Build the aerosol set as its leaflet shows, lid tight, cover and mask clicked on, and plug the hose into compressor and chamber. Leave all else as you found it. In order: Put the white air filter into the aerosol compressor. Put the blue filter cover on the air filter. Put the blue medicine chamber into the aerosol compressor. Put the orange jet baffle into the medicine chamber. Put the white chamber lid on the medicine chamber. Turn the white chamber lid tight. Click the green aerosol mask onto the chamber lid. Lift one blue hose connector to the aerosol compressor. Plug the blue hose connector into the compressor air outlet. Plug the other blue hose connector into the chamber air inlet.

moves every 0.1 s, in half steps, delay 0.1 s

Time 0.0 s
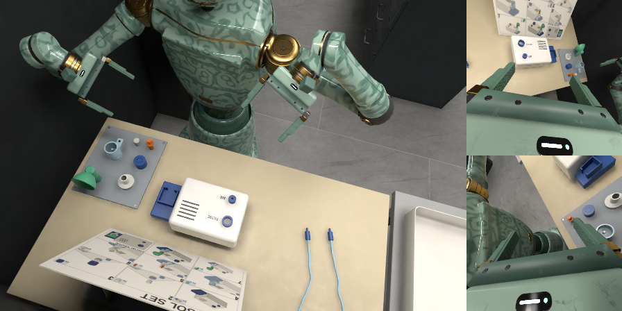C563 R428684392578561485452542423110e374709440 L523662355441568456425474561110e606676380

hold
R501496502 L501496502
R501488502e490478513 L501488502e502488504
R501478502e484458524 L502478504e503478507
R500468504498500501500e486448528 L502468506498500501500e504468509
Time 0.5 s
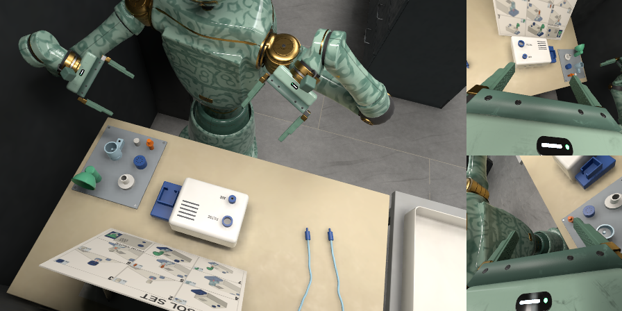C563 R429682391578561486452542423110e372705442 L523660355441568456425474561110e606674380

R501498502500500500500 L501498502500500500500
hold
hold
hold
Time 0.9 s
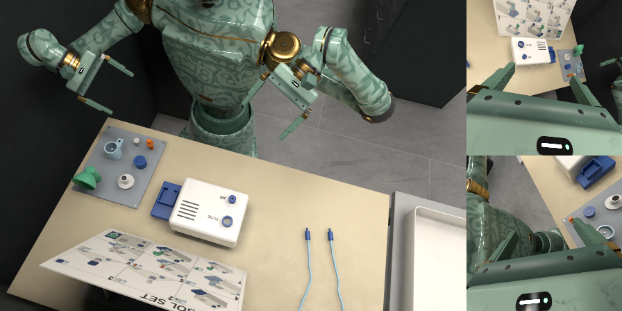C563 R429682392578561486452543423110e372705442 L523660355441568456425474561110e606674380

hold
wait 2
R501498502498500501500
R503496501496500500500e495496504
R506492499493498499500e494494507
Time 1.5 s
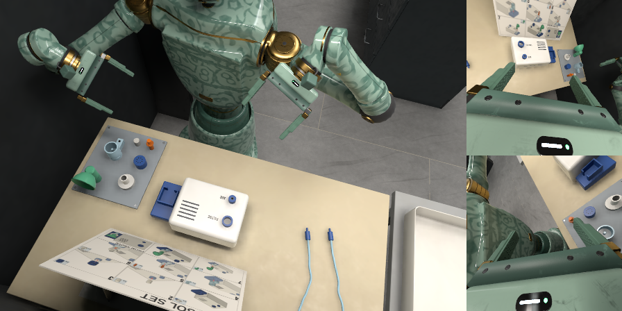C563 R429682392578561485452542423110e372705442 L523660355441568456425474561110e606674380

R504488500490498498500e492492508 L499498503
R505488502488498497500e491492510
R505484502485500496500e487488514
R493502505502500499500 B500500500
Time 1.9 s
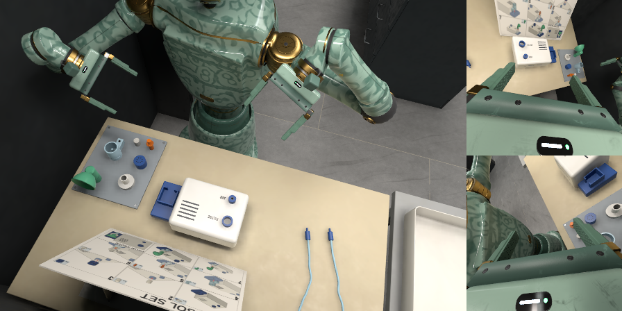C563 R432680391579560484454539420110e372704443 L525660355441568456425474561110e607674380

hold
hold
hold
hold
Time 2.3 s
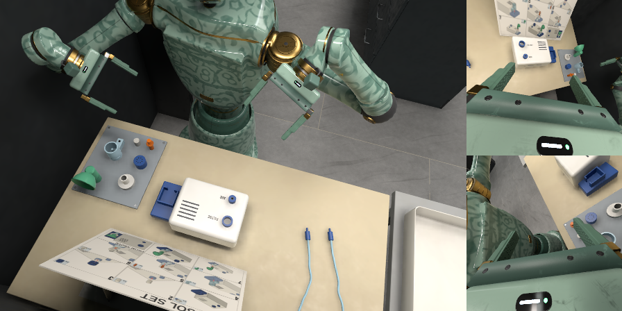C563 R432680391579560485454539420110e372704443 L525660355441568456425474561110e607674380

R494500502e505504496
Re510510489
Re514514487
hold
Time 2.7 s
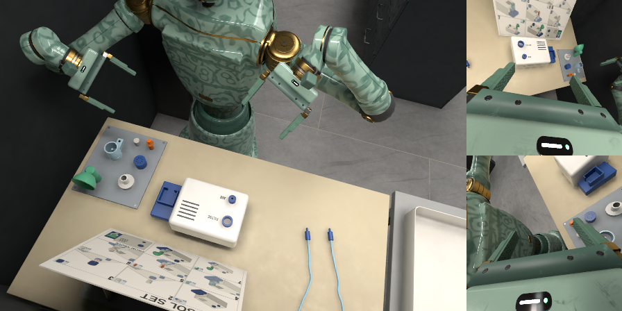C563 R431681391579559484454540420110e373706441 L523660355441568456425474561110e606674380

hold
hold
hold
hold
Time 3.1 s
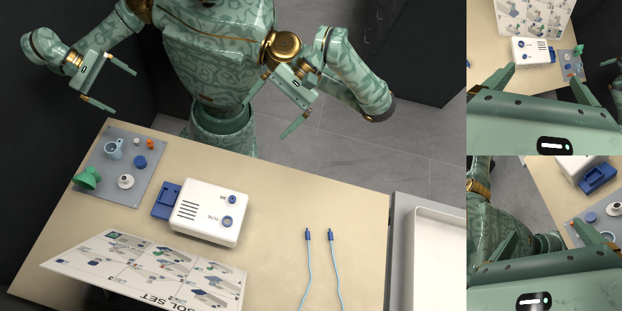C563 R431681391579559484454539420110e374706441 L524660355441568456425474561110e607674380

B501502501
B504508505
B509517511
B514527517
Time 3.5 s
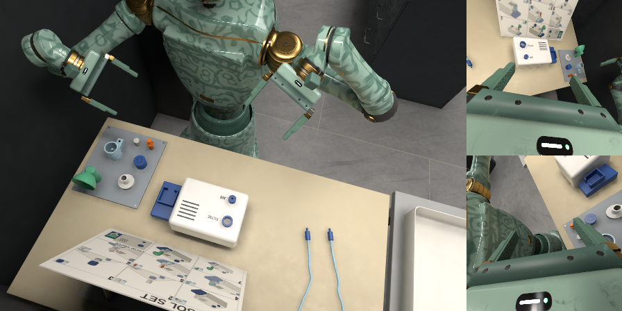C563 R434680387579559485456539419110e377706435 L528659353442568455424475560110e611674379

B518535521
B520539524
B521540525
B521540525
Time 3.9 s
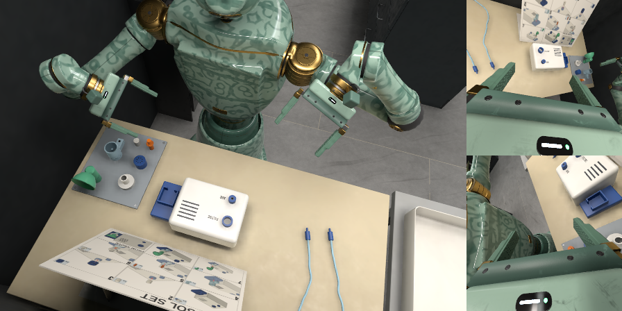C563 R456680366580560492462539416110e392706412 L551660339446568451419474553110e629674372

B518535522
B515529518
B510519511
B505509505
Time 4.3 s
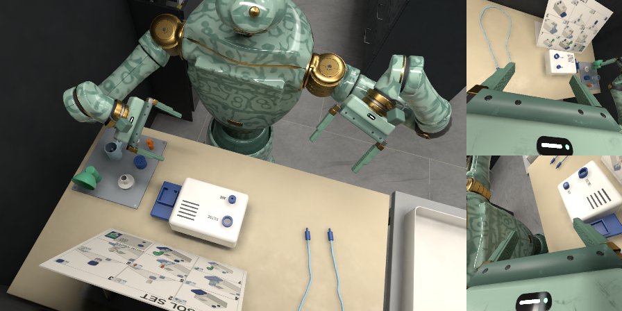C563 R468680354580560496466540415110e404706396 L565660331448568449417474550110e643674368

hold
hold
hold
hold
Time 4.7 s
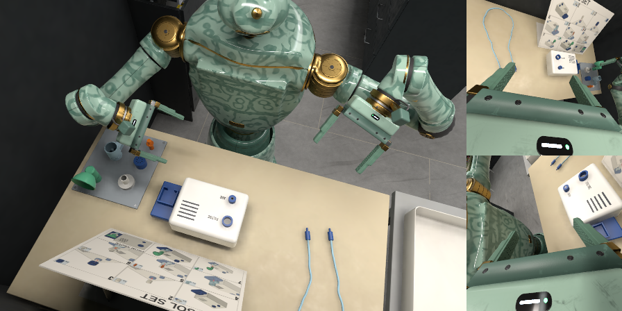C563 R468680354580560496466539415110e405706395 L565660331448568448417474549110e644674368

R501496502 L501496502
R499490503e489480509 L500488504e502490504
R499480503e482462519 L500480504e503480507
R500470504e484450524 L502470504e502470510
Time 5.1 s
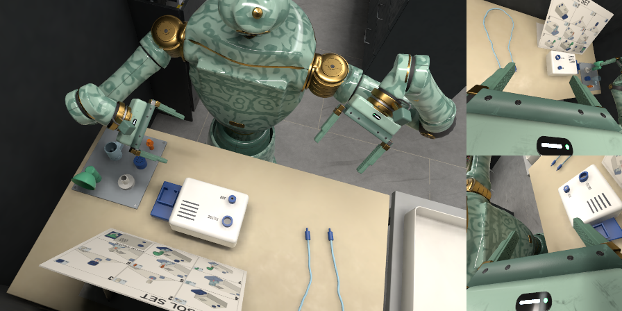C563 R468678354580560496466539415110e403702397 L565657332448568448417474549110e644671369

R502462504e487440525 L502460504498500501500e501462508
R501454502498500501500e490434522 L501454502e498458505
R499446503e491430519 L501446502e495454498
R499450503e494436516 L499448503e495454498
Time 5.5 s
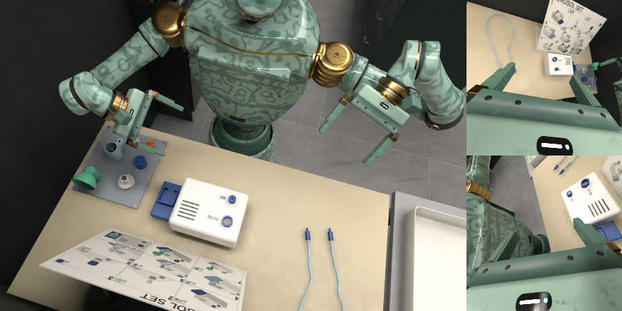C563 R468668355580560495466539414110e400687401 L565647332448568448417474550110e643662369

R500456500e497444514 L499456503e497458503
R500458500e499446513 L500460500e499460507
R501460502e499448513 L500458500e501458506
R501460502e499450513 L501460502e501460506
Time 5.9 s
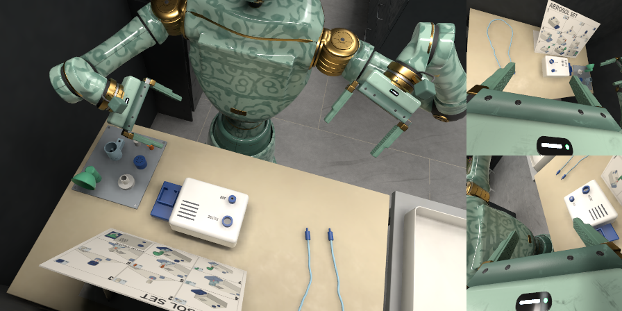C563 R468659355580560495466539414110e400675404 L565638332448568448417474550110e643653370

R500460500e501448513 L501458502e498460505
R500456500e501446513 L500456500e498456505
R498456501e501446513 L500456500e499454507
R498460501e501448513 L500460500e501456508
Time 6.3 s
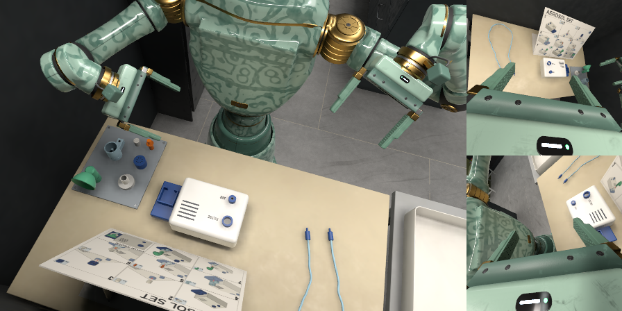C563 R468648355580560495466539414110e400663407 L565628332448568448417474550110e643644372

R500460500e500448511 L500458500e501456508
R500456500e499448509 L500456500e499458503
R500462500e501454508 L501462502e500462504
R500464500e501456508 L501464502e501464506
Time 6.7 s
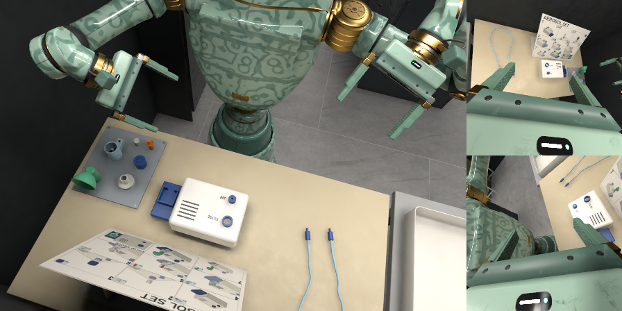C563 R468641355580560495466539414110e401652409 L565620332448568448417474550110e642635373

R501462502e501454508 L500462500e500462504
R501462502e501454508 L500462500e499460503
R500464500e501454508 L500462500e500460504
R500462500e501452506 L500460500e499460503
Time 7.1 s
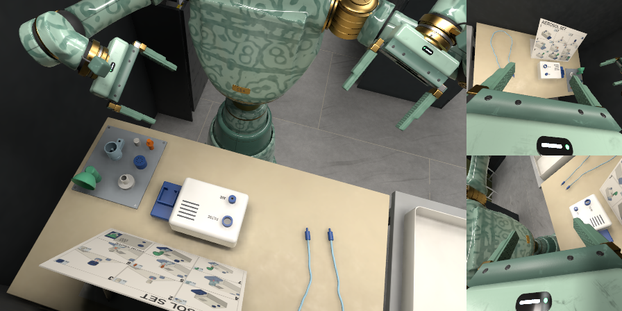C563 R468633354580560495466539414110e401642411 L565612332448568448417474550110e642626374

R500462500e501456506 L500464500e499462503
R500466500e501458506 L500466500e500464504
R500468500502500499500e501458506 L500468500e500464504
R498468501e501458508 L498468501502500499500e500464504
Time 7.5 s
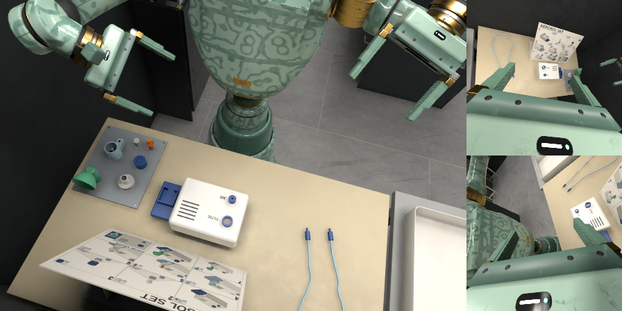C563 R468624354580559496466540415110e401633412 L565603332448568448417474550110e642619375

R498476501e499462509 L498476501e504466509
R500486500e499474507 L500484500e506478508
Re499488503
hold
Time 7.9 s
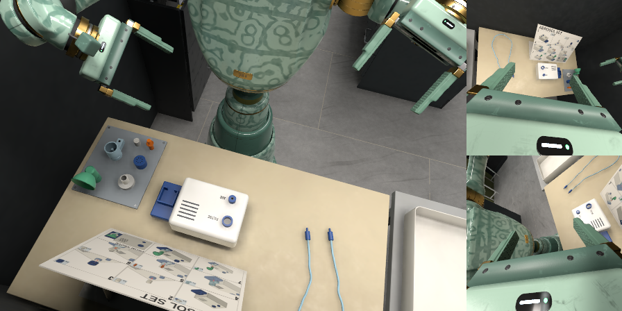C563 R468622354580559496466540415110e401627414 L565601332448568449417474549110e643614376

L500500500
hold
hold
hold
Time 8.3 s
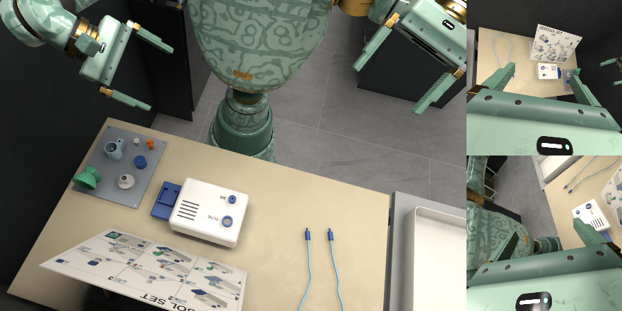C563 R468622354580559496466540415110e401627414 L565601332448568449417474549110e643614376

R500500500
R503502497497500497500
R508506494493500494500e498508505
R512510493492500491500e497512508
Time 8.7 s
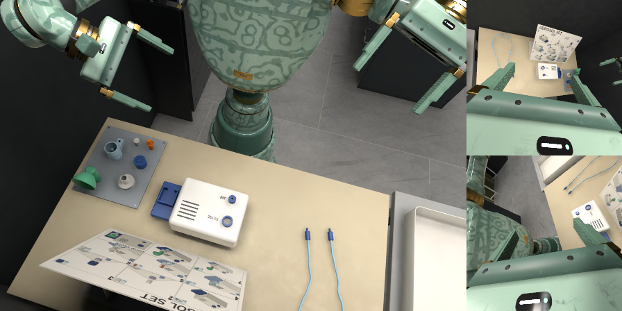C563 R469623353582558494467538414110e401628414 L565601332448568449417474549110e643614376

R514512492490500487500e496518511
R519514488487502484500e497524512
R520516485485504480500e495526518
R522514484483506477500e493526520
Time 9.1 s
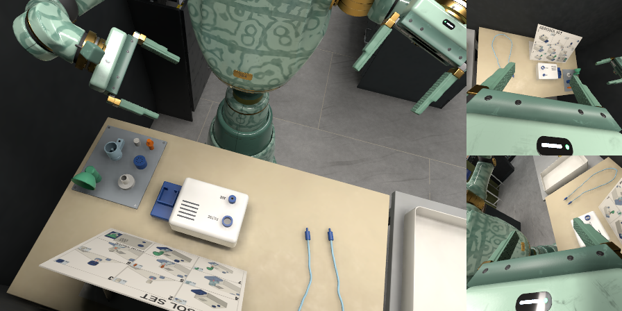C563 R473626350587547488470533411110e400633417 L565601331448568449417474549110e643614376

R522514484484508474500e494530522
R523514482484512472500e496534526
R519514479483518470500e496536530
R514514477484522468500e495536533
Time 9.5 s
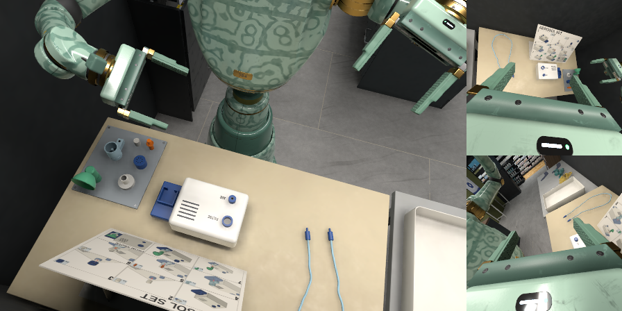C563 R477629346593526475468528410110e399639422 L565601331448568449417474549110e643614376

R505516476487526469500e493534535
R497520473490532467500e495534539
R487526471493538468500e497536543
R477534471496544471500e497534545
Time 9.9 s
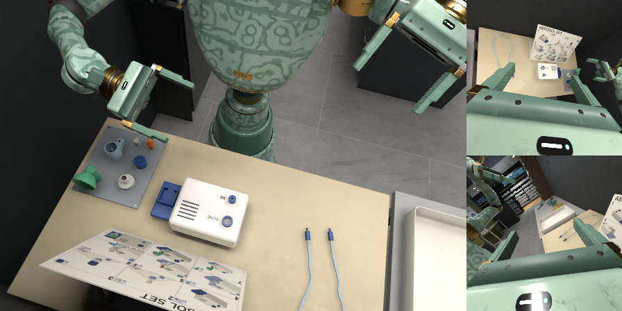C563 R476635339586500449451531418110e398647430 L565601332448568449417474549110e643614376

R467542473500548476500e497530545
R455556476507552480500e498528546
R446568482511552484500e498526546
R437584490518554490500e499522548
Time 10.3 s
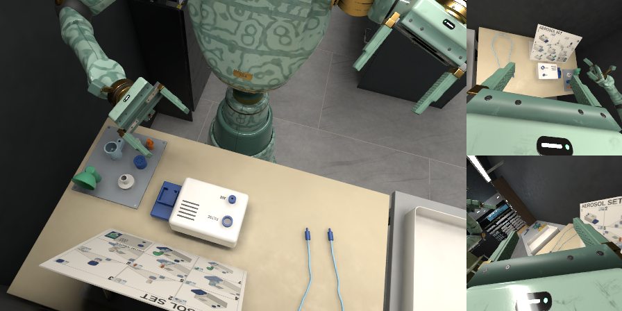C563 R467646334564493423432542440110e398653440 L565601332448568449417474549110e643614376

R434596502523556497500
R431606517527556502500
R431614532531552506500e500514546
R432614544533548512500e502514545
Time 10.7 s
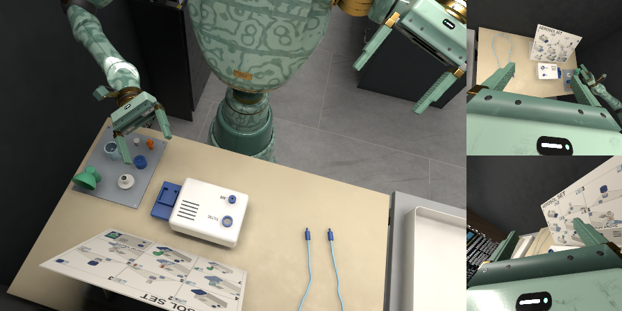C563 R452669337528510405415550480110e397656450 L565601332448568449417474549110e643614376

R436614558538544517500e500508541
R443608570538538518500e501502537
R449600579537532521500e502502534
R453590583538528523500e501500532
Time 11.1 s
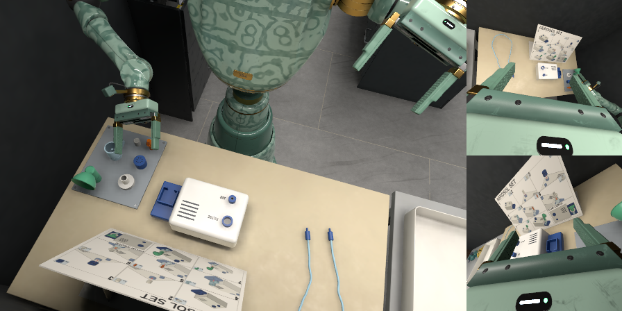C563 R440693352498539408409538518110e398657459 L565601332448568449417474549110e643614376

R458578585537522521500e501500528
R466566582535518520500
R472554577533514521500
R476542567528512519500
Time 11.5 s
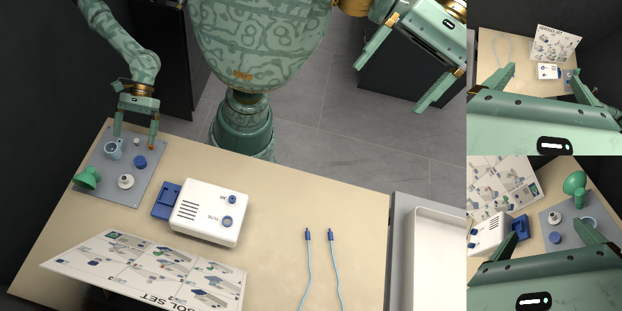C563 R432708371478559423409516538110e397656465 L565601332448568448417474549110e643614376

R481532556522508515500
R485522546518506512500
R490514533515504509500
R495508519509502505500
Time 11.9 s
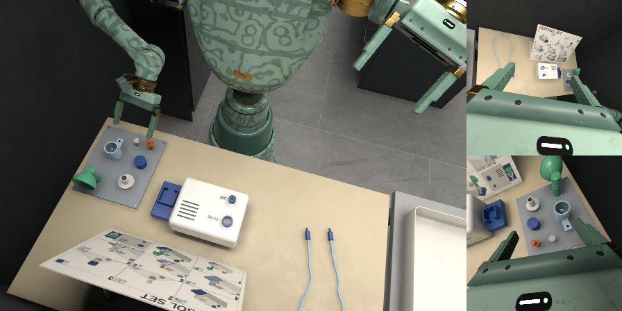C563 R429713381469567433410502544110e398656467 L565601332448568448417474549110e643614376

R497504508
hold
R500500500
hold
hold
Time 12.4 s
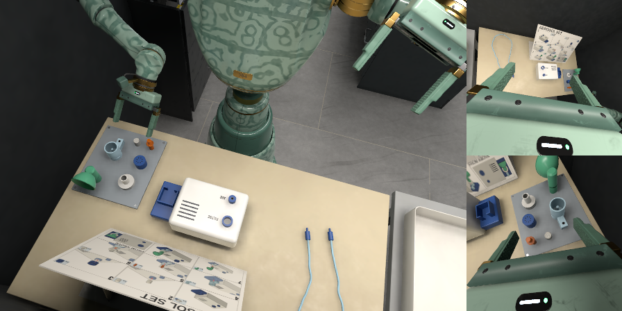C563 R429714382468568434410501544110e398656468 L565601332448568448417474549110e643614376

hold
R502522506496500502460
R504546509494500502460
R505552511495500504460
R504544509495500504467
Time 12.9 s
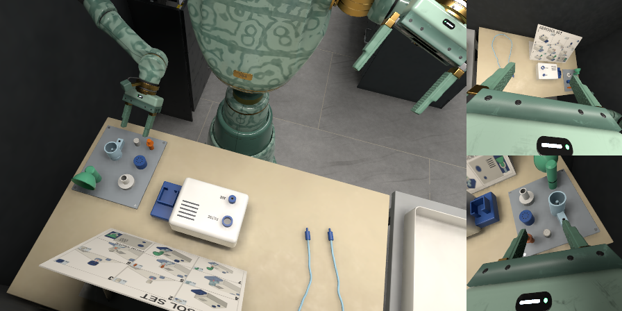C563 R429722383467566432410500544058e400660469 L565601332448568448417474549110e643614376

R504526505
hold
R501500502
hold
R499502498
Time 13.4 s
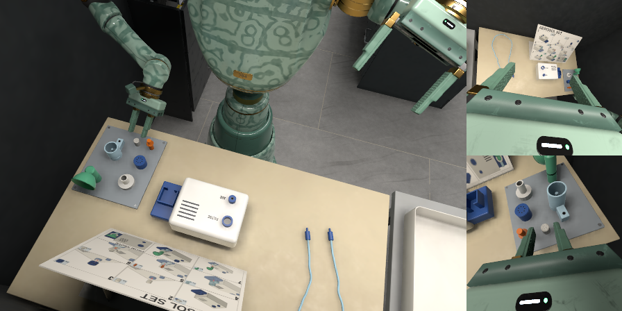C563 R430725384466564431410500544037e402662469 L565601332448568448417474549110e643614376

R496512491
R492524482
R489526481
R491522484
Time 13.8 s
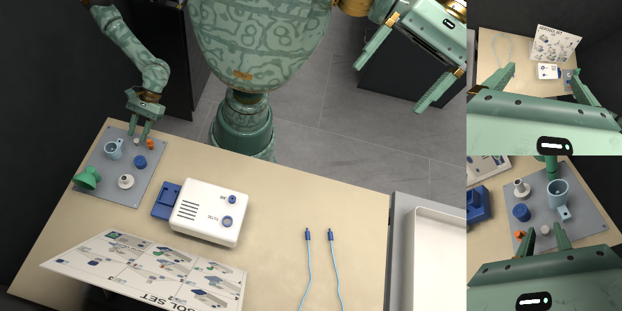C563 R428730381466564431410500544037e403664467 L565601332448568448417474549110e643614376

R497512493
R499504498
hold
R500500500499500498473
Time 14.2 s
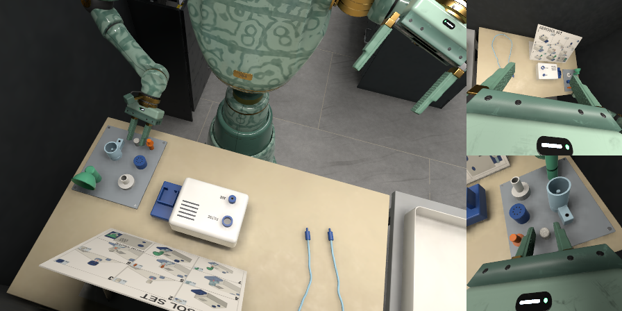C563 R428731380466564431410500544037e403665466 L565601332448568448417474549110e643614376

hold
hold
hold
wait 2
R501476502
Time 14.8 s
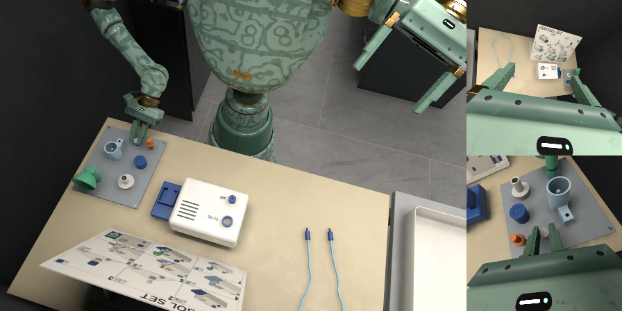C563 R428731380467564431410501544019e403664466 L565601332448568448417474549110e643614376

R502452499
R513440490501498502500
R527438477501494502500
R543434464500492500500
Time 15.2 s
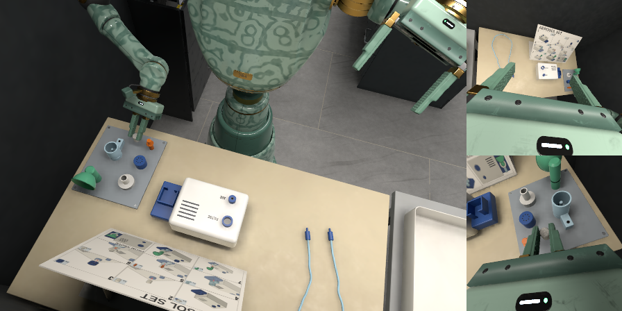C563 R431720377468564431409500542019e401662465 L565601332448568448417474549110e643614376

R555432455500490500500
R560430448500488500500
R564432446499486498500
R570446444499484498500
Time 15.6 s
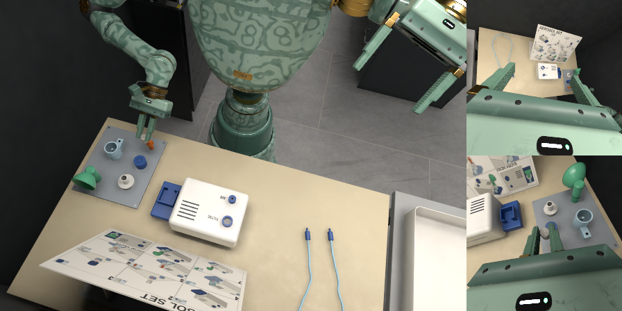C563 R445703365476565428405500532019e405667456 L565601332448568448417474549110e643614376

R574462440500484500500
R581474435498482501500
R584482433498482501500
R583492434499482498500
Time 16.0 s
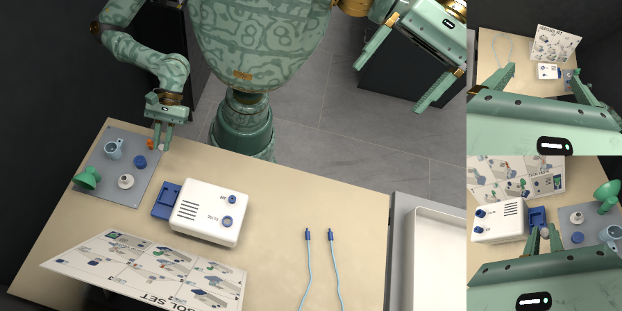C563 R463698351485565425402500520019e415675440 L565601332448568448417474549110e643614376

R583498434499482498500
R583504434500482500500
R583510434500482500500
R583514436499482498500
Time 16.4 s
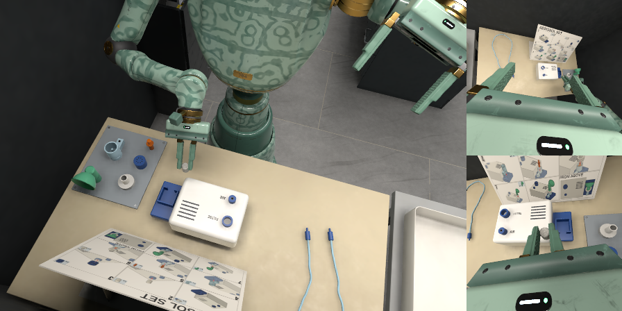C563 R478699337493565424400500509019e427676424 L565601332448568448417474549110e643614376

R582518437499482498500
R575520442499484498500
R567520447499486498500
R552516458500488500500
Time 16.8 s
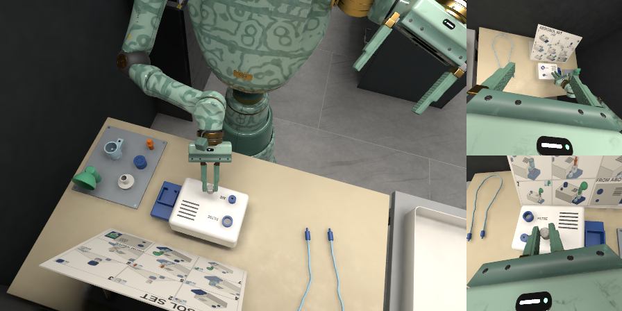C563 R495703324503565424400500497019e438674412 L565601332448568448417474549110e643614376

R539512470500490500500
R522508484
hold
hold
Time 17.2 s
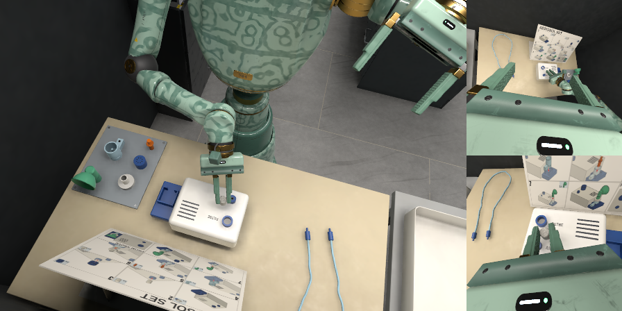C563 R501705319506565424400500492019e442673408 L565601332448568448417474549110e643614376

hold
R504502485500500489500
R507502466502500480500
R512502456502500475500
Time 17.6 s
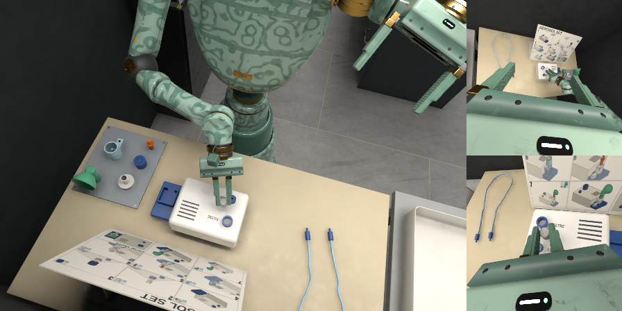C563 R501705316511564424401508493019e442672406 L565601332448568448417474549110e643614376

R511502454502500475500
R507508465502500480500
R505512481501500487500
R501512493
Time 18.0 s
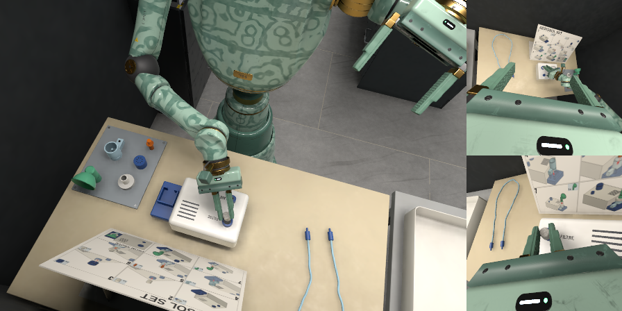C563 R503708308520563425403523493019e444670403 L565601332448568448417474549110e643614376

R499512498
R498508501
R496504500
R492502501
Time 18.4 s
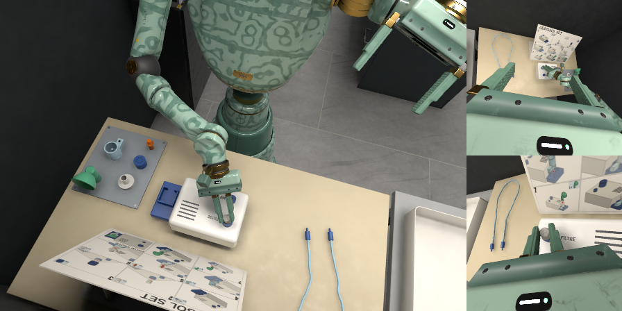C563 R503709308521563425403523493019e445670404 L565601332448568448417474549110e643614376

R489502500501500502500
R496500502499500513500
R498502501498500525500
R501502502497500529500
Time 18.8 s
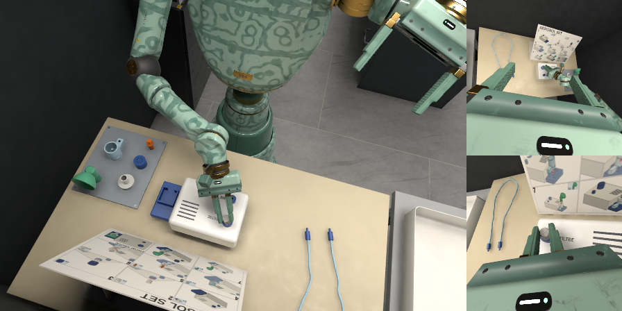C563 R503709308515564424401515493019e446670403 L565601332448568448417474549110e643614376

R501504502497500529500
R501504502
R501504502501500506500
hold
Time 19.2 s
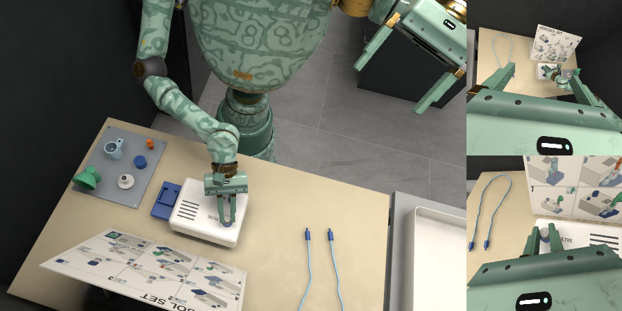C563 R504710308507564424400501492019e450669401 L565601332448568448417474549110e643614376

hold
R499500503
hold
R499502503
R499510503
R499516503
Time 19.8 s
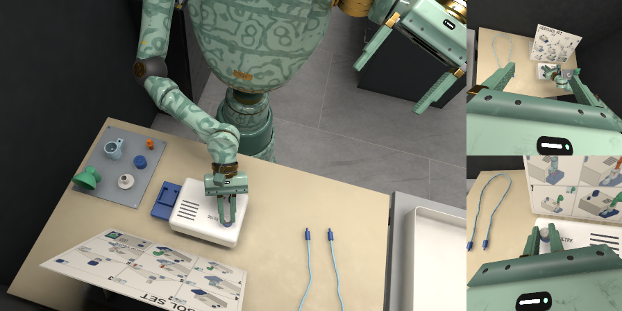C563 R504711308507564424400501492019e450669402 L565601332448568449417474549110e643614376

R499512503
hold
hold
R500500500500500500500
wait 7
R500500500500500500512
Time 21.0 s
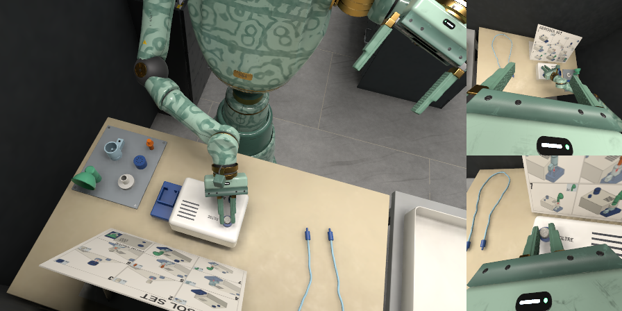C563 R504712308506564424400501492019e450670402 L565601332448568448417474549110e643614376

hold
R501502502
hold
R501500502
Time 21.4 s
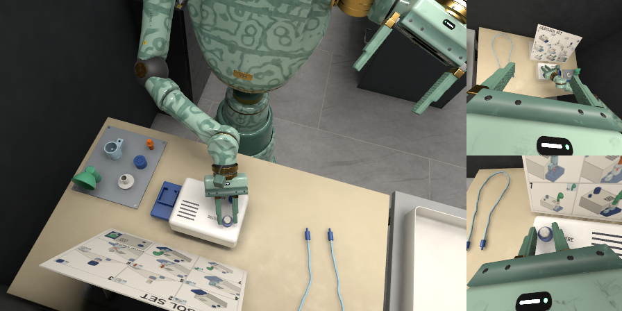C563 R504713308506564424400501492031e451670402 L565601332448568448417474549110e643614376

hold
hold
R497480519
R492462538
R473464549500504500500
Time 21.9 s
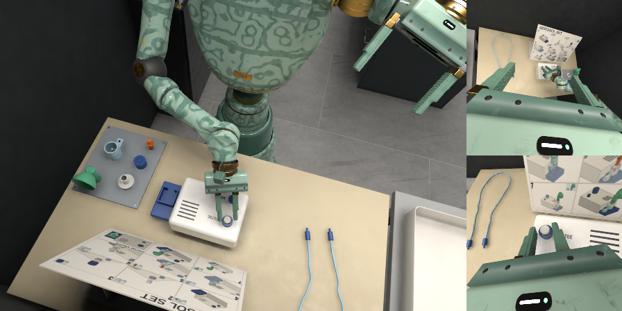C563 R503709312507564424400501492031e447671404 L565601331448568449417474549110e643614376

R452476555500508500524
R434490559500512500500
R419498561500514500500
R413502561500514500500
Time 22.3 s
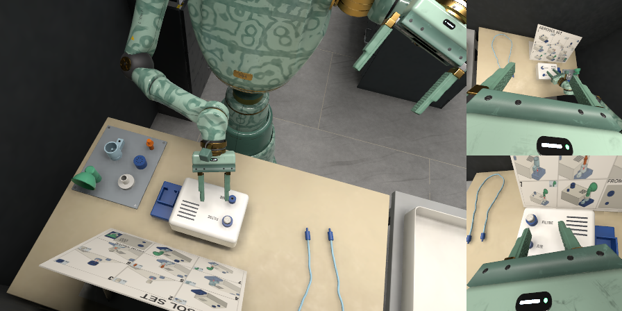C563 R490706325501564423400501500055e435675414 L565601331448568449417474549110e643614376

R412500559500516500500
R412498559501516502500
R413500561499516503500
R411504562498516501500
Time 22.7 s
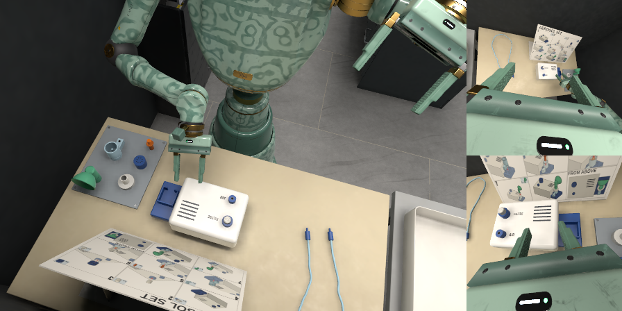C563 R470706340491564424401501512055e422675428 L565601332448568449417474549110e643614376

R412508564500514500500
R413514561500514500500
R417526560500516500500
R422542555501514502500
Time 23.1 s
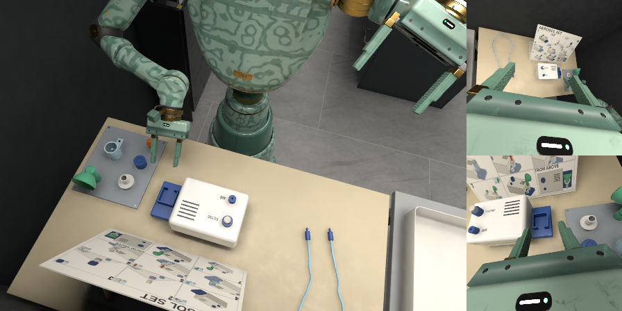C563 R451710353483564425403501523055e410671443 L565601332448568449417474549110e643614376

R427552553501512502500
R435558547500512500500
R444556542498510501500
R453548533498508501500
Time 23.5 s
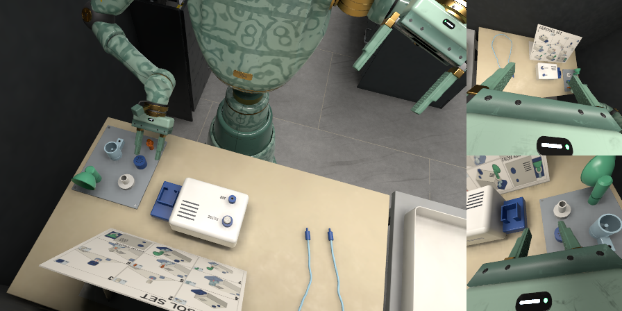C563 R439721362477563426405501530055e405668455 L565601332448568449417474549110e643614376

R465536526500506500500
R480520515
hold
hold
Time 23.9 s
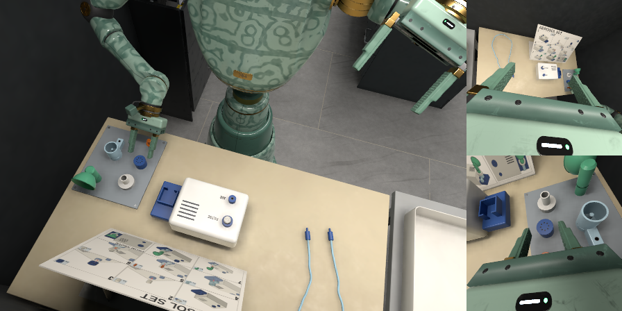C563 R434726365475563427405501532055e404666458 L565601332448568448417474549110e643614376

hold
R498514490
R495528478501500502500
R494530476
R495522483
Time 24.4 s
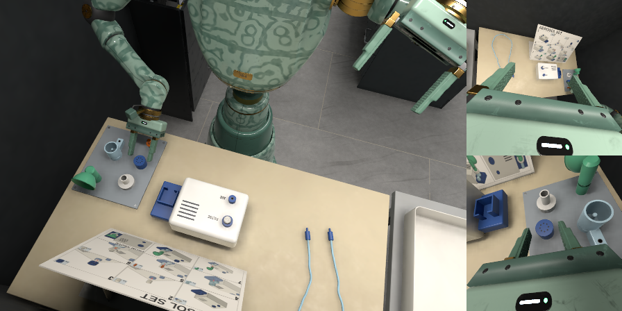C563 R434730362475564427405500532055e406669455 L565601332448568448417474549110e643614376

R498512490
hold
hold
R499498503500500500472
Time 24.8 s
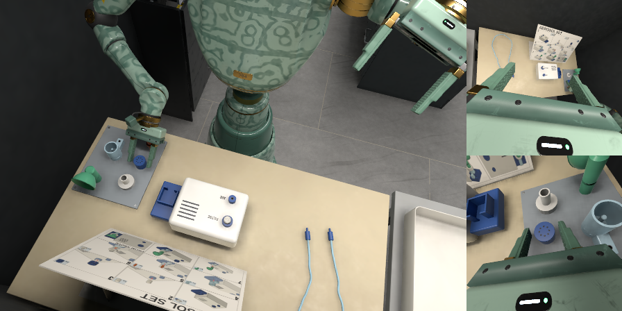C563 R433732360475563427405500532055e407670454 L565601332448568448417474549110e643614376

hold
R500500500
hold
hold
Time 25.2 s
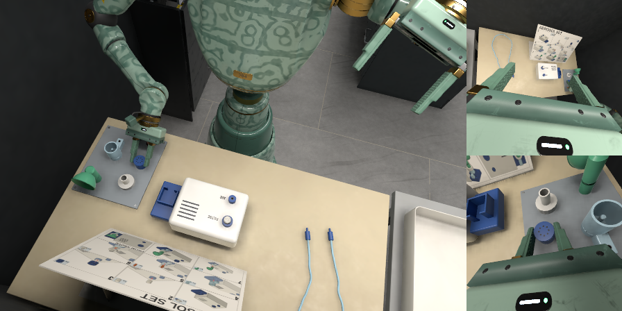C563 R433732361475563427405500532037e407669454 L565601332448568448417474549110e643614376

hold
R500476500
R504454498
R514440492500498500500
R529436481500494500500
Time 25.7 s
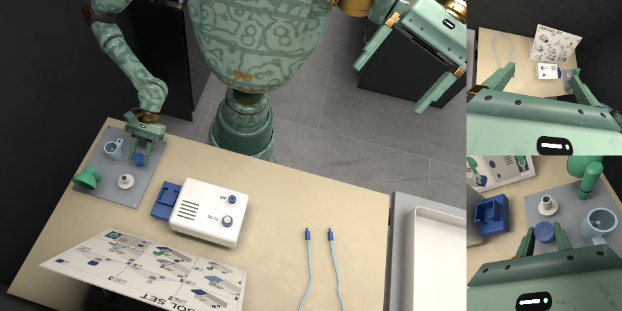C563 R435722359476564427405500531037e405667454 L565601332448568448417474549110e643614376

R546432469500490500500
R560430461500490500500
R568434456500488500500
R575446452500486500500
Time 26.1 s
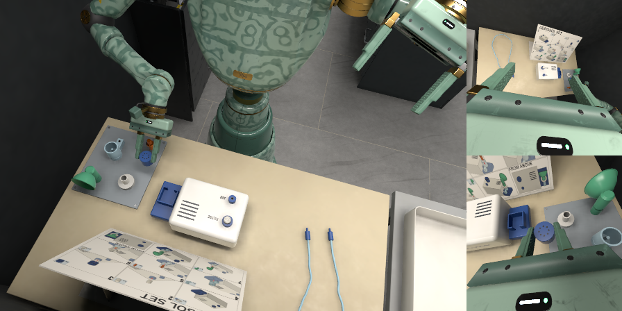C563 R446710352481564425403500524037e407669445 L565601332448568448417474549110e643614376

R585462448500484500500
R589478444500482500500
R588490442500482500500
R591496443499484498500
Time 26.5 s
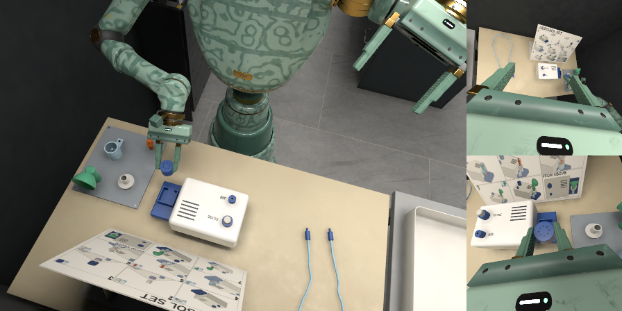C563 R465704339491564424401499512037e417673430 L565601332448568448417474549110e643614376

R591500443499484498500
R589500444500482500500
R585500448500482500500
R578498453499484498500
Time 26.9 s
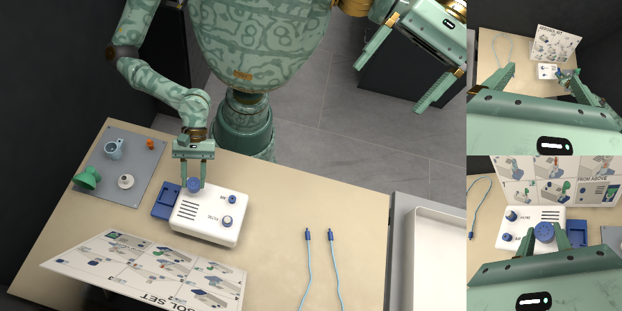C563 R484704327500564423400499499037e430674416 L565601332448568448417474549110e643614376

R560498463499488498500
R544498475499492498500
R525498487
R507498497500498500500
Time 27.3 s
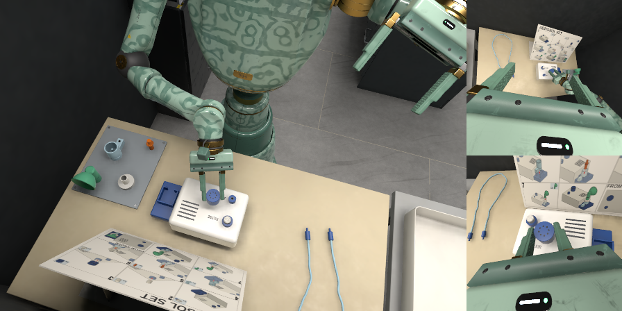C563 R495704321506564423400500493037e437672410 L565601332448568448417474549110e643614376

R498500501
hold
hold
hold
R509500485500500496500
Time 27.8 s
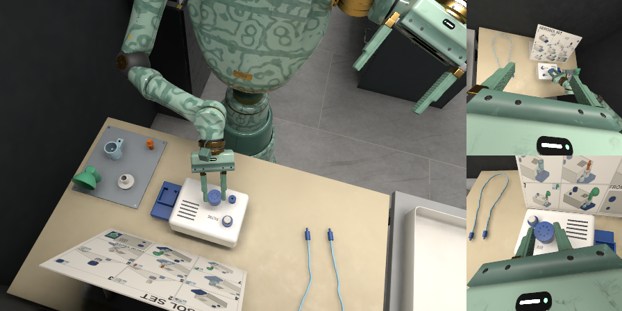C563 R495704321506564423400500492037e437672410 L565601332448568448417474549110e643614376

R518498471500500489500
R525496461500500485500
R527498456502500484500
R526504458502500484500
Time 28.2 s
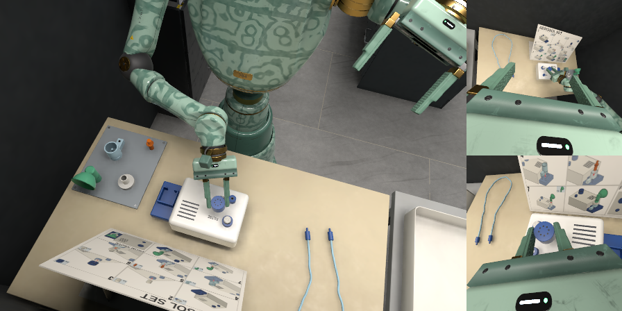C563 R499704314511563424401509493037e441670405 L565601332448568448417474549110e643614376

R523510466501500487500
R514520481
R504524494
R501522502
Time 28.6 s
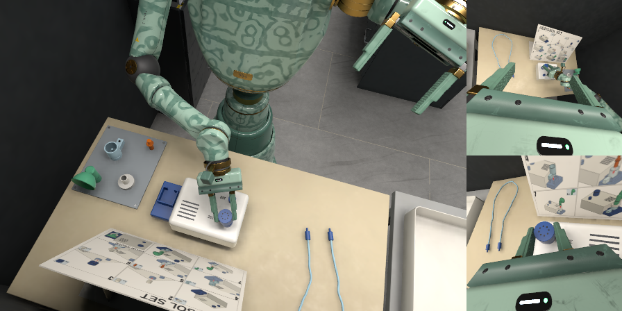C563 R502707307516563424402516493037e445669403 L565601331448568448417474549110e643614376

R499514503
R501506502
R503504501
R505502502
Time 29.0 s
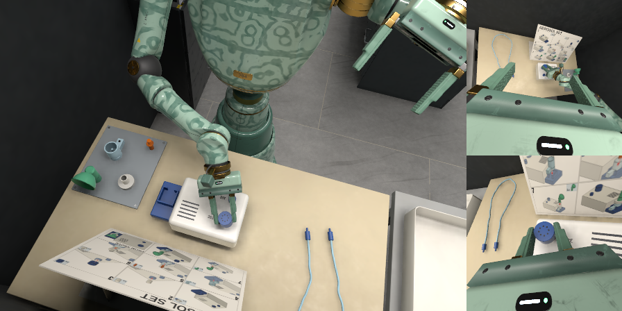C563 R503710307516563424402516493037e446670403 L565601332448568448417474549110e643614376

R507500501
R507500501499500507500
R507500501498500516500
R507502501498500520500
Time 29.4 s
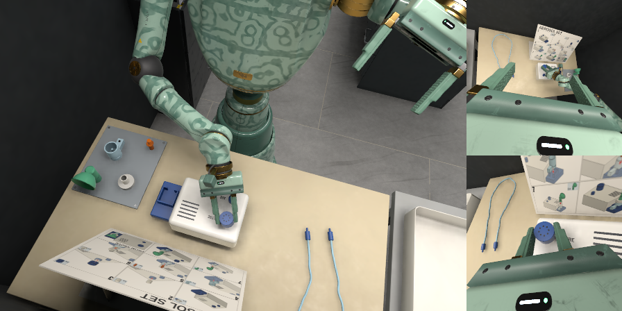C563 R503710308513563424401512493037e448670402 L565601332448568449417474549110e643614376

R504502500497498519500
R503502501498498512500
R500502500
R498502501
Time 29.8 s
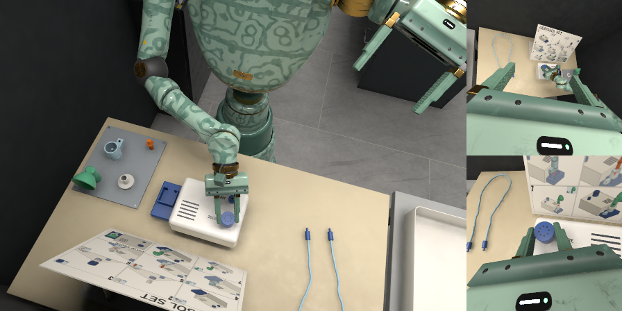C563 R504711308506564423400500493037e451670401 L565601332448568448417474549110e643614376

hold
hold
hold
R500508500
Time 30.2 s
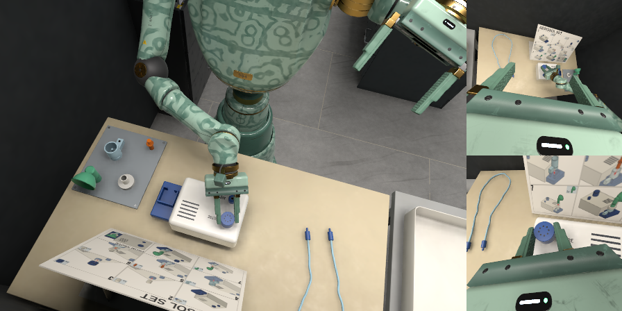C563 R504711308506564423400500492037e450670402 L565601332448568448417474549110e643614376

R500518500
R500520500
R498518501
R498520501
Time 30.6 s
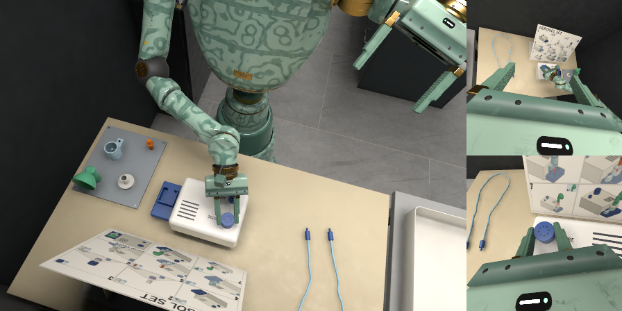C563 R504713308506563422400500493037e451670402 L565601332448568448417474550110e643614376

hold
hold
hold
R500510500
R500502500
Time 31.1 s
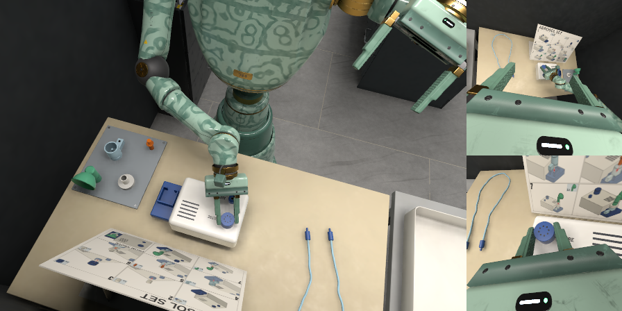C563 R504713308506563423400500493037e451670402 L565601332448568448417474549110e643614376

R501498502
R501496502
hold
hold
hold
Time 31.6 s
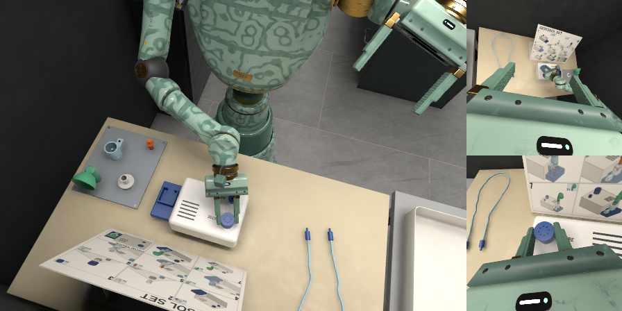C563 R504713308506563423400500493037e451670402 L565601331448568449417474549110e643614376

R501498502500500500510
hold
hold
hold
R498502501
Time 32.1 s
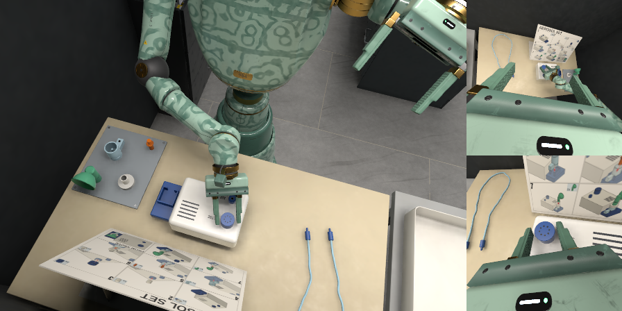C563 R504713308506563423400500493047e451670402 L565601332448568448417474549110e643614376

hold
hold
hold
R498480520
R491462539
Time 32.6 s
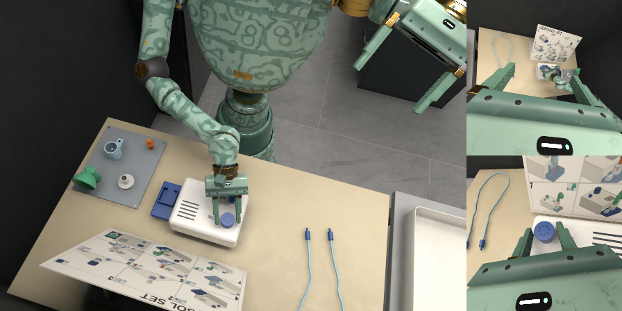C563 R504712309506564423400500492047e449671403 L565601331448568449417474549110e643614376

R467464551500504500500
R444476557502506499512
R423490559502508499500
R410500558500510500500
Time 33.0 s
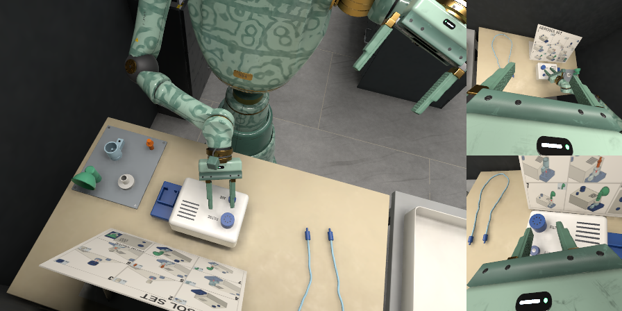C563 R496706320504564423400501495059e437673411 L565601332448568449417474549110e643614376

R403500559500510500500
R405500558500510500500
R402500560501510502500e430494571
R403500559503510501500
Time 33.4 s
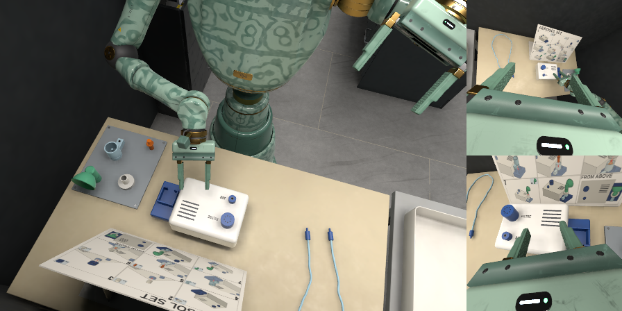C563 R475706333499564423400501502059e421673426 L565601332448568449417474550110e643614376

R405500558502512499500
R403502559500512500500
R403502559500510500500
R406506560501510502500
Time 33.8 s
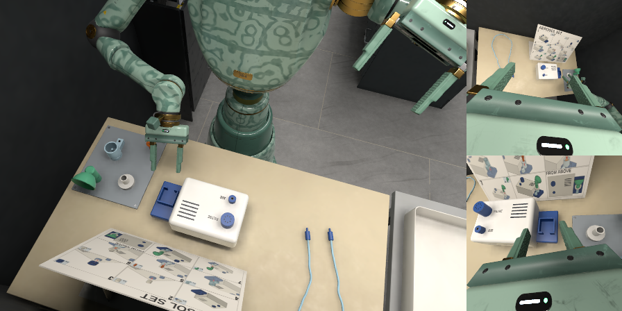C563 R455706346493564424400501510059e407667442 L565601332448568449417474550110e643614376

R406510560501510502500
R407514557502510499500
R407524557502510499500
R411532556501510502500
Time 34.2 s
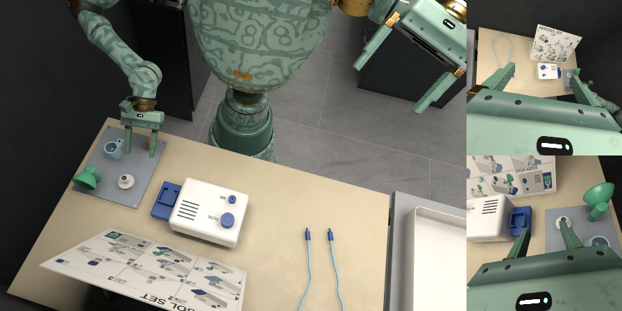C563 R435708359487565425401501517059e397655457 L565601332448568449417474549110e643614376

R415536552501508502500
R425536548500508500500
R439532539500506500500
R453524531500504500500
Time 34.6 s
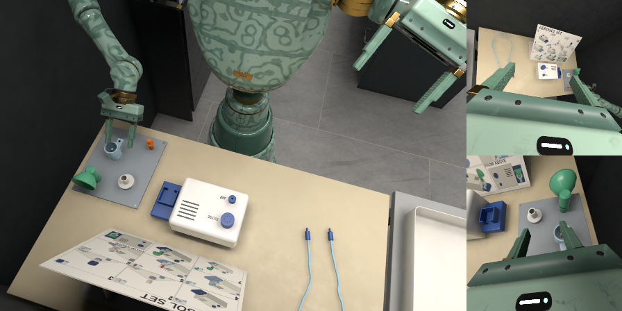C563 R416717371482565426403500523059e393647466 L565601332448568449417474549110e643614376

R473514518
hold
hold
hold
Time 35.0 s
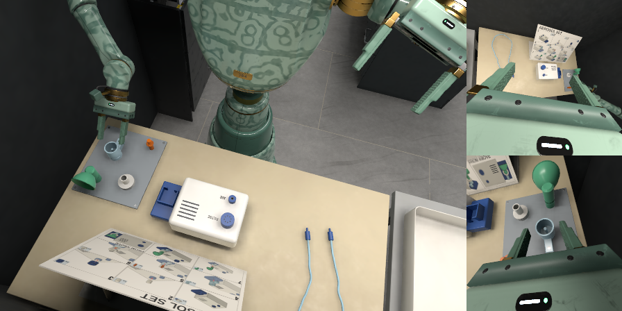C563 R412719373482565426403500524059e393646468 L565601332448568448417474549110e643614376

hold
R497512488500504500500
R495526478502506499500
R497528477502506499500
R497522482
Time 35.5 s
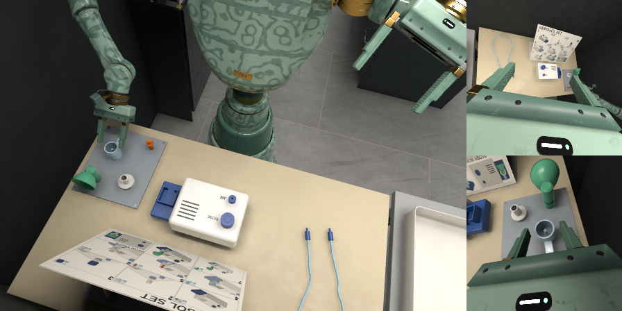C563 R412723370480565427404500527059e395651465 L565601332448568448417474549110e643614376

R498512490501502502500
hold
hold
R501500502500500500472
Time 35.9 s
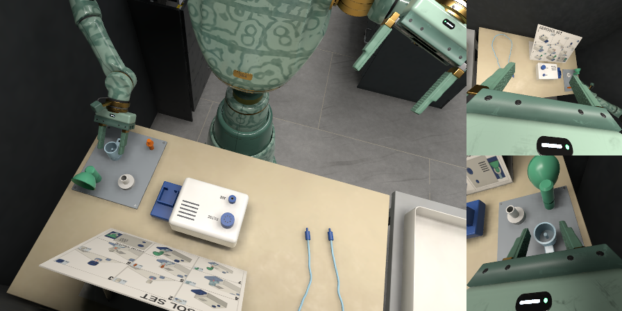C563 R411725368478566428404500528059e395653464 L565601332448568448417474549110e643614376

hold
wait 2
R498500501
hold
hold
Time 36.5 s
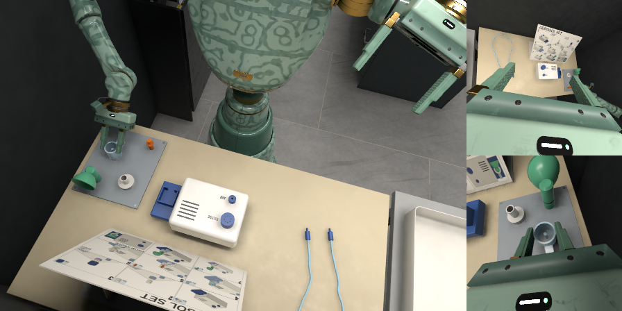C563 R411725368478566428404500529041e395652464 L565601332448568448417474549110e643614376

R500500500
hold
R500496500
R500478500
R504456498
R521444493
R539442485
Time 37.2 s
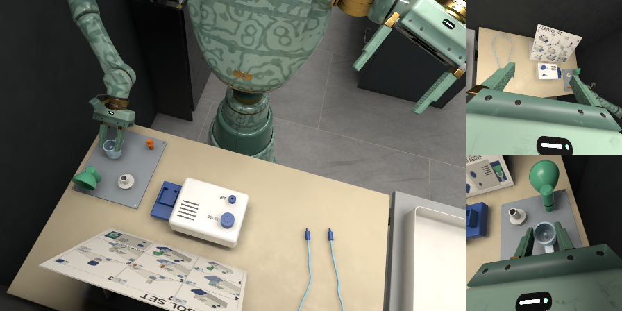C563 R412719368478566428404500528041e394649464 L565601332448568448417474549110e643614376

R561448476
R580454468
R590470466500502500500
R594486466
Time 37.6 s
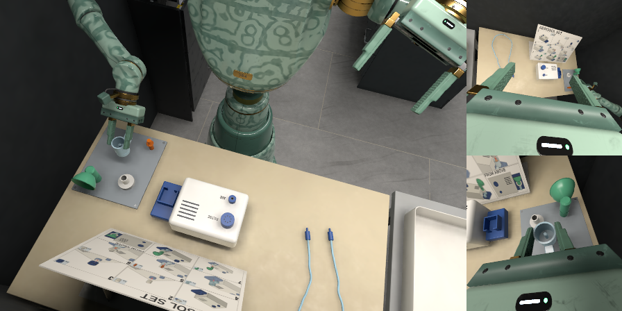C563 R427708362478566428404499529041e398657456 L565601332448568448417474549110e643614376

R596496465
R596504465
R591510468
R581512470499502498500
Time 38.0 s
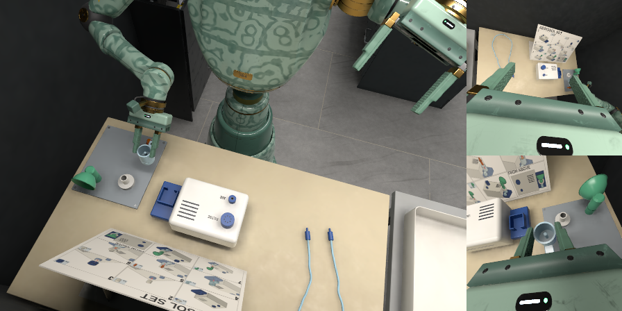C563 R447708354478566428404500529041e411672444 L565601332448568448417474549110e643614376

R564512477
R548510484500500500500
R525504492
R508502499
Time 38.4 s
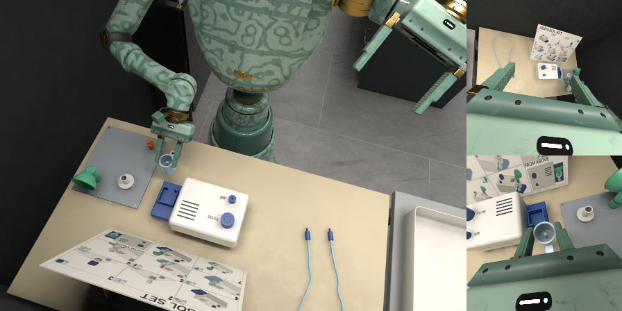C563 R460711349477566429405500530041e420678438 L565601332448568448417474549110e643614376

R501500502
hold
hold
hold
R497500482500500496500
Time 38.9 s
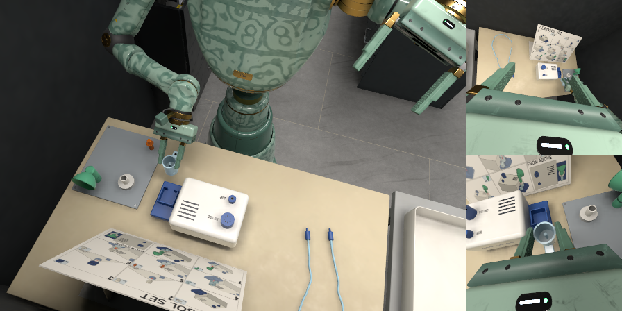C563 R460711349477566428405500530041e420678438 L565601332448568448417474549110e643614376

R494500461499502492500
R494500450498502490500
R494498446495500489500
R493498444494500487500
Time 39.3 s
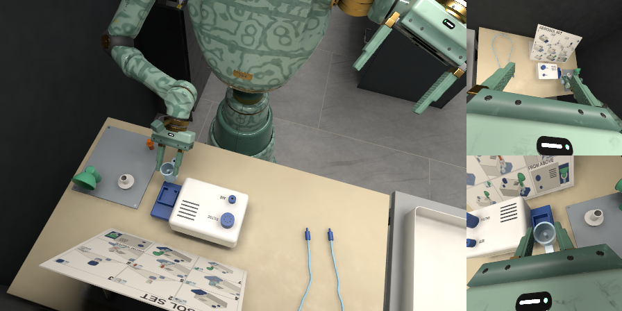C563 R459711339481566427405507531041e420676432 L565601331448568448417474549110e643614376

R493500449497502488500
R494506461499502492500
R499512477498500494500
R501514491
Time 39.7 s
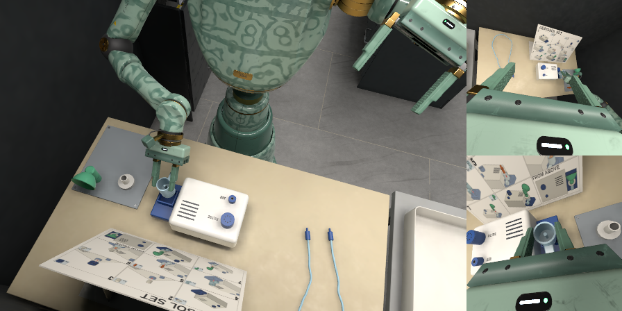C563 R458712331485566427406514532041e422675428 L565601331448568448417474549110e643614376

R499510498
R499506503
R497504503
R494502502
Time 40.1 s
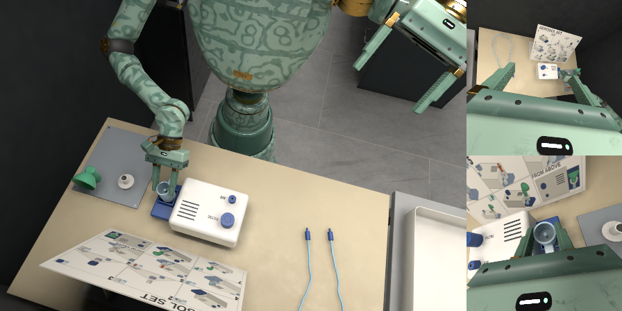C563 R458714330485566426406514532041e422675428 L565601332448568448417474549110e643614376

R492500501501500502500
R496500502503500507500
R502500499504500515500
R504502498504500520500
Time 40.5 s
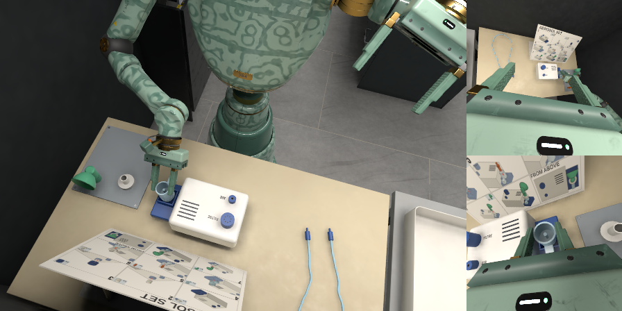C563 R457715330482567427406509532041e423675427 L565601332448568448417474549110e643614376

R506502498503500518500
R504502500
R504502500502500504500
R503502501
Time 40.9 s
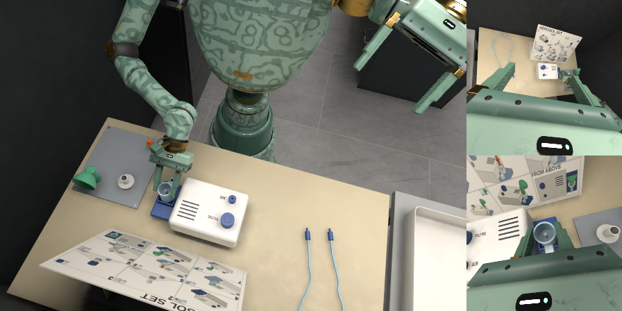C563 R458716330476566429405500532041e426676425 L565601332448568449417474549110e643614376

hold
hold
hold
R500508500
R500518500
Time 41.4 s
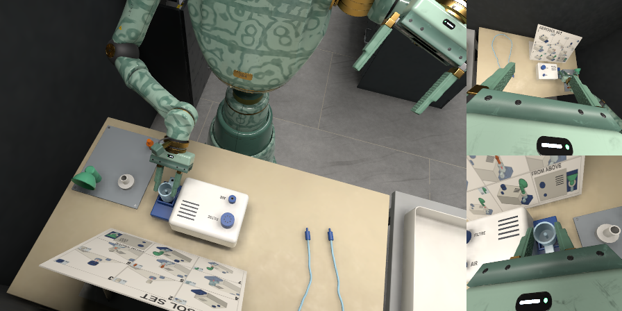C563 R459716330476566429405500532041e426676425 L565601332448568448417474549110e643614376

R500520500
R500516500
R501510502
hold
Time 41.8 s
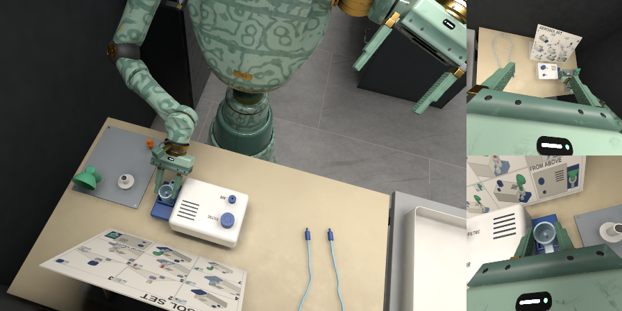C563 R458720330476566429405500532041e427677425 L565601332448568448417474549110e643614376

hold
hold
R501502502502500499510
R501502502502500499506
R500500500
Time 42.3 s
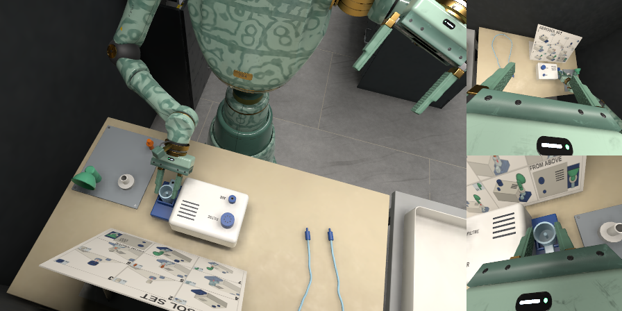C563 R458720330476567429405500532051e427677425 L565601332448568448417474549110e643614376

hold
hold
hold
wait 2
R504482515
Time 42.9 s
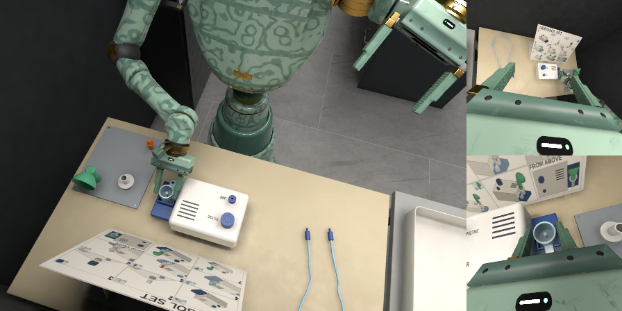C563 R459720330476567429405500532047e427677425 L565601332448568448417474549110e643614376

R508466534
R500464550
R490472563
R476484576
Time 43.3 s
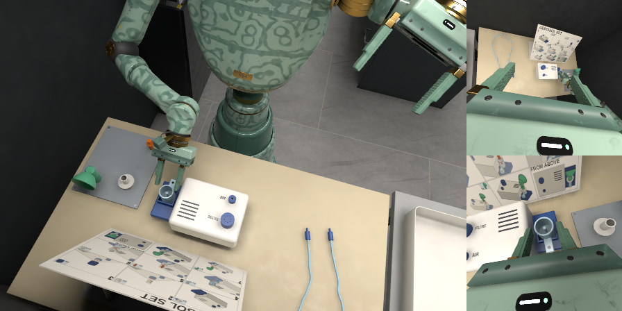C563 R459714338477567429405500531047e422677432 L565601332448568449417474549110e643614376

R464496583500500500483
R460500585
R459500587
R459504587500500500500
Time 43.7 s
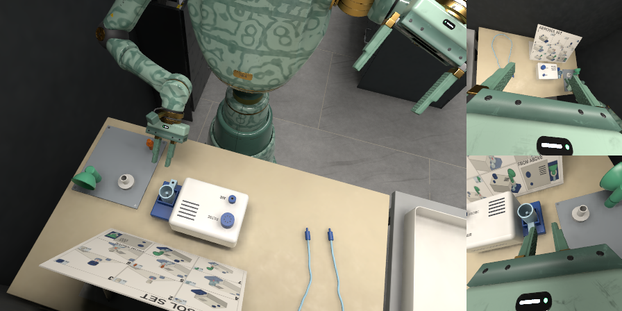C563 R451712358477567429405500531030e412674447 L565601332448568449417474550110e643614376

R461510586
R462520579
R468526568
R475526554500498500500
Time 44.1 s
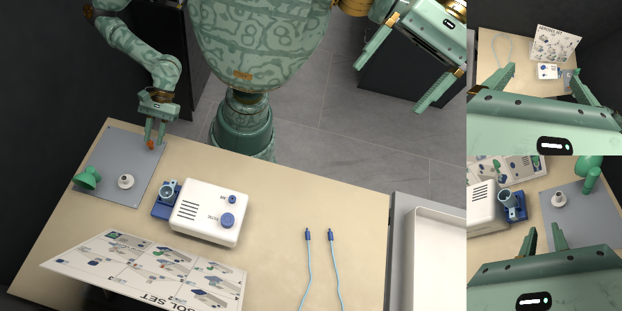C563 R444715373477566429405500531030e404665462 L565601332448568449417474549110e643614376

R481520541
R490512522
R497504508
hold
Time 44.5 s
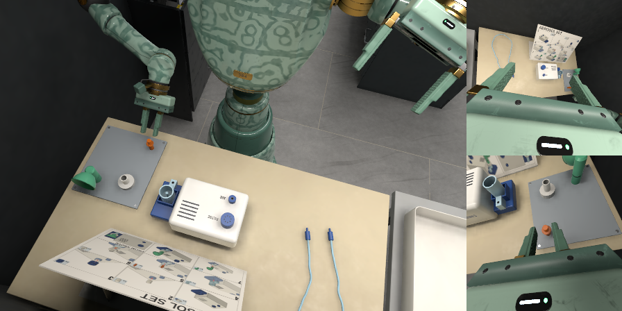C563 R441719381478566429405501530030e401662466 L565601332448568448417474549110e643614376

hold
R498512490
R496526480501502502500
R495528478
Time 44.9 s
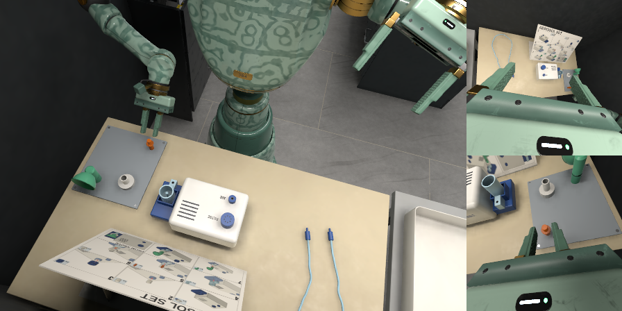C563 R441721379477566429405500530030e403664464 L565601332448568448417474549110e643614376

R495522483
R496512491
hold
hold
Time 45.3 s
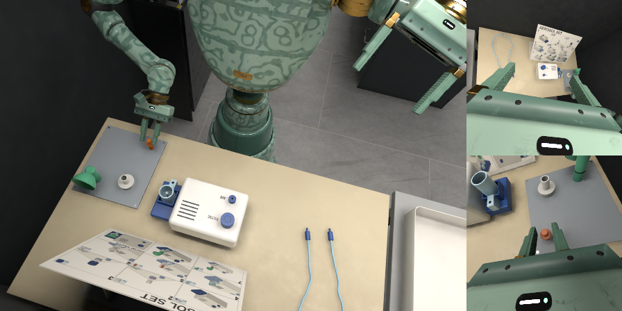C563 R440725376477567429405500531030e404665463 L565601332448568448417474549110e643614376

R500500500502500499470
R500500500
hold
hold
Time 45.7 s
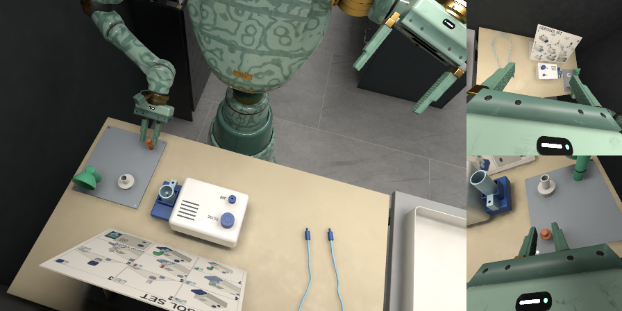C563 R440725376477567430405500531030e403665463 L565601332448568448417474549110e643614376

hold
hold
hold
hold
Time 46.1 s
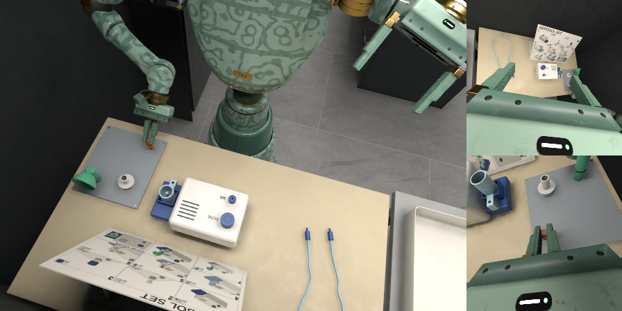C563 R440725376477567430405500531011e403665463 L565601332448568448417474549110e643614376

R500476500
R500452500
R503440497
R509438490
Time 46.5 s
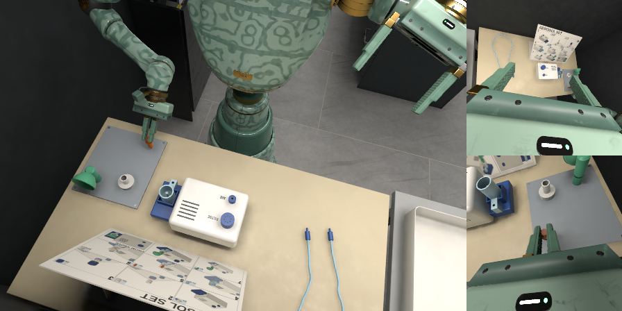C563 R440719376477567430405500531011e401663463 L565601332448568448417474549110e643614376

R524450466500496500500
R542464441500494500500
R552472423500494500500
R557474419500494500500e541538419
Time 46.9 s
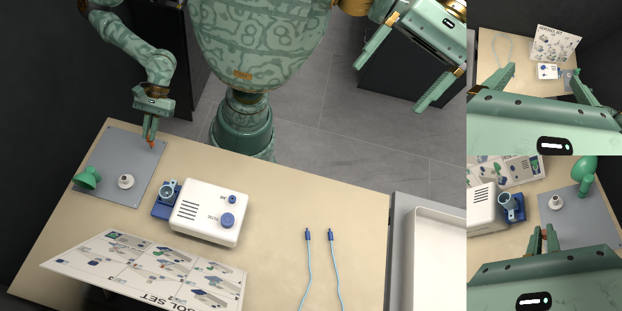C563 R446709367479567429404500528011e406668452 L565601332448568448417474549110e643614376

R555476424500494500500
R551478430500494500500
R541482443500494500500
R530486459
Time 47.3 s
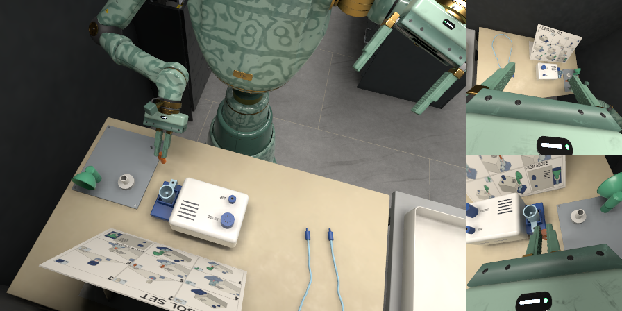C563 R458704349482568429403499524011e415673437 L565601332448568448417474549110e643614376

R517492478
hold
R501498502
hold
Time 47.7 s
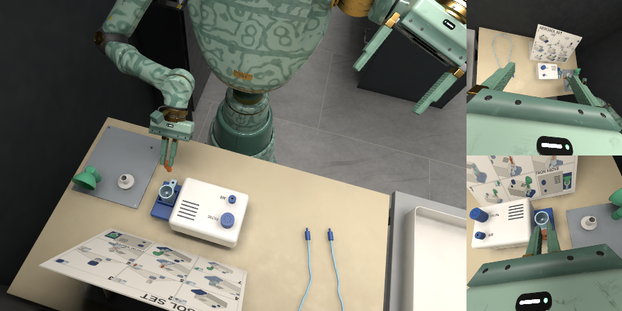C563 R460703346483568428403500523011e417674434 L565601332448568448417474549110e643614376

R499500498
R499500483
R498498466
R497498453499500498500
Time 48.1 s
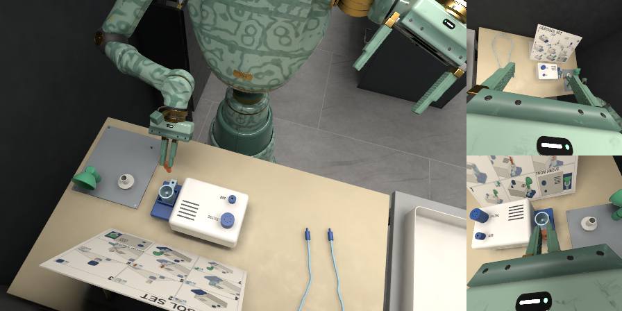C563 R460703343483568428403500523011e418674431 L565601332448568448417474549110e643614376

R496498450
R497502451
R496506456
R497516473
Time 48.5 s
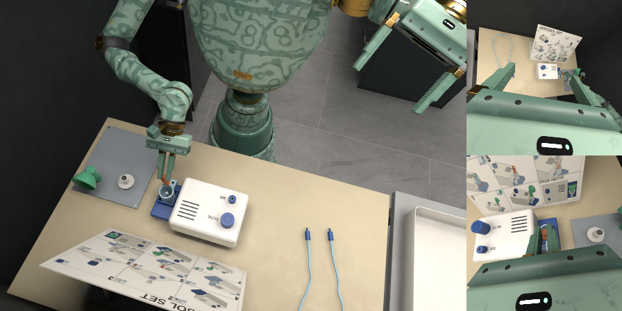C563 R459703331483568428403501523011e420672424 L565601332448568448417474549110e643614376

R499524492
R500522500
R501514502
R501510502
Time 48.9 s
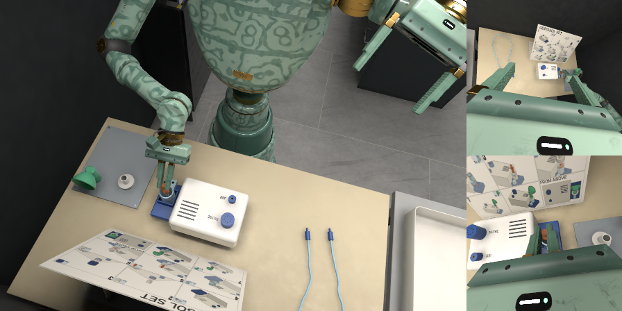C563 R459707330483568428403501523011e421672424 L565601332448568448417474549110e643614376

R501508502
R501506502
R501506502
R500504500
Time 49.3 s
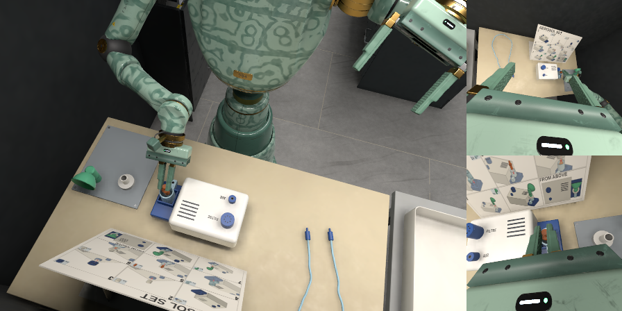C563 R459709330483568428403501523011e421673425 L565601332448568448417474549110e643614376

hold
hold
hold
hold
R498510501
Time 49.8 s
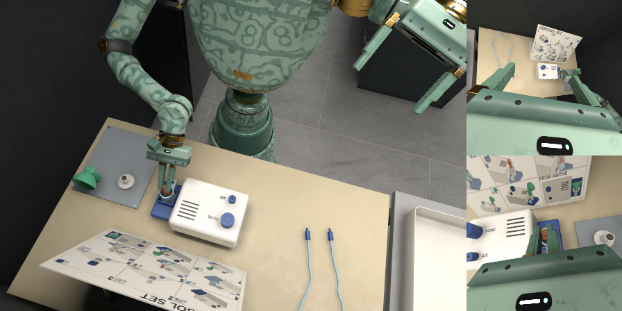C563 R459710330483568428403501523011e421673424 L565601332448568448417474549110e643614376

R498522501
R501526502
R501524502
R501514502
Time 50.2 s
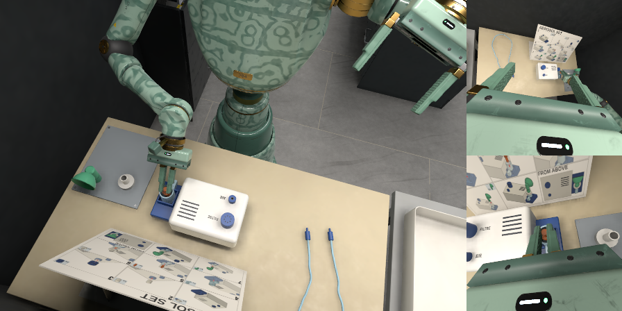C563 R459715330483568428403501523011e422674425 L565601332448568448417474549110e643614376

hold
R500500500
hold
R500500500500498500512
R501500502
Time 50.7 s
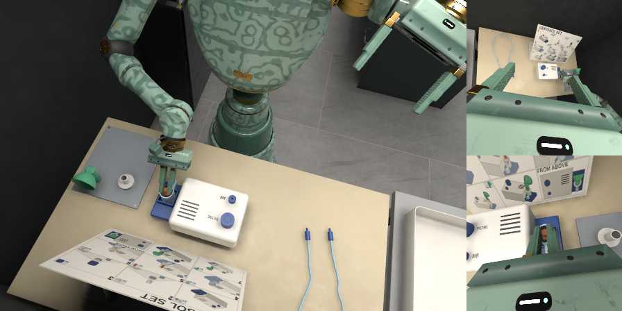C563 R459716330484568428403501523023e422674425 L565601332448568448417474549110e643614376

hold
R501498502
hold
hold
R503482516
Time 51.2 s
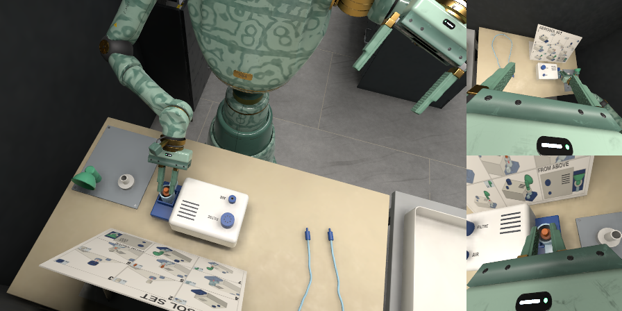C563 R459715330484568428403501522023e422674425 L565601332448568448417474549110e643614376

R503466532502498499500
R485476535516488502500
R462496534531476506516
R439518526543464508500
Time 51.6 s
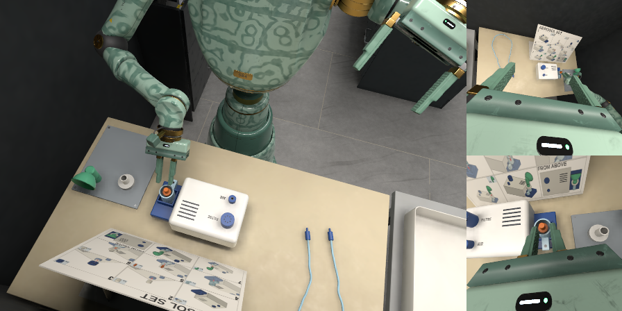C563 R455712338490577437401495510039e415669428 L565601332448568448417474549110e643614376

R426534521551458508500
R417536520556454509500
R417534520556454509500
R421532519553458508500e499470468
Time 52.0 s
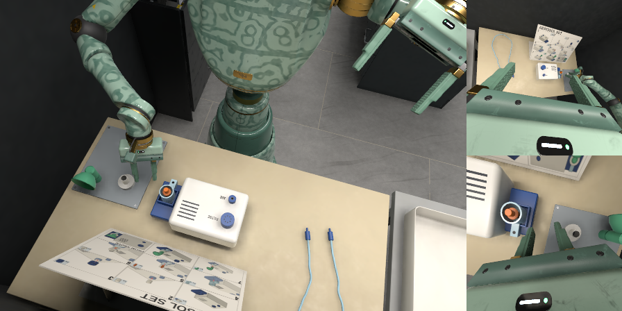C563 R440719342500594466403492478039e406657424 L565601332448568448417474549110e643614376

R425530519549460507500
R437524516541466504500
R454516513532474504500
R473506509519484503500
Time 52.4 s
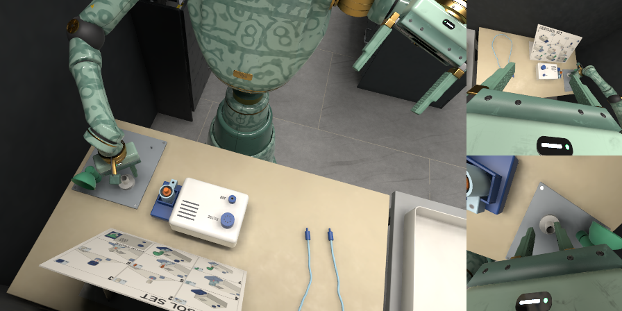C563 R426724346502600499413501451039e410654416 L565601331448568448417474549110e643614376

R491502504
R498500501
hold
R500502500
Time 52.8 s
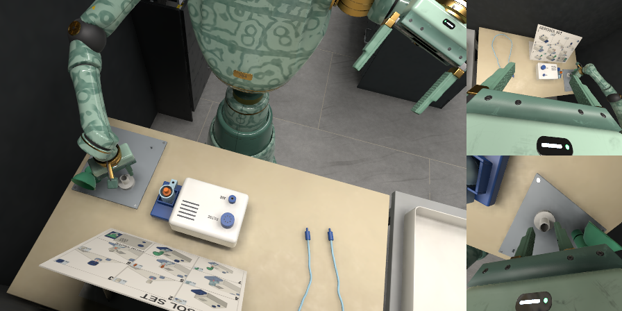C563 R425724346502600500413501450039e410654415 L565601332448568448417474549110e643614376

R498518501
R498532501499502503500
R498536501
R499530503
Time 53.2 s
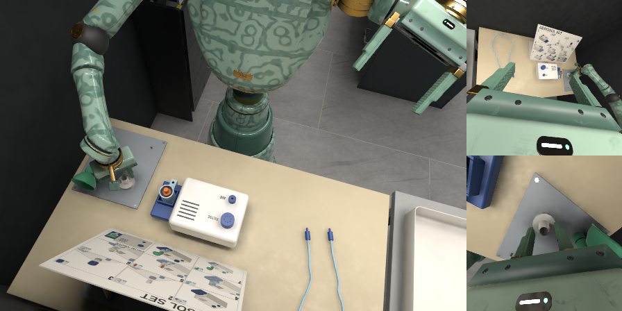C563 R425731346501600500413500451039e412656415 L565601332448568449417474549110e643614376

R501516502
hold
hold
R500500500500500500472
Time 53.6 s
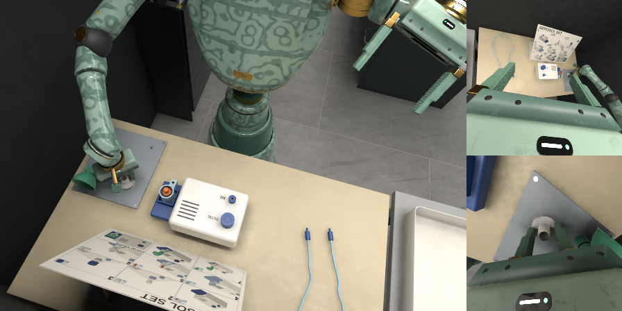C563 R425732346500600499413500451038e413657415 L565601332448568448417474549110e643614376

hold
hold
hold
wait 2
R501476502
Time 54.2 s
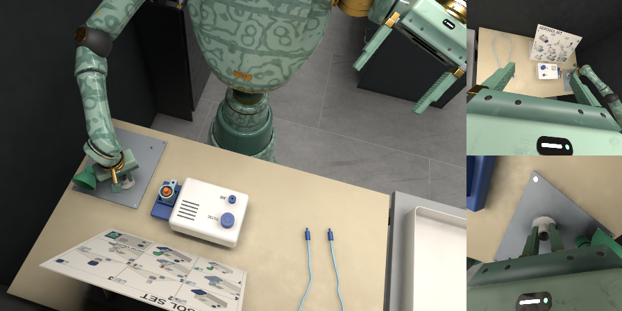C563 R425732346501600500413500451021e413657414 L565601332448568449417474549110e643614376

R503454501
R515444494500502500500
R533444486500504500500
R554444474500504500500
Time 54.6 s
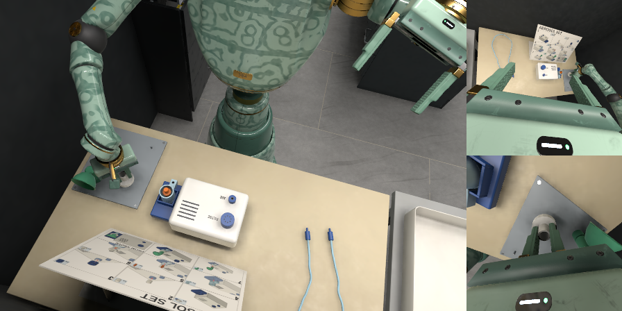C563 R430720344500600499412500453021e411653414 L565601332448568448417474549110e643614376

R567446469503506501500
R571446467503506501500
R564452471500506500500
R551462476
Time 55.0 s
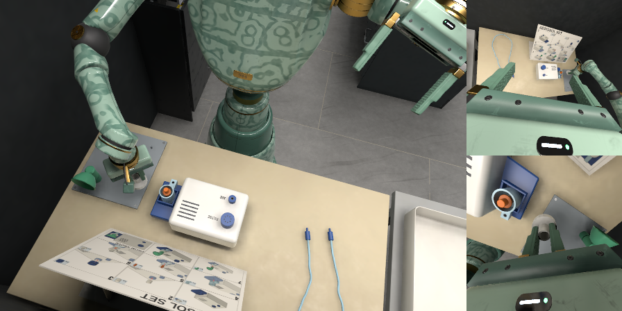C563 R443710337500600500410500456021e417649405 L565601331448568448417474549110e643614376

R536472482500504500500
R520484491
hold
hold
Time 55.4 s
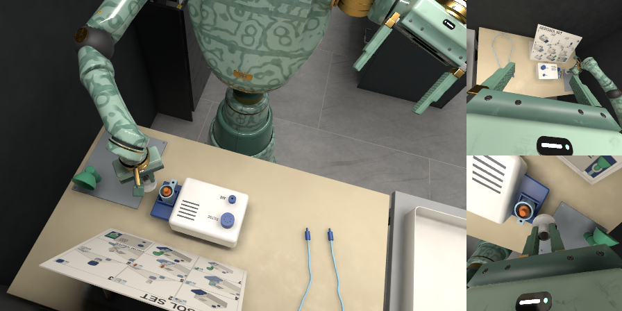C563 R448707335500600500409500458021e419647401 L565601331448568448417474549110e643614376

hold
hold
R522498495
R544500490499500498500
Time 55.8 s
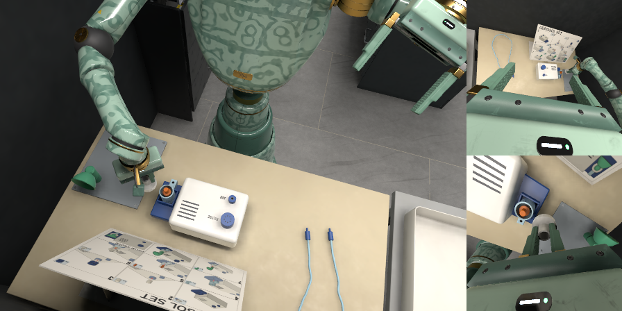C563 R449707334500600500409500458021e420647401 L565601332448568448417474549110e643614376

R556502489
R554506490
R534518494
R513528499
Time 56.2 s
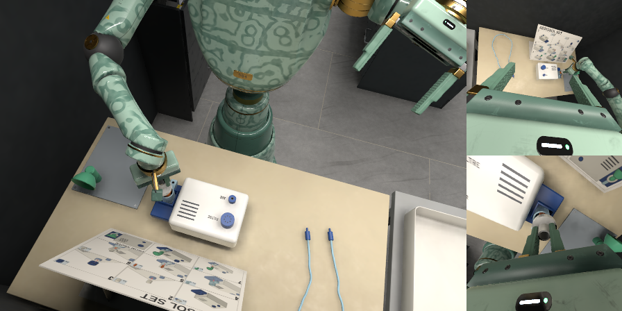C563 R460709332501600500409500458021e427649397 L565601331448568448417474549110e643614376

R502526499
R500514500
R500510500
R501508502
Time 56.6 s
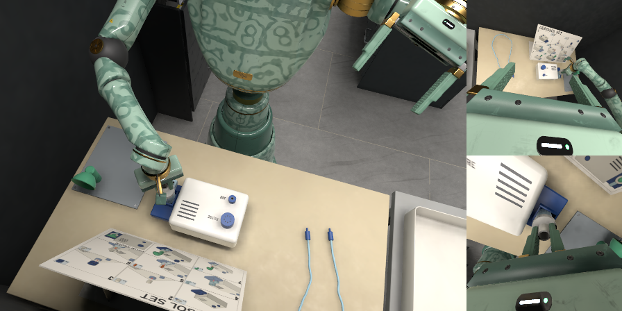C563 R460713332501600500409500458021e428651397 L565601332448568448417474549110e643614376

R501506502
R500506500
hold
hold
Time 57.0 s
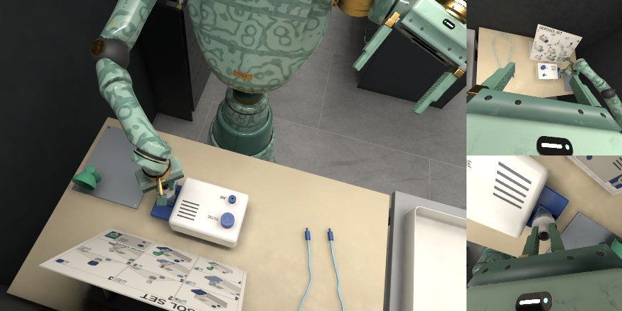C563 R460714332501600500409501458021e429651397 L565601332448568448417474549110e643614376

hold
hold
R499498503
hold
hold
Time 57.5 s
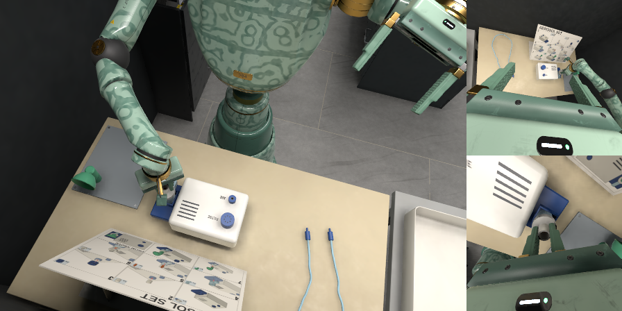C563 R460714332501600499409500458021e429651397 L565601332448568448417474549110e643614376

hold
R500498500
R500498500500524500500
R500500500500566500500
R501502502500594500500
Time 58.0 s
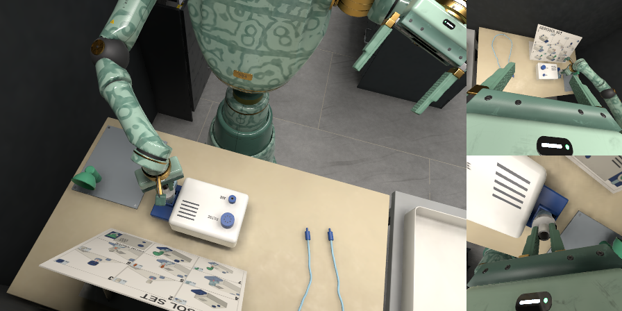C563 R460714332501600500402501480021e429651397 L565601332448568448417474549110e643614376

R501502502499604498500
R500502500499606498500
R500502500500604500500
R500502500500606500500
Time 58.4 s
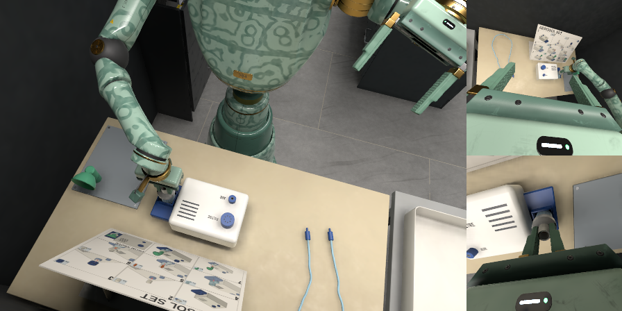C563 R460715332501600500411501546021e429651397 L565601332448568448417474549110e643614376

R501500502500606500500
R501500502499606498500
R500502500499606498500
R500502500500604500500
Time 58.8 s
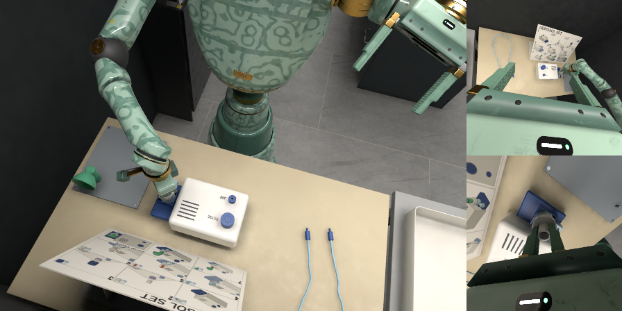C563 R460715332501600499471501596021e428650397 L565601332448568449417474549110e643614376

R500502500500606500500
R500500500500606500500
R501500502500606500500
R501502502500604500500
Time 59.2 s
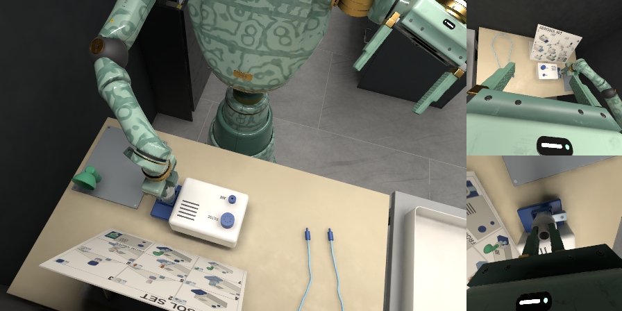C563 R460715332501600500557500582021e428650397 L565601332448568449417474549110e643614376

R500502500499606498500
R500500500499606498500
R500500500500606500500
R500500500500606500500
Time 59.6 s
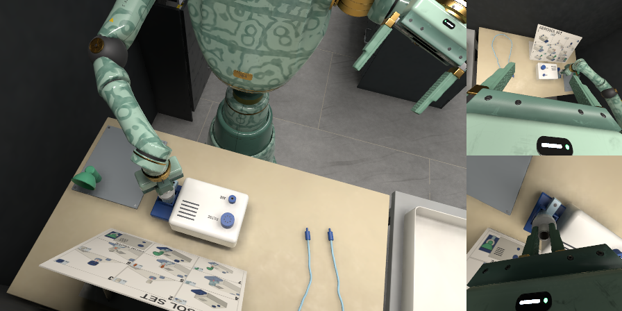C563 R460715332501600500596499527021e428649396 L565601332448568448417474549110e643614376

R501500502500606500500
R501500502500604500500
R500502500499604498500
R500502500499604498500
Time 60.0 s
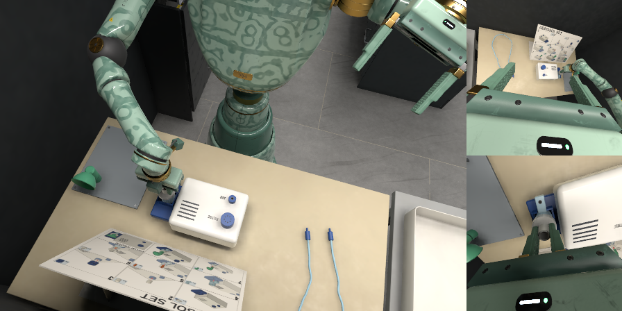C563 R460715332501600500586499450021e428648396 L565601332448568448417474549110e643614376

R501500502500606500500
R501500502500604500500
R500500500500606500500
R500500500500580500500
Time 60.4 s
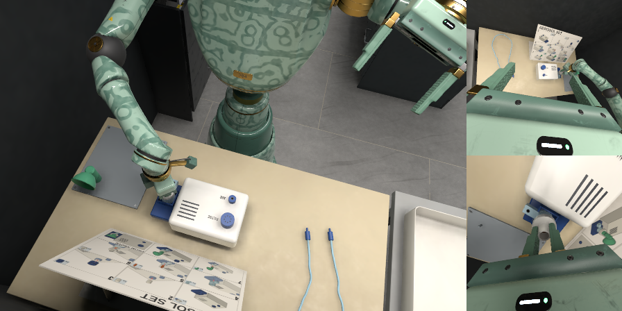C563 R460715332501600500525500403021e428648396 L565601331448568449417474549110e643614376

R500500500500540500500
hold
hold
R500500500499498498511
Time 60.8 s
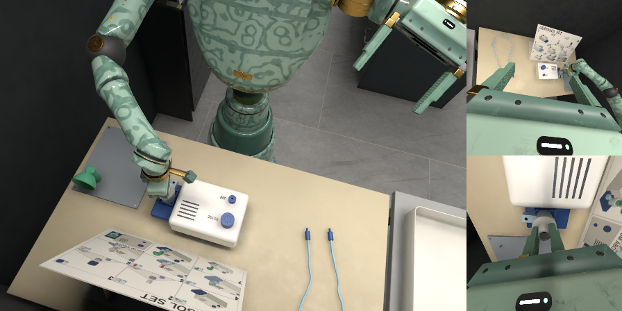C563 R460715332501600500497500400021e428647396 L565601332448568448417474549110e643614376

hold
R501500502500500500500
R500500500
R500500500498492501500
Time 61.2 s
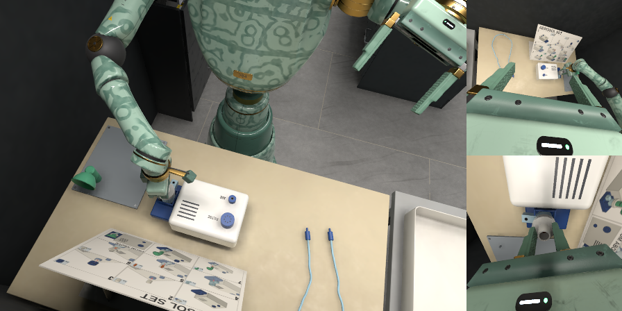C563 R460715332501600500498500400032e428648396 L565601332448568448417474549110e643614376

R500498500498454501500
R501498502500414500500
R501500502500396500500
R500500500500392500500
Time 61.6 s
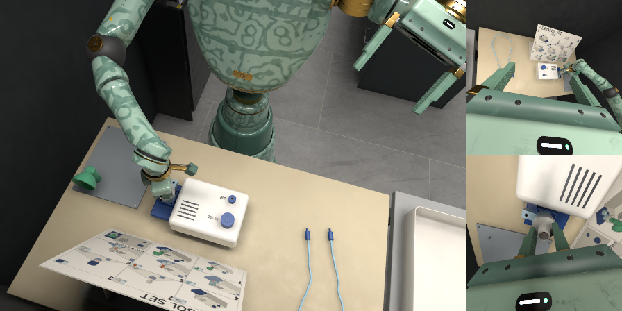C563 R460715332501600499540499408032e428648396 L565601332448568448417474549110e643614376

R500500500500392500500
R501500502500390500500
R501498502500390500500
R500498500501392502500
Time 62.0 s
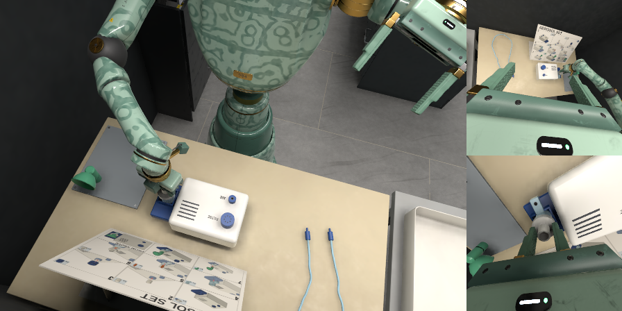C563 R460715332502600500597498477032e428650397 L565601332448568448417474549110e643614376

R500500500499392503500
R500500500498392501500
R500500500500392500500
R501500502500392500500
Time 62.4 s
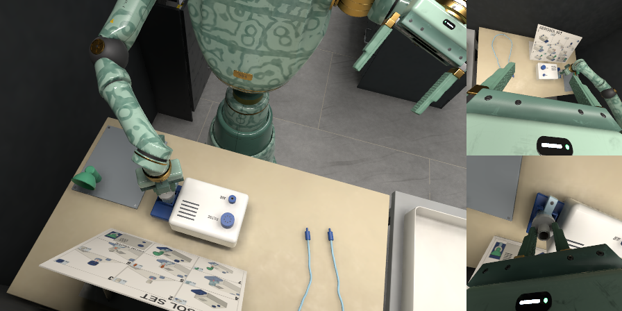C563 R460715332501600499588499547032e429651397 L565601332448568449417474549110e643614376

R501498502500392500500
R498498501500392500500
R500498500500390500500
R500500500498390501500
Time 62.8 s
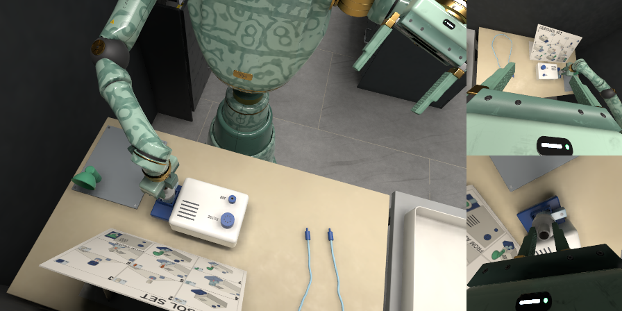C563 R460715332502600500525500597032e429652397 L565601332448568448417474549110e643614376

R500500500498392501500
R500500500500392500500
R501500502500392500500
R499500503498392501500
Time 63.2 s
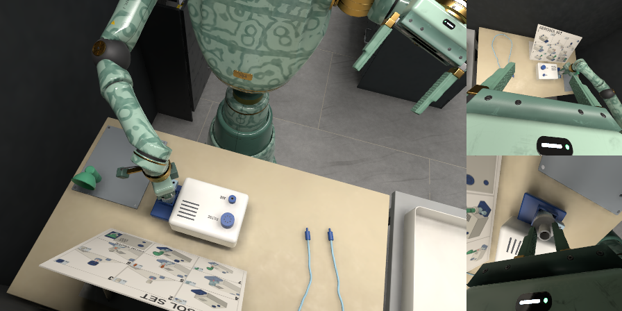C563 R460715332502600500446501584032e429653397 L565601332448568448417474549110e643614376

R498498501498392501500
R500498500500390500500
R500500500500392500500
R500500500498392501500
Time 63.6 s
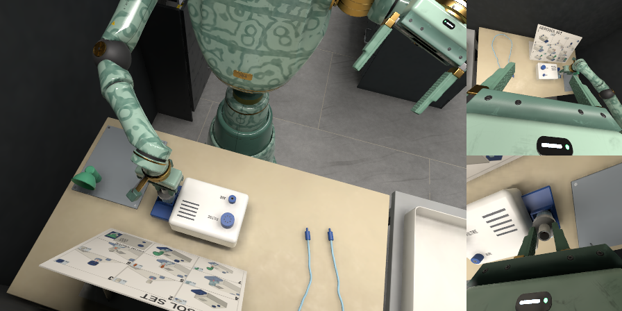C563 R460715332501600500402501518032e430653398 L565601332448568448417474549110e643614376

R501498502498392501500
R501498502500400500480
R500500500500436500500
R500500500500478500500
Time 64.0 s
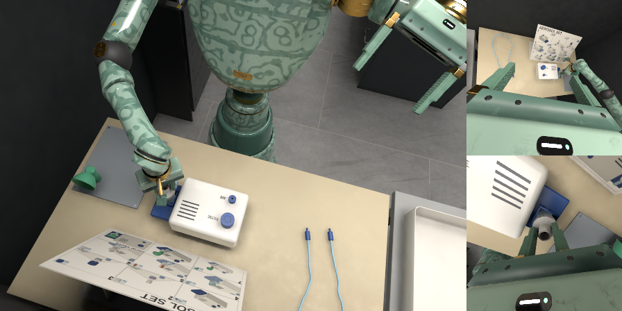C563 R460715332501600500416501446021e430654398 L565601332448568448417474549110e643614376

hold
R498500501500508500500
R498500501500544500500
R498500501500584500500e497492497
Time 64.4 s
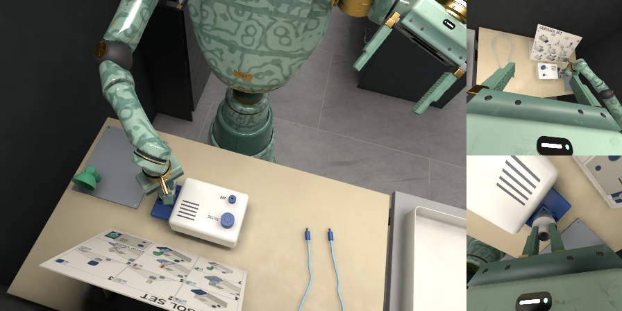C563 R460715332502600500415501448021e430654398 L565601332448568448417474549110e643614376

R501500502500602500500
R501500502500604500500
R501500502500604500500
R501500502500606500500
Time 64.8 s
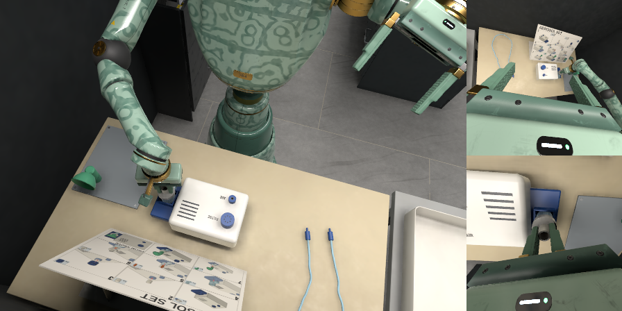C563 R460715332501600499402501520021e429653398 L565601332448568449417474549110e643614376

R501500502502606499500
R502500499502604499500
R502500499500604500500
R503500501500606500500
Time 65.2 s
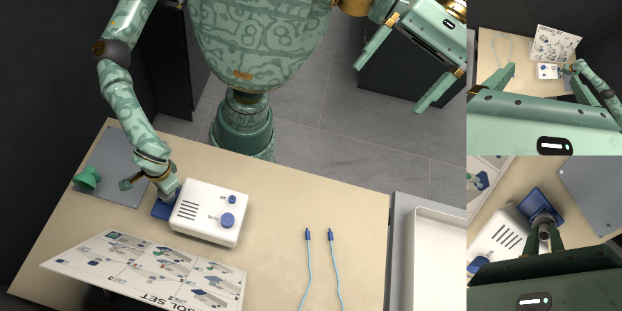C563 R460716332501600500446501584021e429652397 L565601332448568448417474549110e643614376

R501500502499604498500
R501500502499606498500
R500500500499606498500e497492497
R502500499502606499500
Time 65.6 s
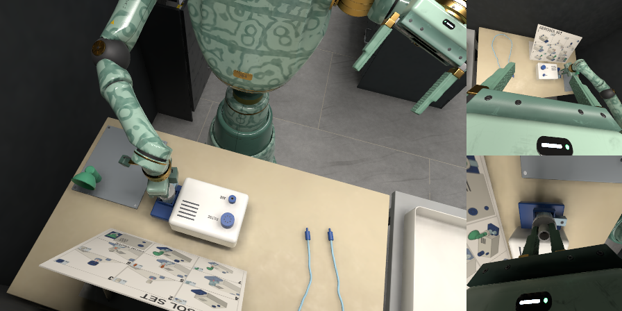C563 R460716332501600499522501598021e429651397 L565601332448568448417474549110e643614376

R502500499499604498500
R502500499499604498500
R501500502499606498500
R501500502500606500500
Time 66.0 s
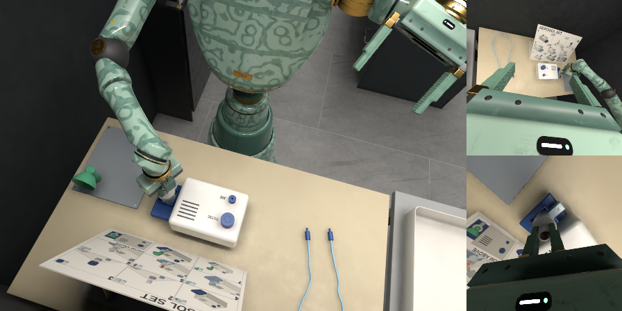C563 R460716332501600500585499553021e429651397 L565601332448568448417474549110e643614376

R500500500499606498500
R500502500499606498500
R500500500499606498500
R500500500500604500500
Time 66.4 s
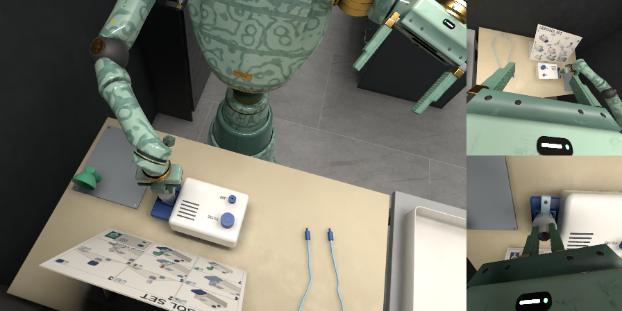C563 R460716332501600500597499476021e429650397 L565601332448568448417474549110e643614376

R500500500500592500500
R500500500498578501500
R500500500498562501500e495492498
R500500500498548501500
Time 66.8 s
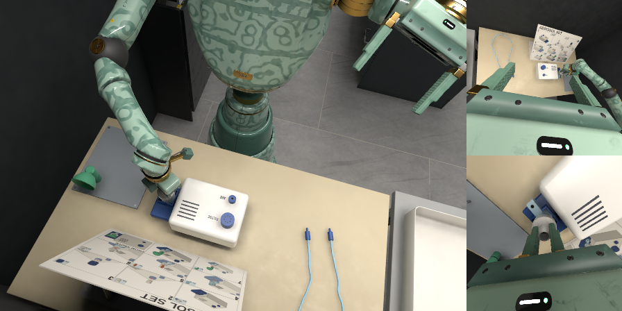C563 R460716332501600500563500422021e428649396 L565601332448568448417474549110e643614376

R500500500499528498500
hold
hold
R500500500498502501514
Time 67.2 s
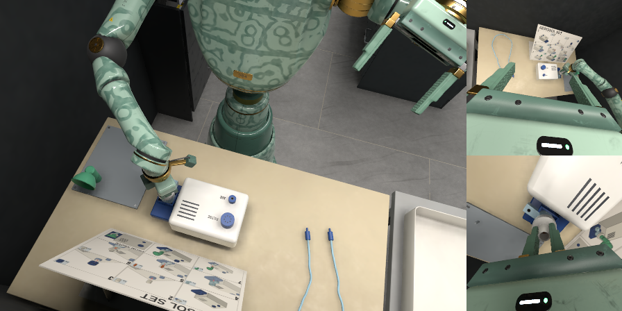C563 R460716332501600500549499413021e428649396 L565601332448568448417474549110e643614376

hold
R500500500500500500500
hold
hold
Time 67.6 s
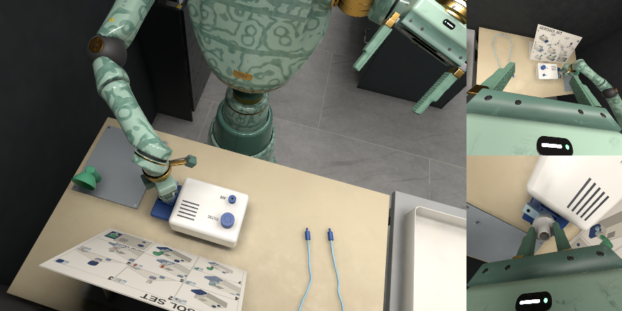C563 R460716332501600500549499413035e428649396 L565601332448568448417474549110e643614376

hold
R501472502
R497448503498496501500
R483450507493472505500
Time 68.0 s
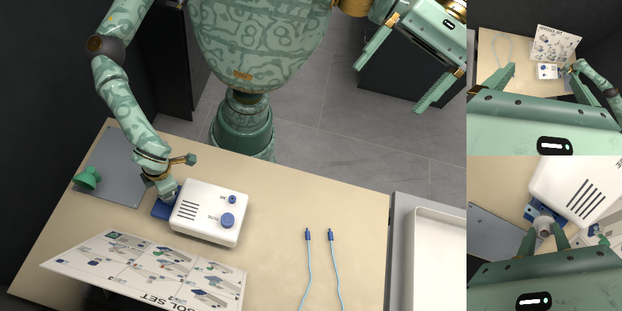C563 R460710332501600499550499413035e426646396 L565601331448568449417474549110e643614376

R470466515491442508500
R458482518488420514500
R450496521486406517511
R451502523484402518500
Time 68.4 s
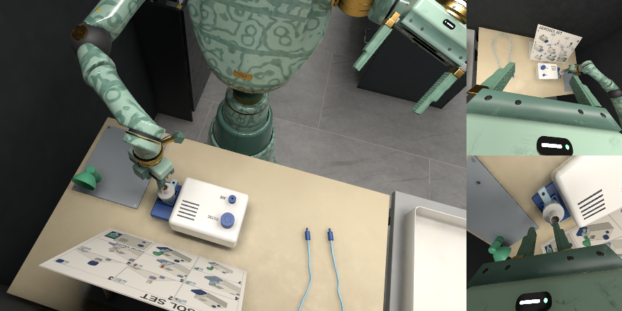C563 R450706337494599486592500461046e416645404 L565601331448568449417474549110e643614376

R452500525485402520500
R449498524488402527500
R449496524491404534500
R449498524490406537500
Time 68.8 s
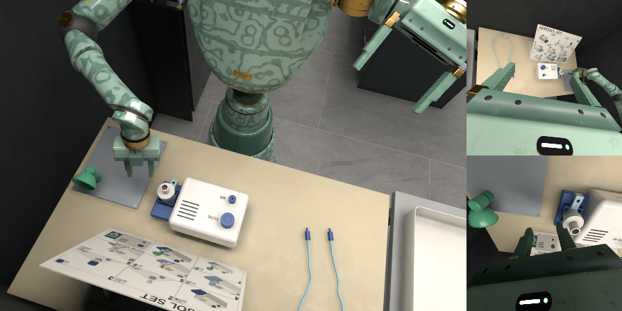C563 R439705342489595470592521532046e405646416 L565601332448568449417474549110e643614376

R451496523490406537500
R449498524492408543500
R449500524494410546500
R451502523493412551500
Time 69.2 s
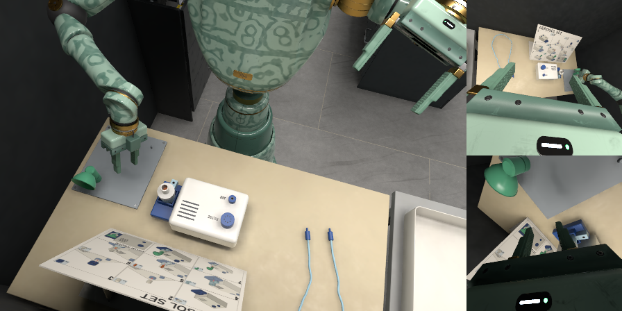C563 R429705346485589457549545575046e397643428 L565601332448568449417474549110e643614376

R451504523495414554500
R453510522496416556500
R456516523496416556500
R452530525496422563500
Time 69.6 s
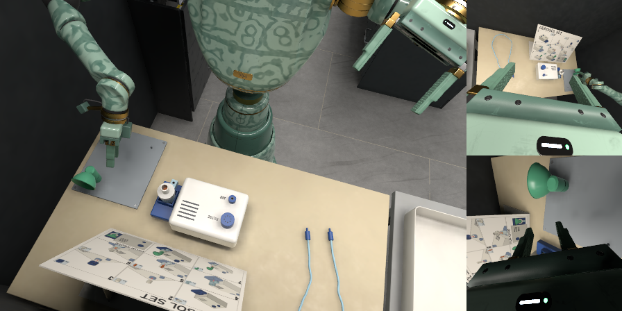C563 R419707351482580443474552581046e392640440 L565601332448568449417474549110e643614376

R446544527499426568500
R448554525500430572500e495500524
R451558523500432570500
R461552521499440559500
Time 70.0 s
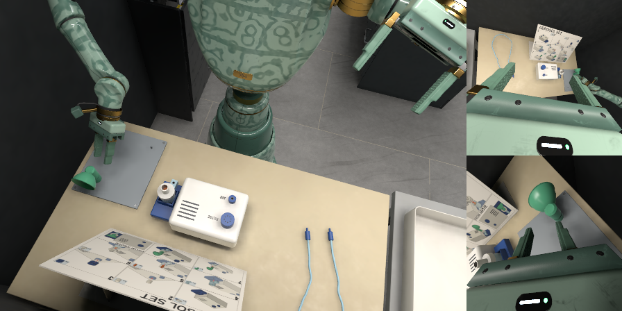C563 R408719356476569431416521550046e391640446 L565601332448568449417474549110e643614376

R470540517498454546500
R482522510498474527500
hold
hold
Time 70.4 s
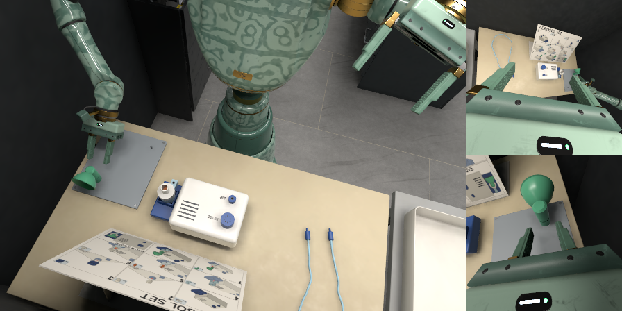C563 R403724359478563426404500529046e391642448 L565601332448568448417474549110e643614376

hold
R496506486
R491516469500500500500
R489520459
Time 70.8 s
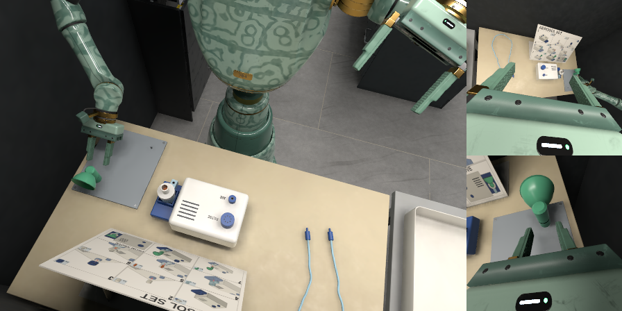C563 R402727354478563426404501529046e392644445 L565601332448568448417474549110e643614376

R489520459
R490516467500498500500
R492510475
R494506487
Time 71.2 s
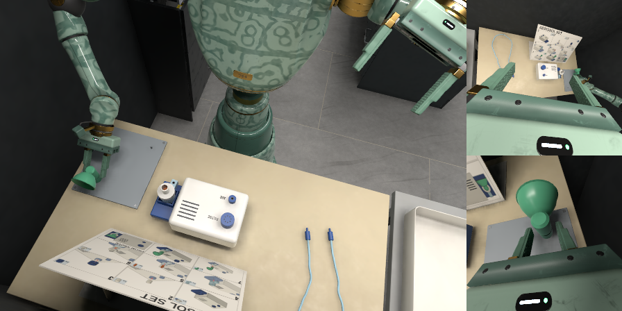C563 R400730348478563426404501529046e395647439 L565601332448568448417474549110e643614376

hold
hold
R500498500500500500472
hold
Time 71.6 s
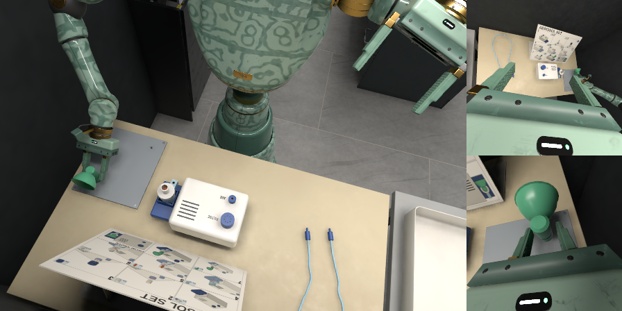C563 R400730347478563426404501529028e395647439 L565601332448568448417474549110e643614376

hold
R501500502
hold
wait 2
R500476500
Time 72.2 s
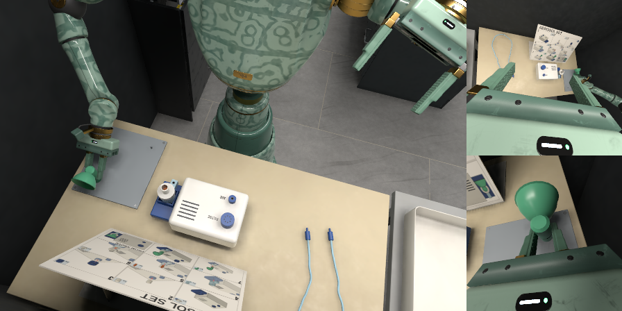C563 R400730348478563426404501529028e395647439 L565601332448568448417474549110e643614376

R502452499
R508438499
R519434494
R543444484
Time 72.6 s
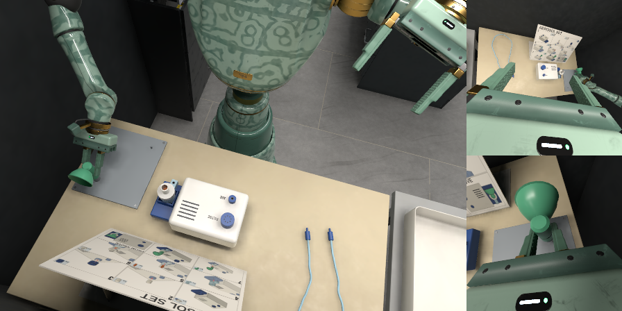C563 R401720347478563426404501529028e392640441 L565601332448568448417474549110e643614376

R568454475
R584460468500502500500e513502455
R593462464e520504441
R594464466
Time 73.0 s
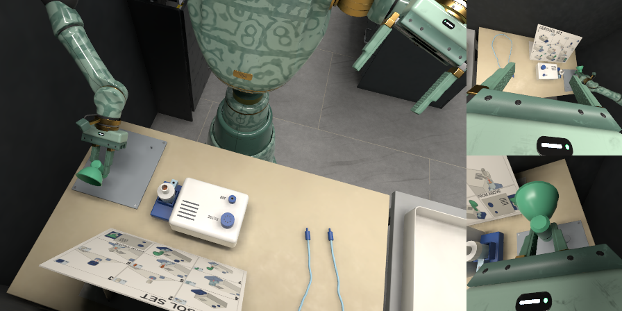C563 R417710341478564426404501529028e394639432 L565601332448568448417474549110e643614376

R596464465
R596464465
R594464466
R591464468
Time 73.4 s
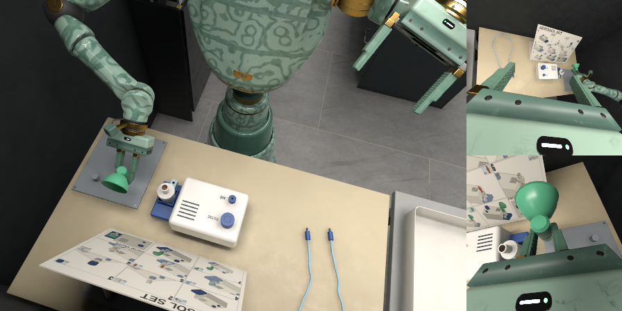C563 R437702334478564426404501529028e402642419 L565601332448568448417474549110e643614376

R581468472
R564476477
R549480483e532500462
R527488491e518496477
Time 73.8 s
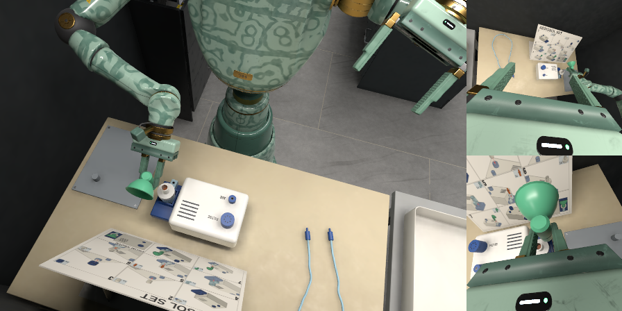C563 R454696328478564426404501529028e410644408 L565601332448568448417474549110e643614376

hold
hold
hold
R507508510490502502500
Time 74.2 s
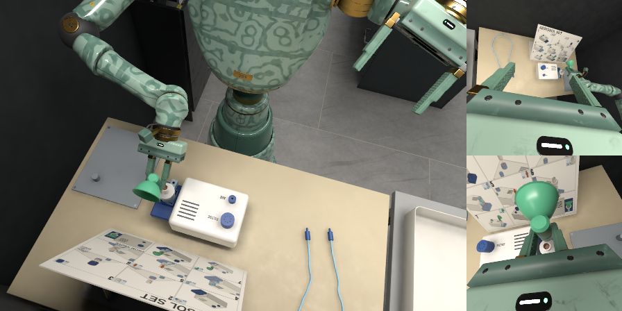C563 R456695327478564426404501529028e410643408 L565601332448568448417474549110e643614376

R512516519481502506500
R515518524473500509500
R515518524473500507500
R512520519480500504500
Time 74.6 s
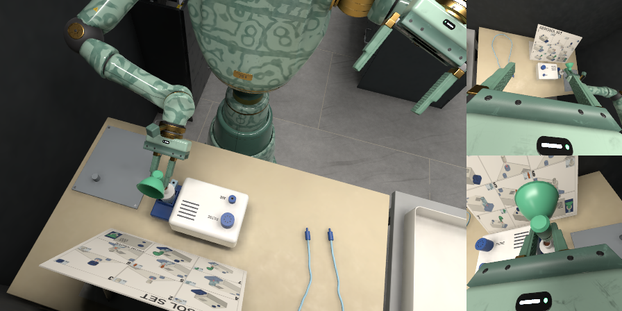C563 R458699330475551418405500530028e412651411 L565601332448568449417474549110e643614376

R507522512488500503500
R502518506
R501512502
R500506500
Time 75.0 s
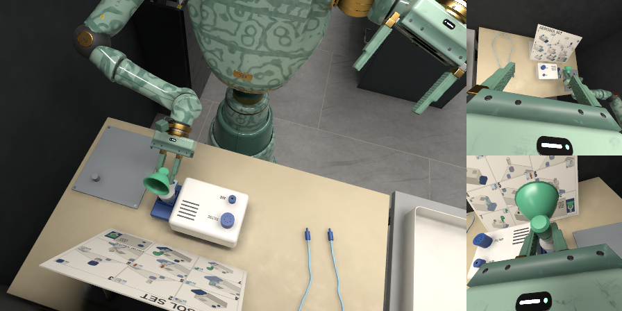C563 R459703332473544414405501530028e414655412 L565601332448568449417474549110e643614376

R499502498
R498500494
R496500491503500501500
R496502491512500497500
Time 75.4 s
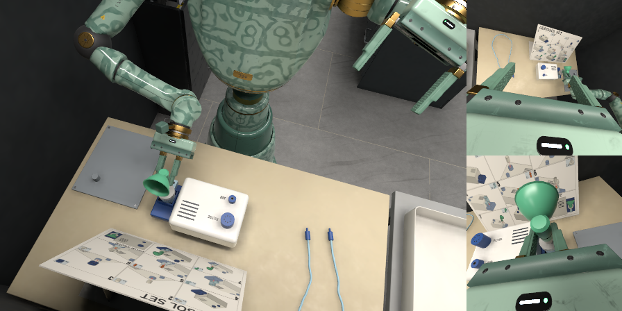C563 R459704331473545415405501530028e414655411 L565601332448568448417474549110e643614376

R497504493523500492500
R498504494529500492500
R500504496527500493500
R503504501517500495500
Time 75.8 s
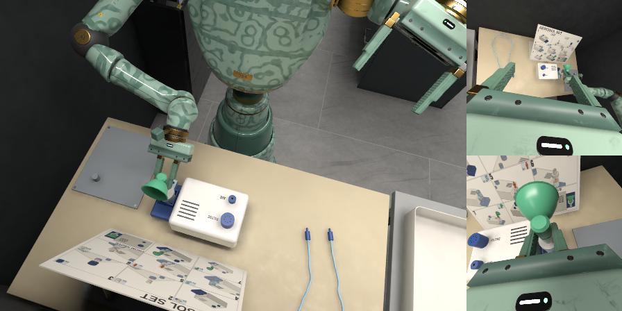C563 R459704330476560423405501530028e413650408 L565601332448568448417474549110e643614376

R502502506
hold
hold
hold
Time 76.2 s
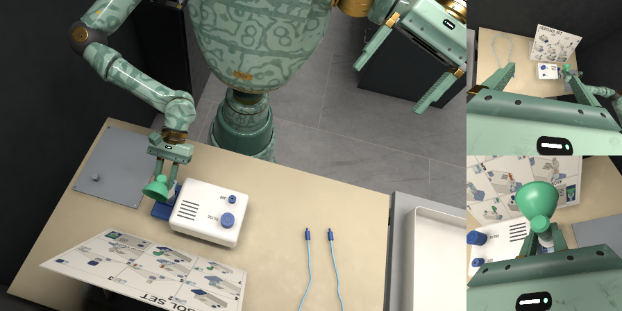C563 R459705330477564426405501530028e413650408 L565601332448568448417474549110e643614376

R500510500
R500520500
R499524503
R499524503
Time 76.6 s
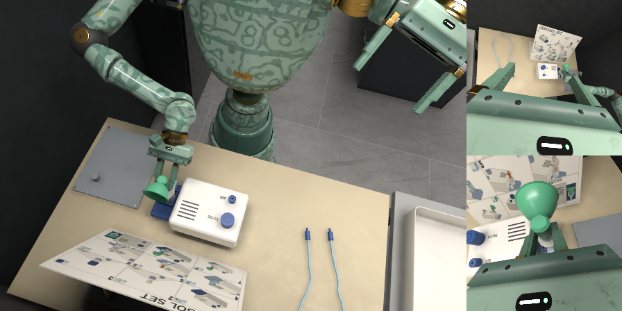C563 R459708330477564426405501530028e414651408 L565601332448568448417474549110e643614376

R500522500e506502498
R501524502
R499526503
hold
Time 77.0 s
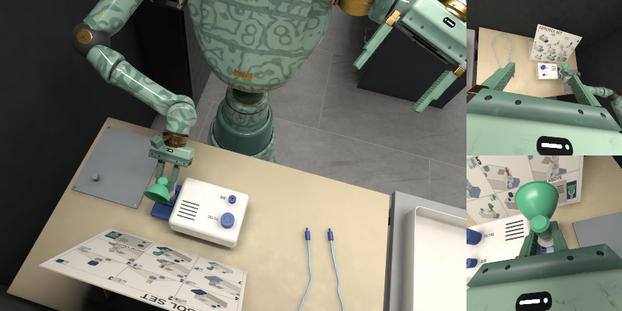C563 R459710330477562425405501530028e415651408 L565601332448568448417474550110e643614376

hold
R501512502
R502502504506500498512
hold
R501500502
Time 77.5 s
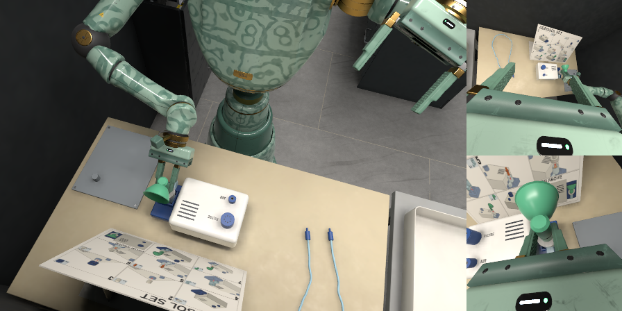C563 R459710331477563426405501530040e415651408 L565601331448568449417474549110e643614376

hold
hold
hold
hold
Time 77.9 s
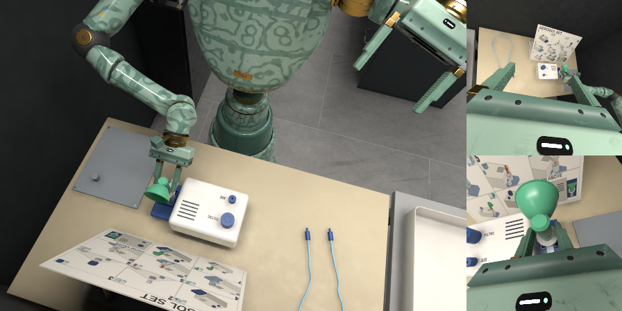C563 R459710331477564426405501530040e415651408 L565601332448568448417474549110e643614376

R505480517
R508458534
R502440536
R493426529
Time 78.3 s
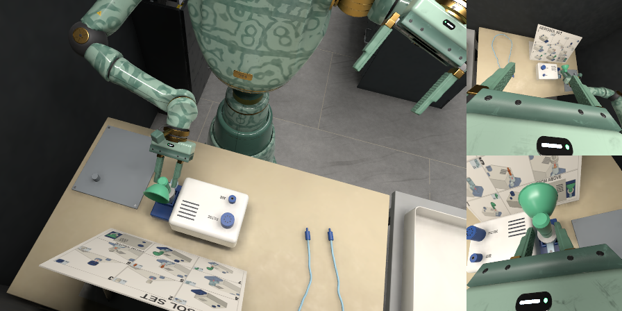C563 R460702336478564426405501530040e411649410 L565601332448568449417474549110e643614376

R483414521500502500500
R473406514
R470402511501504502500
R470400511e473442507
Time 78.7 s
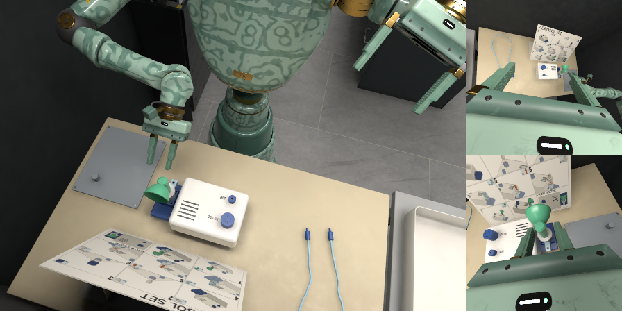C563 R456685339477564426405501531040e405640413 L565601332448568449417474549110e643614376

R470400511
R466400512500502500500
R451412519500506500500
R435430526500506500500
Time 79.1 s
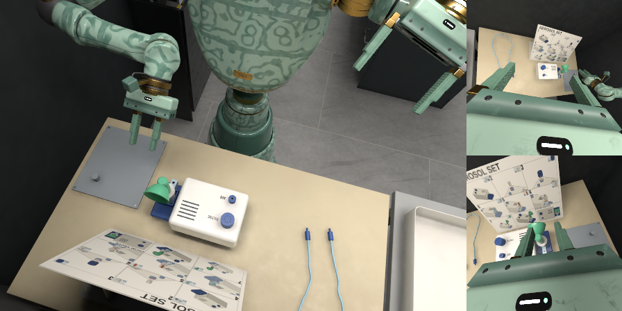C563 R449664342476564427405501532040e398628418 L565601332448568449417474549110e643614376

R418454531500506500500
R409484532502508499500
R409516532502508499500
R418546531501508502500
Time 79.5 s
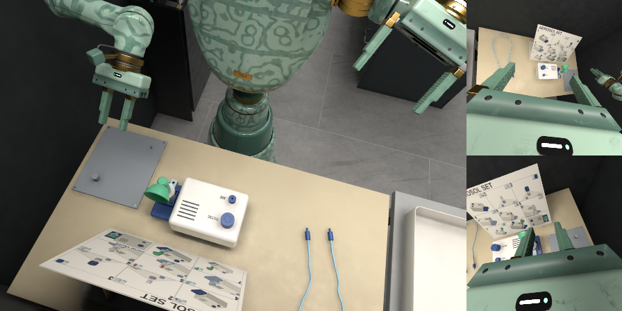C563 R429657350472564429407501538040e390624436 L565601332448568449417474550110e643614376

R435570526
R448586520500504500500
R457586516500504500500
R463580516500504500500
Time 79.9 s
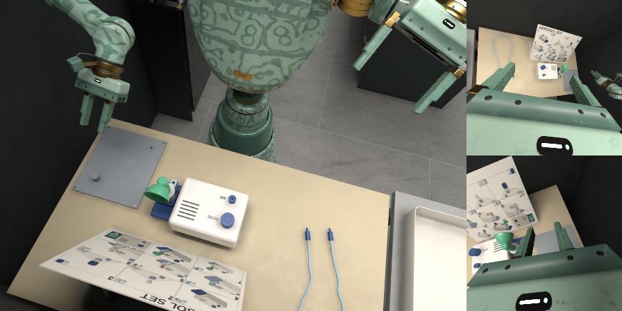C563 R417675354469564430409501541040e388629448 L565601332448568449417474549110e643614376

R469566513
R476550510
R487526506
R497508503
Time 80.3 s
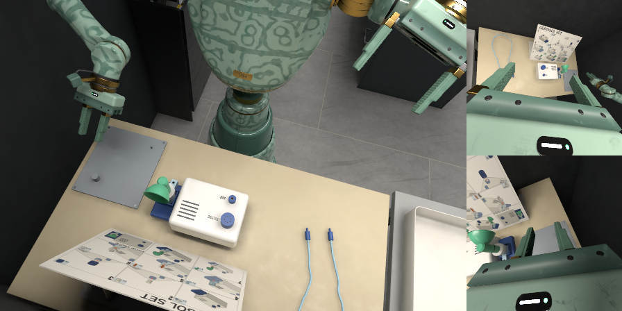C563 R411685356468564430409501542040e388631451 L565601332448568449417474549110e643614376

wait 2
R500498500
hold
R500504500 L500504500
R500518500e500526500 L502516499e500516500
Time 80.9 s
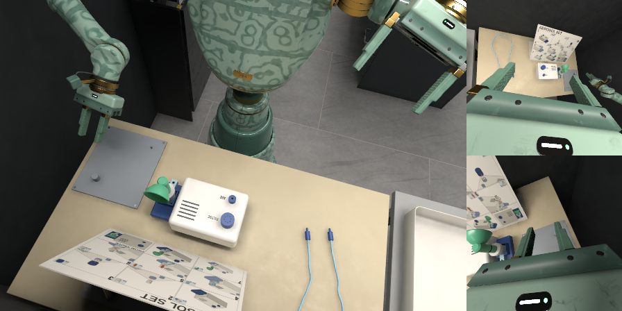C563 R411686356468564430409501542040e388631451 L565601332448568448417474549110e643614376

R500534500e501550502 L502532499e501534497
R500546500e502566504 L499548498e500548496
R499552498e502566504 L499552498e504550498
R500558500e503566501 L500558500e506550504
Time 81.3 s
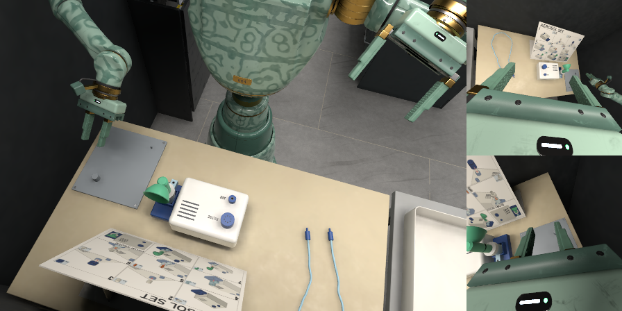C563 R411696356468564430409501542040e388644452 L565611331448568449417474549110e644623376

R500548500e501560502 L501550502e504546500
R503540501e501556502 L501542502e500544496
R501532502e499550503 L501532502e498540490
R498518501500502500500e499538503 L499518503e495528489
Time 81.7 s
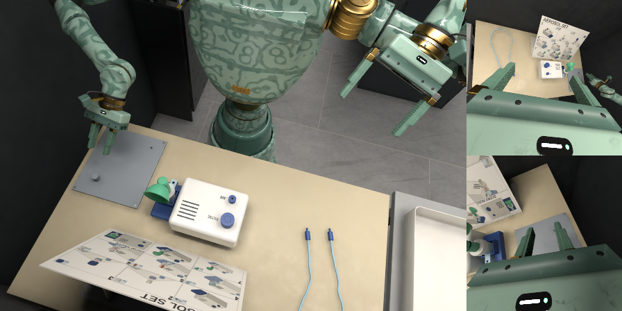C563 R411706356468564430409501542040e388656452 L565621331448568448417474549110e644633375

Re501520502 L500504504e497512493
hold
L501500502
hold
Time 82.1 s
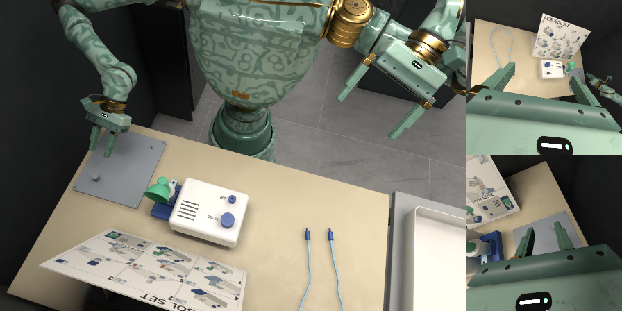C563 R411706356467564430410501543040e388659453 L565621332448568448417474549110e643634374

hold
hold
L496500502500502500500
L489504500501506502500
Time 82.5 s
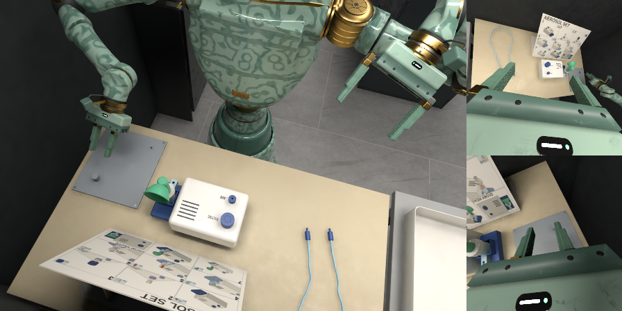C563 R411706356467564431410501543040e388659453 L565621331448568449417474550110e643634374

L481508497502512504500
L473508494502516504500
L467510495502520506500e493508490
L459514496502524510500e495510493
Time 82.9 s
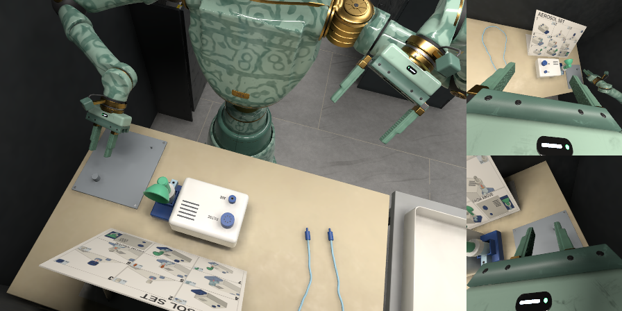C563 R411706356467564431410501543040e388659453 L560623331442568455423472557110e642636372

R501498502 L455514496504526514500e494514492
L447514494503528518500e491518489
L441514495505530522500e487522484
L439512494505530526500e484526483
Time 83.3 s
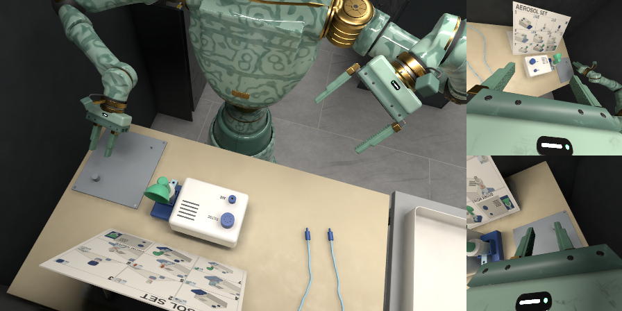C563 R411706356467564431410501543040e388659453 L549626330427561470440462570110e639640369

L437510490505526533500e485530485
L435508486508524538500e482534484
L439508479510520544500e480538485
L443506468512512547500e482542488
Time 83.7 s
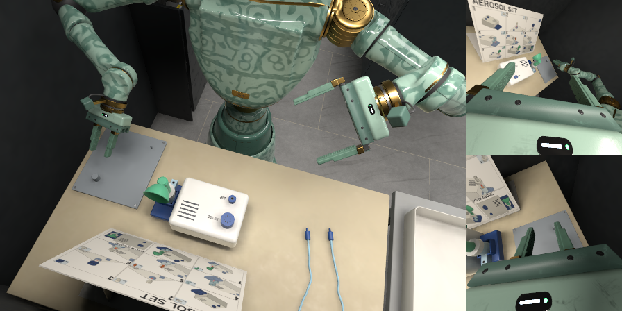C563 R411706356467564431410501543040e388659453 L535629327410542490466446577110e635647365

L448510455513502551500e481548491
L457516440516492552500e480552493
L467530423520482552500e477556497
L479550407525470548500e477558501
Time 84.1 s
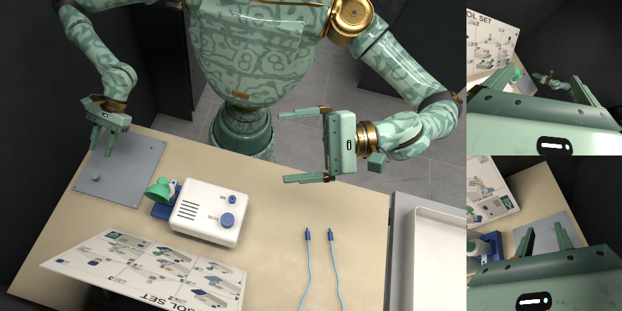C563 R411706356467564431410501543040e388659453 L525632316401507492489429570110e630658363

L493576392528458540500e476562506
L507606384533448531500e475564508
L521636382537442521500e475562513
L534664387542436510500
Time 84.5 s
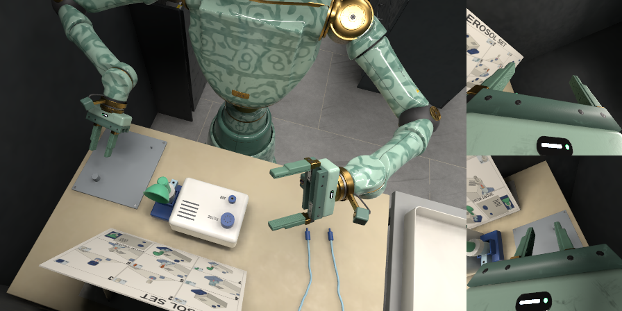C563 R411706356467564431410501543040e388659453 L523651293410486460491413549110e624671364

L548680399543432499500e472548512
L558688412547432488500e469540504
L563684429551434478500e467526495
R500500500 L564666446552440469500e462512483
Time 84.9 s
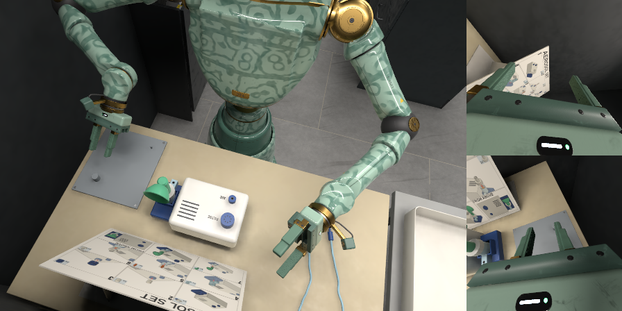C563 R411706356467564431410501543040e388659453 L534690272440509421473404509110e618680365

L566638461550448465500e460498474
L565612474551454463500e461486465
L569582488552460458500
L572554500553468456500
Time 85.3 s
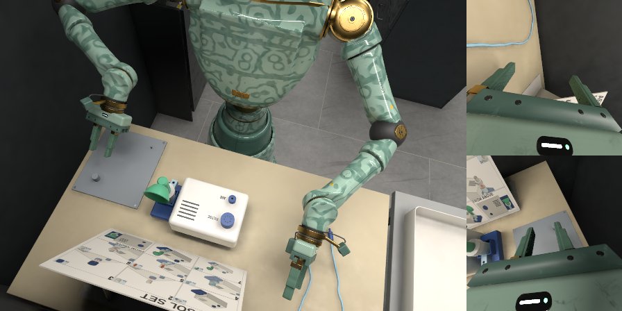C563 R411706356467564431410501543040e388659453 L548718264479551417454420463110e610678359

L575532513553476456500e471458462
L578516525555484457500e479454466
L579502536557492460500e486456471
L568496547559502466500e488462477
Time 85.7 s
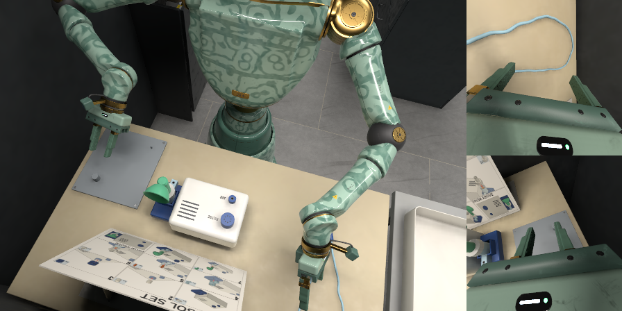C563 R411706356467564431410501543040e388659453 L565725267512580442442458430110e605669352

L554492555559510475500e492464482
L537492560560520483500
L522494560560528492500
L505496561556532500500
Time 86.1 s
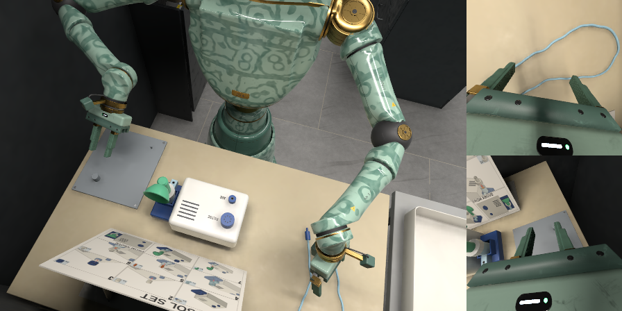C563 R411706356467564431410501543040e388659453 L575724279524595478430501429110e604664350

L494496561553536506500e489484490
L485494556549538512500e487484490
L481492552544538516500e486488493
L477490547539536520500e486492493
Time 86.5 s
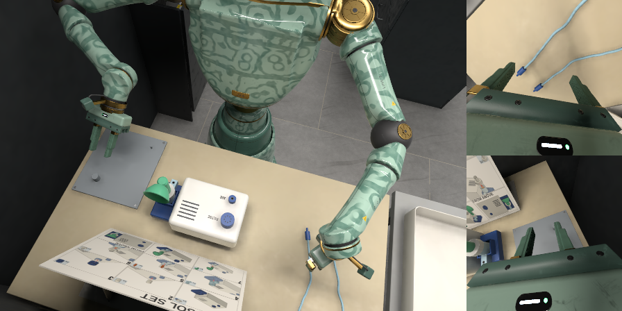C563 R411706356467564431410501543040e388659453 L573724292518598510413520455110e601661348

L479488542533532521500e489494494
L479488537528532520500e489496494
L480486530524528520500e489496494
L482486525521524519500e489496496
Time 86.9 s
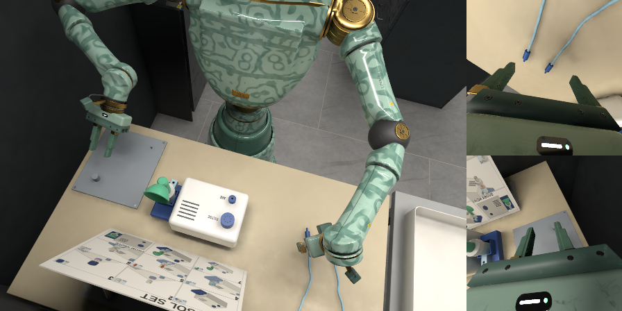C563 R411706356467564431410501543040e388659453 L569721301508595530402514483110e599660347

L487488521518520516500e489496496
L490490517513516514500e494498496
L492492512509512511500e495498498
L495494509508508508500
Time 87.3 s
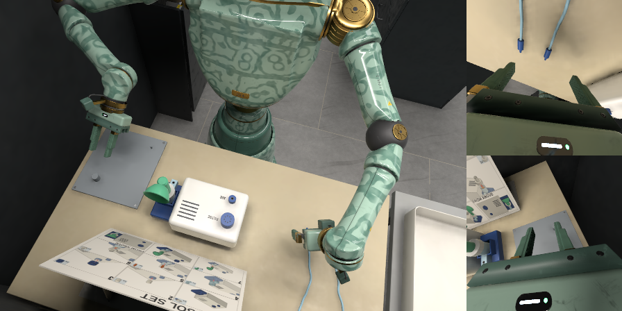C563 R411706356467564431410501543040e388659453 L566719305502592540400503498110e598660346

L496496506504504505500
L499498503501502502500
hold
L500500500
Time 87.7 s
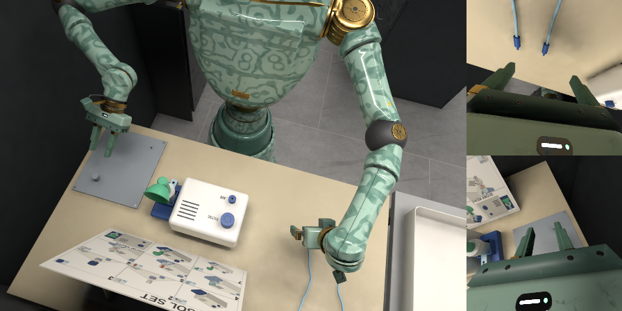C563 R411706356467564431410501543040e388659453 L566719306501590543400500501110e598660346

hold
L500504500500500500460
L502526499500500500460
L504548498500500500460
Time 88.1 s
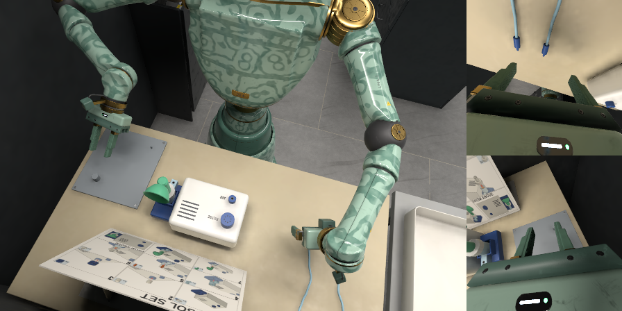C563 R411706356467564431410501543040e388659453 L566721306501590543400500501074e596661346

L505554496500500500462
L505550496
L503530497
hold
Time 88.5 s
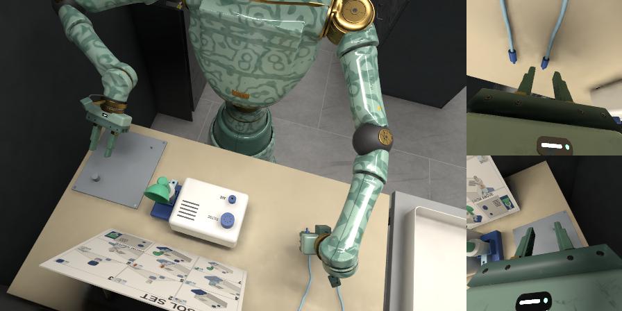C563 R411706356467564431410501543040e388659453 L566731305501590543400500501036e591665347

hold
hold
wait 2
L500516504
L499534507
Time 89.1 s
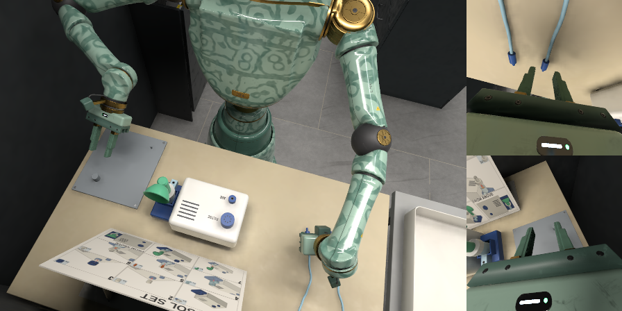C563 R411706356467564431410501543040e388659453 L566731305501590543400500502036e591666347

L499536509498498501500
L501528506
L502516504
hold
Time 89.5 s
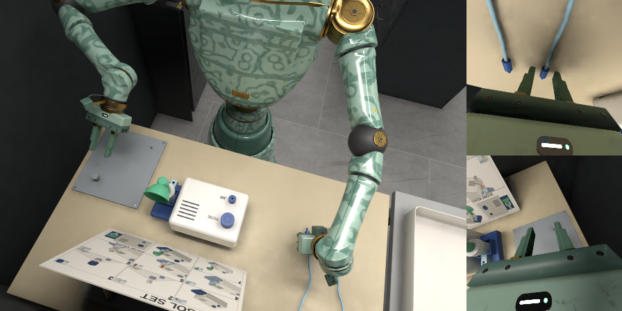C563 R411706356467564431410501543040e388659453 L566738306500591542400500501036e590669348

hold
L500498500500500500471
hold
hold
L501500502
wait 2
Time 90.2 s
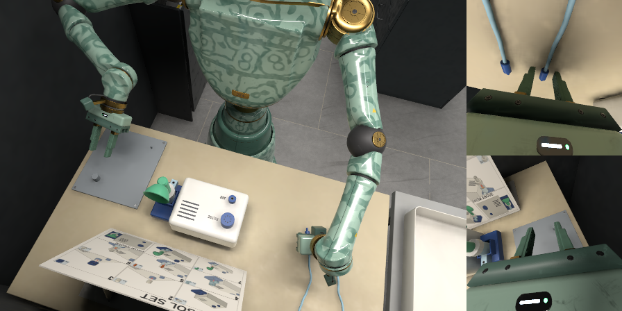C563 R411706356467564431410501543040e388659453 L566739306501591542400500501036e590669348

hold
hold
hold
hold
L500476500
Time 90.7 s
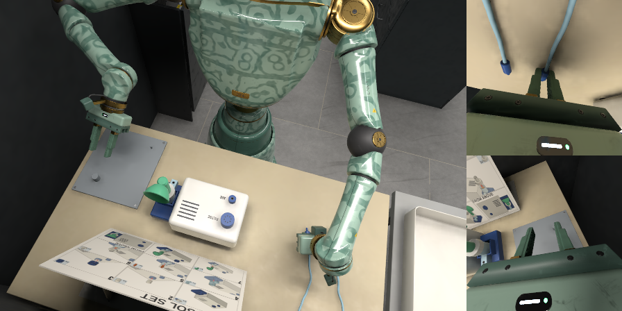C563 R411706356467564431410501543040e388659453 L566739306501591542400500501013e590669348

L500454500
L499440503
L495434504498502501500
L486430502489506509500
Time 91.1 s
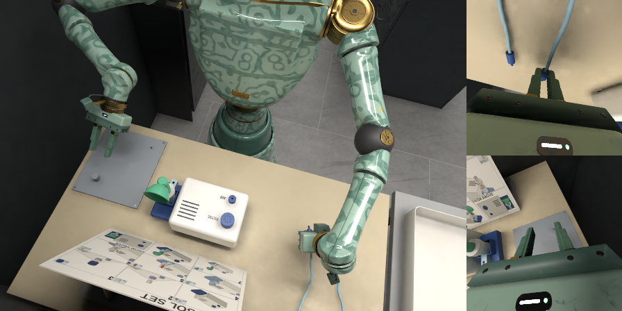C563 R411706356467564431410501543040e388659453 L566727306501591541400500501013e597665348

L474430505476508519500
L458424509464512527500e580482524
L446422512455516532500
L439438511445518534500
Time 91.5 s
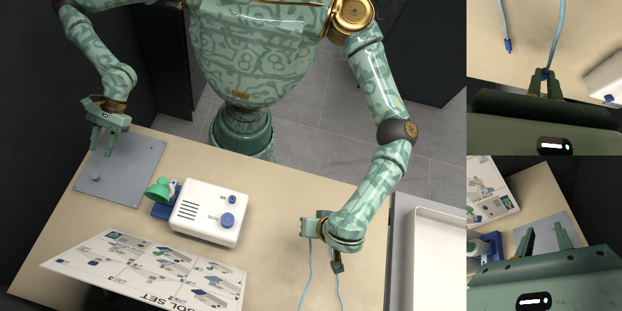C563 R411706356467564430410501543040e388659453 L557711308486598517402484513013e613661353

L439460509440518532500
L437476510436520529500
L435484511434520528500
L435490511430518526500
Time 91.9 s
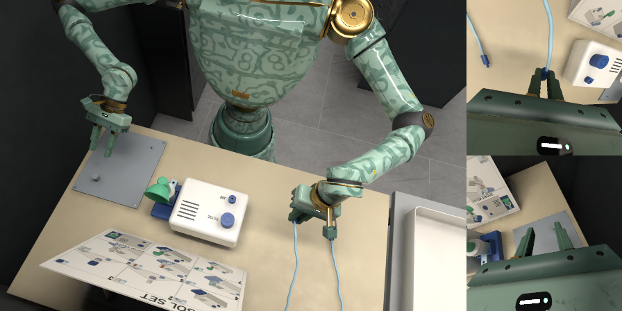C563 R411706356467564431410501543040e388659453 L545706310467593481409475534013e623668362

L437494510428516520500
L438498512426512516500
L438500513428510514500
L443500514433508511500
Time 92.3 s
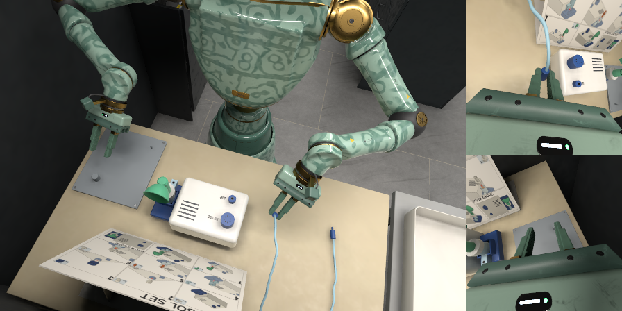C563 R411706356467564431410501543040e388659453 L532705313452567443417486554013e624681372

L454502513443506509500
L473502509466504506500
L491500504
hold
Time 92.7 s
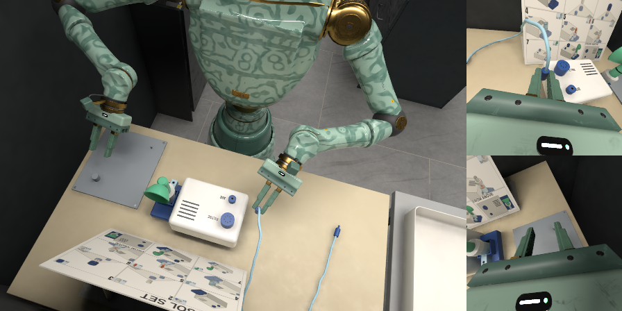C563 R411706356467564431410501543040e388659453 L524705315446542428420500560013e621689378

hold
hold
hold
L483500512
L467500525
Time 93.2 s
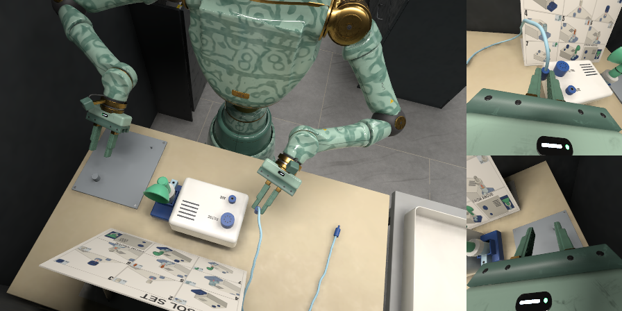C563 R411706356467564431410501543040e388659453 L522705316445542428420500560013e620690379

L457500532499498498500e458536509
L455500532e452538510
L453500533
L455502532
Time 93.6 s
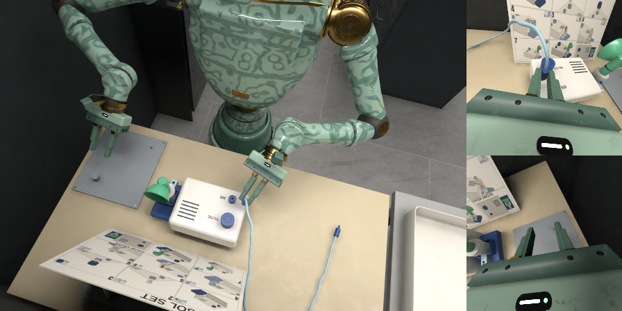C563 R411706356467564431410501543040e388659453 L513705323446543427420501559013e611698380

L465508526
L478512516
L491512508
L499512503
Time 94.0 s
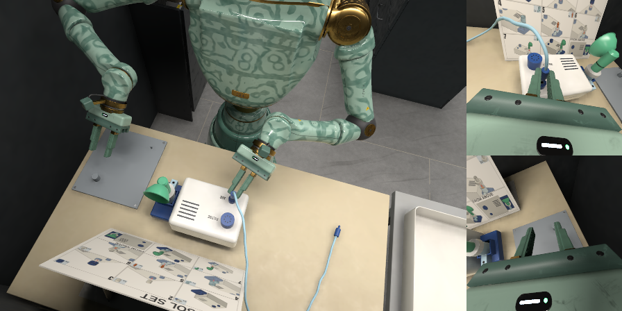C563 R411706356467564431410501543040e388659453 L507708326446542427419501559013e605701382

L501512502
L500510500
L500508500
L500508500
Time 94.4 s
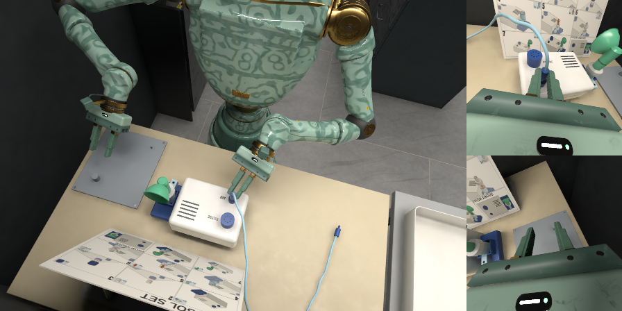C563 R411706356467564430410501543040e388659453 L508709327446542427420501559013e606701383

L500510500
L500510500
hold
L500506500
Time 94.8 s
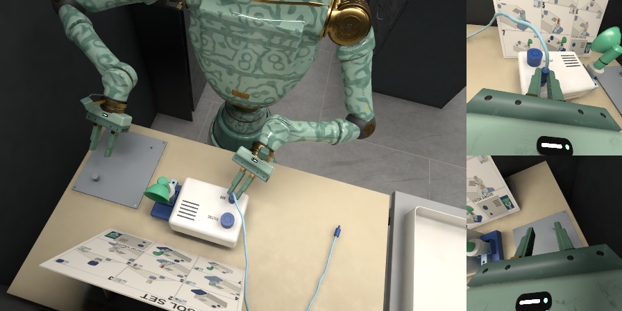C563 R411706356467564431410501543040e388659453 L508710327446542427420501559013e606702383

hold
hold
L500512500
L500518500
L500522500
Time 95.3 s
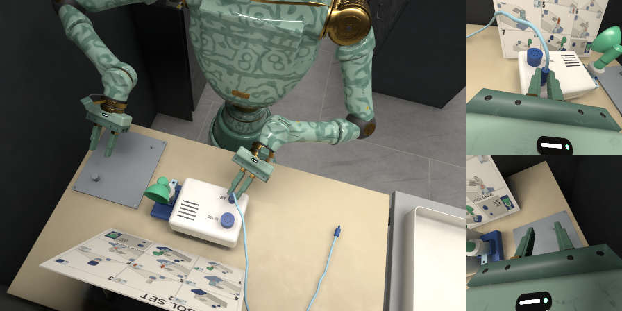C563 R411706357467564430410501543040e388659453 L508711327446541426420501559013e606702383

L500524500
L500524500
hold
hold
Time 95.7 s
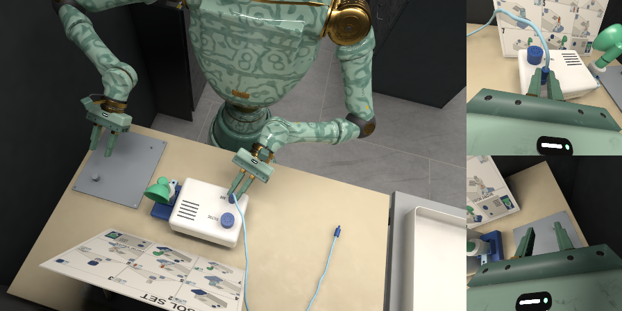C563 R411706357467564430410501543040e388659453 L508712327446540426419501559013e606702384

L500508500
L501502502
L499498503
L499494503
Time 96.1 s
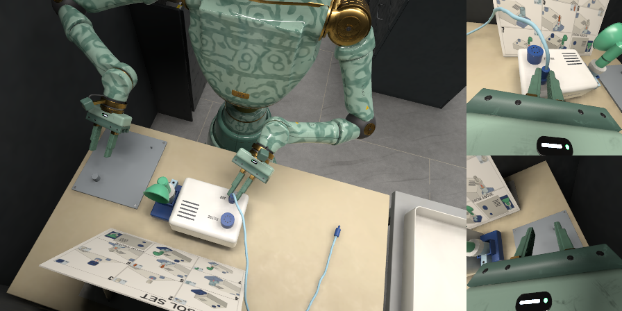C563 R411706356467564431410501543040e388659453 L508712327447542427419501559013e606702383

hold
hold
L500498500498502501514
L500500500
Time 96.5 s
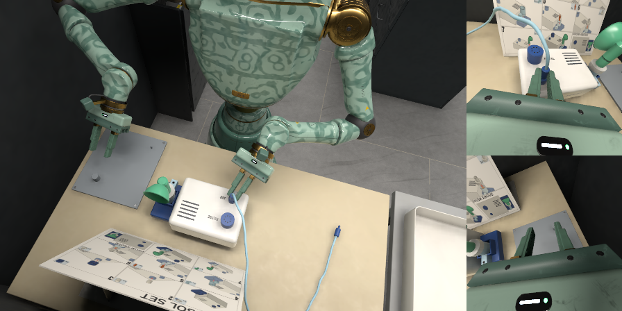C563 R411706356467564431410501543040e388659453 L508712327446542427420501560022e606702383

L500502500
hold
hold
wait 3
L515488520
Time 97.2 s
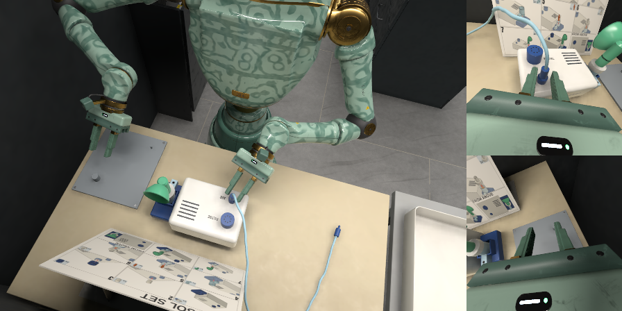C563 R411706356467564431410501543040e388659453 L507713327446542427420501560027e606701383

L531480537502500499500
L548486531514498496500
L563498514525498492509
L577518491539498483500
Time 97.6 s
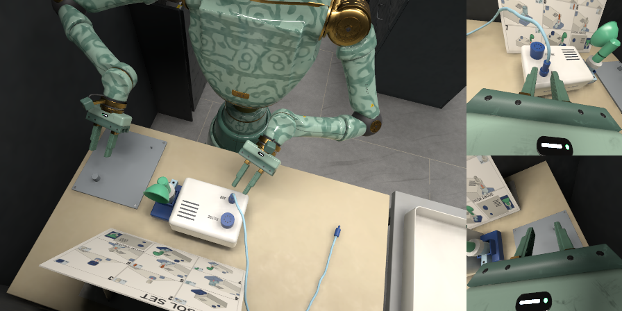C563 R411706356467564430410501543040e388659453 L516710332447548430420499559027e615698385

L588532473551498478500
L595534463557498476500e546430454
L600532464556496474500
L601532465555494472500
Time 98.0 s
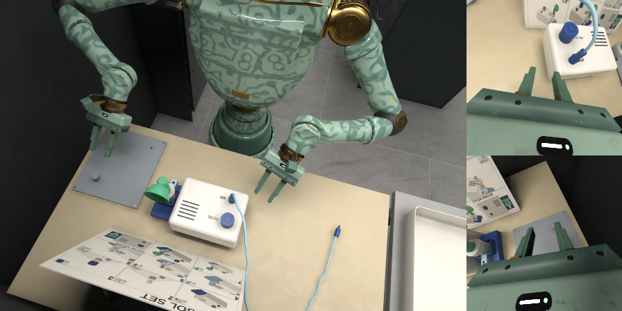C563 R411706356467564431410501543040e388659453 L535716326459577452418491556036e625684376

L602530465557492471500
L601528465557492471500
L601528465556492469500
L601526465554492468500
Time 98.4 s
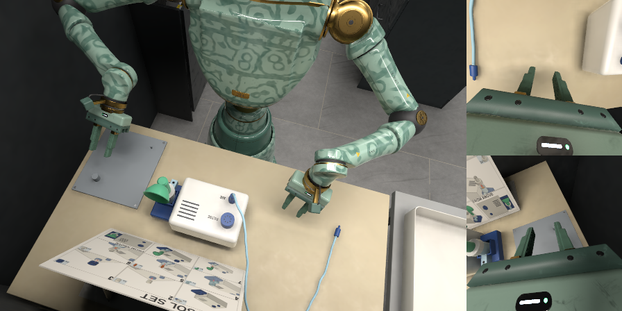C563 R411706356467564431410501543040e388659453 L557724318480597487412489547036e625674367

L601522467553492466500
L595520468549492466500
L587518469545494468500
L572514475536494473500
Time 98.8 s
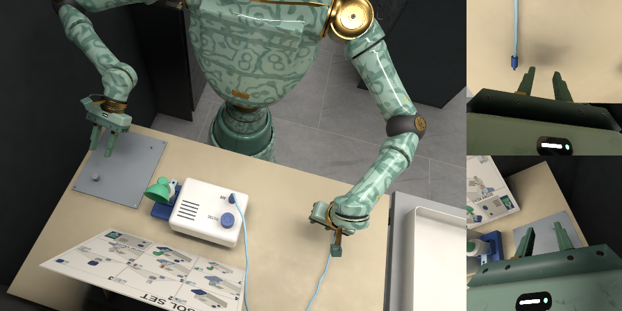C563 R411706356467564431410501543040e388659453 L578729311504597524408495538036e614669356

L556508483525496478500
L531502491514498487500
hold
hold
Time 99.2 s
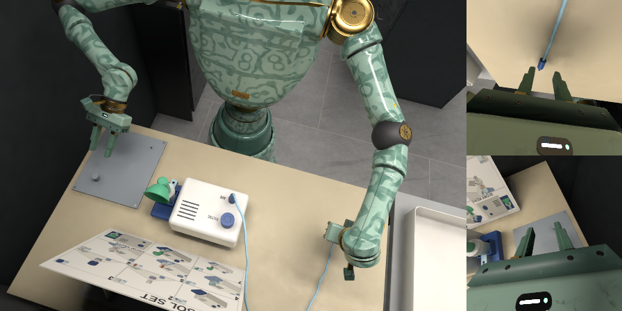C563 R411706356467564431410501543040e388659453 L588730308515590540406500535036e606667352

hold
L508518503499510498500
L511534506500518500500
L509538507500514500500
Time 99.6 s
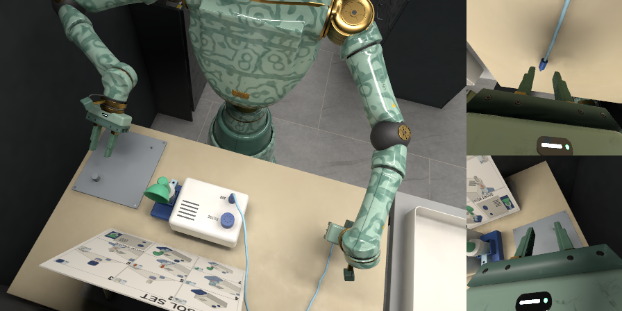C563 R411706356467564431410501543040e388659453 L589734308518590539409501541036e605669353

L505532507
L502520504
hold
hold
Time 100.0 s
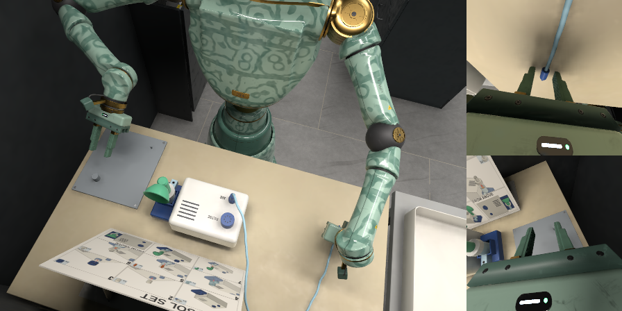C563 R411706356467564431410501543040e388659453 L590739309519590538410501543036e604672353

L500498500500500500471
hold
hold
L501500502
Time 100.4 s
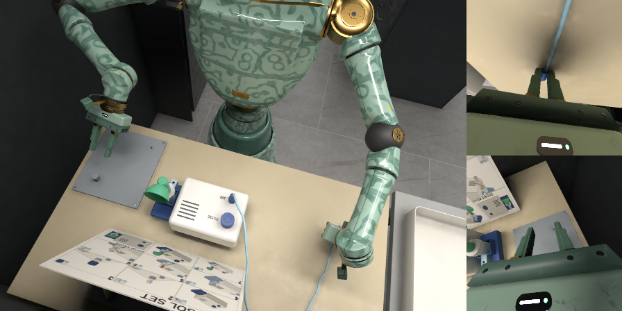C563 R411706356467564431410501543040e388659453 L590739309519590538410501543014e604672353

hold
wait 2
L500476500
L498452501
L495436504
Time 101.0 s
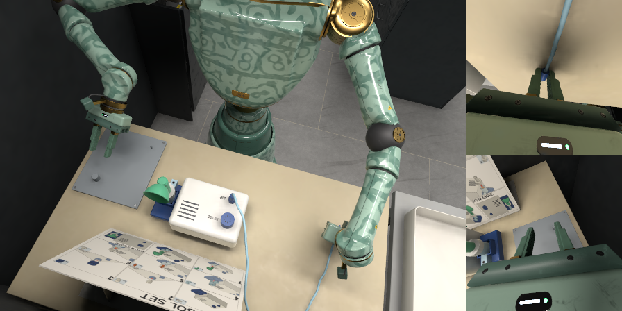C563 R411706356467564431410501543040e388659453 L589735309519590538410501543014e607669353

L488432507498500501500
L467434514489500505500
L444440522478498509500
L426444530471498513500
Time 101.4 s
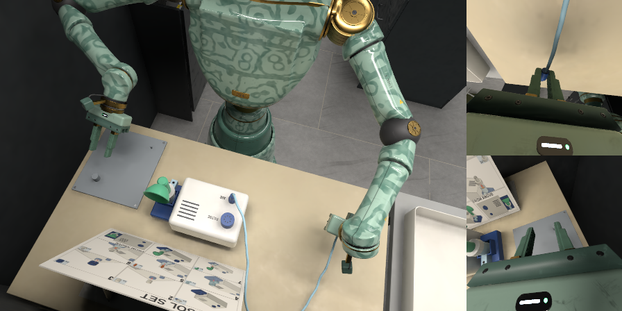C563 R411706356467564431410501543040e388659453 L584722311517593532410502543014e615664355

L415448534470500515500
L411452536470500515500
L410456534468498516500
L409466532466498517500
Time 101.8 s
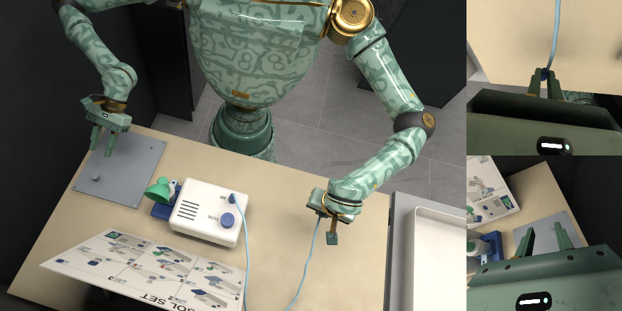C563 R411706356467564431410501543040e388659453 L566711318507599508409503542014e620662357

L410478534468500516500e487522501
L410486534467500514500e477530497
L411488532465500515500e470530496
L410490534465500515500e463532494
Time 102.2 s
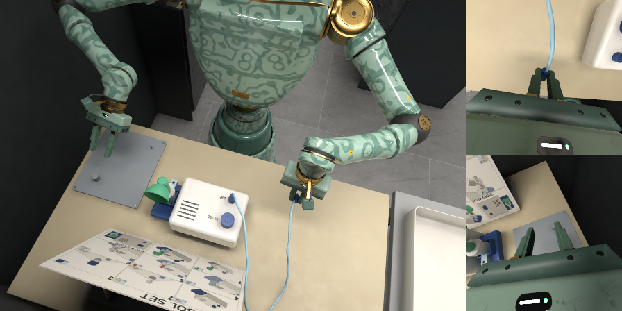C563 R411706356467564431410501543040e388659453 L547706325496598483409504541014e615667356

L410492534466500517500
L413498535468500516500
L412502533467500514500
L410504534465500515500
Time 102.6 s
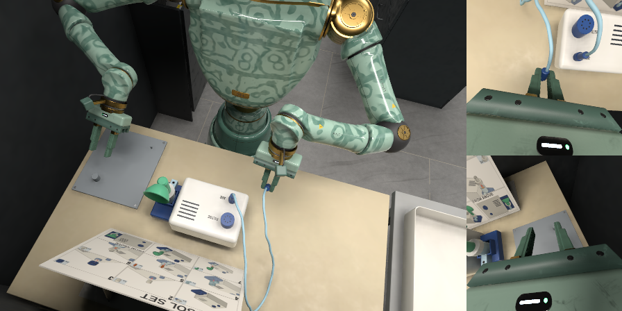C563 R411706356467564431410501543040e388659453 L527705333485590459408503540014e604675355

L411504536466500517500
L415510534466500517500
L413518535465500515500
L414526537465500515500
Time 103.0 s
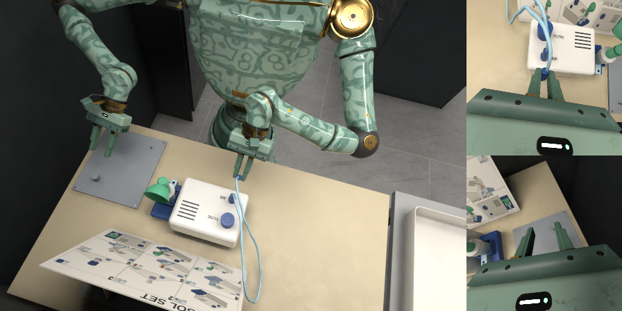C563 R411706356467564431410501543040e388659453 L506708341474572435408502539014e587686358

L414534537465500515500
L417538536467500514500
L425534532471502513500
L440528528476502510500
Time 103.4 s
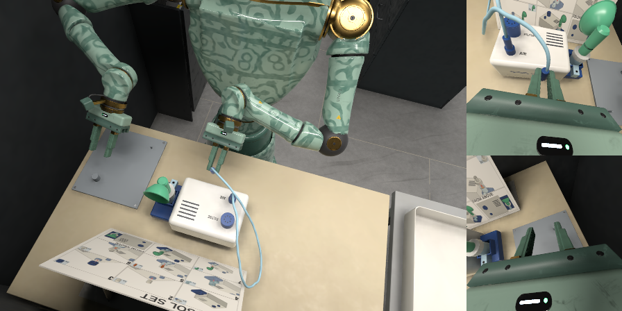C563 R411706356467564431410501543040e388659453 L489714348468553421408501538014e571693364

L457522521482502508500
L478512509
L494504502
hold
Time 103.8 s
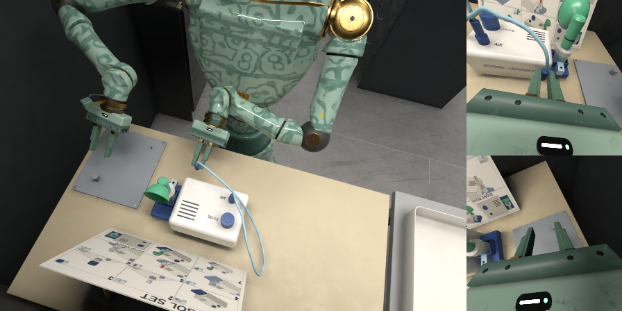C563 R411706356467564431410501543040e388659453 L481718352465543417408501539014e566694367

hold
hold
hold
hold
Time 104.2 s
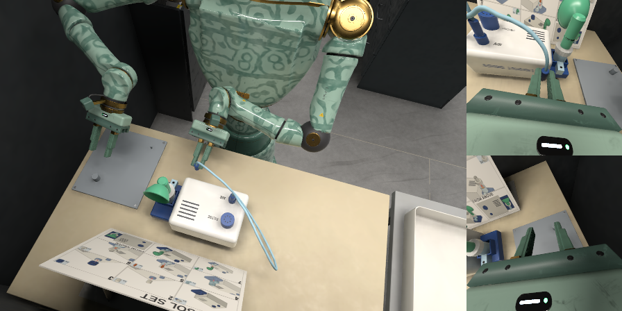C563 R411706356467564431410501543040e388659453 L481718352465543417408501539014e566694367

hold
hold
L500500500498500501500
hold
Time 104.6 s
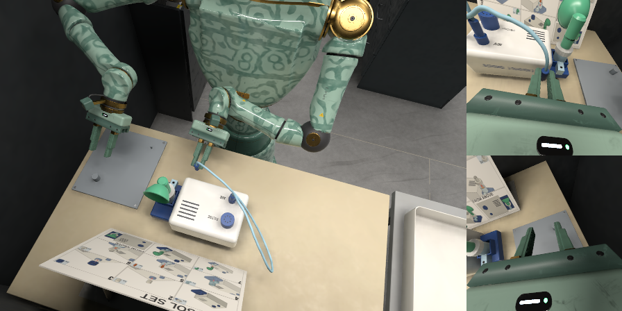C563 R411706356467564431410501543040e388659453 L481718352465543417408501539014e566694367

hold
hold
hold
hold
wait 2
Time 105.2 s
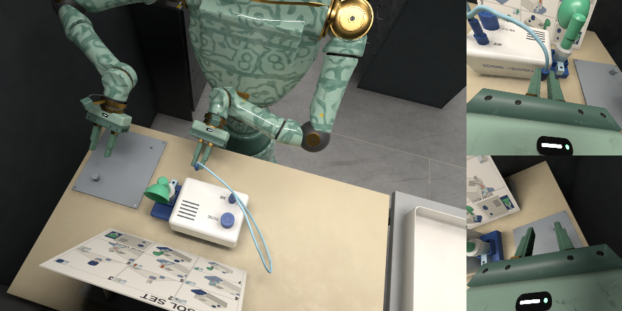C563 R411706356467564431410501543040e388659453 L481718352465542416408501539014e566694367

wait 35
L489484496
L478468490
L469466483
L460472478
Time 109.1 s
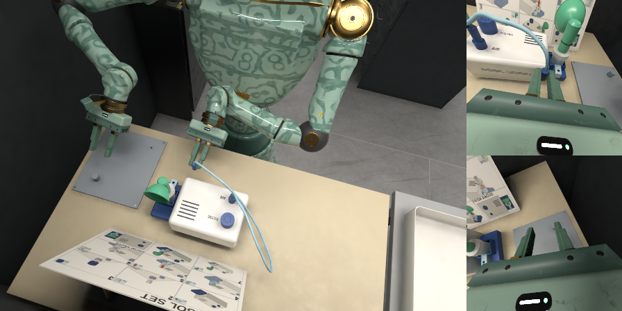C563 R411706356467564431410501543040e388659453 L478714350465542416408501539014e562692366

L455486476
L452500475498500501500
L458520479e465478493
L466534482
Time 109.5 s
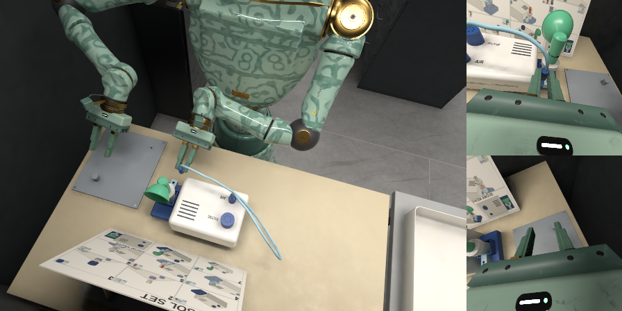C563 R411706356467564431410501543040e388659453 L468712345466541416408501538014e554688365

L477536488
L487532495
L496524500
L499514503
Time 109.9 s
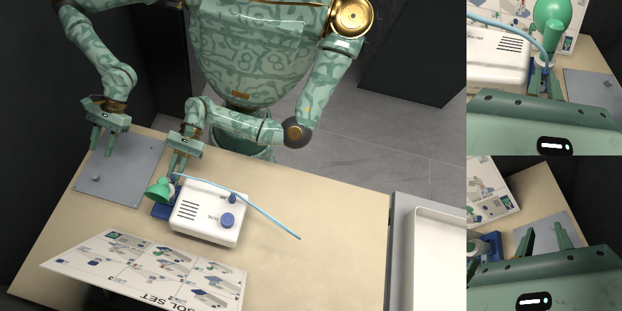C563 R411706356467564431410501543040e388659453 L464720342465541416408501539014e551687366

L501510502
L500510500
L500508500
L502510499
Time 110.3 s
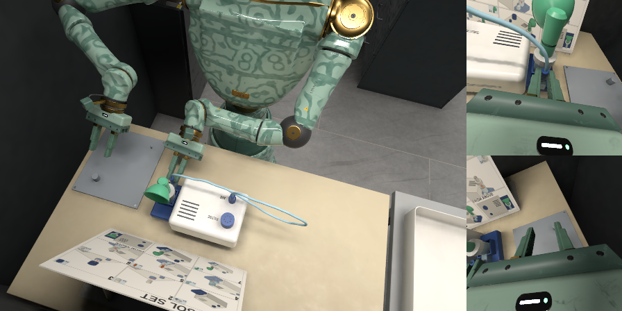C563 R411706356467564430410501543040e388659453 L463722343465541416408501539014e550687366

L502512499
L502512499
hold
hold
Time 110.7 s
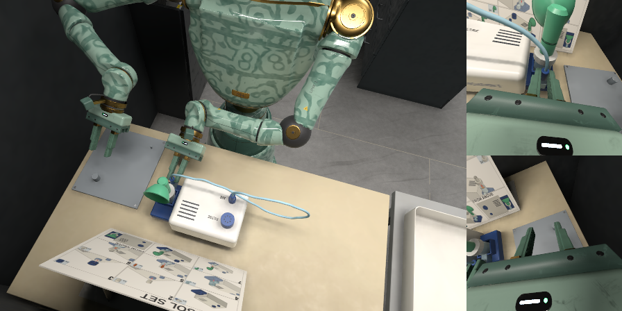C563 R411706357467564430410501543040e388659453 L464722343465540415408501539014e550687366

hold
hold
L502514499
L502520499
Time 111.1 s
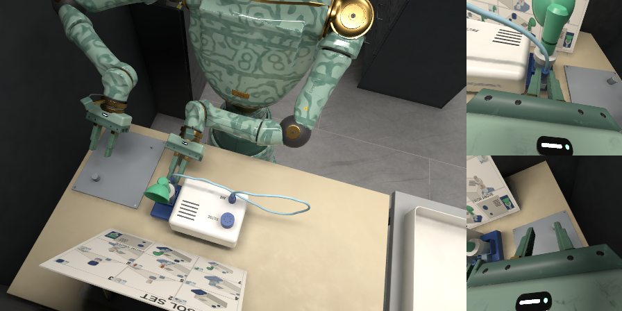C563 R411706356467564431410501543040e388659453 L464722343465540415408501539014e550688366

L502526499
L502528499
L502522499
hold
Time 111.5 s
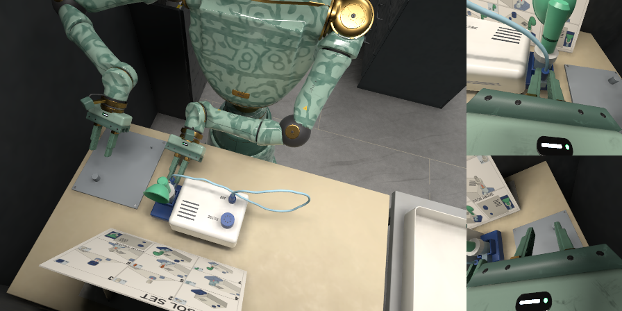C563 R411706357467564430410501543040e388659453 L464724343464539415408501539014e550688367

hold
hold
hold
L502520499
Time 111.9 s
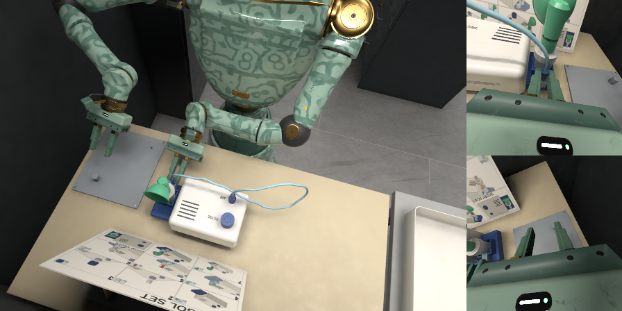C563 R412706357467564430410501543040e388659453 L464724343464539415408501539014e550688367

L502512499
L501504502506500498510
L501502502
hold
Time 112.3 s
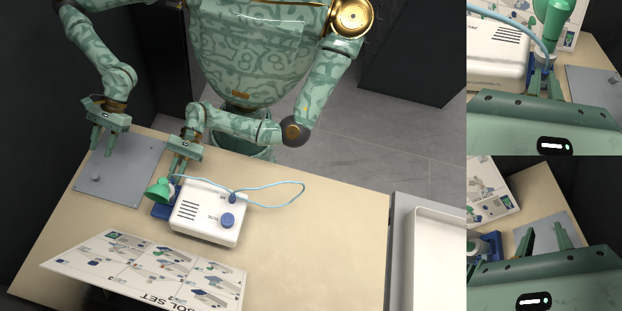C563 R411706356467564431410501543040e388659453 L463724343465540416408501539023e550688367

hold
hold
hold
hold
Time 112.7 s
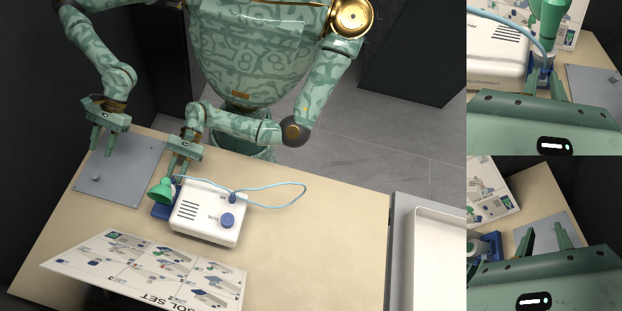C563 R411706356467564431410501543040e388659453 L463724343465541416408501539024e550688367

hold
hold
hold
hold
L509490522
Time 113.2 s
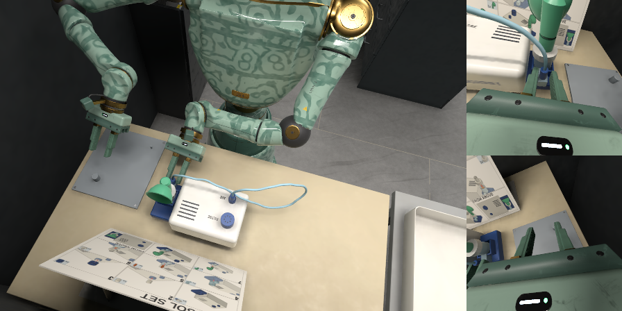C563 R411706356467564431410501543040e388659453 L464724343465541416408501539024e550688367

L516478543502500499500
L516470548506502498500
L508468540509504496527e503504503
L495464528518506490500
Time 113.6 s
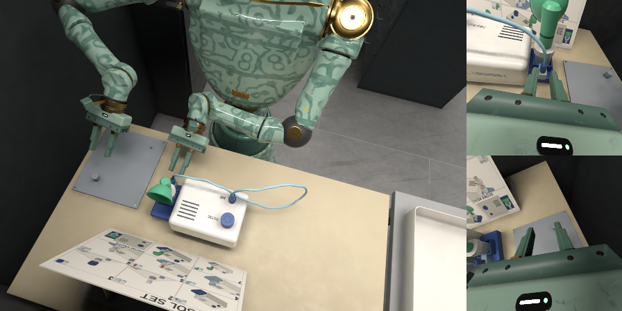C563 R411706356467564430410501543040e388659453 L466719351464544418408501540024e553691369

L483458516525510487500
L481456512528512488500
L483462512526510489500
L490476507517506493500
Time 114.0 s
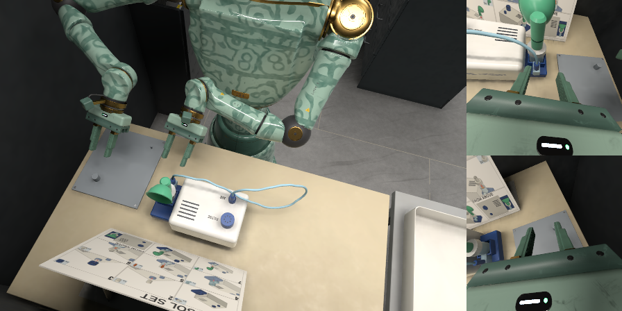C563 R411706356467564431410501543040e388659453 L463711354464561429411501546051e549688367

hold
hold
hold
hold
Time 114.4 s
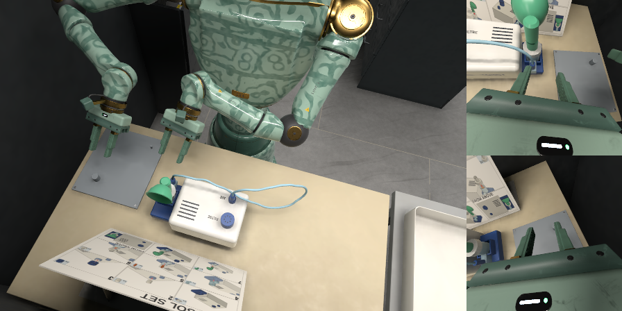C563 R411706356467564431410501543040e388659453 L462709355464565433412500548051e549687367

hold
hold
hold
hold
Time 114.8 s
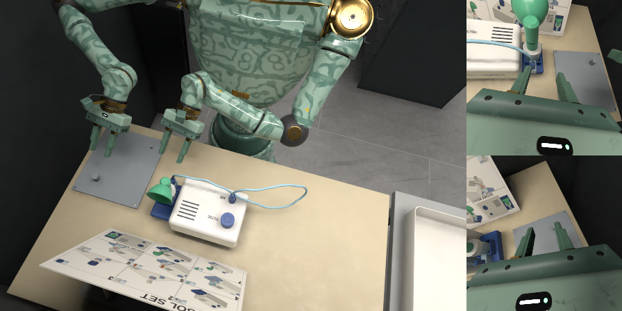C563 R411706356467564431410501543040e388659453 L462709355464565433412500548051e549687367

hold
hold
hold
hold
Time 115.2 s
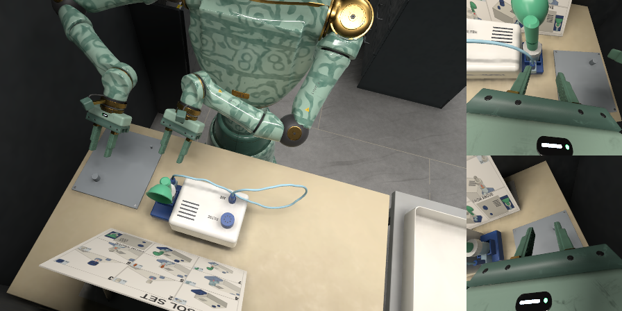C563 R411706356467564431410501543040e388659453 L462709355464565433412500548051e549687367

done
